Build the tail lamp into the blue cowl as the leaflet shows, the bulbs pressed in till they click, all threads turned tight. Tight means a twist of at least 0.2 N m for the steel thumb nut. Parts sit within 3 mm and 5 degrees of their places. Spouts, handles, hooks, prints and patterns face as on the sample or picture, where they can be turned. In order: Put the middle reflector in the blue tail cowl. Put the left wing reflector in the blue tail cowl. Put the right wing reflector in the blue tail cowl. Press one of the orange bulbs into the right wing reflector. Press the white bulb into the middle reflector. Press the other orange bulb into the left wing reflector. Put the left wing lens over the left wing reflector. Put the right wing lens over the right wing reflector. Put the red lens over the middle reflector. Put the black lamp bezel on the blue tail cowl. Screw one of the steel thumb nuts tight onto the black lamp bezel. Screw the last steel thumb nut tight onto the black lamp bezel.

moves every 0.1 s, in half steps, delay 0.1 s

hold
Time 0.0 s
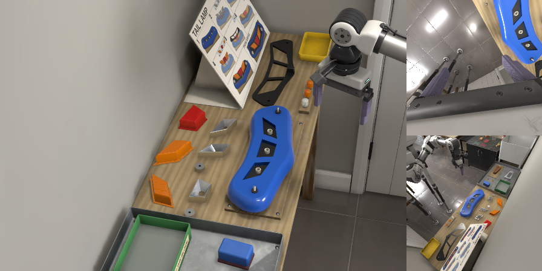C542 R562749540500600498423501563110e642711503

Re495510497
Re489528490
hold
hold
hold
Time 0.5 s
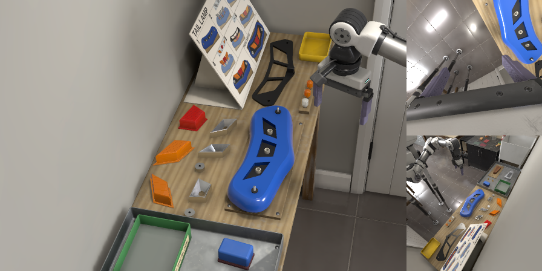C542 R562749540500600498423501563110e641715502

hold
B500502499
B500507497
B501514494
B502521491
B502527489
B502532487
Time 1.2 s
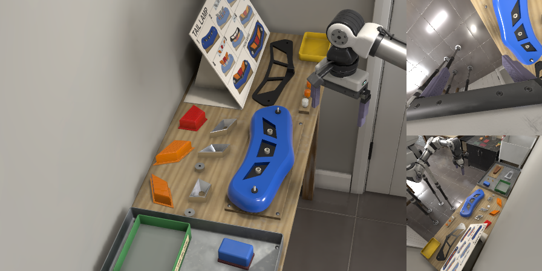C542 R559749537500600498424501565110e635715497

B503536485
B503539483
B503542481
B503544480
B504545480
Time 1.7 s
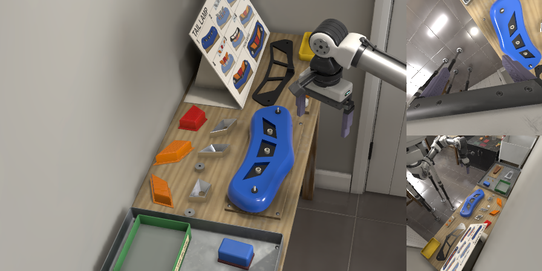C542 R548749530500600498428501569110e622715485

B504545481
B504544482
B503541483
B503538484
B503534485
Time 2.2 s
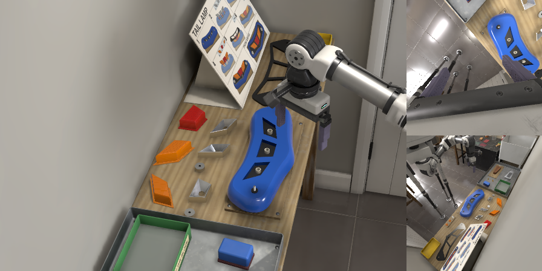C542 R535749521500600498432501574110e606715472

B502529487
B502524489
B501518492
B501511495
hold
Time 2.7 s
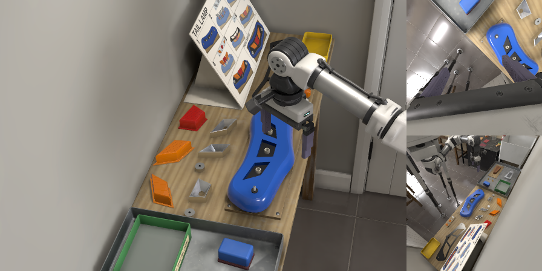C542 R527749517499600498435501576110e597715466

hold
hold
hold
hold
hold
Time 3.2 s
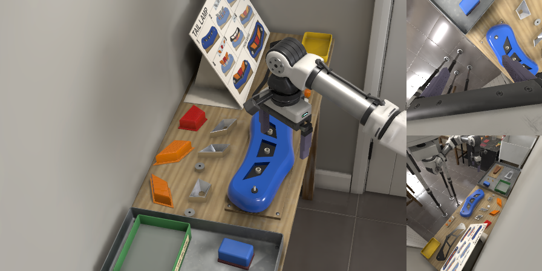C542 R527749517499600498435501576110e597715466

hold
R485512511497496504460
R469528523494492507460
R448548540490486511460e455494521
R433560551486480513500e440488532
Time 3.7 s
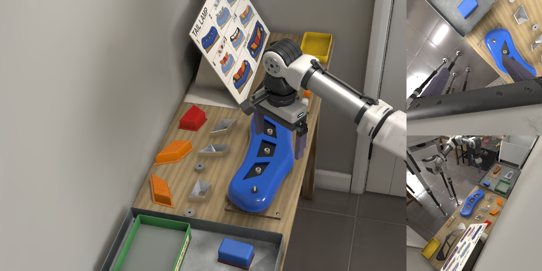C542 R521754521496600494431501573097e592715468

R424570560483476517468
R419574562480476518500
R415576564480476518500e406502564
R416576566480476518500e401504577
R418578565479476516500e402512583
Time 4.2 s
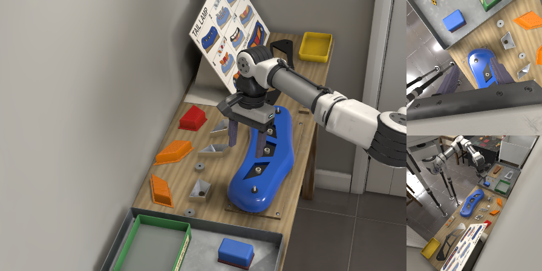C542 R502772536485596476418501557065e570714482

R419580562478476515500e402524592
R422584559478476515500e407536599
R426588554479478512500e415546602
R434588544481480511500e430552592
R446586532485484509500e444554579
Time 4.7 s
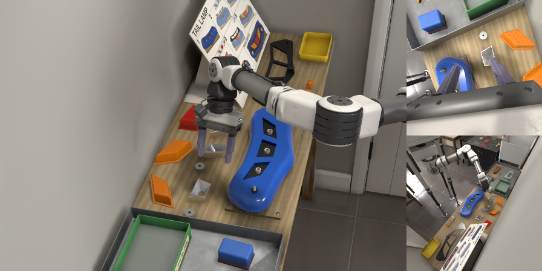C542 R483793550482588457408501540065e548723506

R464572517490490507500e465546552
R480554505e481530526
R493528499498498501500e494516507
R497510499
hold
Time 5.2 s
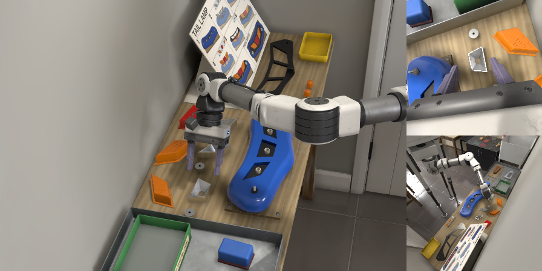C542 R478805553482586451406500535065e544730513

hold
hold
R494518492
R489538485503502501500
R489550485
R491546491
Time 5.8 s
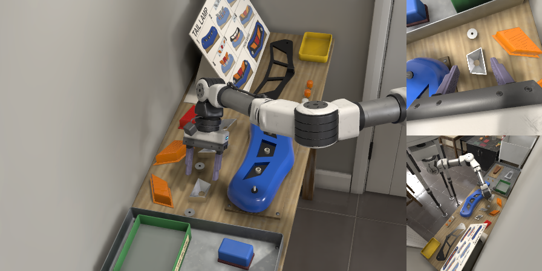C542 R476811550482586452407500536065e543734512

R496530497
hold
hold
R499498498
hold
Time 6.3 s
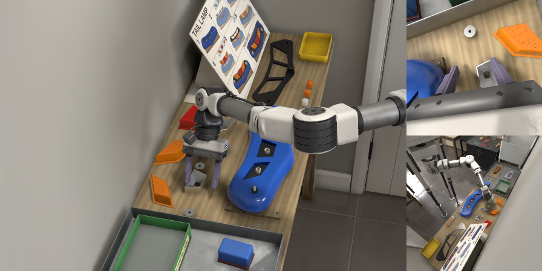C542 R476814550481586453407499536065e543737512

R496500511
R491500528
R487498544497502499500
R486498546e484500547
R490498536
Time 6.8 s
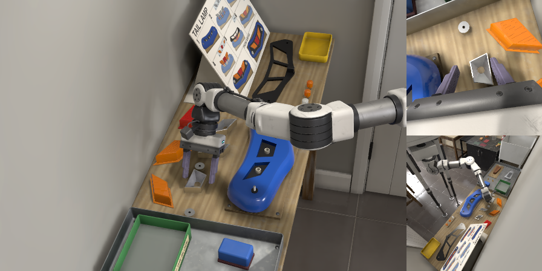C542 R474814557481586452407500537065e540738519

R495498518
hold
hold
R498514496
R497524493
R496530491
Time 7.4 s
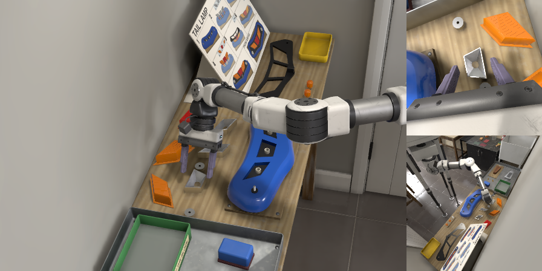C542 R473815559481586452407500536065e540739521

R497522493
R498514496
hold
hold
R500500500500502500473
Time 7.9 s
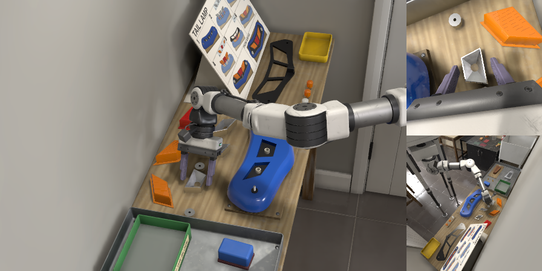C542 R472819558481586452407500536065e540741521

hold
hold
hold
hold
hold
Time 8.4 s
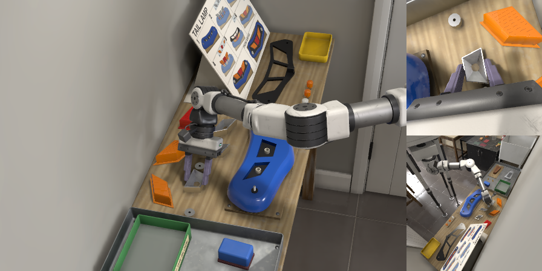C542 R472819558481586452407500537042e540741521

hold
R500500500500500500495
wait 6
R500480500
R501456502
R504424503e507454492
R508404503500498500500e510440493
R525398510
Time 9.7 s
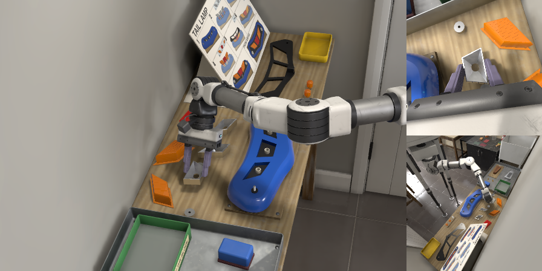C542 R473807558481586452407500537042e541733519

R547408520500498500500
R575436533500496500500
R595464542500494500500e511468490
R610488550499494498500e506476499
R618498553499494498500e503484505
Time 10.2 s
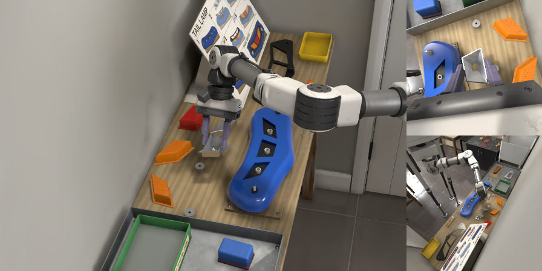C542 R492792566482586451406499534042e544723517

R623508555499494498500e498494510
R619514552500494500500e494502516
R604520548500494500500e490508522
R587524539e490512525
R561522527499496498500
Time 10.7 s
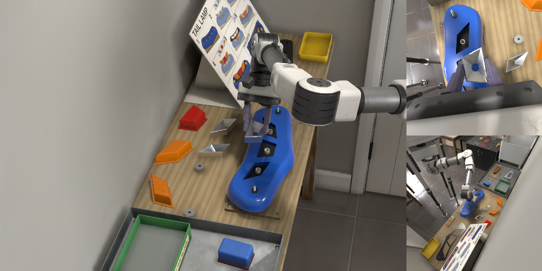C542 R519795578484585450405499530042e543723520

R536516516
R517508508
hold
hold
hold
R496508482502500499500
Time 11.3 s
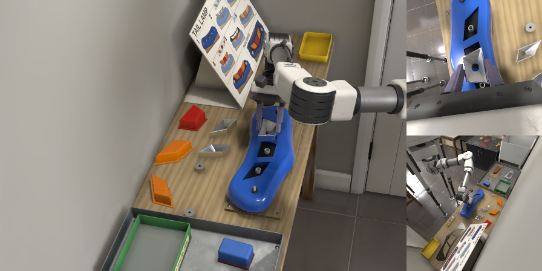C542 R524797580485585450404500529042e542724522

R493516466502498499500
R492528460501498497500
R495534469
R497532484
R497524495
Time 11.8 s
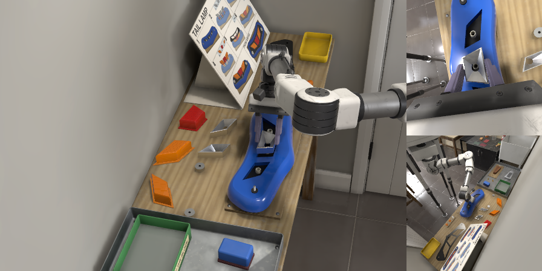C542 R523804573486586451404501528042e543727516

R500518500
R501514502e498502505
R500510500
R500506500500500500517
R500504500
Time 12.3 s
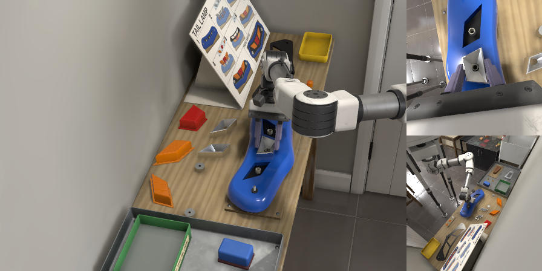C542 R523807573486586450404501528042e543728517

hold
hold
hold
hold
hold
hold
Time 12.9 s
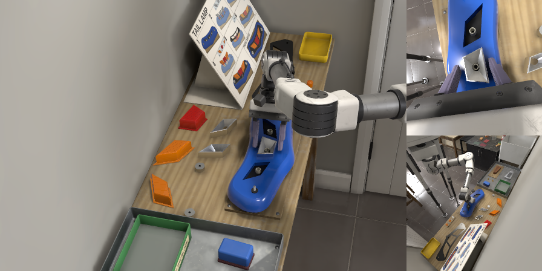C542 R523807573486586450404501528059e543728517

R497484508500496500500
R498462514500490500497e501480511
R493452523500468500500e500456533
R488456526500446500500e496462544
R481468531500428500500e491488546
R478480533500422500500e487514539
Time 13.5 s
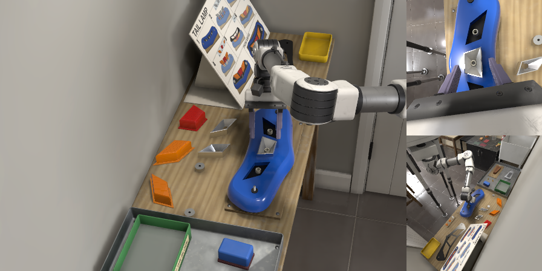C542 R521798577500586449400501502056e542722524

R476488533500418500500e484536532
R476494533500418500500e486538526
R475498532500418500500e489532523
R473500532500418500500e490526522
R471500533500416500500e492522517
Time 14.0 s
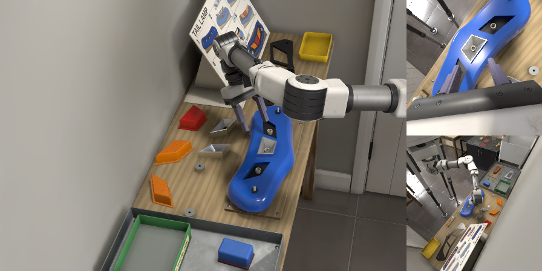C542 R515796586534586461423501436056e539730531

R470502536500416500500
R469502537500418500500
R469502537500418500500
R467504538498418501500e499514494
R464506537498416501500e499508489
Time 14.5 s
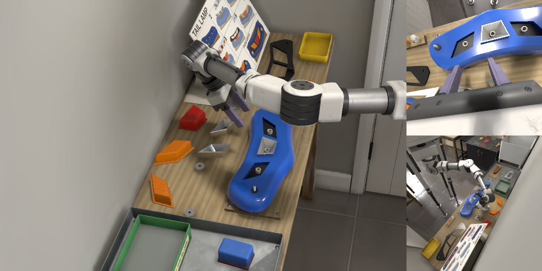C542 R507796595551586493485501401056e538736532

R463510539500416500500e502504481
R463516539500416500500
R463524539500418500500
R464534541500420500500
R469550539500428500500e503516474
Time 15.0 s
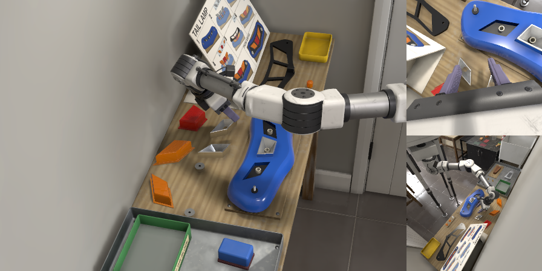C542 R498800605543585528554500416056e538738527

R478562537500442500500e503516483
R490564527500462500500
R499552516500482500500
R501530506
hold
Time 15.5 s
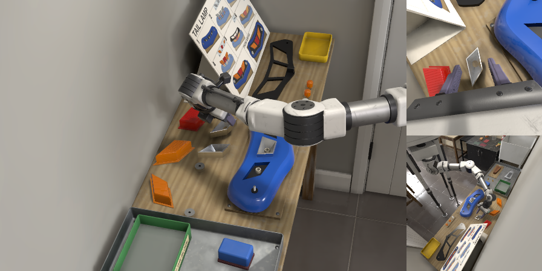C542 R494813612531585542581500441056e539743525

R500502500
hold
hold
R502510504500498500500
R503520507499498503500
R504526509
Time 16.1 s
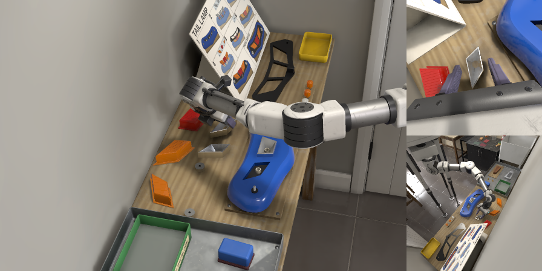C542 R494816613530585542581500442056e539744525

R503520505
R501512502
hold
hold
R500500500500500500475
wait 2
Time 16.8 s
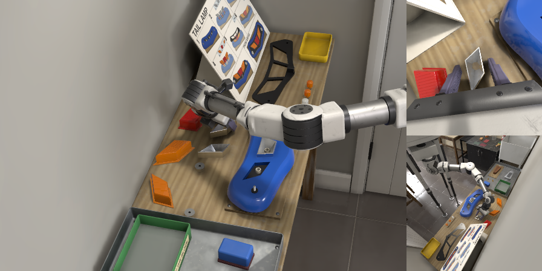C542 R495818614529586542581501442056e538746525

hold
hold
hold
hold
R500502500500500500495
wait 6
R500482500
R502458499e502470495
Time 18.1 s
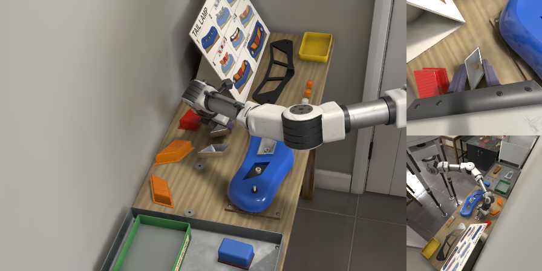C542 R495818614530586542581501442034e538745525

R501424497e506452489
R502402490e507444486
R507396472499498498500e517440466
R514408449e524446447
R520436420e533458425
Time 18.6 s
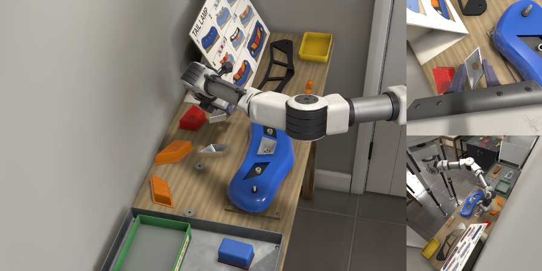C542 R496798610529586542582500443034e541732519

R525464398502498499500e543472407
R531488382e550482399
R532498375500496500500e555488401
R533504372e562492405
R533506372499498498500e565494412
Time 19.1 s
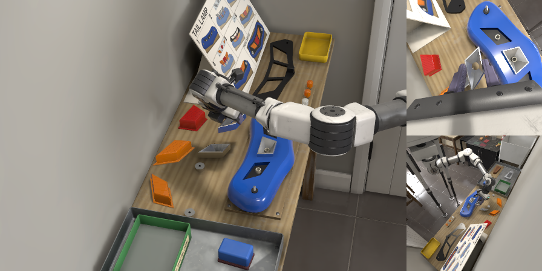C542 R503792583528586543583501445034e554727494

R532512375499498498500e567498420
R530516380500496500500e564500430
R526520400
R521520422
R513516452499500498500
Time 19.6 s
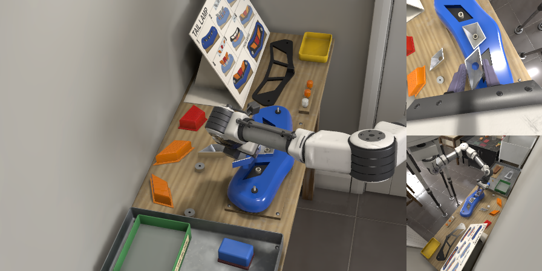C542 R510795554527586544585501447034e569728478

R506510475
R502504490
R501502497
hold
hold
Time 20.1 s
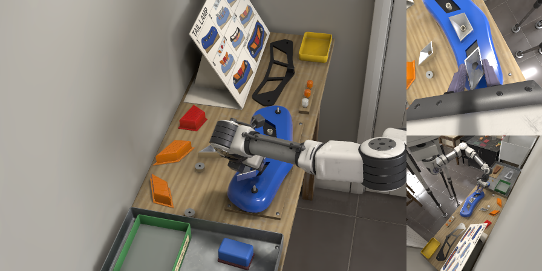C542 R511797549527586544585500447034e571728476

R508506518
R518512534
R520524539497500499500
R514530531e492504506
R508528516e492504506
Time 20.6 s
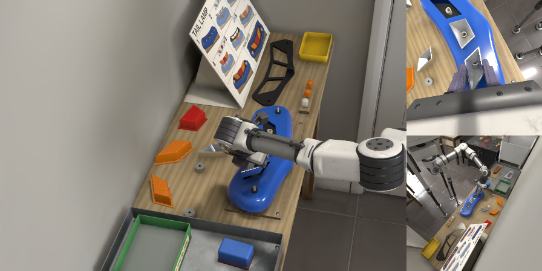C542 R515801555528586543585499447034e569729478

R503522505
R500518500
R500516500
R500512500
R500506500500500500517
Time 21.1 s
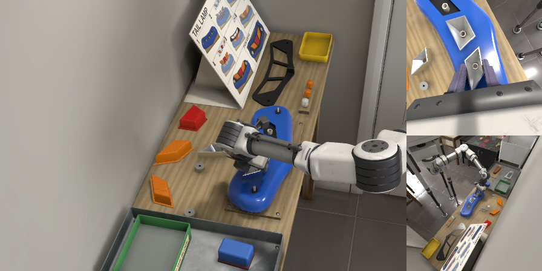C542 R515806556528586543585499447034e568731478

hold
R500502500
hold
hold
hold
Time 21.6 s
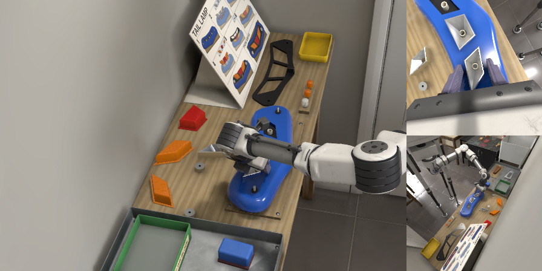C542 R515806556528586543585499447051e568732478

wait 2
R496478495498500501506
R491458495497504504500
R482450504487518510500
R474460521477532517500e462448551
R466476540468546526500e446442574
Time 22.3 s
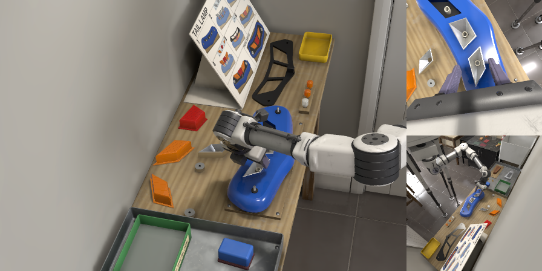C542 R512798557526591533578500438057e565725482

R459488550465556534500e445452581
R456496558468560539500e448482573
R454500561470560545500e459488563
R453504564476558549500e466504549
R452506567480560551500e471506542
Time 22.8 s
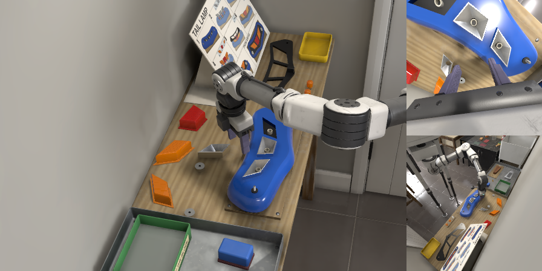C542 R501797571499600500539500408057e553719500

R448518568486558551500e475510536
R446534569492556550500e479508534
R454556557497546541500
R462570542498534529500
R473568523500518518500
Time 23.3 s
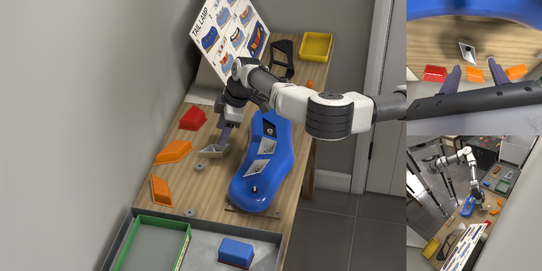C542 R490807587462593501496500400057e547724507

R485554511
R494530501
hold
hold
hold
R500512500502502499500
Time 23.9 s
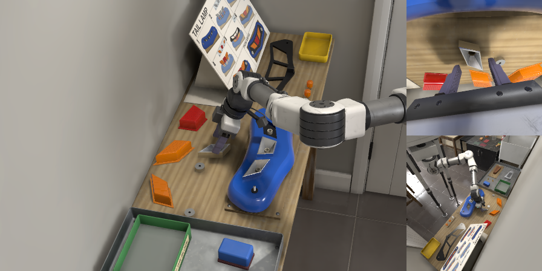C542 R488814588459591503493500400057e546729509

R498524501502504499500e498508501
R498528501
R496522502
hold
hold
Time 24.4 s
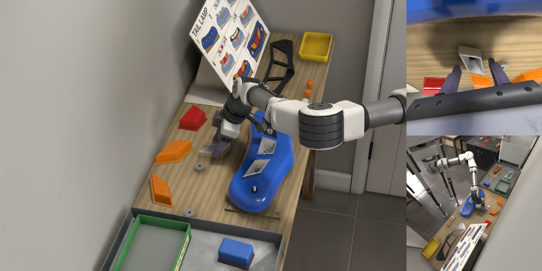C542 R487819588460591504491500400057e545732509

hold
R500500500500500500473
hold
hold
hold
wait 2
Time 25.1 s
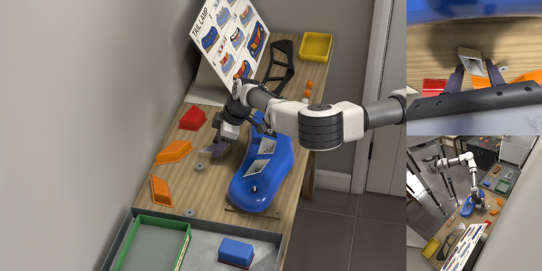C542 R487819588460591504491500400035e545732509

hold
hold
R500500500500500500495
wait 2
R500480500
R500454500
R504418500500506500500e516452488
R512398501500514500500e523442483
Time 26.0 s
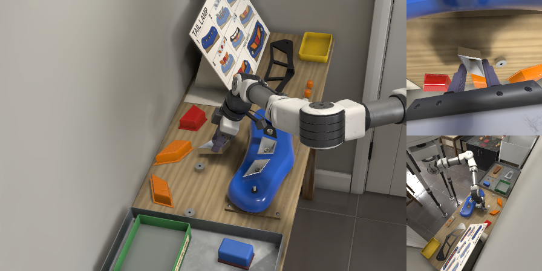C542 R487811588460591504490501400034e547727508

R528396507500534500500e533442467
R545412512500552500500e537458456
R560444516500570500500e537480447
R570470518500580500500e533502447
R575492518500584500500e527522450
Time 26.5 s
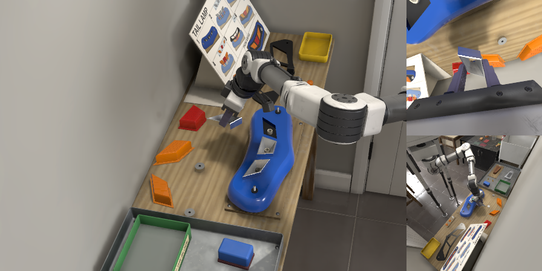C542 R499792591466591522446500416034e555718497

R575500518500586500500e523532454
R576506515500586500500e515542462
R576510515502584499500e510546469
R572514513499580498500e503548479
R565518512499570498500e499546487
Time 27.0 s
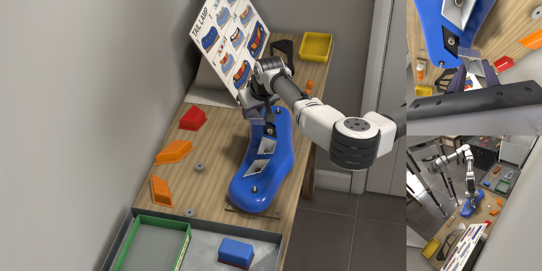C542 R518794595489591540404500472034e559728488

R550516508500554500500e497534495
R533514504500536500500
R519510502500522500500
R510508502500512500500
hold
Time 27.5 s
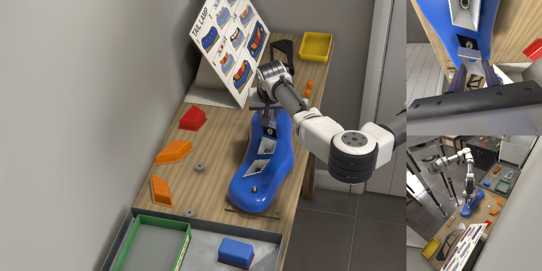C542 R526797596501591541400500503034e558734487

hold
hold
R503510496
R504520494498500501500
R504530494
R502532495
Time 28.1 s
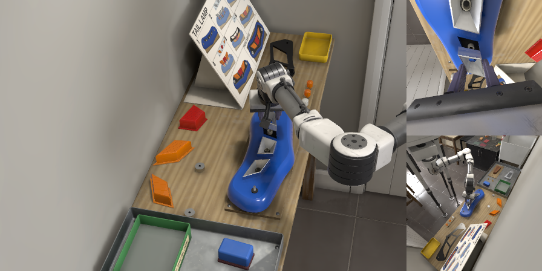C542 R527799595501591541400499503034e558736487

R501528497
R500522500
R500518500e497502504
R502516499
R503512501
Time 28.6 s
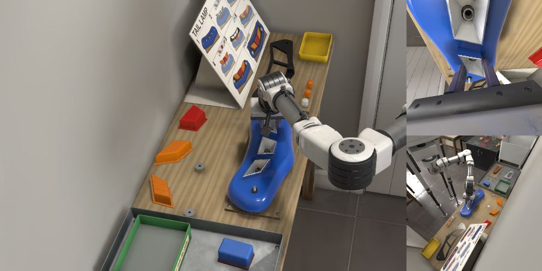C542 R527806595501591540400499503034e558738487

R501506502500500500517
R501504502
hold
hold
hold
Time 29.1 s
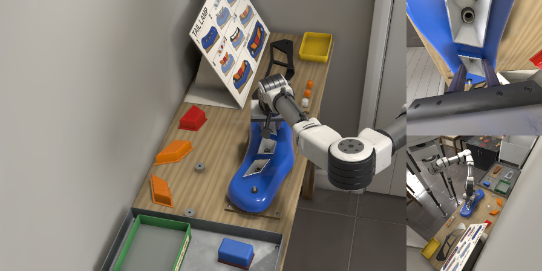C542 R527807595500592540400499503047e558738487

hold
hold
hold
R503480496500504500485
R505460496497510499500
R514452502492526502500
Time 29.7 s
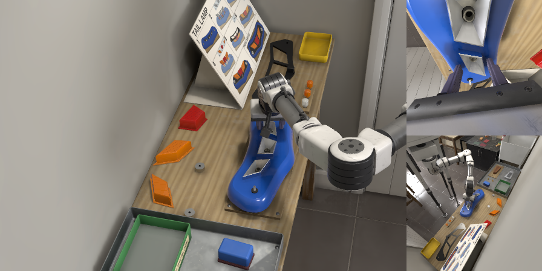C542 R527803594502592540400499506051e558737487

R524460513486546502500e477466535
R531472523480564505500
R533480529477572508500
R535488532476576511500
R533492533478576515500e460476576
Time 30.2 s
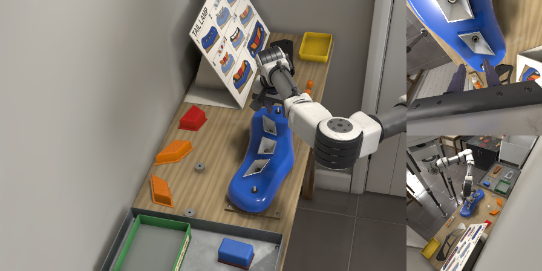C542 R535796600512597520417499555036e550731500

R531496534482576517500e468470577
R530498535484576518500e473472574
R530500535485576520500e477480568
R529500537489576523500e480486562
R528502540494576525500e486484555
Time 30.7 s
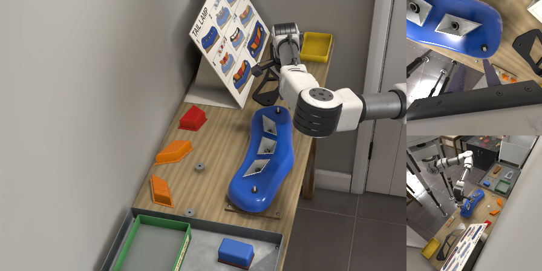C542 R542796608501600501469500595036e543725518

R527500543497576526500e490484549
R526500545500576524500e493488541
R526500545503576525500e495492531
R526502547507576523500e496496524
R529502548509576524500e496504520
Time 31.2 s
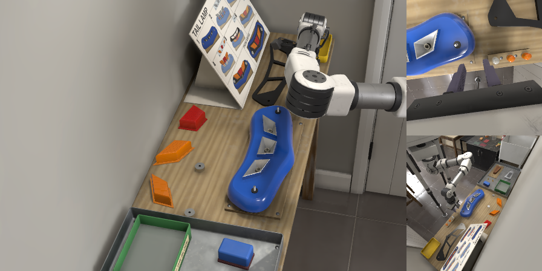C542 R549796619481598507535500594036e541722528

R530506550512576521500e495510509
R531510552516576519500e496518500
R530516554519576518500e496528495
R533524555520574515500e494538492
R531534552518566511500e492544493
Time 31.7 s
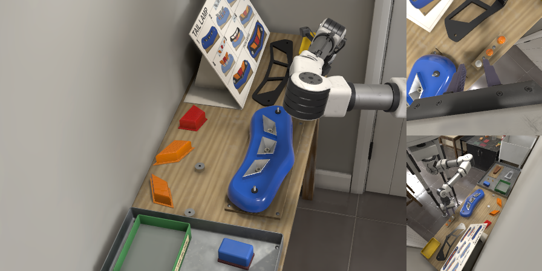C542 R557799633479591535585500552036e540727528

R526542545517556508500e493550499
R516546534513536505500e493544503
R508542521507520501500e495534503
R502526510
R501510502
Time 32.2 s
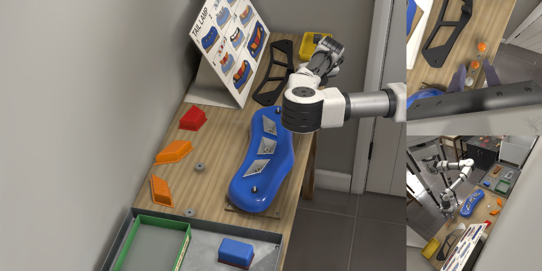C542 R561809640488587548597500525036e538737529

hold
hold
R496516502
R495530504
R496536506
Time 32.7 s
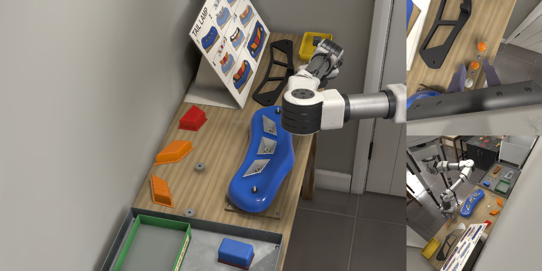C542 R561812640488587548597500525036e538739530

R498528505501500502500
R499516503
hold
hold
R500500500498500501474
hold
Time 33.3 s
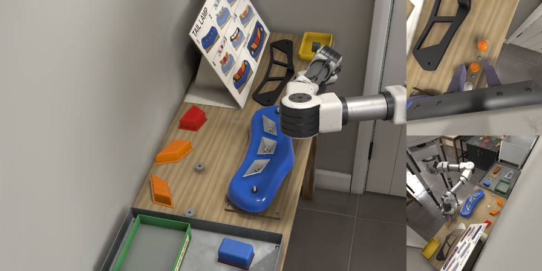C542 R560816641487587548597500525036e537741531

hold
hold
hold
hold
hold
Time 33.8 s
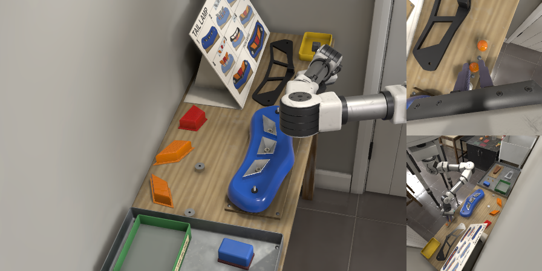C542 R560816641487587548597501525018e537741531

hold
R500480500
R500454500
R497422495502498499500
R494402487502496499500
R483398468500490500500
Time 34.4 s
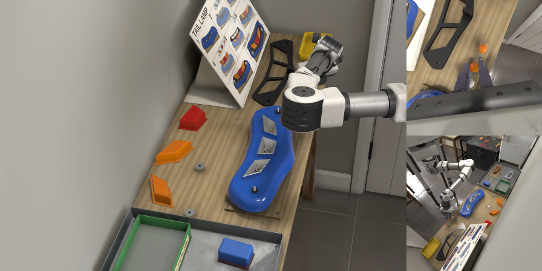C542 R560802640487587548596500527018e539733528

R471410447500486500500
R454440420500478500500e537458410
R443470401500472500500e544476396
R436492386500466500500e553488387
R433502381500466500500e562498387
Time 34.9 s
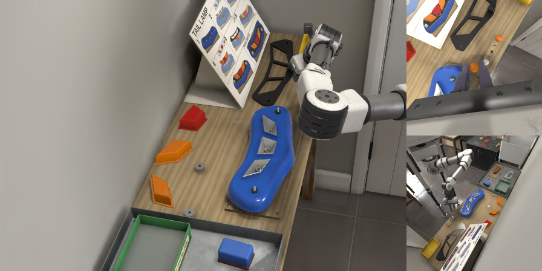C542 R548789620477587544589500545018e549724505

R432508377500466500500e569502393
R433512381500466500500e570504405
R445516397499470498500
R457518418497476499500
R470516446498484501500
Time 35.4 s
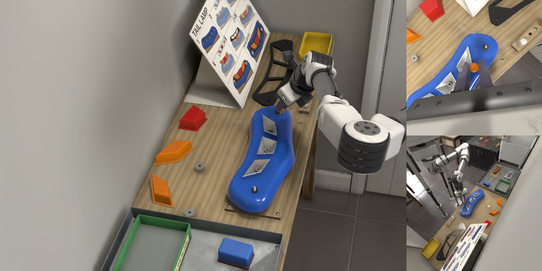C542 R533792593467587537574500567018e564725483

R480512467
R491506486500496500500
hold
hold
hold
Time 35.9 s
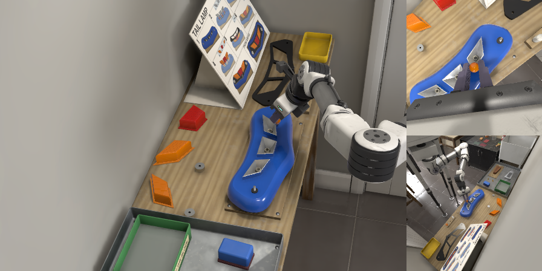C542 R531794589465587535571500570018e567726480

hold
R487508515
R475518527
R475534527
R484540518
R494534507
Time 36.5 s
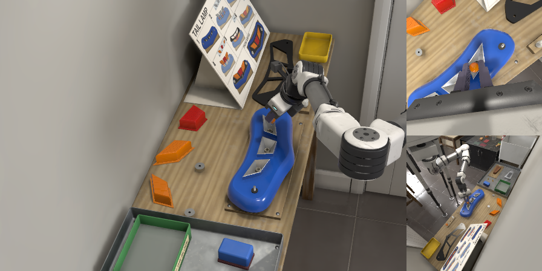C542 R527798593465587535571500570018e561730485

R498522501
R500514500
R500512500
R501514502
R499516503
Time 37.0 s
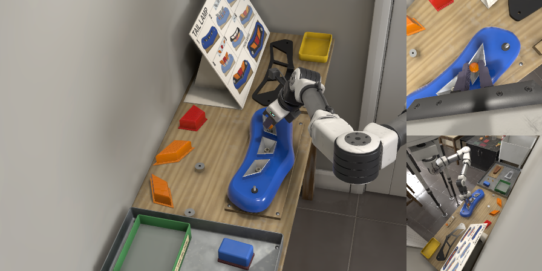C542 R526803594465587535571500570018e560733486

R499514503
R497520504
R497524504
R497528504
hold
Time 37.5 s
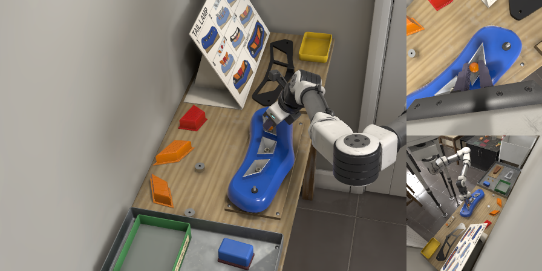C542 R526804594464586536571500570018e560734485

R496526506
hold
hold
R499514503
R501504502
R501500502
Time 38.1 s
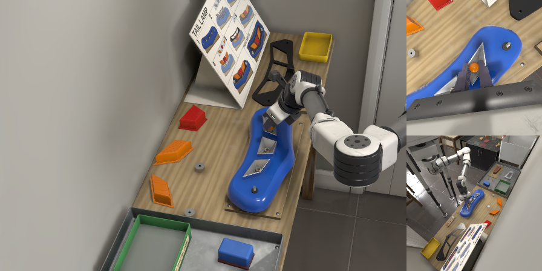C542 R526804594465586536571500570018e560734485

R501496502
hold
hold
R501496502500500500514
hold
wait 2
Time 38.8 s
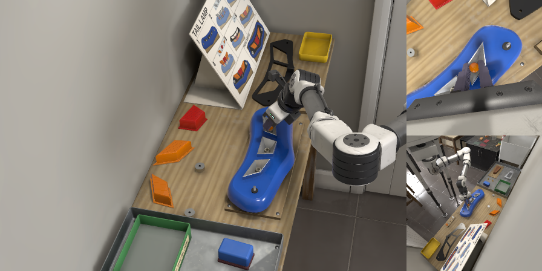C542 R526804594465587535571500570019e560733486

hold
hold
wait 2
R508478498500500500504
R518454500500502500500
R541446523e498458514
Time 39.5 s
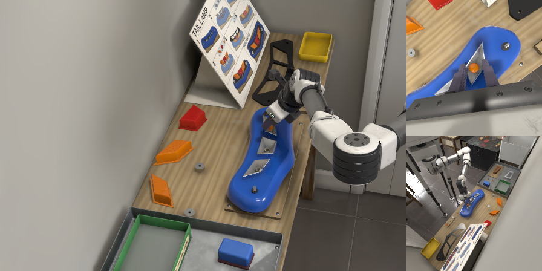C542 R527801594465587535571500570032e561730485

R562456553500504500500
R583474583500508500500
R591490601500508500500
R595508608500508500500
R590522608500508500500e429506637
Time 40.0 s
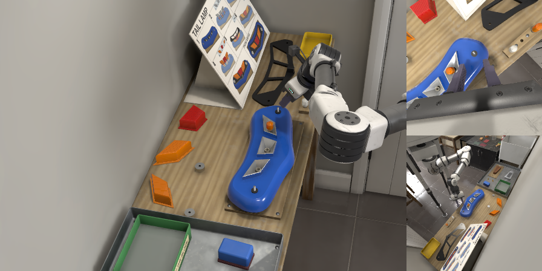C542 R545793610467587536575501567036e548726505

R569548591499506498500
R546568571499504498500
R521572545
R507558525502502499500
R500534509
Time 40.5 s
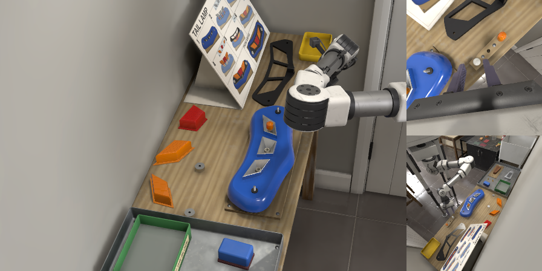C542 R558807629469588537577500564036e539734528

hold
hold
hold
hold
R494514501
R490528502
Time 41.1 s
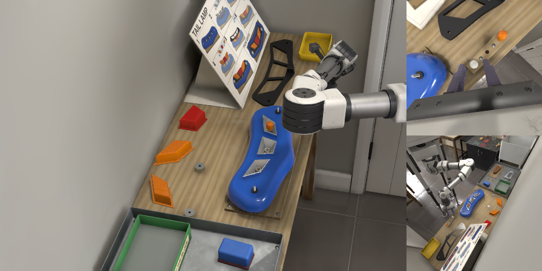C542 R558810629469587538577500563036e538736528

R491534504
R495528504
R497516504
R498506501
hold
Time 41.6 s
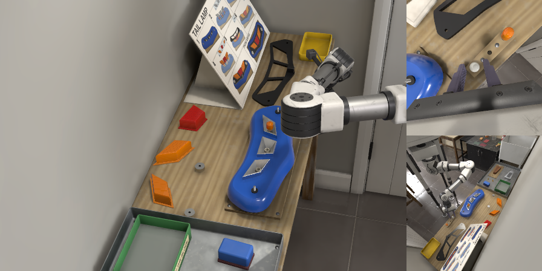C542 R557816630469587538577500563036e538740529

R500500500499500503474
R500500500
R500500500500500500500
hold
hold
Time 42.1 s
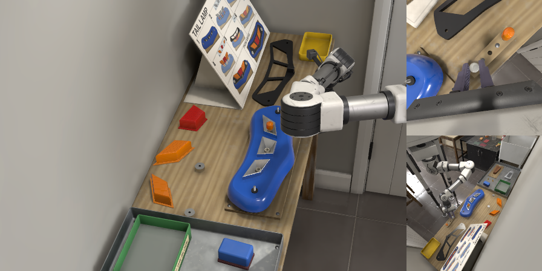C542 R557816630469587538577500563018e538740529

hold
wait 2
R500482500
R500458500
R498426496
R496406491500498500500
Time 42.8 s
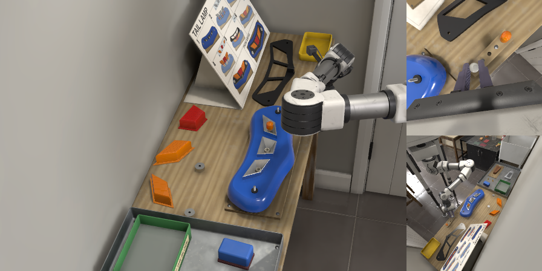C542 R556808630469587538577500563018e539735528

R489394476500492500500
R481398458500486500500
R468424436500480500500e535450424
R458454416500476500500e542466410
R447480397500470500500e549484398
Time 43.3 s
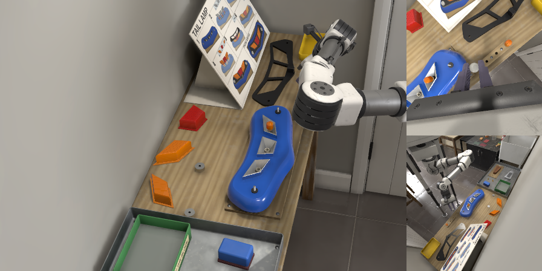C542 R550787618464587534569500573018e546721512

R442494386500464500500e556496392
R441504379500462500500e563504398
R441508379500462500500e568506404
R442516381498464501500e568508413
R447522388498466501500e565512426
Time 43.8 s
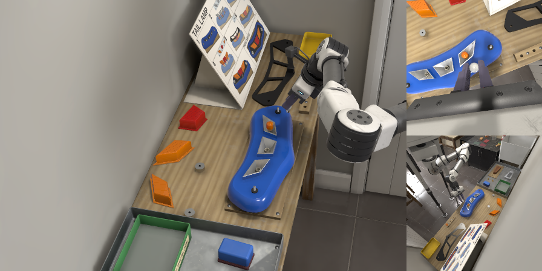C542 R536788589456587521543500590018e562722487

R457526408500472500500e553514444
R468526431500478500500
R480522457500486500500
R489514476
R495506489
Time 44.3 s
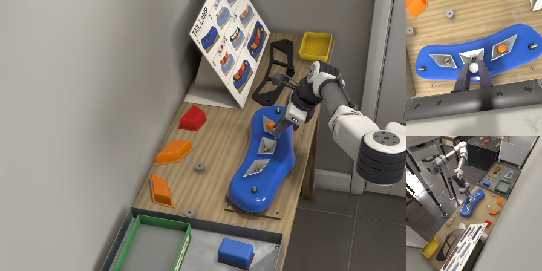C542 R528793573453587514527500596018e571726477

hold
hold
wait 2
R483508506497498499500
R468518511
R468532511
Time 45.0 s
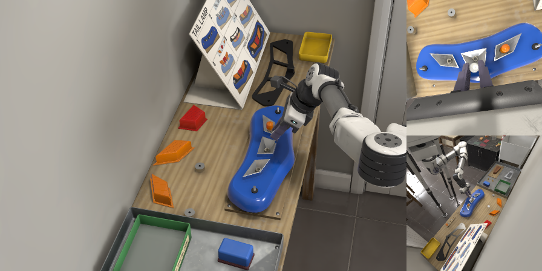C542 R526794573453587513527501596018e569726479

R479540508
R490534502
R496522502
R500514500
R500512500
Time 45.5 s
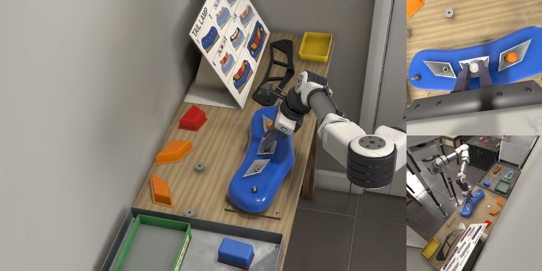C542 R522802574453587512527501596018e566731480

R500514500
R499516503
R498514501
R496518502
R496524502
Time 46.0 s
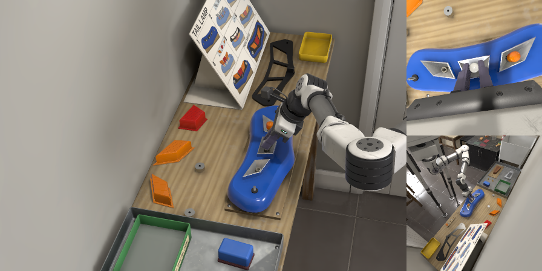C542 R522804574452587512527501596018e565732480

R495526503
R495528503
hold
hold
R499514503
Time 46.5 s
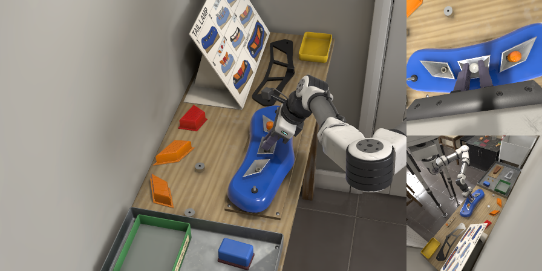C542 R522804574452587512527501596018e565733480

R501504502
R503500501
R501498502
R501496502
hold
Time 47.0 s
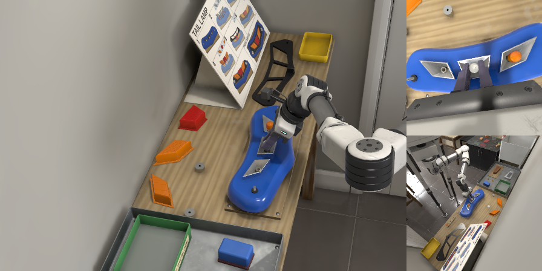C542 R522804574453587512526501596018e565732480

hold
R501496502502502499514
hold
hold
hold
R502500499
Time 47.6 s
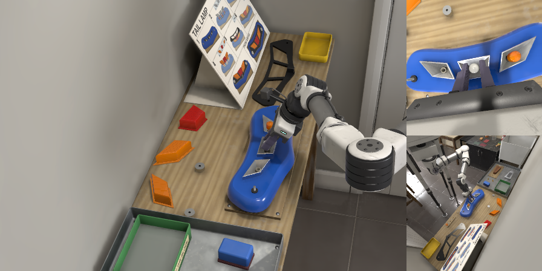C542 R522804575453587513527501596032e566732480

hold
hold
hold
R507480501500500500504
R515458508500502500500
R530446530500510500500
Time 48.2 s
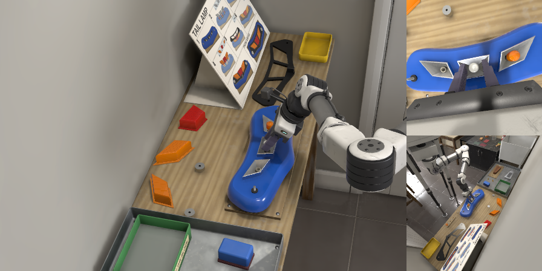C542 R523802575453587513527500596032e567730480

R543452559500518500500
R556466591500526500500
R564478609500532500500e439486573
R567490619500534500500e431488589
R566496622501536502500e432494600
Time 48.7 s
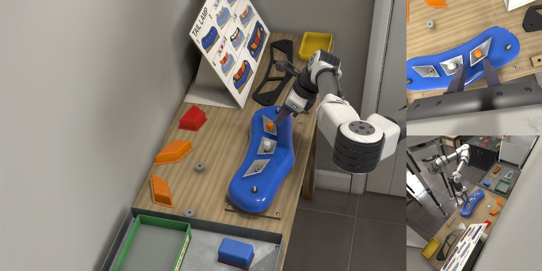C542 R536792593457587522546501589036e555725494

R567500623503536501500e436502605
R567502623502536499500e442506613
R566506622502536499500e451506618
R564510622500534500500e456514622
R560522620500534500500e465520623
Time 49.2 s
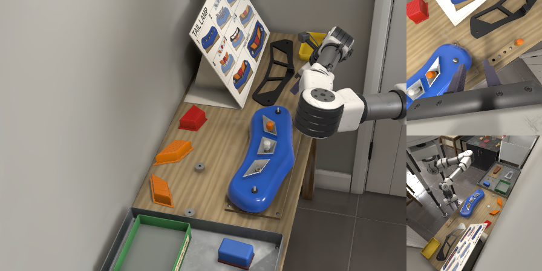C542 R553793624465587535571500571036e541726523

R557536617500532500500e473528621
R545554600502528499500
R532566582503522501500
R515564550
R506552526500506500500
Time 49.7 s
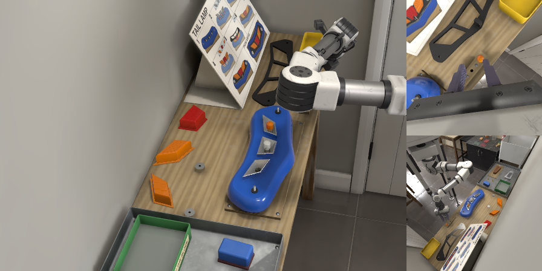C542 R564804649474587542585500552036e537735548

R499530507
hold
hold
hold
hold
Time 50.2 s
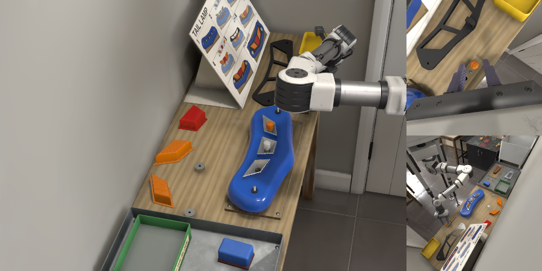C542 R564810651475587542586500551036e537738549

R496514502503500501500
R493528503
R493532503
R495526504
R497514504
hold
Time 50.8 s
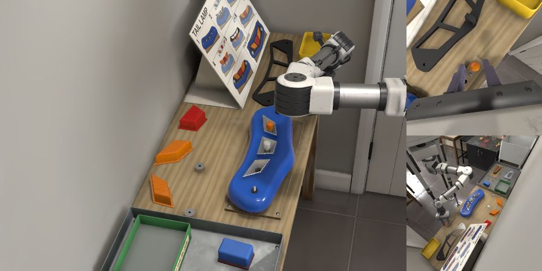C542 R563815652474586543586500551036e536742549

hold
R502500499500500500474
hold
R500500500
hold
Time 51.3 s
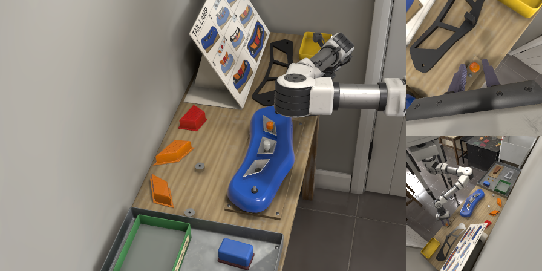C542 R563816652474586543586500551019e536742549

hold
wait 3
R500482500
R500458500
R498426496
R496404491500498500500
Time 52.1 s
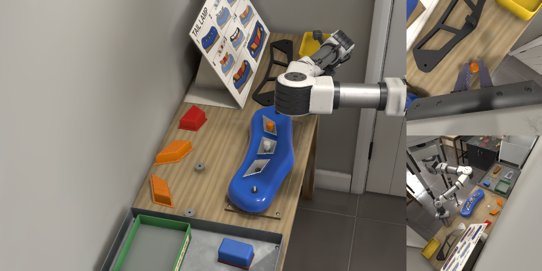C542 R563810652474586543586500551018e537737548

R488392475500492500500e509432463
R482394457500488500500e512434446
R470420435500482500500e515444424
R463452416500476500500
R454480396500470500500
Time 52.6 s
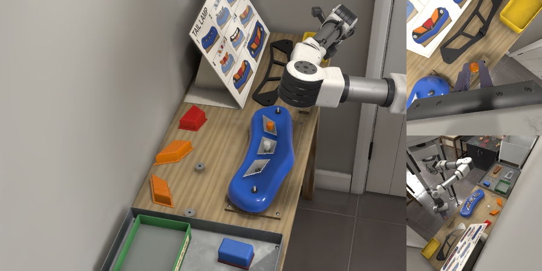C542 R559787642470586541581500559018e540723533

R448494383500468500500
R444500376500466500500e538496378
R443502374499464498500e548494380
R445502373499464498500e557496385
R446504375500464500500e563500389
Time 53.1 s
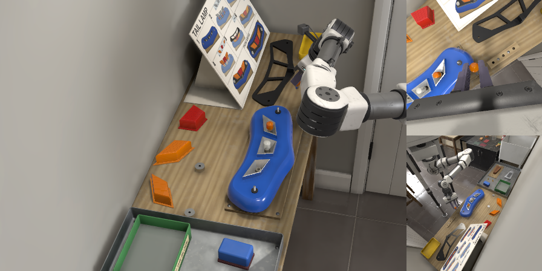C542 R545786612460586531560499580018e550722503

R446506375500466500500
R446508375498466501500
R446512375498464501500
R449516376498464501500
R450520378500466500500e578510430
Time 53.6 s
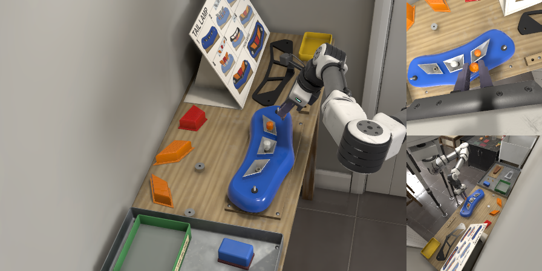C542 R532788581453586517534499594018e569725479

R453524385500468500500
R462524405500474500500
R471524428499480498500
R481516454497488499500
R490510474498492501500
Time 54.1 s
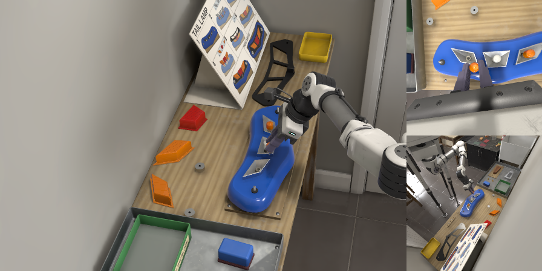C542 R522793557451587506511499599018e582728469

hold
R499502498
hold
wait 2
R484506503
R469516505
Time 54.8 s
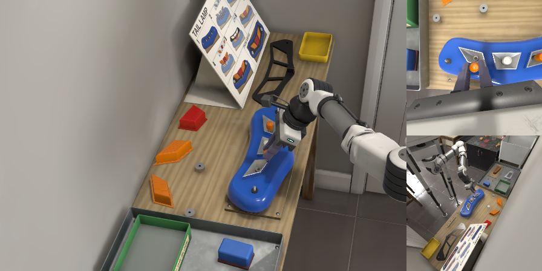C542 R521794555450586505509500600018e582729469

R466530507499500498500
R476536505
R488530503
R496520500
R500514500
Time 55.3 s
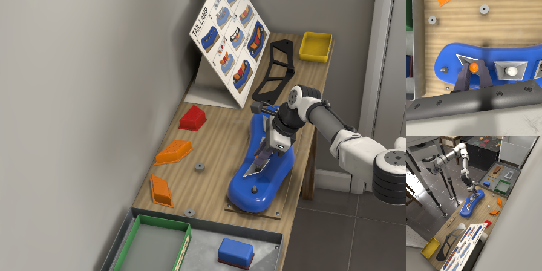C542 R515801556451587505509500600018e577733471

R500514500
R500514500
R498514501
R498514501
R496520502500500500500
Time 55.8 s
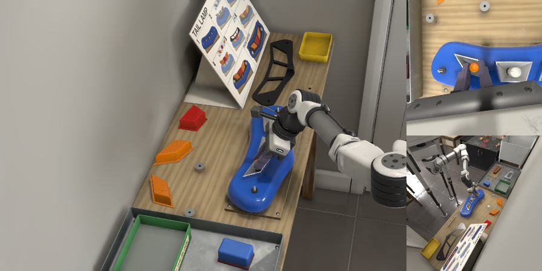C542 R515803556450587504509500600018e576735471

R496524502
R494528501
hold
R494526501
hold
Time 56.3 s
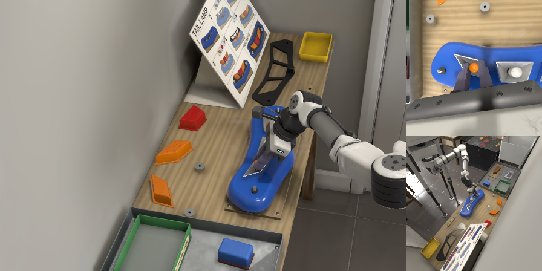C542 R514804556449586504509500600018e576735471

hold
R498514501
R501504502
R501500502
R501496502
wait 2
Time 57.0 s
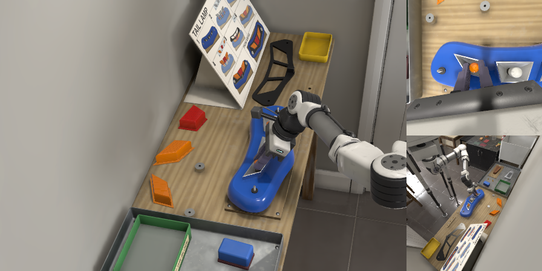C542 R514804556450587504509500600018e576735471

R501496502500500500514
hold
hold
hold
hold
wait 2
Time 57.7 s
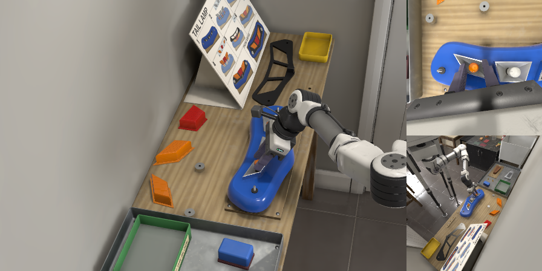C542 R515804556450587504509500600032e576735471

hold
R503478501500498500534
R503458505500496500500
R484448518500486500500e475468523
R460456537500474500500e441470549
R427468556501462502500e408478583
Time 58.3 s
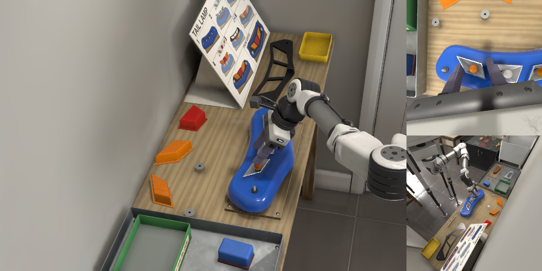C542 R511795560450587500500500600064e571729476

R409482569501454502500
R396492575499448503500
R392500577499446503500
R392506577499446503500
R394510576499446503500e429520650
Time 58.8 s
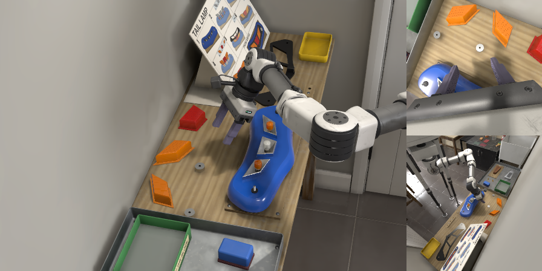C542 R486792578454586478458500591066e546731507

R396522571496448502500e442530655
R398538565497452504500e457538655
R414564547499462503500
R433578527499472503500
R457576507498484501500
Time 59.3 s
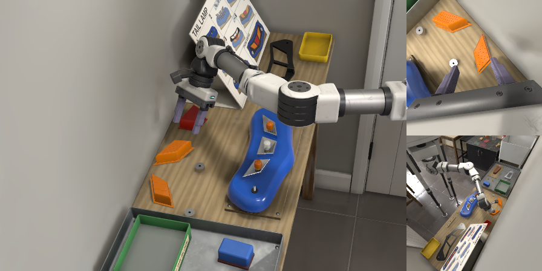C542 R464803592464585462427500569066e536741541

R477560498
R490534493
R496514495501500502500
hold
hold
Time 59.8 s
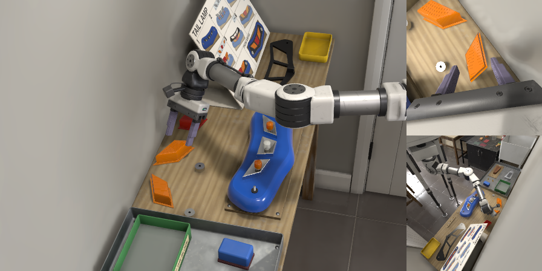C542 R460811592465585460425500566066e536747545

hold
R491518491
R482536484498498501500
R481546482
R489538490
R495520494
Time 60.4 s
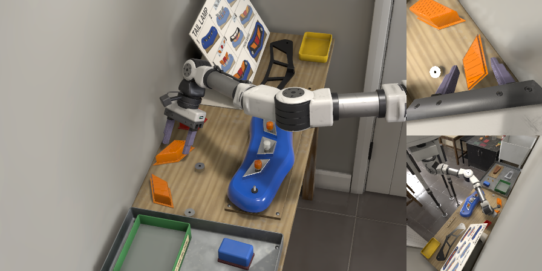C542 R457818589465584459424500566066e536751546

R499508498
hold
R501500502500500500471
R500500500
hold
hold
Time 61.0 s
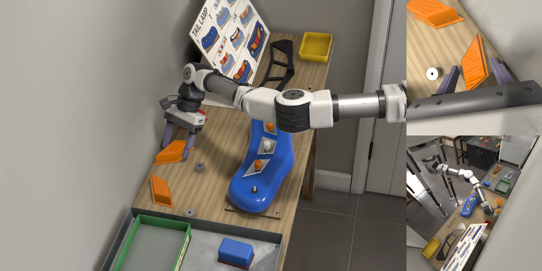C542 R457819589465584459424500566066e536752547

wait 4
R500500500500500500495
hold
hold
R500480500e499484498
R500456500e496468491
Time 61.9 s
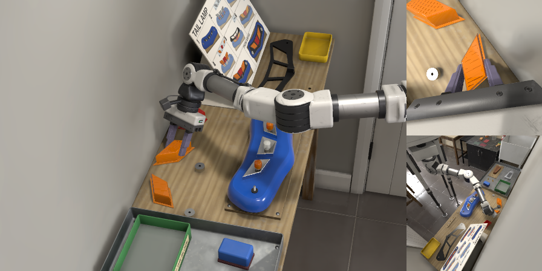C542 R457819589465584459425500566041e536751546

R502422499e500454485
R507402497e500446482
R524390491502498499500e502440466
R545396483e507436448
R571424471500494500500
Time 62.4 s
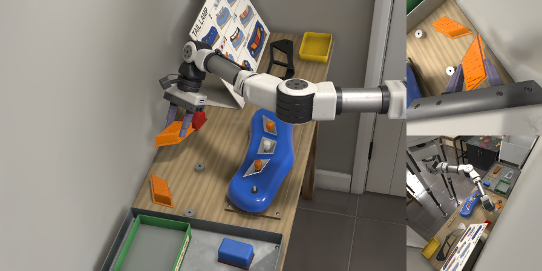C542 R462796587465585460424500565041e537737539

R590456462500492500500
R609484455499492498500
R618494451499492498500e524474414
R625500450499490498500e531452424
R627502450500490500500e533454429
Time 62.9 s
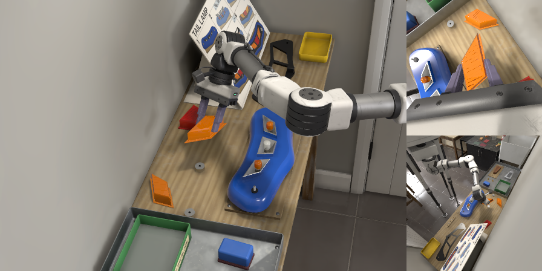C542 R488790576467584458420499560041e542728518

R627506450499490498500e532472432
R623508451499490498500e531480439
R605508460499492498500e531464457
R584508467500492500500e528460469
R554508479e518476481
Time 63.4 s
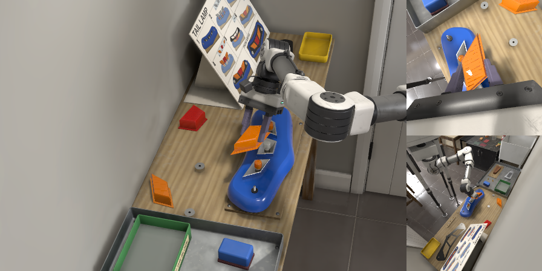C542 R516791565470584455416499555041e550720505

R532506487501496497500
R513504494
hold
hold
hold
R491502485
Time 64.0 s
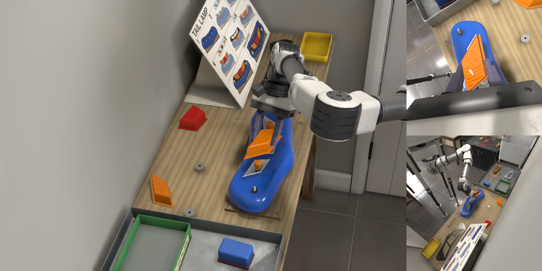C542 R520792563472585455415500553041e551719503

R480508467
R474518455498500501500
R474526455
R482536471
R491540486e496516497
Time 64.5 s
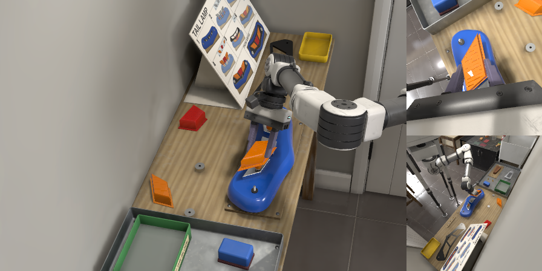C542 R515797555472584454415500553041e554722497

R499534498
R501524502
R501520502
R500516500
R500512500
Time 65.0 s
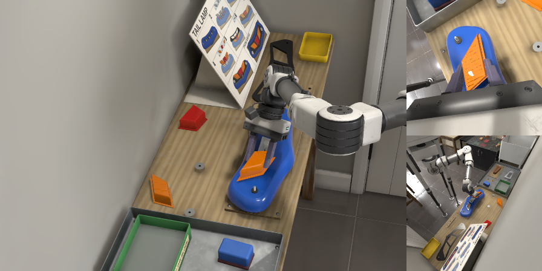C542 R514804554471584454416500553041e552725498

R500508500499500498519
R500506500
hold
hold
hold
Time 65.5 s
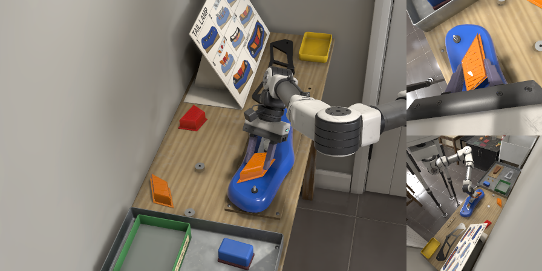C542 R514805554472584454416501554055e552726498

hold
R500500500
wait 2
R503478505
R502456510502498499506
R489444510509492496500
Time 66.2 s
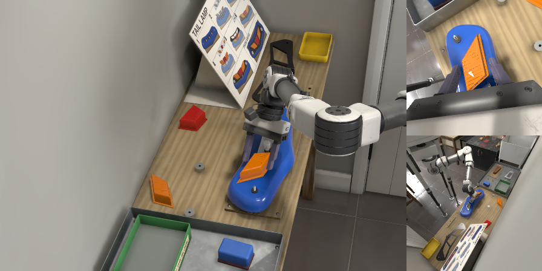C542 R515801555472584454415501553060e552724499

R469448504516486492500
R438460496527478487500e511502482
R415472489536472483500e507520481
R397486482544466481500e500540485
R389498479548464484500e492554493
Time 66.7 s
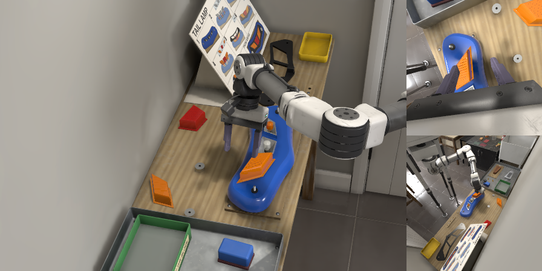C542 R498792554490596473406501535066e554727495

R383504477550462488500e486558502
R381506481550462490500e479558516
R379508482550464494500e473556528
R380516483550464499500e474556534
R383530486547466502500
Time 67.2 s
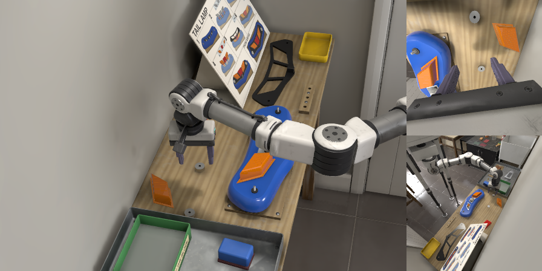C542 R468793550501599516400501504066e549741500

R393550493544468504500
R416570500533476504500
R443580505521482503500
R468570508
R486554509504496503500
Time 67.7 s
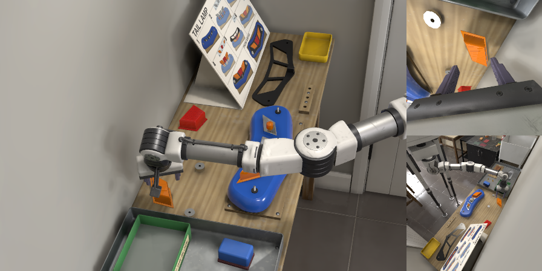C542 R450808549495591540401501485066e543754513

R494528507
R499512503
hold
hold
hold
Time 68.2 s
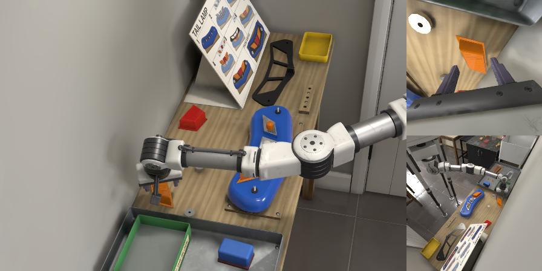C542 R449812550493591540401500485066e543756513

R496518506
R493534512499500498500
R494542516
R496532511
R499520503
hold
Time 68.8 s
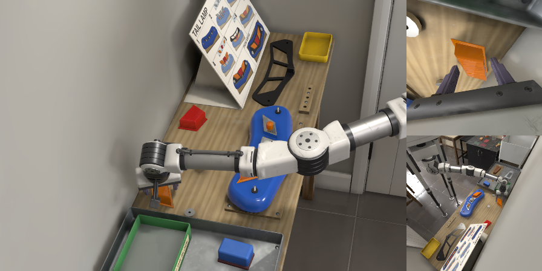C542 R448819552494591540401500485066e541759519

hold
R500498500500500500472
R500500500
hold
hold
hold
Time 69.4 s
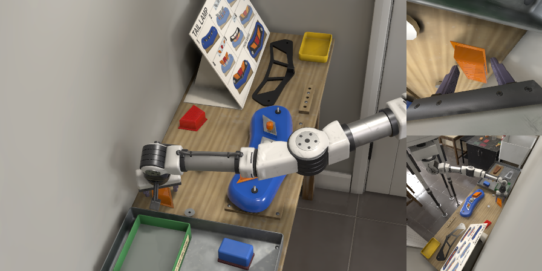C542 R448819552494591540401500484062e541759519

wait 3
R500500500500500500495
hold
hold
R500480500
R500458500e502474486
R501424502
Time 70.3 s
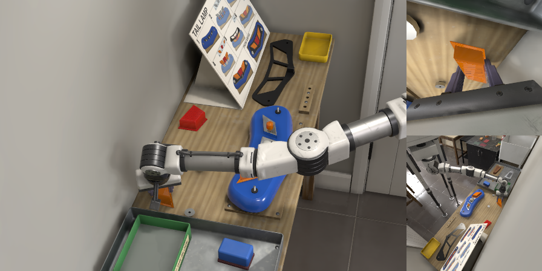C542 R448817552494591540401500484041e541757518

R505404502
R517388512500502500500
R533392520e517450450
R552414531500504500500
R571444539500506500500
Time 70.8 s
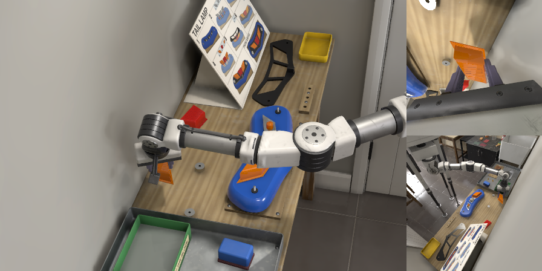C542 R452793555494592539401500485041e544746508

R591472552502508499500
R606488561502508499500e538504431
R613498566502508499500e536502441
R613500566502508499500e533500452
R613502566502508499500
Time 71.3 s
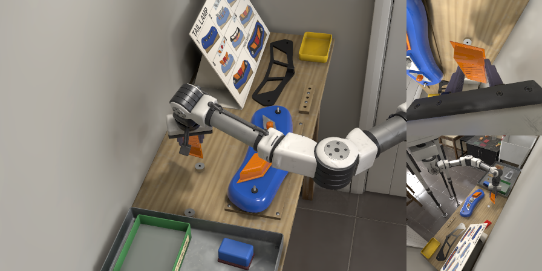C542 R477788569496592540400499491041e554746492

R613502566500508500500
R613504566500508500500e514500478
R613506566502510499500e511496486
R611508567502508499500
R608510566501508497500
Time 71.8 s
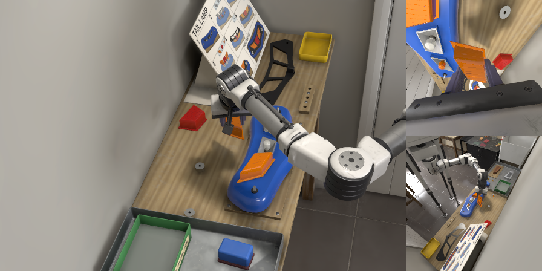C542 R506789585499591540400499498041e558746487

R595512557499508498500e495500503
R578514545
R552510531500504500500
R531506519
R512502507
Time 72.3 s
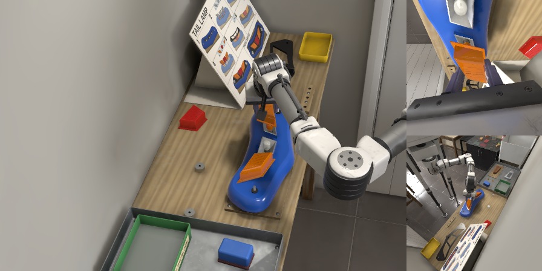C542 R525792596501592540400500503041e557746488

hold
R500500500
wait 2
R499514494
R500528487
R501542488
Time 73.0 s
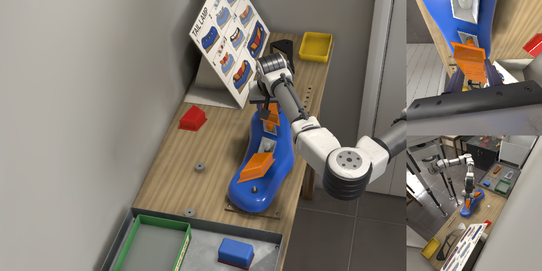C542 R527794596501592540400500503041e557748487

R502544495e508518489
R500538500501498502500
R500526500
R500520500500500500500
R499516498
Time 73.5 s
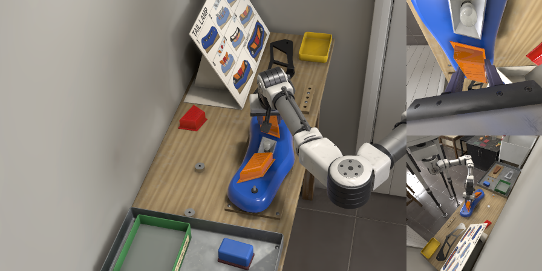C542 R527802595500591541400500502041e559752486

R500514500
R500510500500500500519
hold
hold
hold
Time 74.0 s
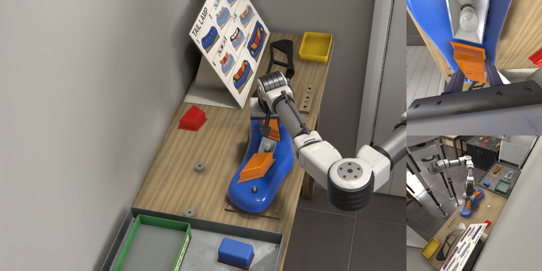C542 R527805595501591541400500503041e559753486

hold
R500502500
hold
hold
R498476496
R495454494498502501514
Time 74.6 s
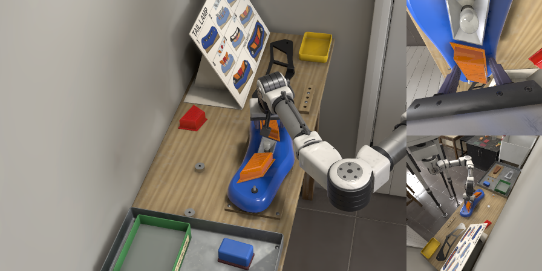C542 R527805595501591541400500503060e559753486

R476440500494506501500
R454444515490514502500e462454542
R426458535485522505500e444450575
R406474549478528506500e431456607
R393490559477532507500e432464624
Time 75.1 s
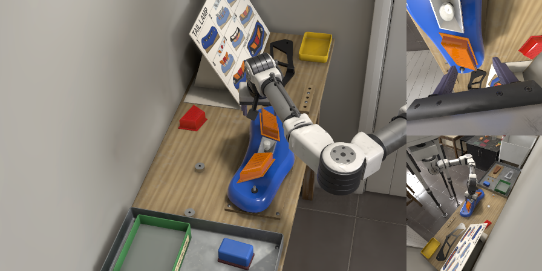C542 R516793598503594533401498514074e549743500

R388500563478532510500e439474634
R386508564477532513500e451482640
R386512564478530515500e461488644
R391530560478530515500e473500645
R400550556483526515500e485514633
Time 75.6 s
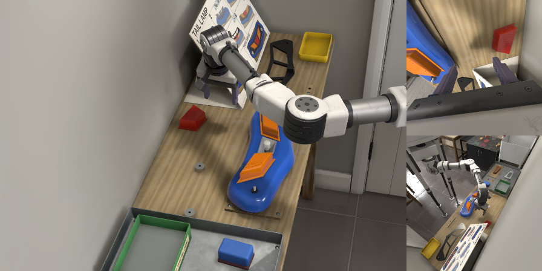C542 R488793615501599513409495541074e537739535

R423572543485520511500
R445586528489514510500
R469580514494508507500
R485560505498504505500
R496532500
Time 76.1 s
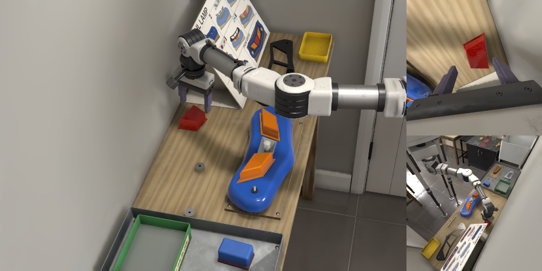C542 R473809623495600504416493554074e536747553

hold
R500502500
hold
hold
R500522500
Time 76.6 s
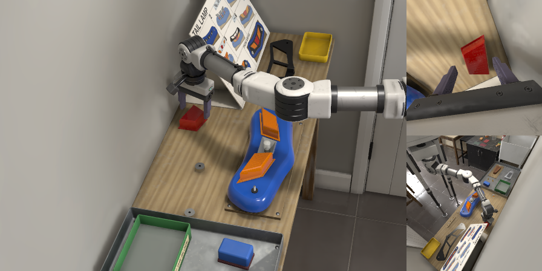C542 R473812623494600504416493554074e536748553

R498540501
R500548500
R500536500e499512507
R500520500
hold
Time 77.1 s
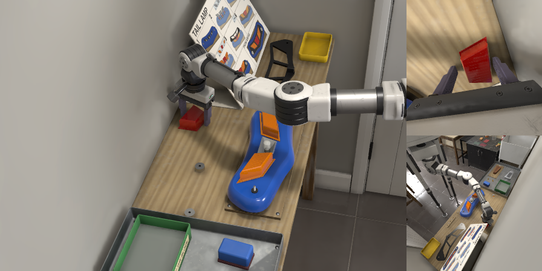C542 R472820623494600504416493554074e537752554

hold
R499500498500500500472
hold
hold
hold
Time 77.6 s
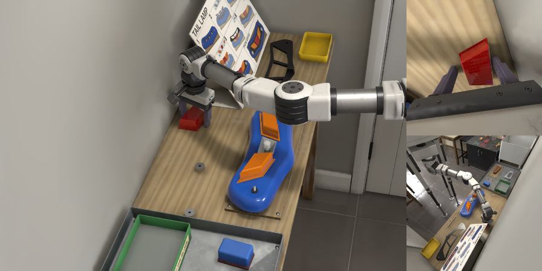C542 R472821623494600504416493554074e537752554

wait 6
R500500500500500500494
hold
hold
hold
hold
R500480500
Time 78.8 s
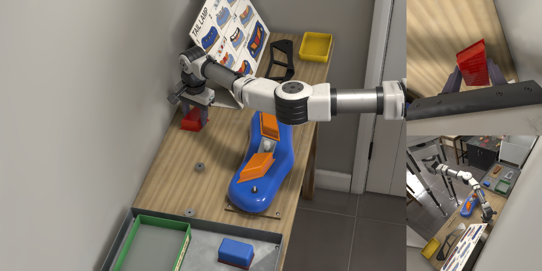C542 R472821623494600504416493554050e537752554

R500456500
R502420499
R506398495499498498500
R517386485499496498500e501438469
R534392473500494500500e500436447
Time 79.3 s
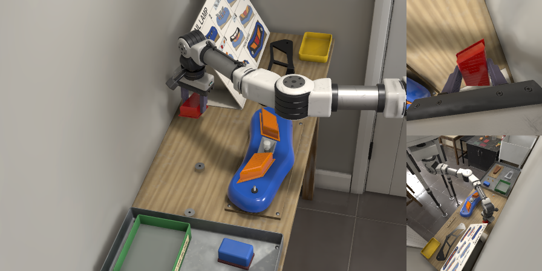C542 R474802622494600504415493553050e536742551

R553418453500492500500e503446417
R571448440500490500500e509462396
R589480425499486498500e517474381
R599494418499484498500e525482378
R603502414501484497500e534486378
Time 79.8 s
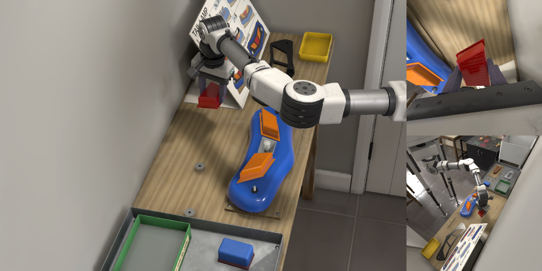C542 R492790606493600503411492544050e540733525

R605502413501484497500e541488384
R605506413499484498500e546494390
R602510417499484498500e550494399
R591514426499486498500e549494415
R576514440499488498500e543500431
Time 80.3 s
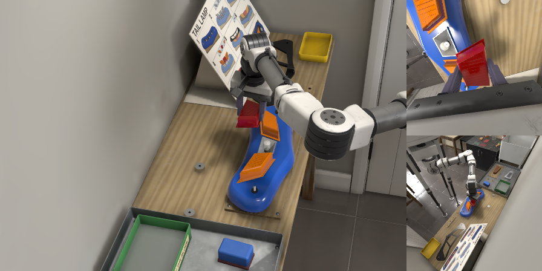C542 R517791585493600502406492532050e551730498

R552512460501492497500e532500454
R531510477e519504474
R513506490500498500500
hold
hold
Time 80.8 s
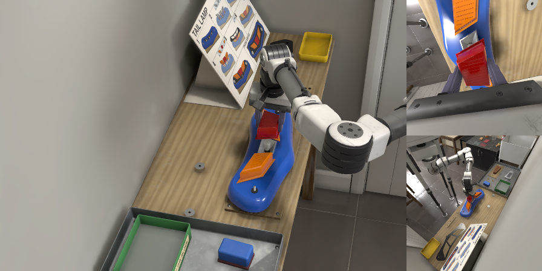C542 R525793579493600502404493528050e556730491

hold
R493510481499500498500
R488522466
R489540468
R495548485
R498542496e499514498
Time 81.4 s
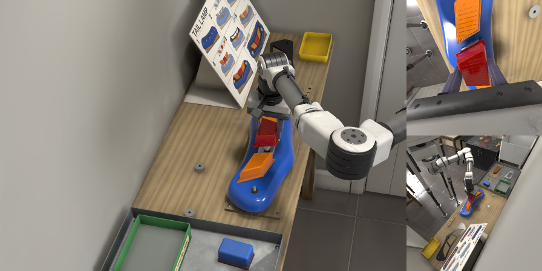C542 R523799574494600502404494528050e558735488

R500530500
R500520500
R500516500
R500512500
R500510500500500500518
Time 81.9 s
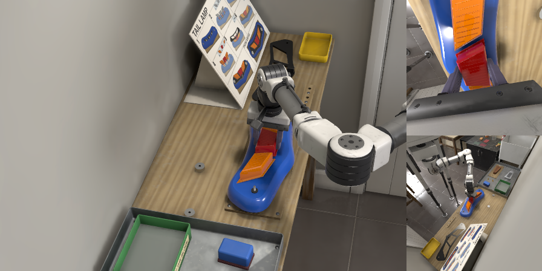C542 R523805574494600502404494528050e557737488

hold
hold
hold
hold
hold
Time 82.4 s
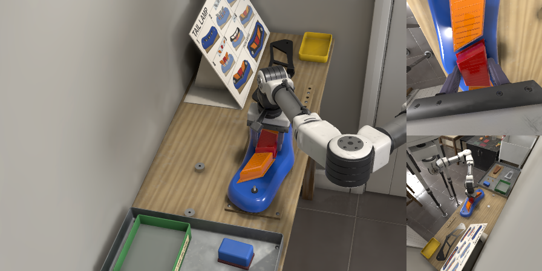C542 R523806574494600502404494528068e557737488

hold
hold
R501476502
R502452510500504500466
R510440531496514500500
R520444557494526501500e469460552
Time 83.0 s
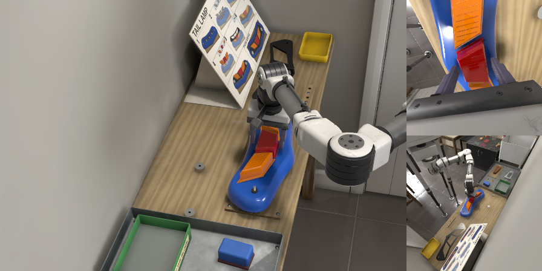C542 R523800575494600502405494530068e556734490

R531454589490540502500
R538464610488550503500
R542478622487554506500e443476619
R541486625486556509500e450476629
R541494626487556510500e459482634
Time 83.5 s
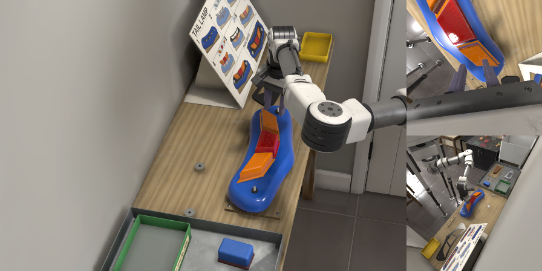C542 R532791600490599495423495564034e544726516

R541496626489558510500e469490636
R541500626490556511500e479492635
R540500627493556512500e490494635
R540502629493556512500e499496631
R539504630495558513500e508500626
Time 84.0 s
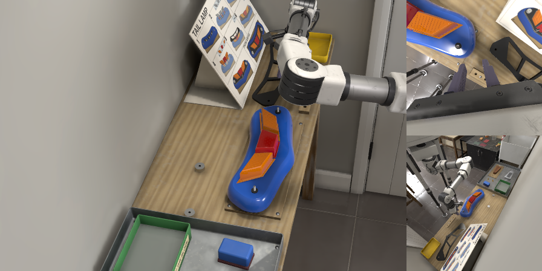C542 R542790631477597494463497593034e539724550

R539512630496556515500e515508621
R536520629498556514500e521514616
R532538624498554514500e524520604
R526554618500550513500e526528594
R518574595501540511500
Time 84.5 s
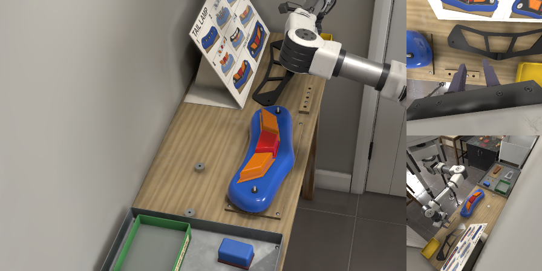C542 R552796663464593504511500599034e544728578

R506584570503528507500
R498578538503516505500
R494558516
R495532504
R496512500502500499500
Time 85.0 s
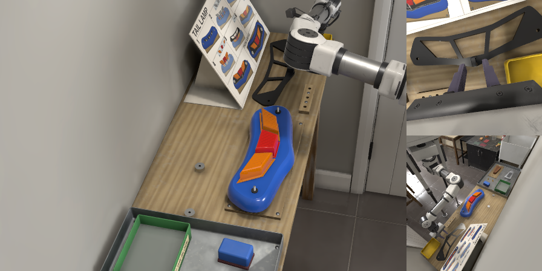C542 R553813676461591511529501596034e547737587

hold
hold
hold
R495516498
R489532496e498514501
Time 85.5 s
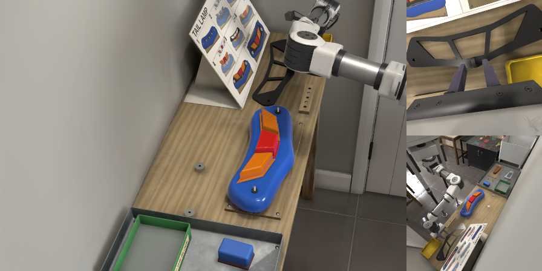C542 R553814676461591512529500596034e546738586

R488540497e499516503
R491532500
hold
R500506500
R500500500
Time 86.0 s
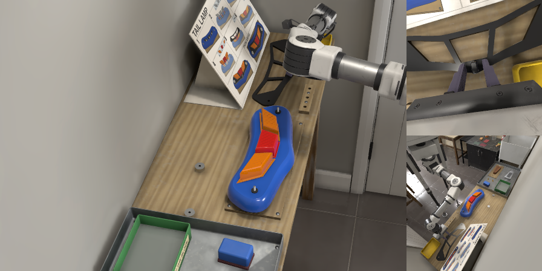C542 R551820676461591512529500596034e546741587

R500500500500500500473
hold
hold
hold
hold
hold
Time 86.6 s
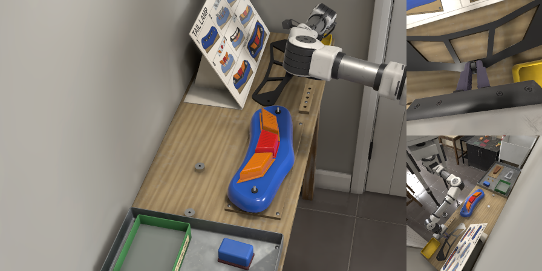C542 R551820676461591512529500596011e546741587

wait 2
R500478500
R500452500
R499414498
R497390493e498440481
R493380477e495428465
R486388456e490430445
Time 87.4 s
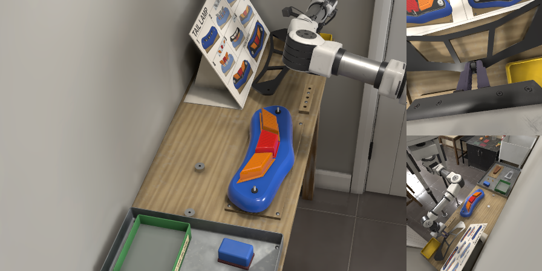C542 R550803675461591512529500596011e545730582

R479418426
R471452401
R466480379e474478378
R461492368e481480365
R461498364e489484359
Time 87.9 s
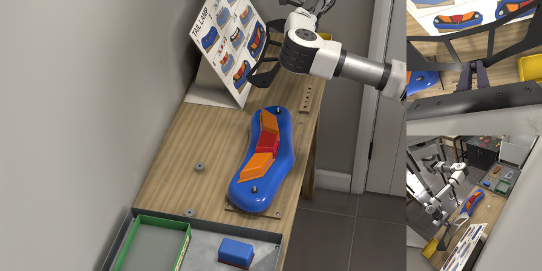C542 R544788653461591512529500596011e540721556

R461500364e500486354
R461500364e511492354
R460500362500498500500e524496352
R460500362e537498352
R461502364e549500355
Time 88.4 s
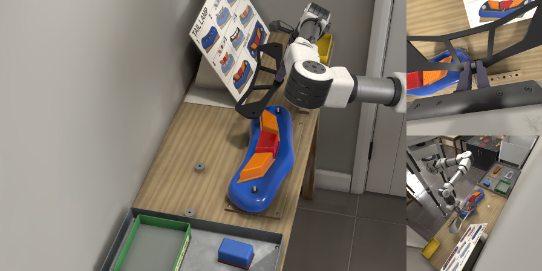C542 R534788618461591512529500596011e544719519

R461502364e561504361
R461502366e572506365
R464504371e577510378
R467504383e578510397
R474504411e563506426
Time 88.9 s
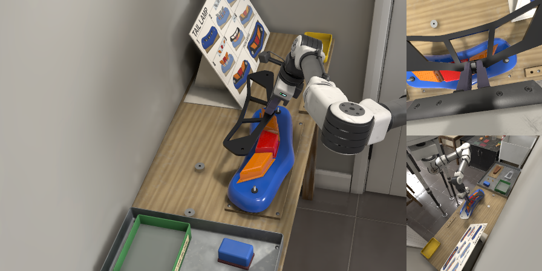C542 R524789585461591512529499596011e562721487

R483504440
R492502468
hold
hold
hold
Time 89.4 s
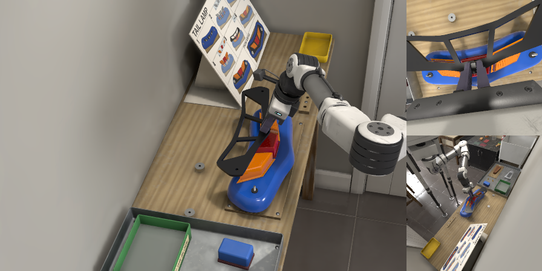C542 R521789574461591512529500596011e568722481

hold
R514502496
R529506491
R546512485
R552518484
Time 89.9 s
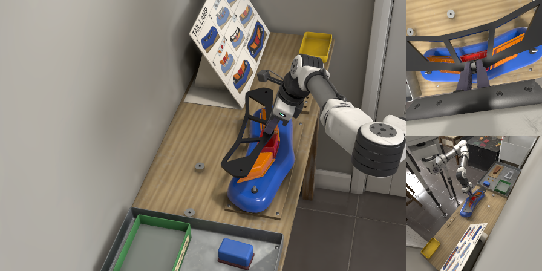C542 R526790573461591512528500596011e570722479

R541526489
R523530493
R508528498
R502524499
R500522500
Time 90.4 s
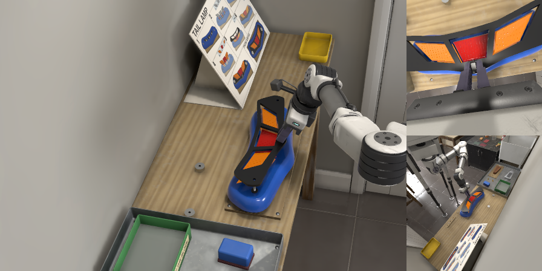C542 R532797571461592512528500596011e571725477

R500520500
R500520500
R500518500
R500516500
R500516500
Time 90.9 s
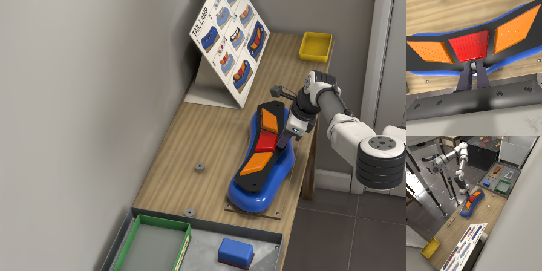C542 R532802571461591512529499596011e570728477

R500514500
R500512500
R500508500
R500506500501500502517
hold
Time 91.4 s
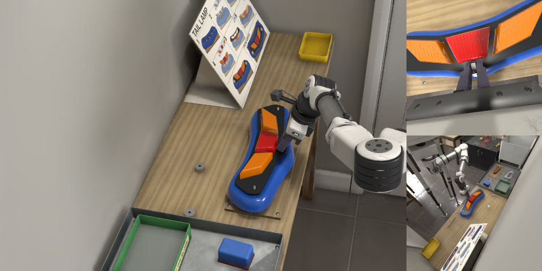C542 R532805571461591512529500596011e569730477

R500502500500500500500
hold
hold
hold
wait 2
R504476498500498500500e506478499
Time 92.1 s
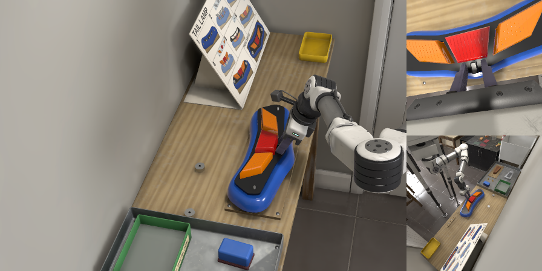C542 R532805571461591512529500596028e569730477

R503452496499492498517e508462503
R489442494500472496500e495458518
R468450493500450491500
R449464495500430487500
R438478496500420487500
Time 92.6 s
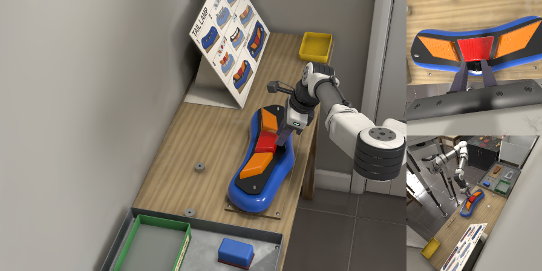C542 R528794570463593503505499600041e566722482

R435488497502416486500e448492559
R435494497505416487500e455498554
R434498500507414488500e458508551
R432502501507414488500e460514547
R433504503508416489500e464518546
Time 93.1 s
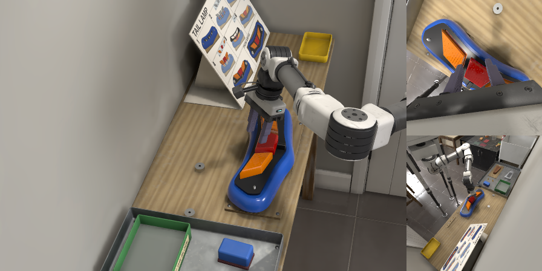C542 R512792570481597485436499577045e554723496

R433504503510416493500e468520541
R432504505513416494500e473522537
R430506506514414496500e475522536
R428514507514414498500e478526533
R428522507513416500500e480528529
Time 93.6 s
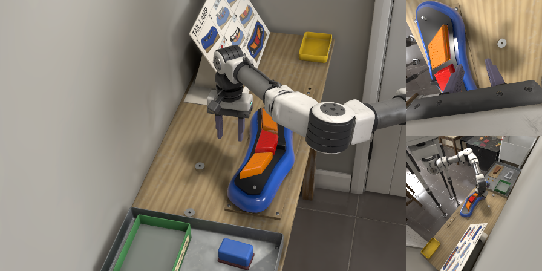C542 R494793571499599487401501514045e547729506

R428540507513416505500e479538530
R431558508511420506500e480544529
R443582505509434505500e486552522
R458594504507452506500e487554519
R477586502504472505500e493546510
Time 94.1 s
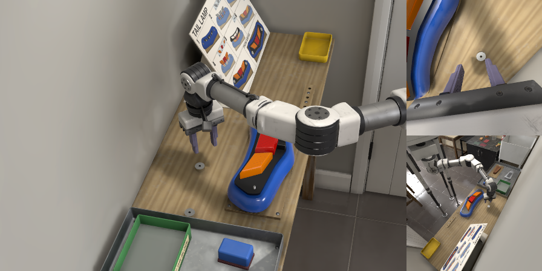C542 R478806573502600498413501450045e542740513

R489564501
R497534499501498502500
hold
hold
hold
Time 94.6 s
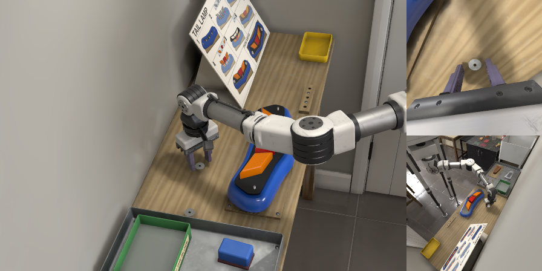C542 R476818573500600500418500443045e542745513

hold
R498508501500496500500
R497518504500494500500
R497524504500494500500
R498520501
R500512500
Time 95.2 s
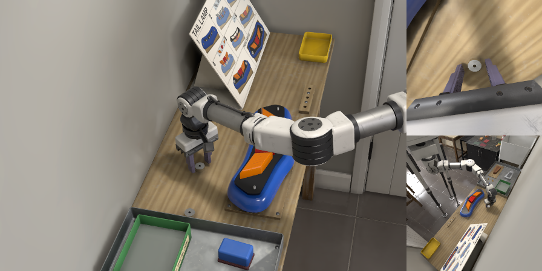C542 R475821573500600500420500440045e542747514

hold
hold
R500500500500500500474
hold
hold
hold
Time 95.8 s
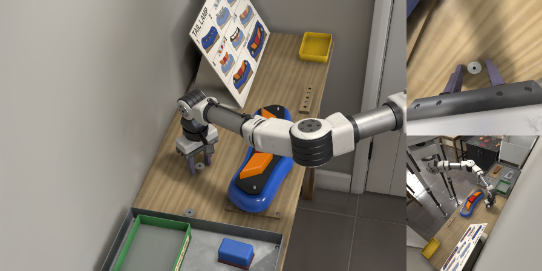C542 R475822573500600500420500440040e542747514

hold
hold
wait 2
R500480500500500500490
R500456500
R501422502500498500500e504456494
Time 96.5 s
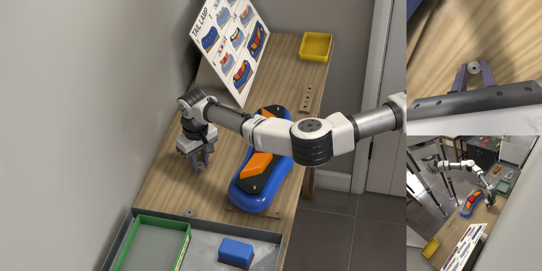C542 R475818573500600500420500440026e542746514

R506400504500492500500e504444494
R519388513500480500500e507434492
R537394522500466500500e509436491
R556422535500446500500e509450491
R570450545500432500500e511458490
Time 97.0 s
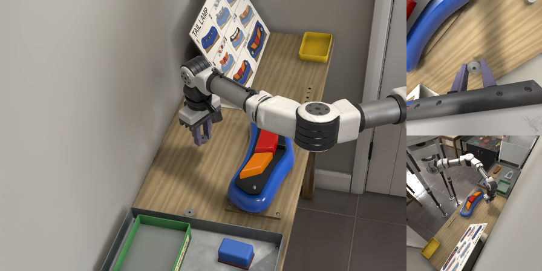C542 R482794578499600500436500423026e544731511

R579478551500422500500e508470494
R583490554500418500500e506472499
R584500556502418499500e505474502
R584502556502418499500
R583502554500416500500
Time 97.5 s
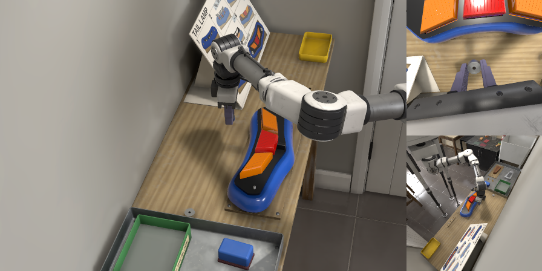C542 R503791591499600500500500400026e546723511

R585504555499416498500e499474521
R585506555500416500500e498472525
R583510554502418499500e498472529
R577512550502422499500
R570514547502430499500e491498528
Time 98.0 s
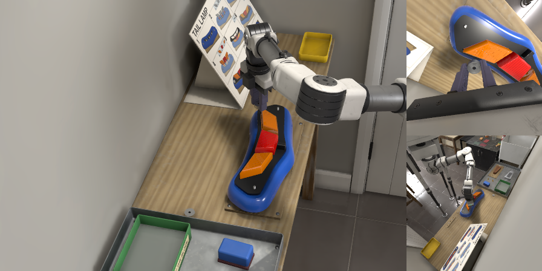C542 R524793604500600500565500424026e545717518

R556514535500444500500e487518519
R540512525500460500500e488520517
R523508516500476500500
R513504509500486500500
hold
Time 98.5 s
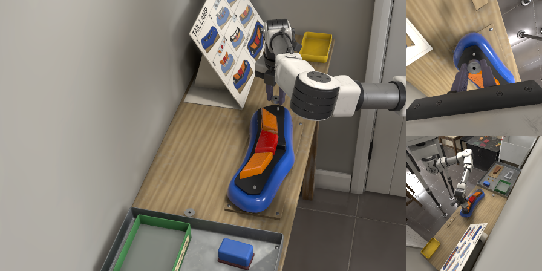C542 R533796610500600500585500448026e543719522

hold
R500500500
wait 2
R503508505502500499500
R506518508
R505528506502500499500
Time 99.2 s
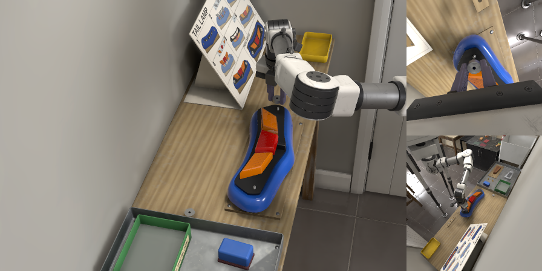C542 R534798611500600501586500449026e543721522

R502530504502500499500
R501524502
R501516502
R500512500
R500510500
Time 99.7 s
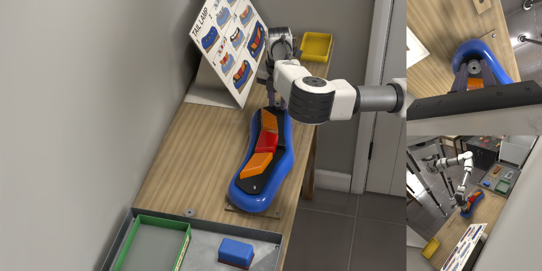C542 R534803611501600501586500449026e542724522

R498510501
R498508501500508500500
R498508501500546500500e498508501
R498508501501590502500e498512496
R498508501501616502500e497518495
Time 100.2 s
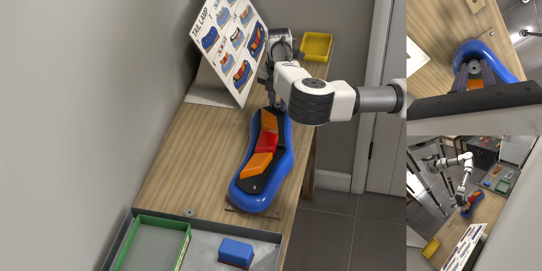C542 R534804611501600501568500426026e541725522

R498508501501620502500e496520497
R498508501501622502500e496522497
R498508501501622502500e497518495
R498508501503622501500e498518496
R498508501503622501500e498518496
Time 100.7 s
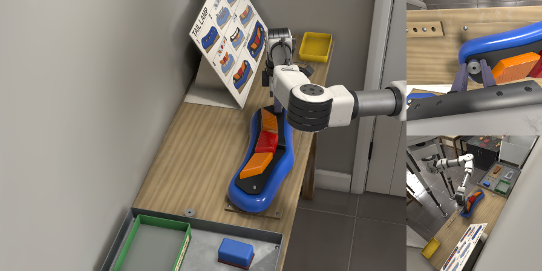C542 R534804611501600501471501404026e541729522

R500508500503622501500e498518496
R500508500503622501500e498518496
R500508500503622501500e499516494
R499508498503622501500e499520494
R497508499503622501500e499516498
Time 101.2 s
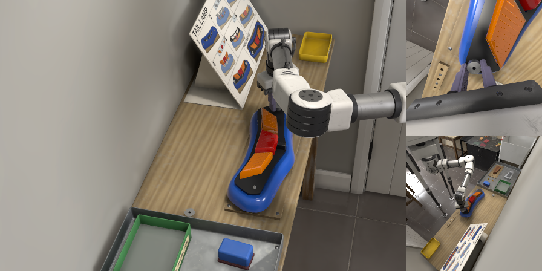C542 R534804612501600501403501477026e540733521

R497508499501622502500e498516501
R497508499501622502500e499512498
R497508499501622502500e499514498
R497508499501622502500e499514498
R497508499501622502500e499514498
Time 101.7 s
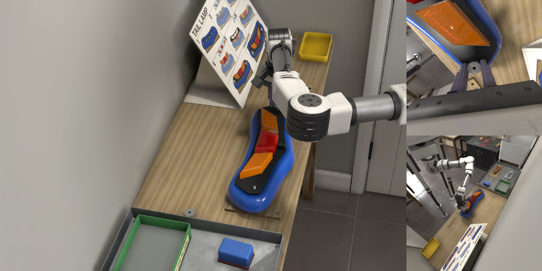C542 R534804612501600501431500572026e540735521

R497508499503622501500e500512496
R497508499503622501500e500512496
R497506499503622501500e500512496
R497506499503622501500
R497506499503622501500e500514496
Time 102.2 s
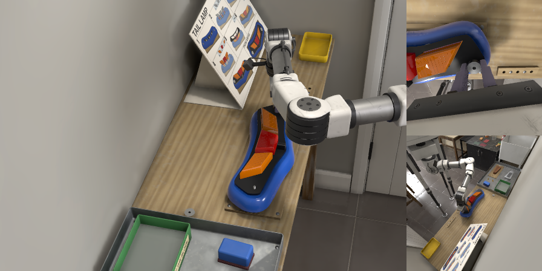C542 R534804611501600501528499596026e540738521

R497506499503622501500
R498506501503620501500e500506500
R498506501503612501500
R498506501503574501500
R497506499503532501500
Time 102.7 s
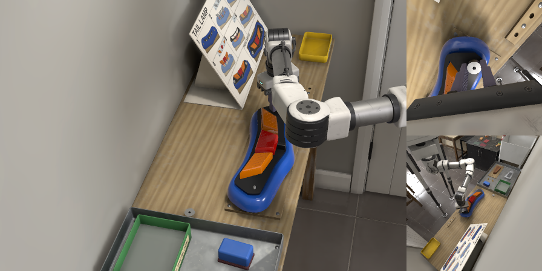C542 R534804611501600501593499536026e540739521

hold
hold
R498506501500500500510
hold
hold
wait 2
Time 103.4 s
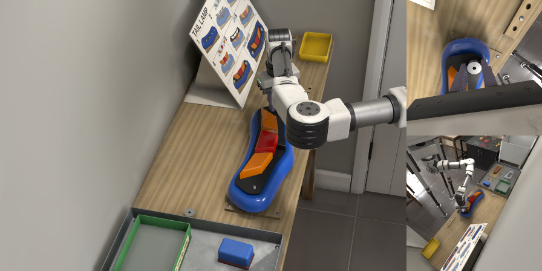C542 R534804612501600501594499533036e540740520

hold
hold
hold
R500500500500492500500
R500500500500454500500e501492497
R500500500499412498500
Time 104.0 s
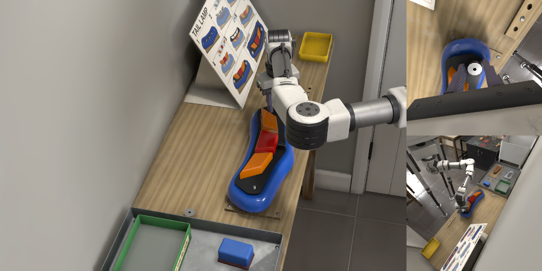C542 R534804612501600501593499537036e540740520

R499500498499386498500e501488502
R500500500499380498500
R500500500500378500500
R500500500499380498500e500496500
R500500500497380499500
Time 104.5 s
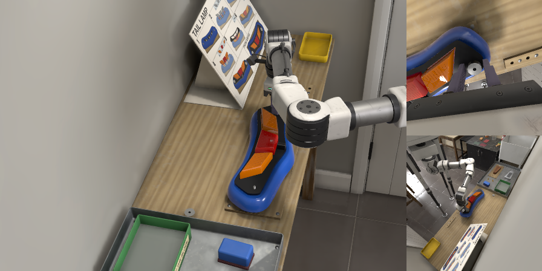C542 R534805612501600502521498598036e540738520

R500500500497380499500e500486504
R500502500499378498500
R500500500499378498500e501488502
R500500500499380498500
R500500500497380499500e501484502
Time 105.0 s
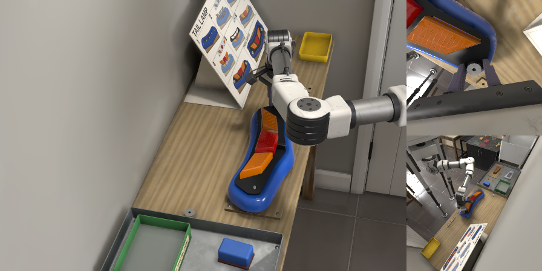C542 R534805611501600501426500567036e540736521

R500500500499380498500
R500500500498380501500e501486502
R500500500500380500500
R500500500499378498500e502486499
R500500500499378498500
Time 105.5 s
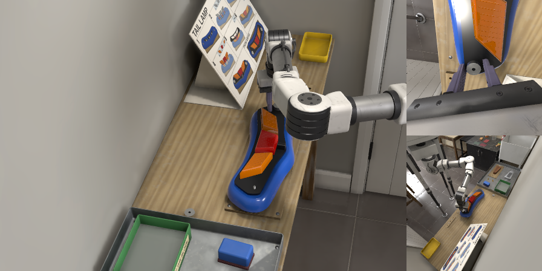C542 R534805611500600502405501470036e540733521

R500500500497380499500e501482506
R500500500499380498500
R500500500499380498500e502486499
R500500500499380498500
R500500500499380498500e503480505
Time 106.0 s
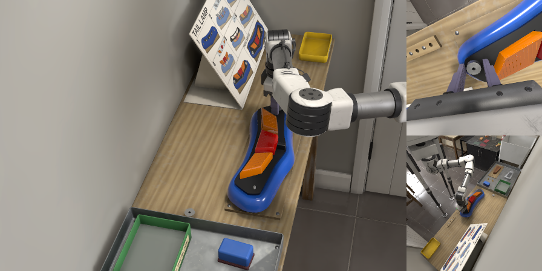C542 R534805611501600501478501403036e541730522

R500500500499378498500
R500500500500382500500e504478503
R501500502500402500500
R500500500500428500483
R500500500499458498500
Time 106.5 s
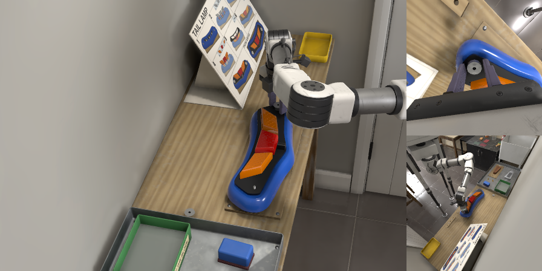C542 R534805612501600502566501425036e541726522

R500500500499480498500
hold
R500500500
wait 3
R498500501501500502490
hold
hold
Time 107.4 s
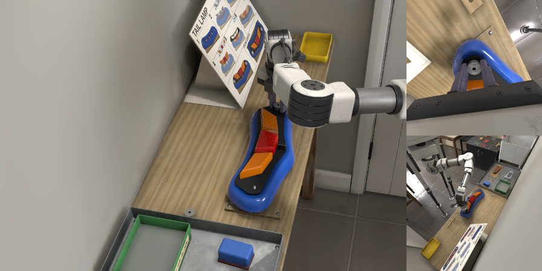C542 R534805611501600501576500435026e541726522

R498500501501546502500e500502500
R498500501501594502500
R498500501501620502500e497514499
R500500500503620501500
R500500500503620501500e499512494
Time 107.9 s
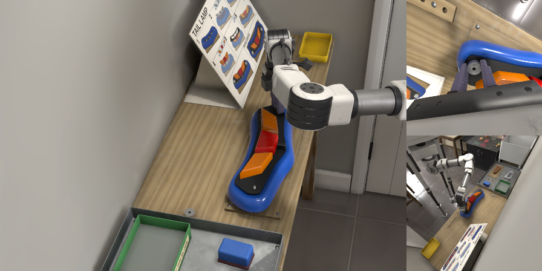C542 R534805611501600501515500401026e541729522

R500500500503620501500
R500500500503620501500e499514494
R500500500503620501500
R500500500503622501500e499512494
R500500500503622501500
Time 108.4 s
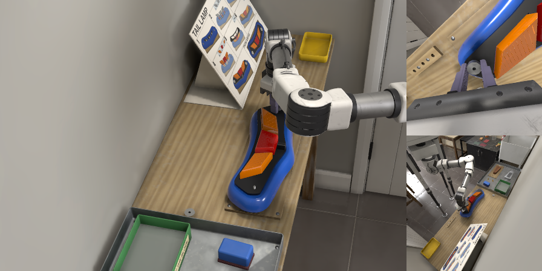C542 R534805612501600500422501437026e540732522

R499500498503622501500e500510496
R499500498503620501500
R499500498503620501500e501510493
R499500498503620501500
R499500498501620502500e500508496
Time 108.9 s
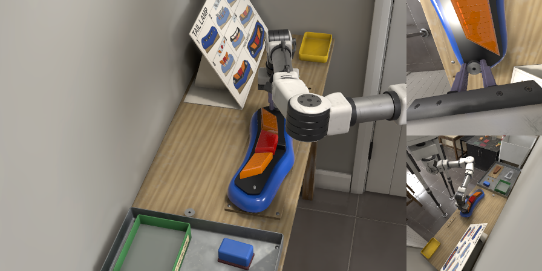C542 R534805612501600501407500536026e540735521

R497500499501620502500
R497500499501622502500e500504496
R497500499501622502500
R497500499503620501500e500504500
R497500499503620501500
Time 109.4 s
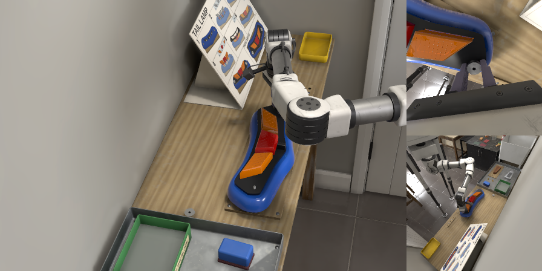C542 R535805611501600501484500599026e540737521

R497500499504620503500e501506497
R497500499504620503500
R497500499503620501500e501508493
R497500499503618501500
R498500501503598501500e501500497
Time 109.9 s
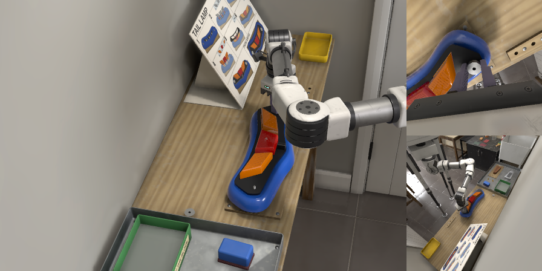C542 R534805611501600500577499564026e540739521

R498498501503574501510
R498498501502542499500
R498498501502520499500
hold
hold
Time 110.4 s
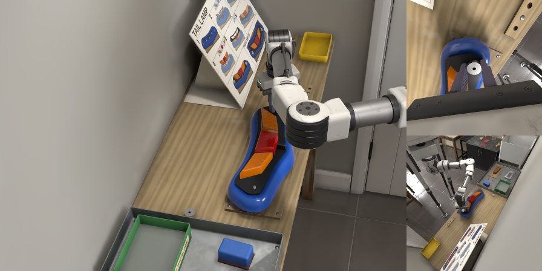C542 R534804611501600501595499532036e540740520

hold
hold
hold
R500502500500454500500
R500502500499406498500e500496500
R500500500499380498500
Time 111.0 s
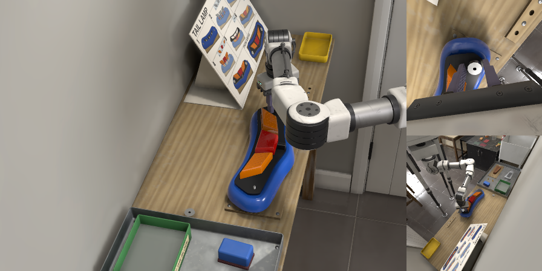C542 R534805611501600501581498559036e540740520

R500498500497380499500e500490500
R500500500497380499500e500490504
R500500500500380500500
R500500500500380500500e501490502
R500500500499380498500
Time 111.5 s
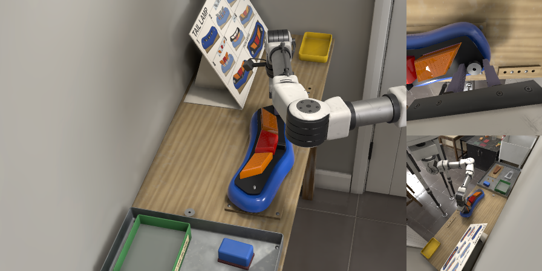C542 R534805611501600502490498599036e540738520

R500500500497380499500e500486504
R500502500499378498500
R500500500499378498500e501488502
R500498500499380498500
R500498500497380499500e500488504
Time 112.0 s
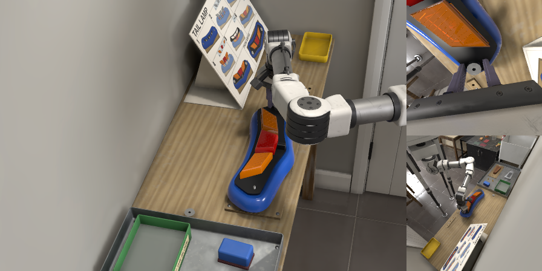C542 R534805611501600502409500541036e540735521

R500500500497380499500e501486502
R500500500499378498500
R500500500500378500500e502488499
R500500500500380500500
R500500500499380498500e502484504
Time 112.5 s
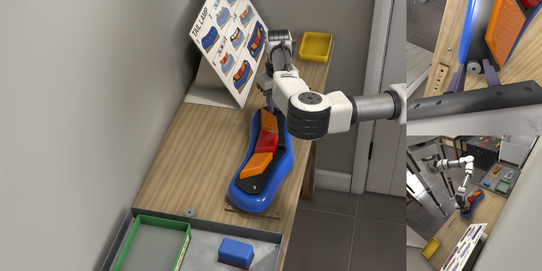C542 R534804611500600502419501442036e540733521

R500500500499380498500
R500500500499380498500e502484504
R500500500499380498500
R500500500499378498500e502484504
R500500500499378498500
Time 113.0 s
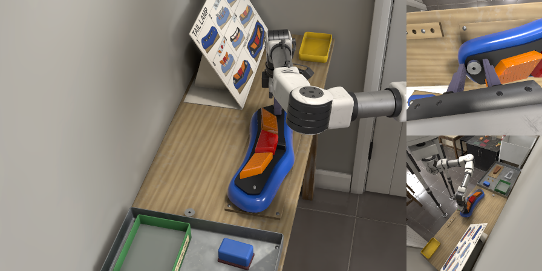C542 R534805611501600501509501400036e541729522

R500500500499384498500e503482501
R500500500499402498500
R500500500500426500483
R500500500500456500500
R500500500500480500500
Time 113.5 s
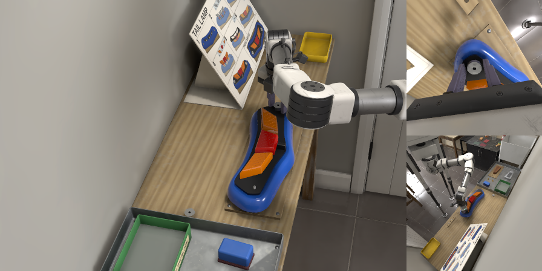C542 R534805611501600502575501433036e541727522

hold
hold
hold
hold
hold
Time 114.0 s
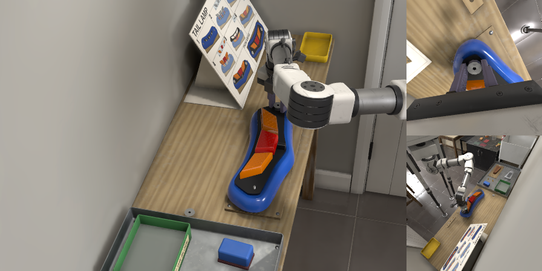C542 R534805611501600501576500435026e541727522

hold
hold
R498500501500546500500e500500500
R498500501501592502490
R500500500501618502500e498514496
R500500500501620502500
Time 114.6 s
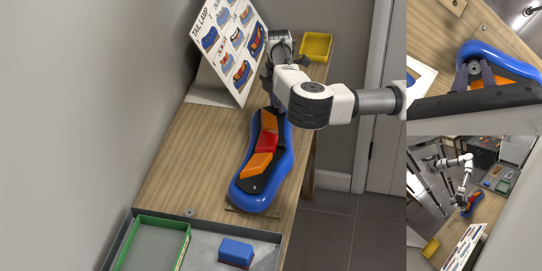C542 R534805611501600501536501407026e541728522

R500500500501622502500e498512496
R500500500503622501500
R500500500503622501500e499512494
R500500500503620501500
R500500500503620501500e499512498
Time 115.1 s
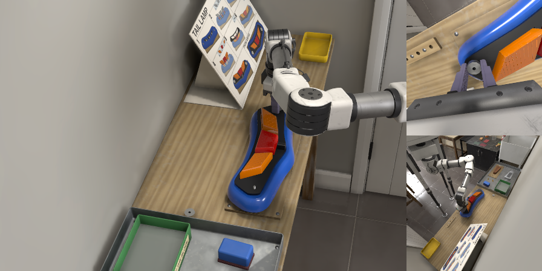C542 R534805612501600501437501422026e540732522

R500500500503620501500
R499500498503620501500e500510496
R499500498503620501500
R499500498503622501500e500512496
R499500498501622502500
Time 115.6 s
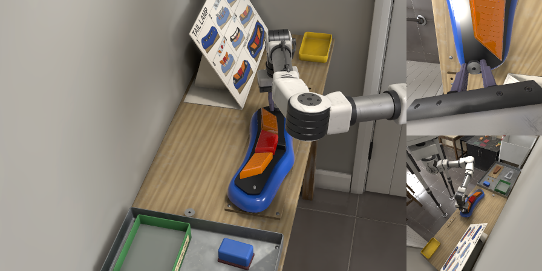C542 R534805612501600501401501515026e540735521

R499500498501620502500e500504500
R497500499501620502500
R497500499501620502500
R497500499503620501500e500510496
R497500499503620501500
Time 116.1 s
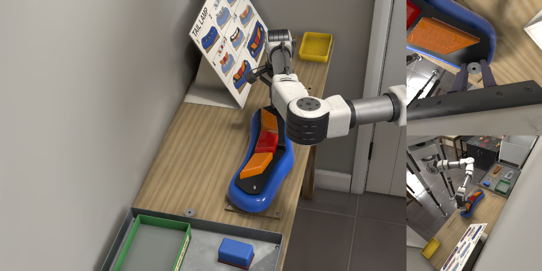C542 R535805612501600501463500593026e540738521

R497500499504622503500e501504497
R497500499504622503500
R497500499504620503500e501504497
R497500499503620501500
R498498501503616501500e501504497
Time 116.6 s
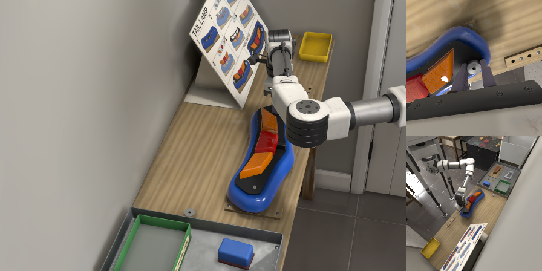C542 R534805611501600500562499579026e540739521

R498498501503598501500
R498498501503576501510
R498498501502544499500
R498498501502520499500e501494497
hold
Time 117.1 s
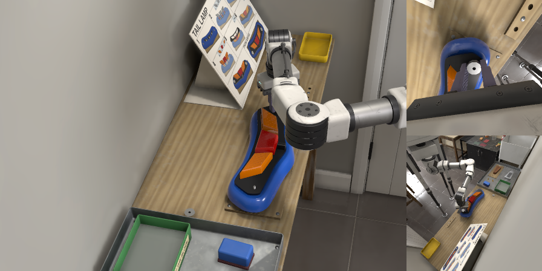C542 R534805611501600501594499533036e540740521

hold
hold
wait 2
R500500500500454500500
R500500500500408500500
R500500500499382498500e500496500
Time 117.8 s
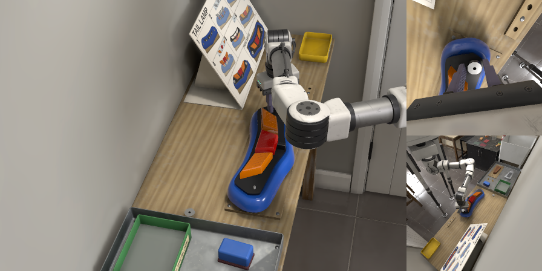C542 R534804611501600501586499551036e540740520

R500500500499380498500
R500500500497378499500e500490500
R500502500497378499500e500490504
R500500500499380498500
R500500500500380500500e501490502
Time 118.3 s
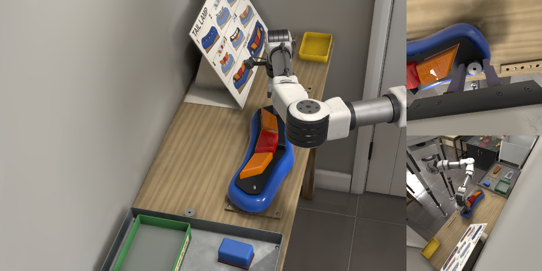C542 R534805612501600501500499600036e540738520

R500500500500380500500
R500500500497380499500e500490500
R500500500499380498500e501488502
R500500500499378498500
R500500500499378498500e501490502
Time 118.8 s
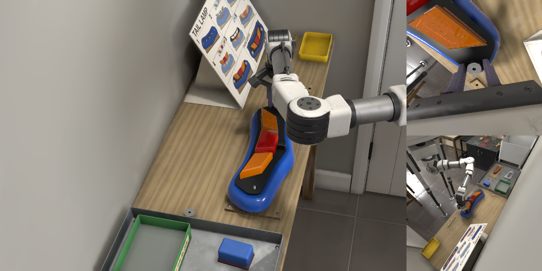C542 R534805612501600502414500551036e540736521

R500500500499380498500
R500500500497380499500e500488504
R500500500499380498500e501486506
R500498500499380498500
R500500500499380498500e501490502
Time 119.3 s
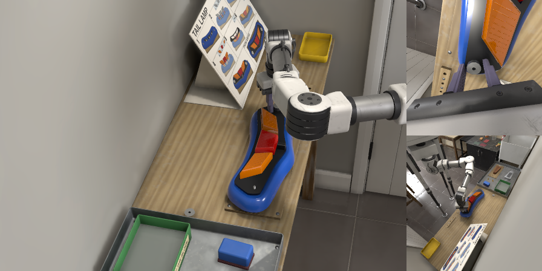C542 R534805612501600502413502451036e540733521

R500500500499378498500
R500500500497378499500e502482504
R500500500499380498500
R500500500499380498500e503480505
R500500500500380500500
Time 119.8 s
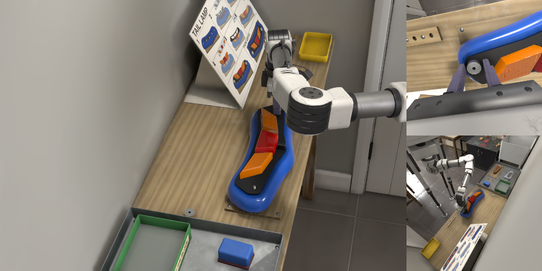C542 R534805612501600502498502400036e541729522

R500500500498382501500
R500500500499400498500e502486504
R500500500499422498483
R500498500500454500500
R500500500500480500500
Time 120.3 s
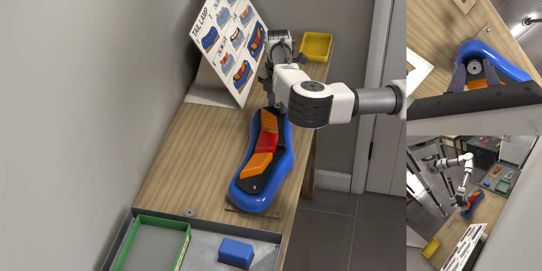C542 R534805611501600501574500433036e541726522

R500500500
hold
hold
hold
hold
R498500501501546502490
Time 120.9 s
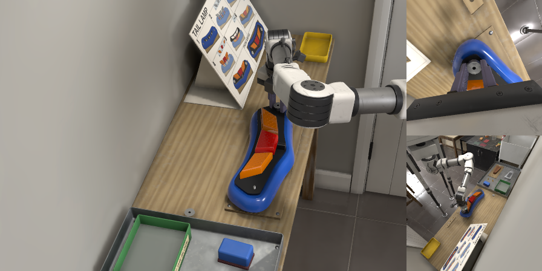C542 R534805611501600501577500436026e541726522

R498500501501592502500e498512496
R500500500503618501500
R500500500503620501500e499514494
R500500500503620501500
R500500500503620501500e499510498
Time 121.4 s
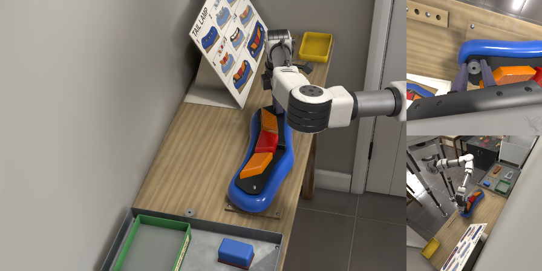C542 R534805611501600501496501400026e541730522

R500500500503620501500
R500500500503622501500
R500500500503622501500e499514494
R500500500503620501500
R499500498503620501500e501506493
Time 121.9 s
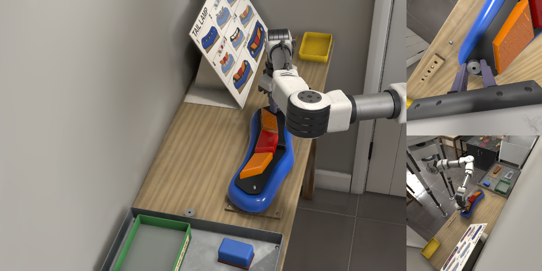C542 R534805612501600501412501453026e540733522

R499500498503620501500
R499500498503622501500
R499500498501622502500e500508496
R499500498501620502500
R499500498501620502500e500502500
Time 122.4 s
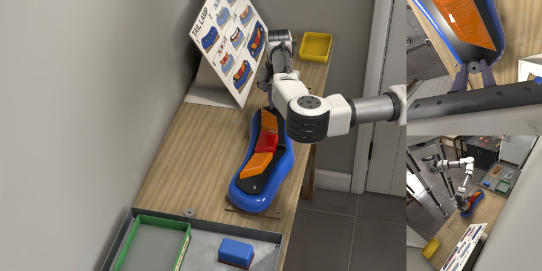C542 R535805612501600501415500553026e540736521

R497500499501620502500
R497500499503620501500
R497500499503620501500e500510496
R497500499504622503500
R497500499504622503500e501502497
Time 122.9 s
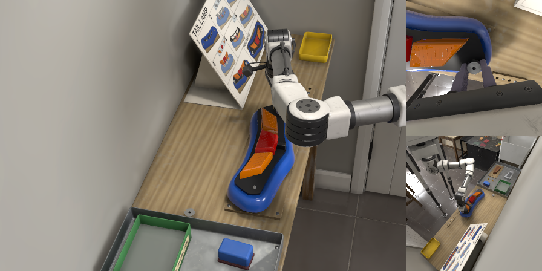C542 R535805611501600500503500600026e540738521

R497500499504620503500
R497500499503620501500e501502497
R497500499503618501500
R498500501503600501500
R498500501503576501510e501502497
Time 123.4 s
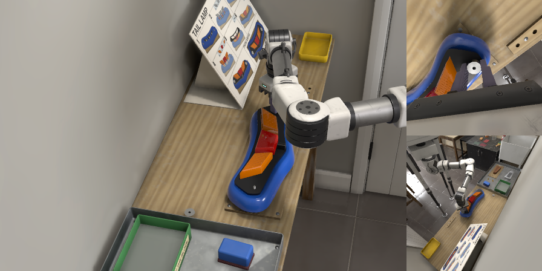C542 R534805611501600501585499552026e540740521

R498500501502546499500
R498500501502522499500
hold
hold
hold
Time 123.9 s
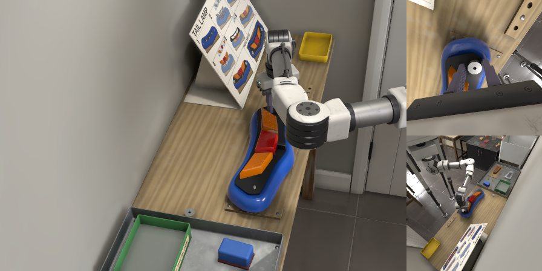C542 R534805611501600501594499533036e540740520

hold
hold
R500500500500460500500
R500500500500420500500e500498500
R500500500499392498500
R500500500499384498500e500490504
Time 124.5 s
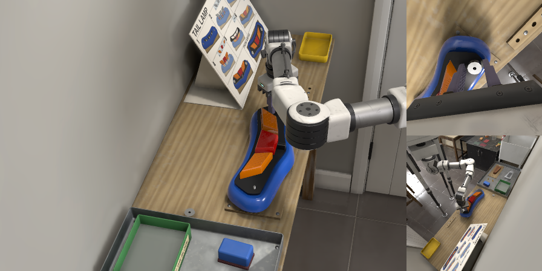C542 R534805611501600502571498570036e540740520

R500500500499380498500
R500498500497380499500e500488504
R500500500497380499500
R500500500497378499500e500492500
R500500500500378500500e501490502
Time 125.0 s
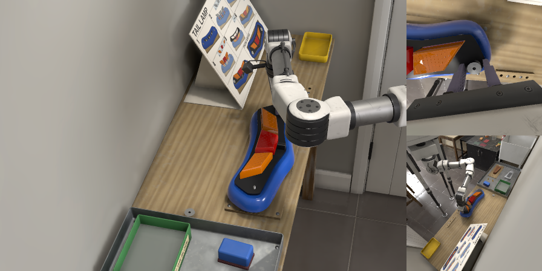C542 R534805612501600501475499597036e540738521

R500500500500380500500
R500500500499380498500e501488502
R500500500499380498500
R500500500499378498500
R500500500499380498500e501490502
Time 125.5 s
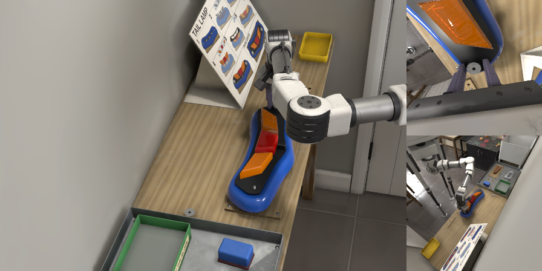C542 R534805612501600502404500527036e540736520

R500500500497380499500
R500498500497380499500e501484502
R500500500499378498500
R499500498499378498500e502488499
R500502500499380498500
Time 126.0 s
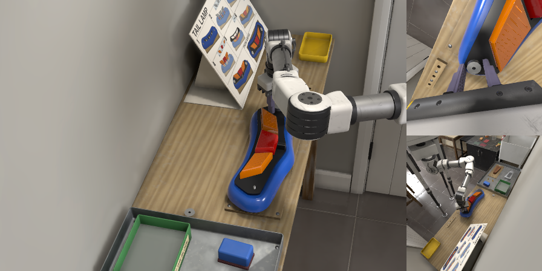C542 R534805611501600501428502430036e540733521

R500500500497380499500e502480504
R500500500499380498500
R500498500500384500500e503482501
R500500500500406500500
R500500500500434500483
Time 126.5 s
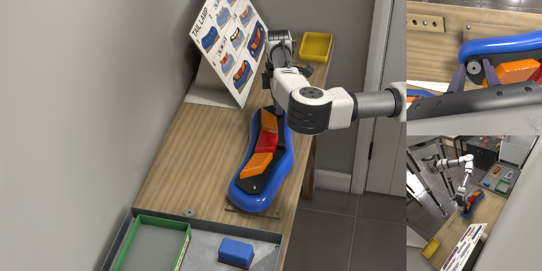C542 R534804611501600501517501402036e541729522

R500500500499464498500
R500500500500484500500
hold
hold
R500500500500500500500
hold
R500500500500500500490
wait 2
R500500500500546500500e500500500
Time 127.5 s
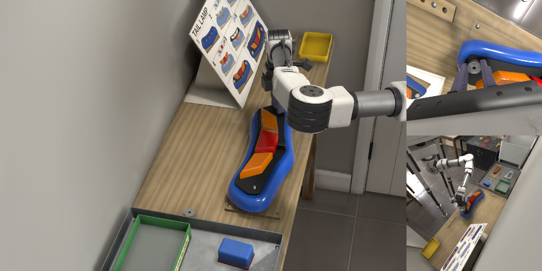C542 R534804611501600501534501406026e541729522

R500500500500590500500
R500500500501616502500e498512501
R500500500501618502500
R500500500503620501500e499510498
R500500500503622501500
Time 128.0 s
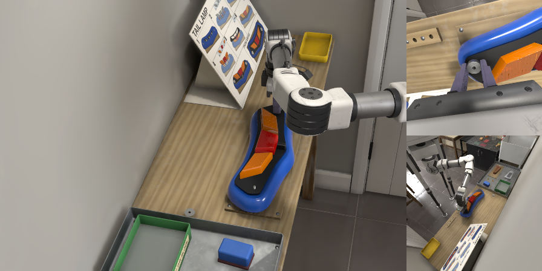C542 R534804612501600501456501410026e540732522

R500500500503622501500
R499500498503620501500e500514496
R499500498503620501500
R499500498503620501500e500510496
R499500498501620502500
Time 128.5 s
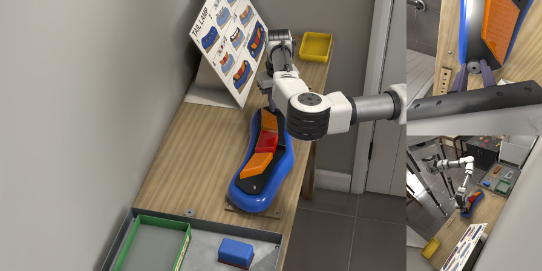C542 R534805612501600501400501493026e540735521

R499500498501620502500e500502500
R499500498501622502500
R497500499501622502500e500506496
R497500499501620502500
R497500499504620503500e501506493
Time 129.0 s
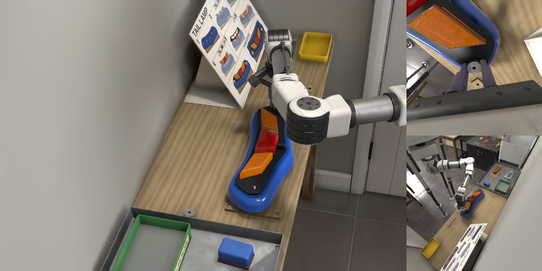C542 R535805612501600501444500583026e540737521

R497500499504620503500
R497500499504616503500e501504497
R497500499503594501500
R497500499503570501500
R497500499503558501500
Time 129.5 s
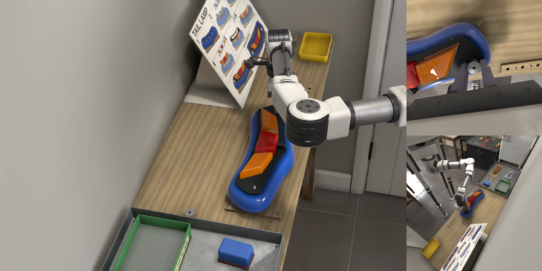C542 R535805611501600500533499594026e540739521

R497500499503558501500e501502497
R498500501503560501500
R498500501503556501500
R498500501502538499500
hold
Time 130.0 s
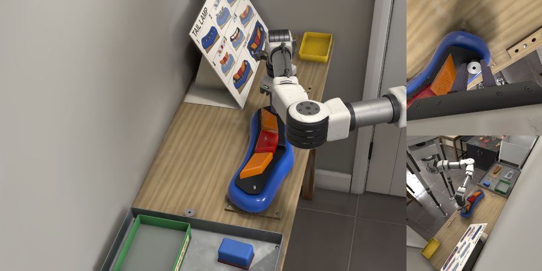C542 R535805611501600501573499569026e540740520

hold
hold
R498500501501502502514
hold
hold
hold
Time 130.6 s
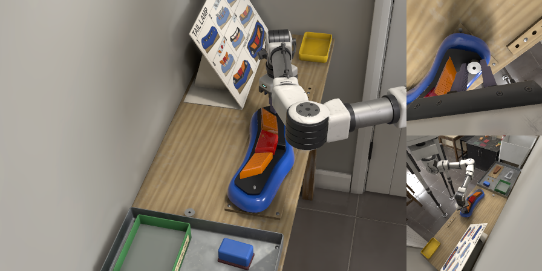C542 R534805611501600501575499566039e540740520

hold
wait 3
R498478496500498500500e502484499
R494458492500492500505e505472491
R480446476500478500500e510468478
R464452457500462500500e515474462
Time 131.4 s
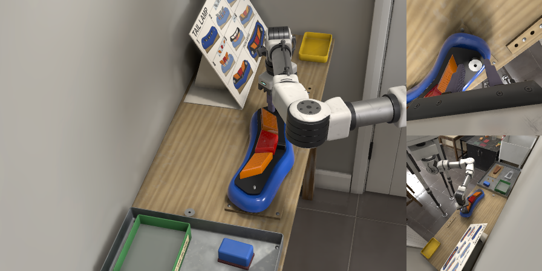C542 R533799610500600501573499568040e541736518

R447462434499444498500e522476448
R436472420499430498500e527482439
R428482412500422500500e530484437
R427490410500420500500e530488442
R426496409498418501500e527494450
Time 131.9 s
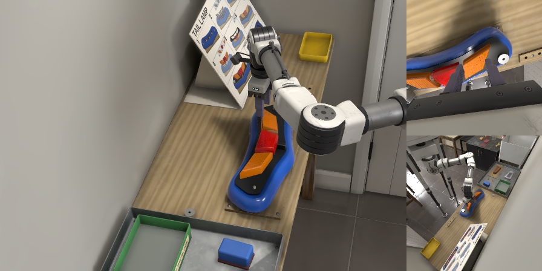C542 R519792593500600502526498596045e547731504

R426498409498418501500e524496458
R426500409498420501500e525496460
R426500409500420500500e520494471
R426502409500420500500e519496474
R427504410499418498500e515498480
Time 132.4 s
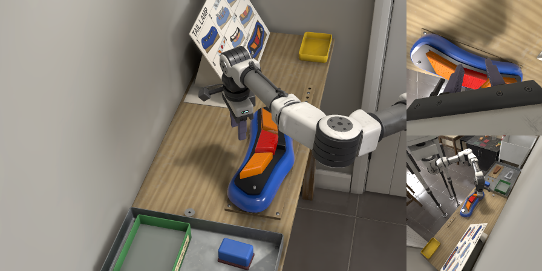C542 R500791570500600501457499590045e553730495

R427506410497418499500e509502487
R427510410498420501500e507504490
R429520410498420501500e502510495
R429532410500420500500e495514503
R430550416500424500500
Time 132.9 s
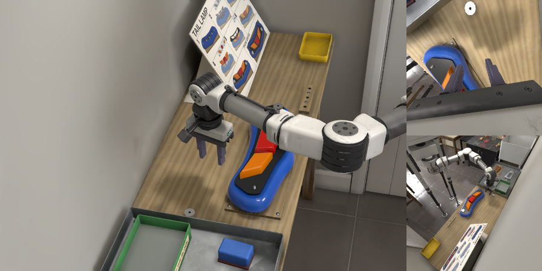C542 R481794547500600501409500540045e554732493

R434568420498430501500
R452584439498444501500
R468588460498462501500e488546512
R482578480498480501500e492540511
R492556493e494526507
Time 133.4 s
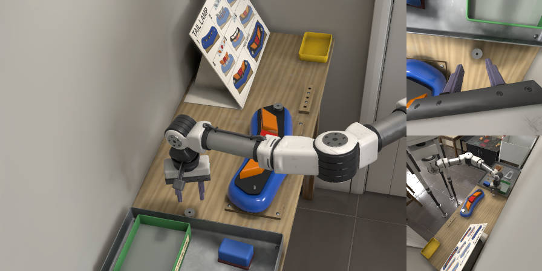C542 R468812532500600500400500492045e551743496

R497532499
R500510500
hold
R500500500500500500500
hold
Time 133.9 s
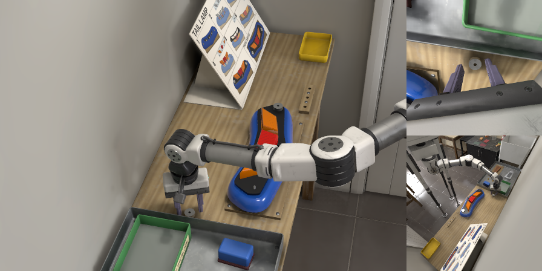C542 R468818531500600500400500491045e551745496

hold
R499508503500494500500
R499518503500490500500
R499524503500490500500
R498522501
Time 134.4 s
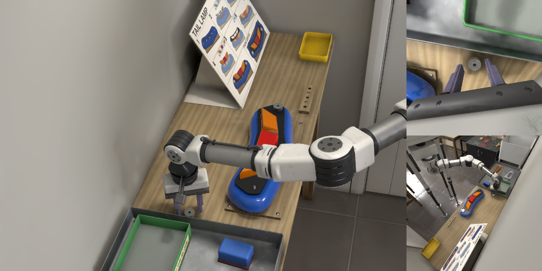C542 R468820531500600500401500486045e550747497

hold
R500504500
R500500500
R500500500500500500474
hold
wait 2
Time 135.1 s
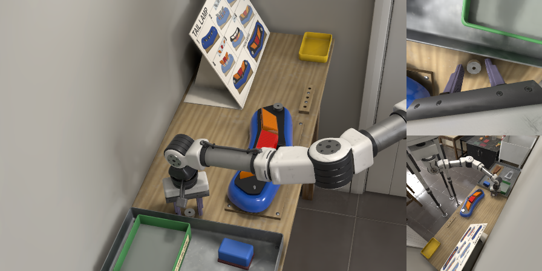C542 R467822532500600500401500485045e550748498

hold
hold
hold
hold
R500500500500500500490
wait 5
R500480500
R500454500500498500500
R502418499500492500500e506452493
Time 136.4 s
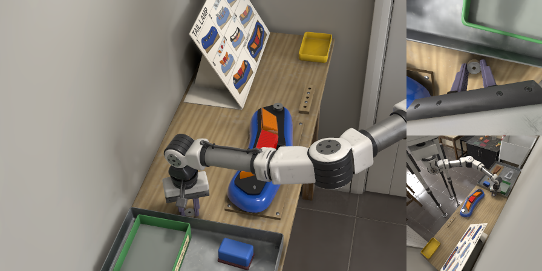C542 R467820532500600500401500485026e550746497

R509398500502482499500e508438489
R520394500500460500500
R529408502500438500500
R538434502499422498500
R539456504499416498500e528464474
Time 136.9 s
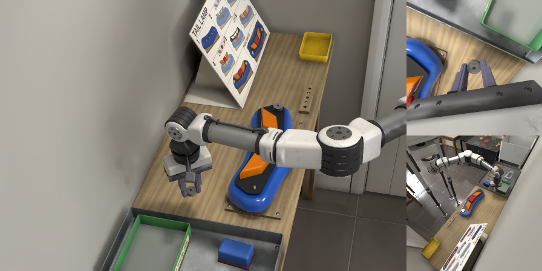C542 R472797532499600500411500454026e555733492

R541474503500416500500e526466475
R540484501500416500500e527468477
R541492503502414499500e525478477
R539498504499414498500e524480480
R541500503499414498500e524480480
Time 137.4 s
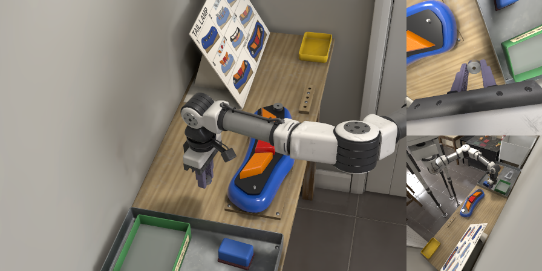C542 R482792532500600501465500406026e561725486

R541500503500416500500e525476482
R541500503500414500500e525474484
R539500504500414500500e525474486
R539500504500414500500e523476487
R541502503500416500500e526476485
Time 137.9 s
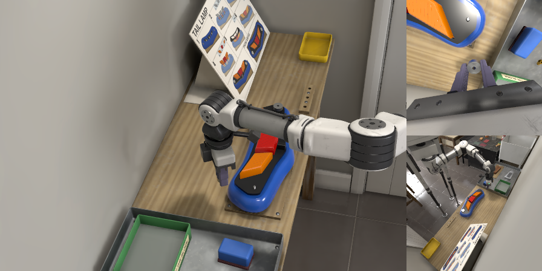C542 R492792533500600500537500407026e567719482

R541504503500416500500e524484485
R541506503501414497500e522502481
R539506504502414499500
R541508503500414500500e522506481
R541508503500418500500e521510479
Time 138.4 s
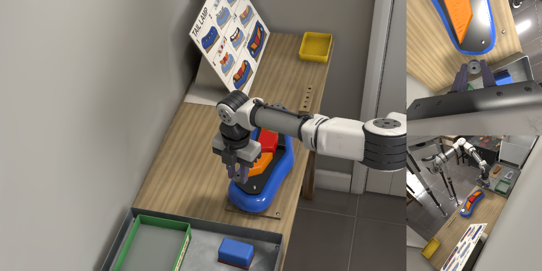C542 R503794534500600501590500456026e573717478

R538510502499422498500
R529510502499438498500
R521508501500454500500
R513504500500472500500
R507502501500484500500
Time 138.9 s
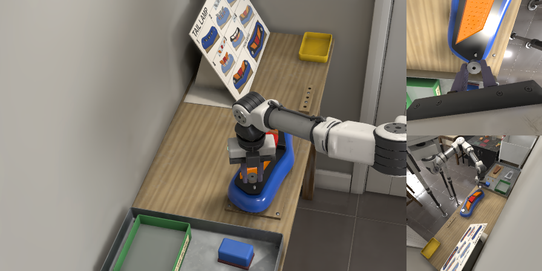C542 R511796534500600500600500510026e577717475

R503502501500490500500
R503502501500492500500
hold
hold
hold
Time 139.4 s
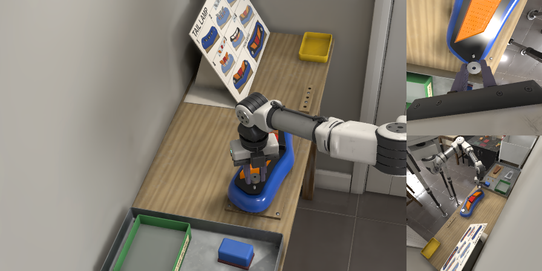C542 R512796534500600500599500517026e577717475

R498510505
R497520508501500502500
R497530508
R500530504e494510501
R501524502e495506503
R500514500
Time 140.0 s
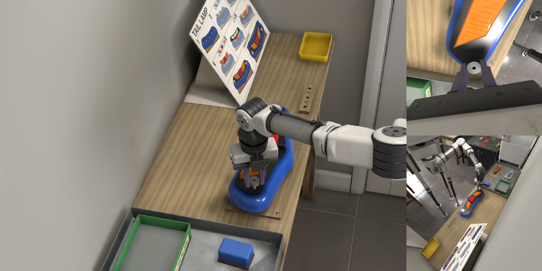C542 R511802536500600501599500517026e575720475

R500512500
R500510500
R500510500
R500508500502508499500
R500508500500546500500
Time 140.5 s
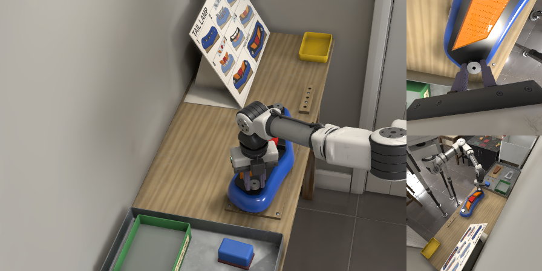C542 R511804536499600501599501517026e575721475

R499508498500588500500e501518493
R499508498500614500500e501520493
R500508500500622500500e499522494
R502508499500622500500e501524493
R502508499500622500500e501522493
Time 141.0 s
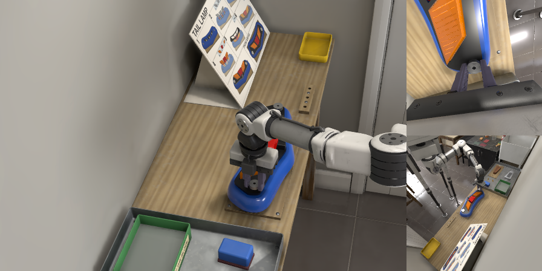C542 R511804536500600501580501440026e575725474

R502508499501622502500e500520496
R501508497501622502500e500520496
R501508497500622500500e500520496
R503508496500622500500e502520495
R503508496500622500500e502520495
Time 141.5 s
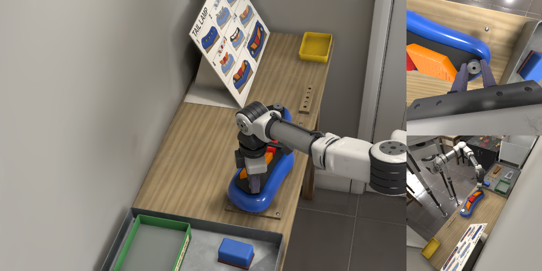C542 R511804536500600501489501401026e575729473

R503508496500622500500e502518495
R503508496500622500500e504516494
R503508496500622500500e501514497
R502508495498622501500e501514497
R502508495498622501500e501514497
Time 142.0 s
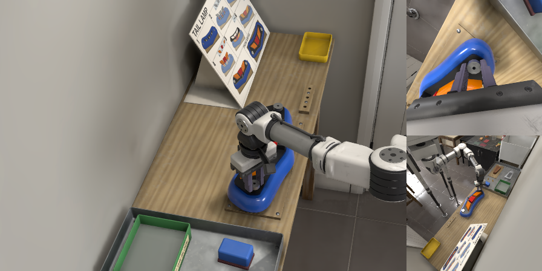C542 R511804536500600501408500460026e575733472

R502508495499622503500e501518497
R500508496501622502500e503514496
R500506496500622500500e501514497
R500506496498622501500
R500506496499622503500e503512496
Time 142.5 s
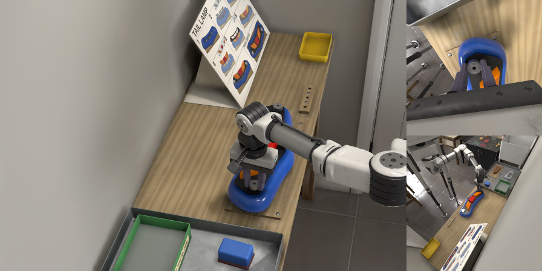C542 R511804536500600501419499559026e575736472

R500506496501622502500
R500506496501622502500e505510496
R498506496501620502500
R498506496501620502500e500506500
R498506496501612502500
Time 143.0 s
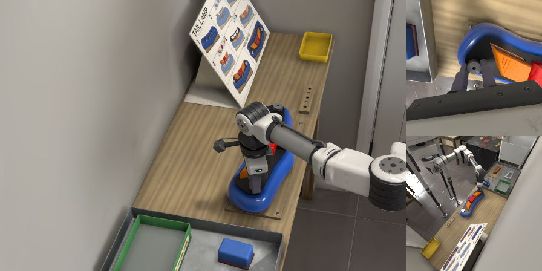C542 R511804536500600501510499600026e575738471

R498506496501574502500
hold
R499506498500506500500
hold
hold
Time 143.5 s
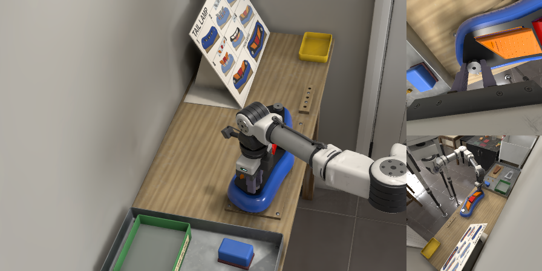C542 R511804536500600501551499586026e575738471

R499506498500500500510
hold
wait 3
R499502498
hold
hold
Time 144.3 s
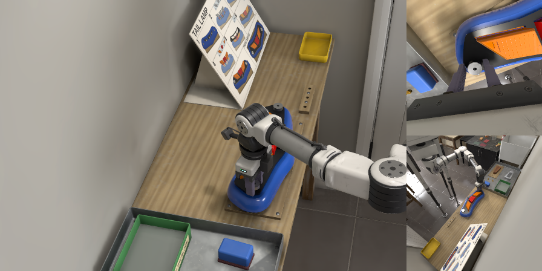C542 R511805536500600501551499586036e575739471

R500500500500476500500
R500500500500430500500e497492504
R500500500500394500500
R500500500499382498500e497486504
R500500500499380498500
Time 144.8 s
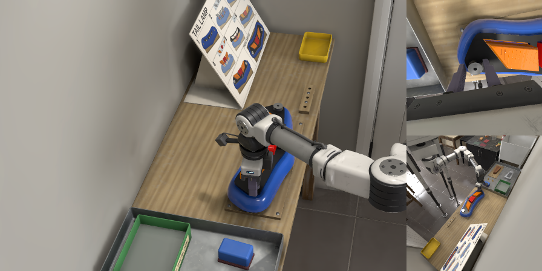C542 R511805536499600501502499600036e575738471

R500500500499380498500e497488504
R501500502500380500500
R500500500500380500500e502492499
R498500501500378500500
R500500500500378500500e499488503
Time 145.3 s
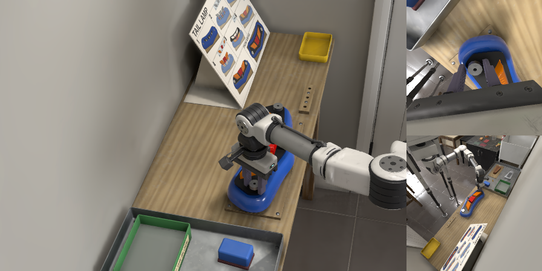C542 R511805536500600501415499553036e575736471

R500500500499380498500
R500498500499380498500e499484503
R500500500502380499500
R500500500500380500500e499488503
R500502500499380498500e499486503
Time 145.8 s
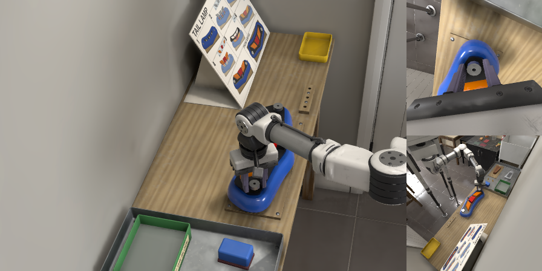C542 R511805536499600501412500453036e575733472

R500500500499378498500
R500500500500378500500e501486502
R500500500500380500500e501486502
R500500500502380499500e500482504
R500500500501380497500
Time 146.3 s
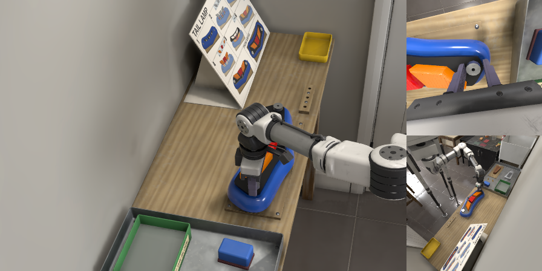C542 R511805536499600501496501400036e575729473

R500500500499380498500e498482505
R501500502500380500500
R500500500500378500500e500480504
R500500500500378500500
R498500501500392500500e497480508
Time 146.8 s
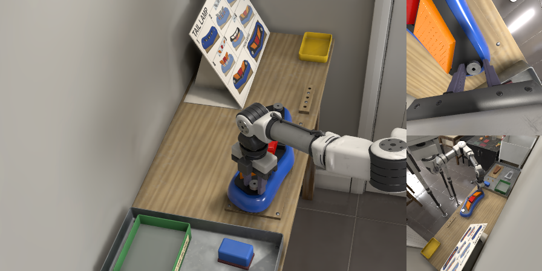C542 R511805536500600501584501446036e575725474

R500500500500414500500
R500500500502442499483
R500500500502470499500
R500500500500490500500
hold
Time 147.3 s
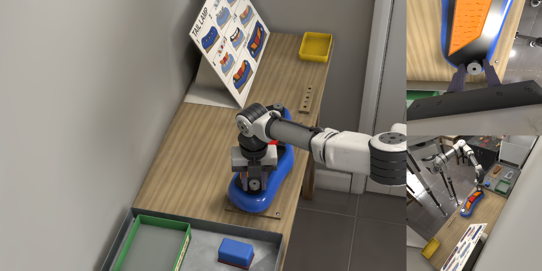C542 R511805536500600501600500499036e575723474

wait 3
R500500500500500500500
R500500500500500500490
hold
hold
R500500500500546500500e498502501
R499500498500592500500
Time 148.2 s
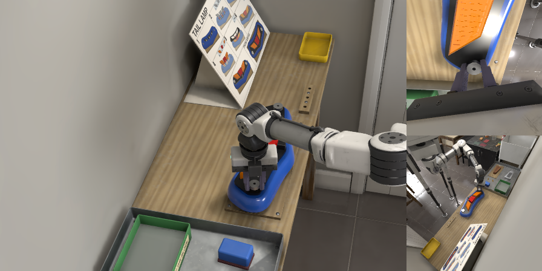C542 R511805536500600501599500490026e575723474

R500500500500618500500
R500500500500620500500e500516496
R500500500501620502500
R502500499501620502500
R501500497501620502500e504516494
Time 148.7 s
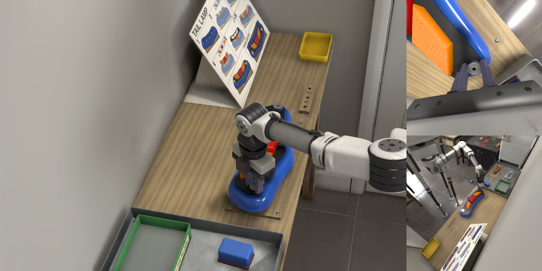C542 R511805536500600501543501410026e575728473

R501500497501622502500
R501500497501622502500e501512497
R501500497501620502500
R501500497500620500500e501510497
R501500497500620500500
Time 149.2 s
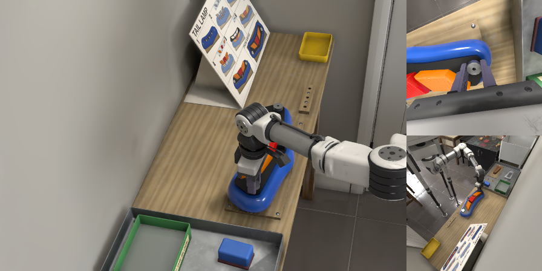C542 R511805536500600501443501418026e575732472

R501500497501622502500e503510496
R500500496501622502500
R500500496501620502500
R500500496499620503500e503510496
R500500496499620503500
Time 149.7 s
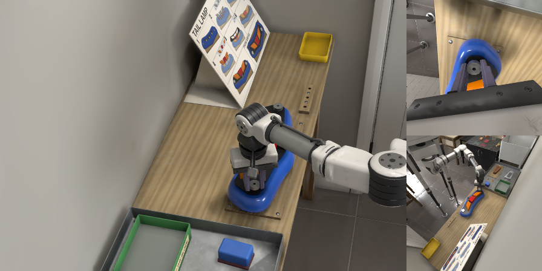C542 R511805536500600502400500508026e575735472

R500500496499620503500e500504500
R500500496499620503500
R498500496499620503500e505506496
R498500496501620502500
R498498496501622502500e505506496
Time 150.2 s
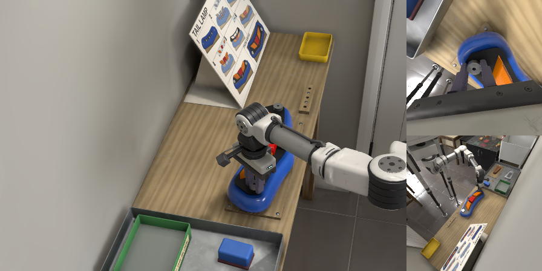C542 R511805536501600501456500590026e575737472

R498498496501622502500
R498498496501616502500e506500495
R498498496501598502500
R498498496501574502510
R498498496503542501500
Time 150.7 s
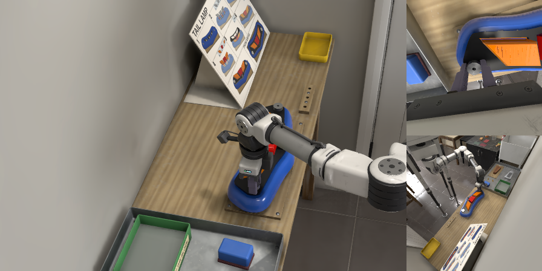C542 R511805536500600500543500590026e575739471

R499498498503518501500
hold
hold
R498500501500500500500
hold
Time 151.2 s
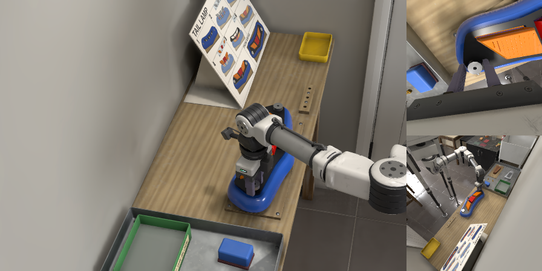C542 R511805536500600501551499586036e575739471

hold
hold
hold
R500500500500454500500e502490499
R500500500500408500500
R502500499500382500500e499490503
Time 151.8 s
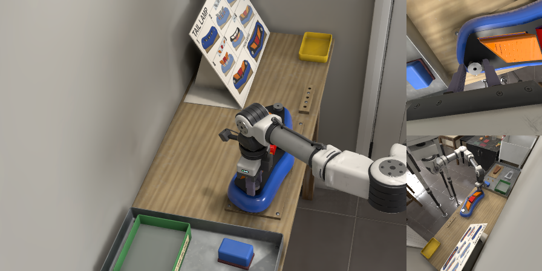C542 R511805536500600501523499597036e575738471

R502502499499380498500
R500500500499378498500e500494500
R498500501500378500500e500492500
R500500500500380500500
R500500500500380500500e499488503
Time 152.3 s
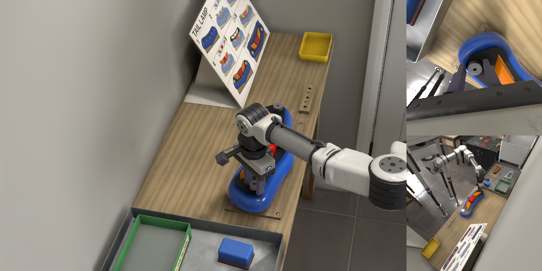C542 R511805536499600501428499569036e575736471

R500500500499380498500
R500500500499378498500e499484503
R500500500502378499500
R500498500500380500500e499488503
R500500500500380500500
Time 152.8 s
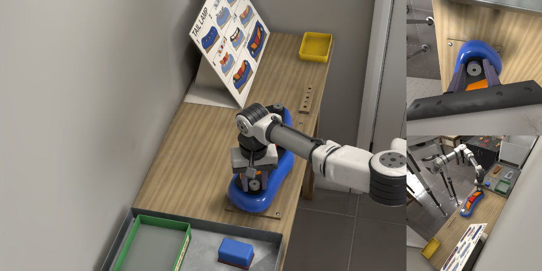C542 R511805536500600501404500472036e575734472

R500500500499380498500e499486503
R500500500501380497500
R500500500500380500500e501484502
R500500500500378500500e501486502
R500500500500378500500e500478504
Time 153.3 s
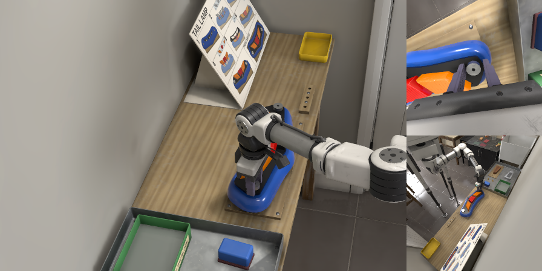C542 R511805536499600501475501403036e575731472

R500500500501380497500
R500500500501380497500e498484505
R500500500500380500500
R500498500500380500500e500482504
R500500500500380500500
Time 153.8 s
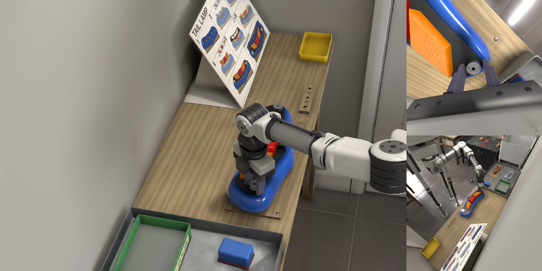C542 R511805536499600501571501430036e575727473

R500500500501382497500e500480504
R500500500499400498500
R500498500500424500483
R501500502500456500500
R500502500500480500500
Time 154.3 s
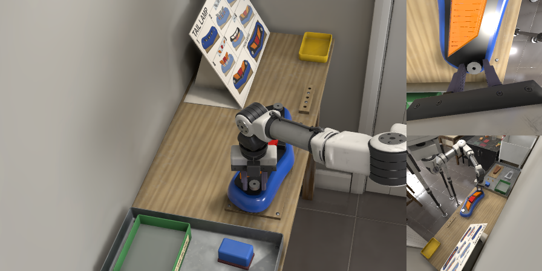C542 R511805536500600501600500498036e575723474

R500500500500494500500
hold
hold
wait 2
R500500500500546500490e501506497
R500500500500594500500
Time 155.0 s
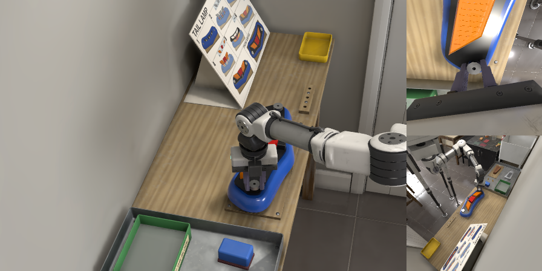C542 R511805536500600501600500500026e575724474

R500500500501620502500e502516495
R500500500501620502500
R500500500501620502500e502514495
R502500499501620502500
R502500499501620502500e504516494
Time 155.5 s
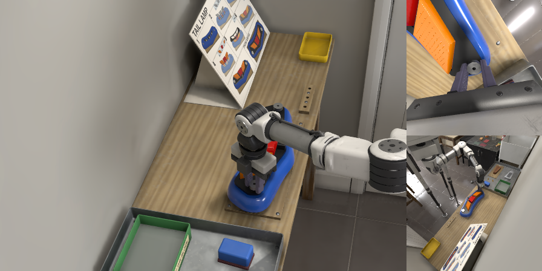C542 R511805536500600501553501415026e575728473

R502500499501620502500
R501500497501622502500e501514497
R501500497500622500500
R501500497500620500500e501510497
R503500496500620500500
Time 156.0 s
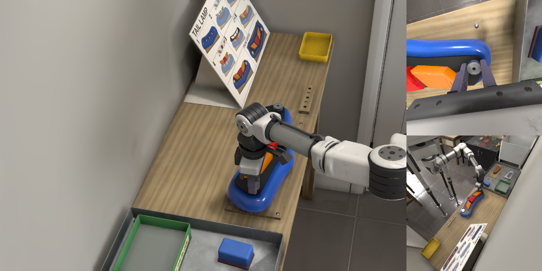C542 R511805536500600501453501412026e575732472

R503500496501620502500e505508496
R500500496501620502500
R500500496500620500500
R500500496498622501500e501512497
R500500496499622503500
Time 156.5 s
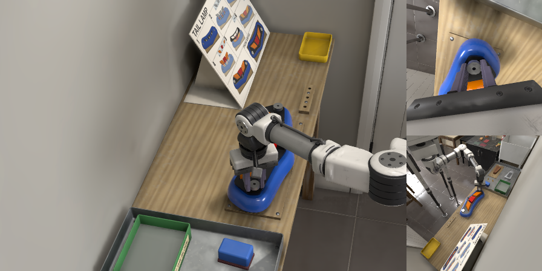C542 R511805536500600502400500496026e575735472

R500500496499620503500e505504496
R499500494499620503500
R497500495499620503500e505504496
R498500496501620502500
R498500496501620502500e502502499
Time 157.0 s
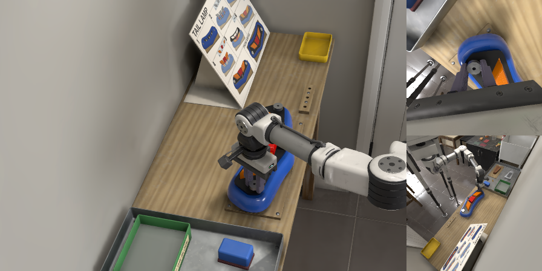C542 R511805536501600501446500584026e575737472

R498500496502622504500
R498498496502618504500e506508495
R498498496501600502500
R498498496501576502510e502498499
R498498496501544502500
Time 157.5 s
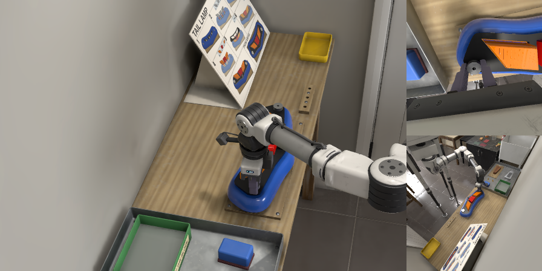C542 R511805536500600501538499593026e575739471

R498498496500520500500
hold
R498500501
hold
hold
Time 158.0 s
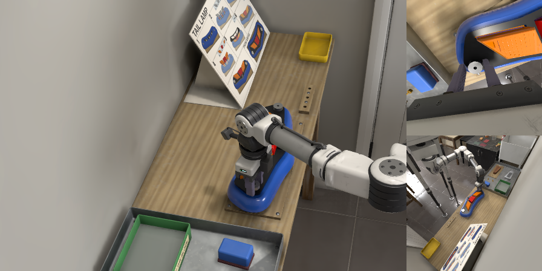C542 R511805536500600501551499586036e575738471

hold
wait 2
R500500500500454500500
R500500500500408500500e502494499
R502500499500382500500
R502500499500380500500e502494499
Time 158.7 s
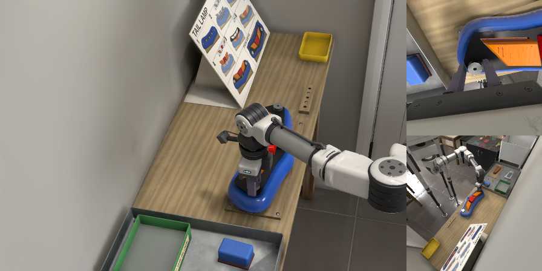C542 R511805536500600501513499599036e575738471

R500500500500378500500e502492499
R500500500499378498500
R500500500499380498500e497490504
R498498501500380500500
R500500500500380500500e499488503
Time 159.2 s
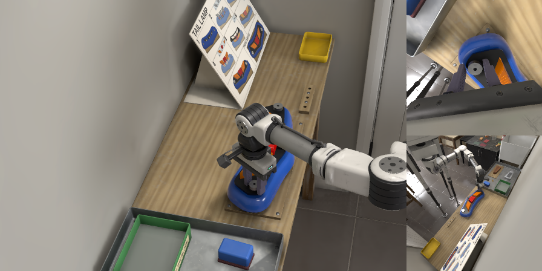C542 R511805536500600501421500561036e575736472

R500500500502378499500
R500500500500380500500e499486503
R500500500499380498500
R500500500499380498500e497488504
R500500500502378499500
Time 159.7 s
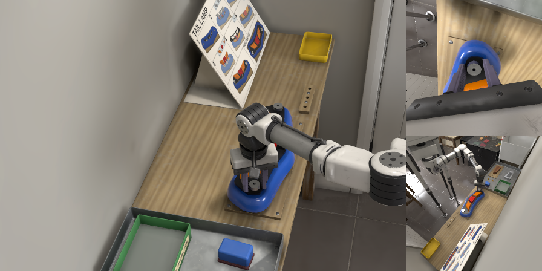C542 R511805536500600501407500463036e575734472

R500500500500378500500e501484502
R500500500500380500500
R500500500499380498500e496482506
R500500500501380497500
R500498500500380500500e498482505
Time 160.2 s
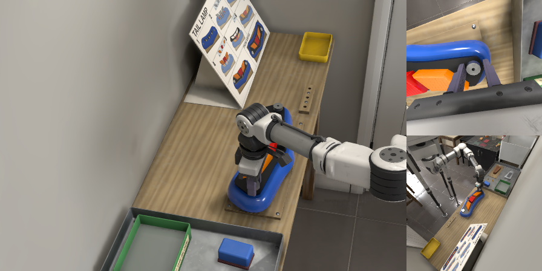C542 R511805536500600501486501401036e575730473

R500500500500380500500
R500500500500380500500e500482504
R500500500502378499500
R500498500499378498500e500480504
R500500500501382497500e500480504
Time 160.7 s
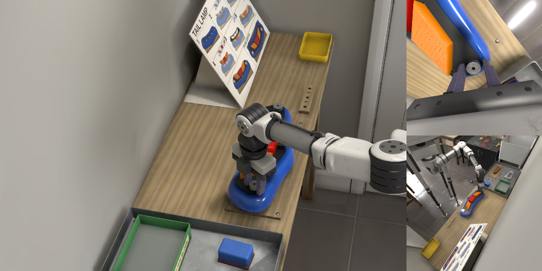C542 R511805536499600501578501438036e575726473

R498500501500402500500
R500500500500424500483
R501500502500456500500
R500500500500480500500
R500500500
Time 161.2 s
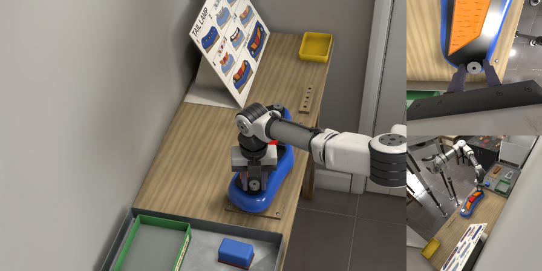C542 R511805536500600501600500499036e575724474

hold
hold
hold
hold
hold
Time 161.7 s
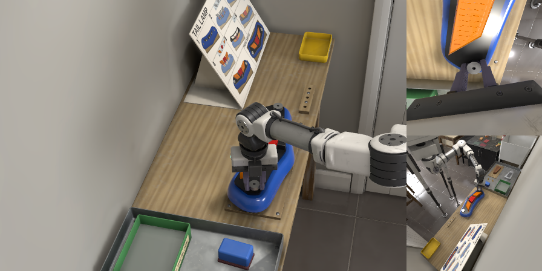C542 R511805536500600501600500500026e575724474

hold
R500500500500546500500e498504501
R500500500500592500490
R500500500500618500500e500516496
R500500500501620502500
R500500500501620502500e502516495
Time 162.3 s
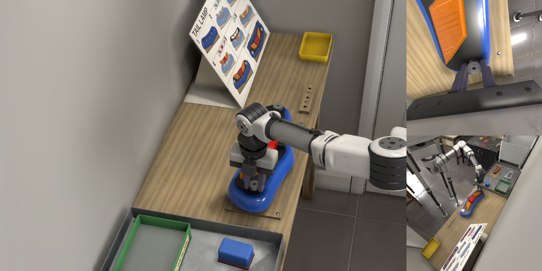C542 R511805536500600501583501444026e575727473

R502500499501620502500
R502500499501622502500e504516494
R502500499501622502500
R502500499500620500500e501510497
R501500497500620500500
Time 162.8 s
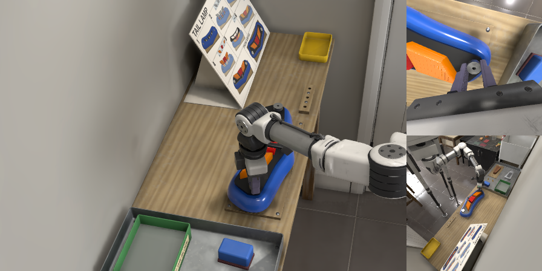C542 R511805536499600501493501400026e575731473

R503500496500620500500e503508496
R503500496500620500500
R503500496501622502500e503510496
R502500495501622502500
R500500496501620502500e503512496
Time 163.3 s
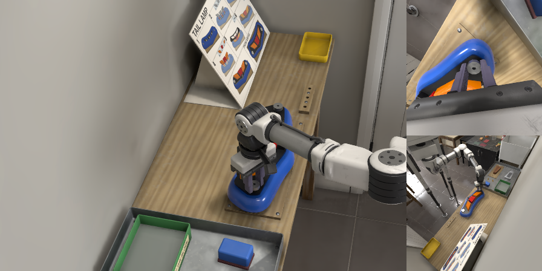C542 R511805536500600502410500456026e575734472

R500500496498620501500
R500500496498620501500e503506496
R500500496499620503500
R499500494499620503500e502502499
R497500495499620503500
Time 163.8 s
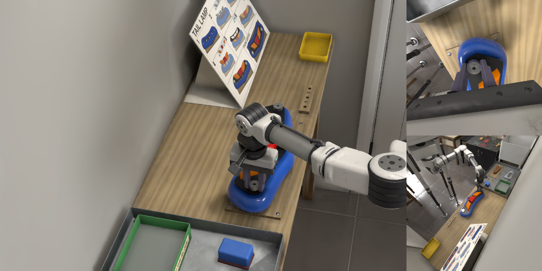C542 R511805536500600501417500555026e575737472

R497500495501620502500e505506496
R498500496502620504500
R498500496502622504500e506504495
R498500496502618504500
R498500496501600502500
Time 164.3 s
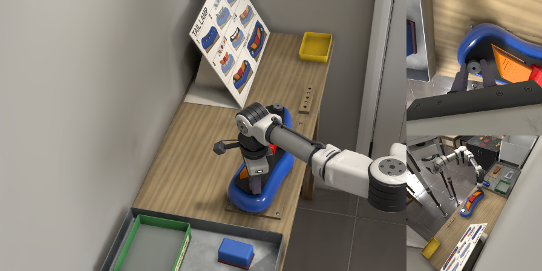C542 R511805536500600501506499600026e575738471

R498500496501576502510e502502499
R496500497501544502500
R496500497501520502500
R499500498
R500500500500500500500
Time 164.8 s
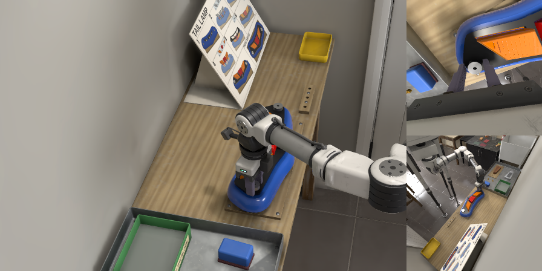C542 R511805536500600501551499586036e575739471

hold
hold
hold
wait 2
R500500500500458500500
R500500500500416500500e500498500
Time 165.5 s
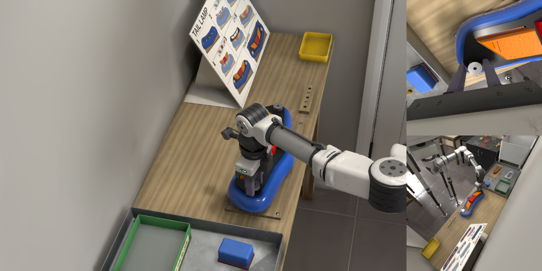C542 R511805536500600501549499587036e575739471

R500500500499388498500
R500500500499382498500e500490500
R500500500500380500500
R500498500500380500500e504488498
R500500500500380500500
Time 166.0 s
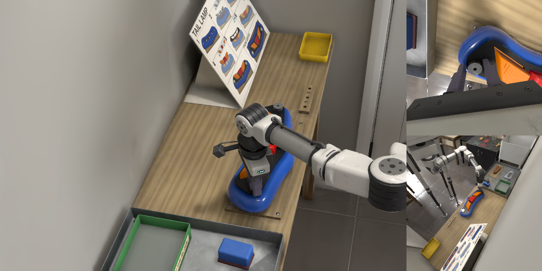C542 R511805536499600501456499590036e575737471

R500500500499378498500e497488504
R501500502499378498500
R500500500500380500500e499486503
R500500500500380500500
R500500500500380500500e499486503
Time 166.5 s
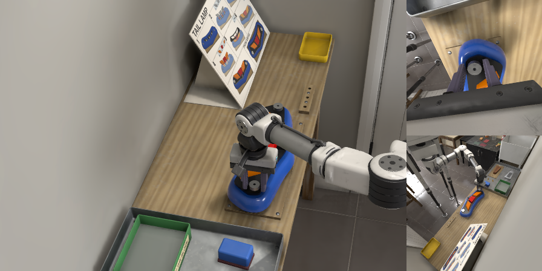C542 R511805536499600501400499507036e575735472

R500500500502380499500
R500500500502380499500e501486502
R500500500501378497500
R500500500499378498500e499486503
R500500500499380498500
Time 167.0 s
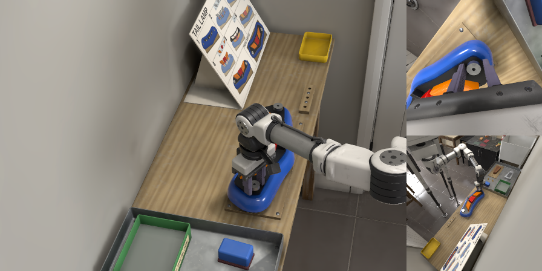C542 R511805536500600501444501417036e575732472

R500500500500380500500e501486502
R500500500500380500500e498482505
R500500500500380500500
R500500500499380498500e501484502
R500500500502384499500
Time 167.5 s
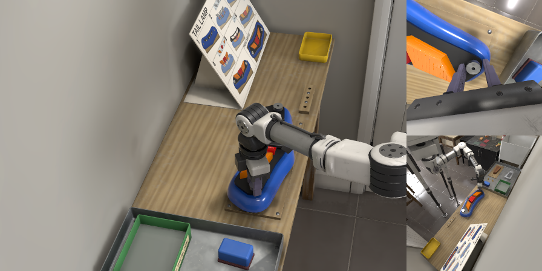C542 R511805536499600501543501410036e575729473

R500498500502406499500e500484504
R500500500500434500483
R500500500499464498500
R500500500500484500500
R500500500
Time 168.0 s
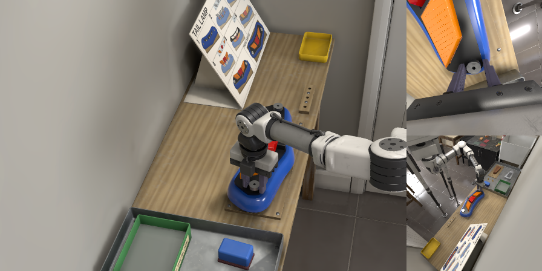C542 R511805536500600501587500451036e575726474

R500500500500498500500
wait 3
R500500500500500500490
hold
hold
R500500500500546500500
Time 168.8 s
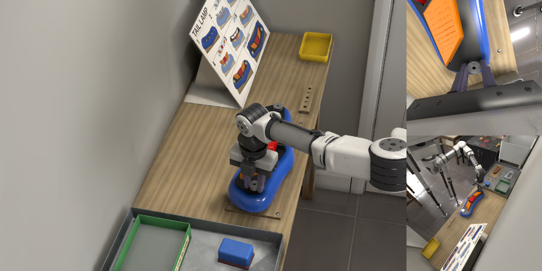C542 R511805536500600501588501452026e575726473

R500500500500594500500e499510498
R502500499500620500500
R502500499501620502500e501510497
R502500499501620502500
R502500499501620502500
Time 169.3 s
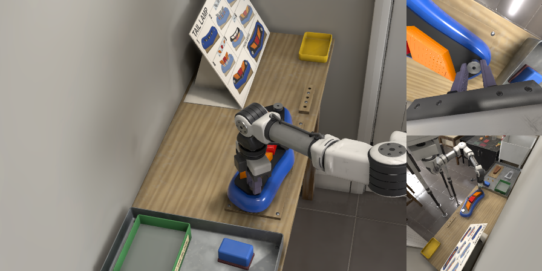C542 R511805536500600501515501401026e575729473

R504500498501620502500e501516497
R503500496500620500500
R503500496500622500500e501512497
R503500496500622500500
R502500495501620502500e505508496
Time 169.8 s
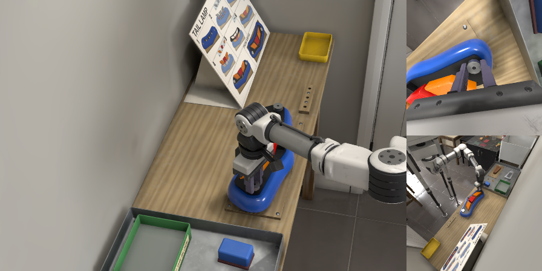C542 R511805536500600501422501437026e575734472

R502500495501620502500
R502500495499620503500e505508496
R501500493499620503500
R499500494499620503500e500506500
R499500494499620503500
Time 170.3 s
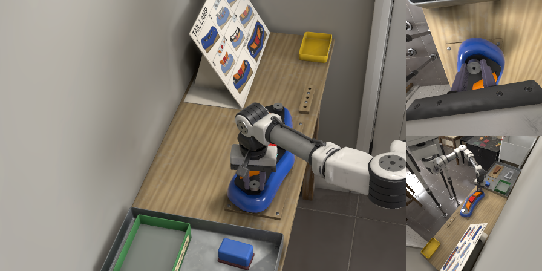C542 R511805537500600502407500536026e575736472

R499500494499620503500e500504500
R497500495499616503500
R497500495499596503500
R497500495500572504500e502504499
R497500495502560504500
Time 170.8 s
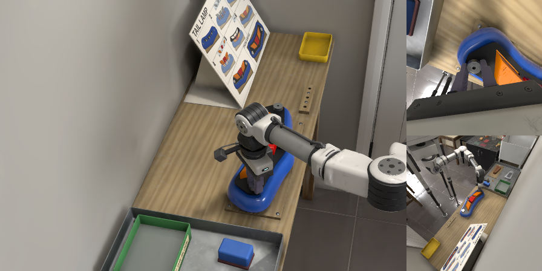C542 R512805536501600501468499595026e575738472

R496500495501558502500
R496500497501558502500e502498499
R496500497501556502500
R496500497501538502500
hold
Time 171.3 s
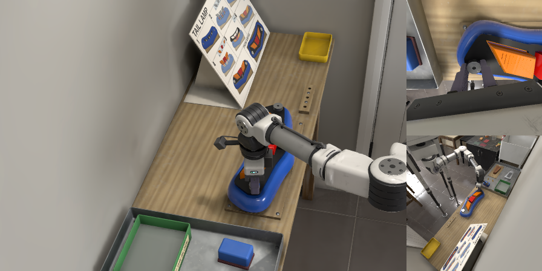C542 R511805536500600501513499599026e575738471

hold
hold
R496500497499502503514
hold
hold
hold
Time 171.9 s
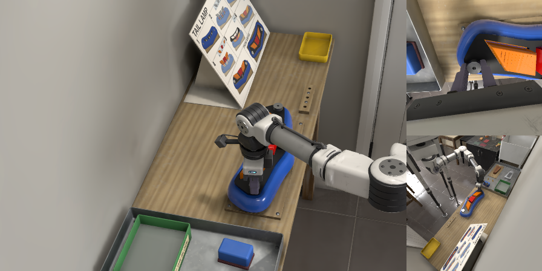C542 R511805536500600501514499599026e575738471

hold
R499500498500500500500
hold
hold
R500474500
R500446500
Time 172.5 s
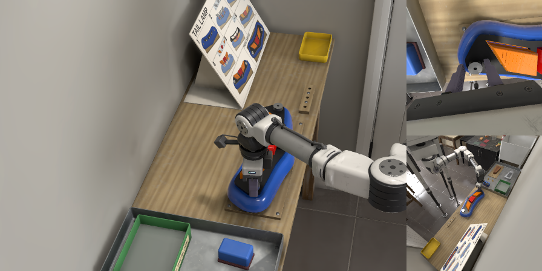C542 R511804536500600501514499599040e575738471

R500416500
R503406501e506450504
R500414500e506452504
R500438500e503466505
R500468500
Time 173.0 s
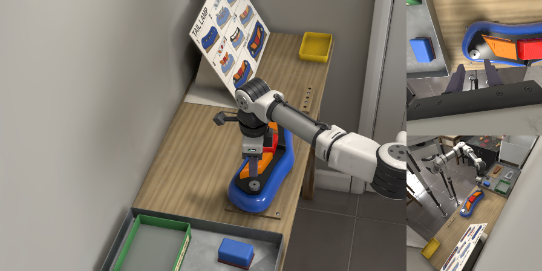C542 R511784536499600501514499599040e577728472

hold
hold
hold
hold
hold
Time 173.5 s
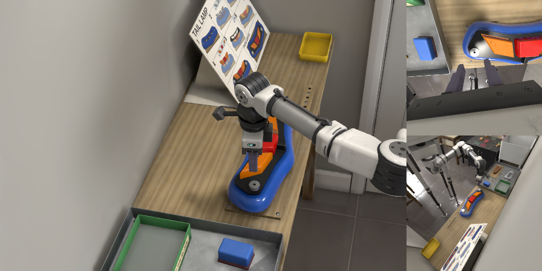C542 R511782536500600501514499599040e577727472

hold
hold
hold
hold
hold
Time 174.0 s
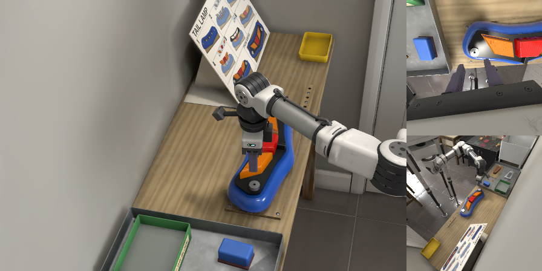C542 R511782536500600501514499599040e577727472

done
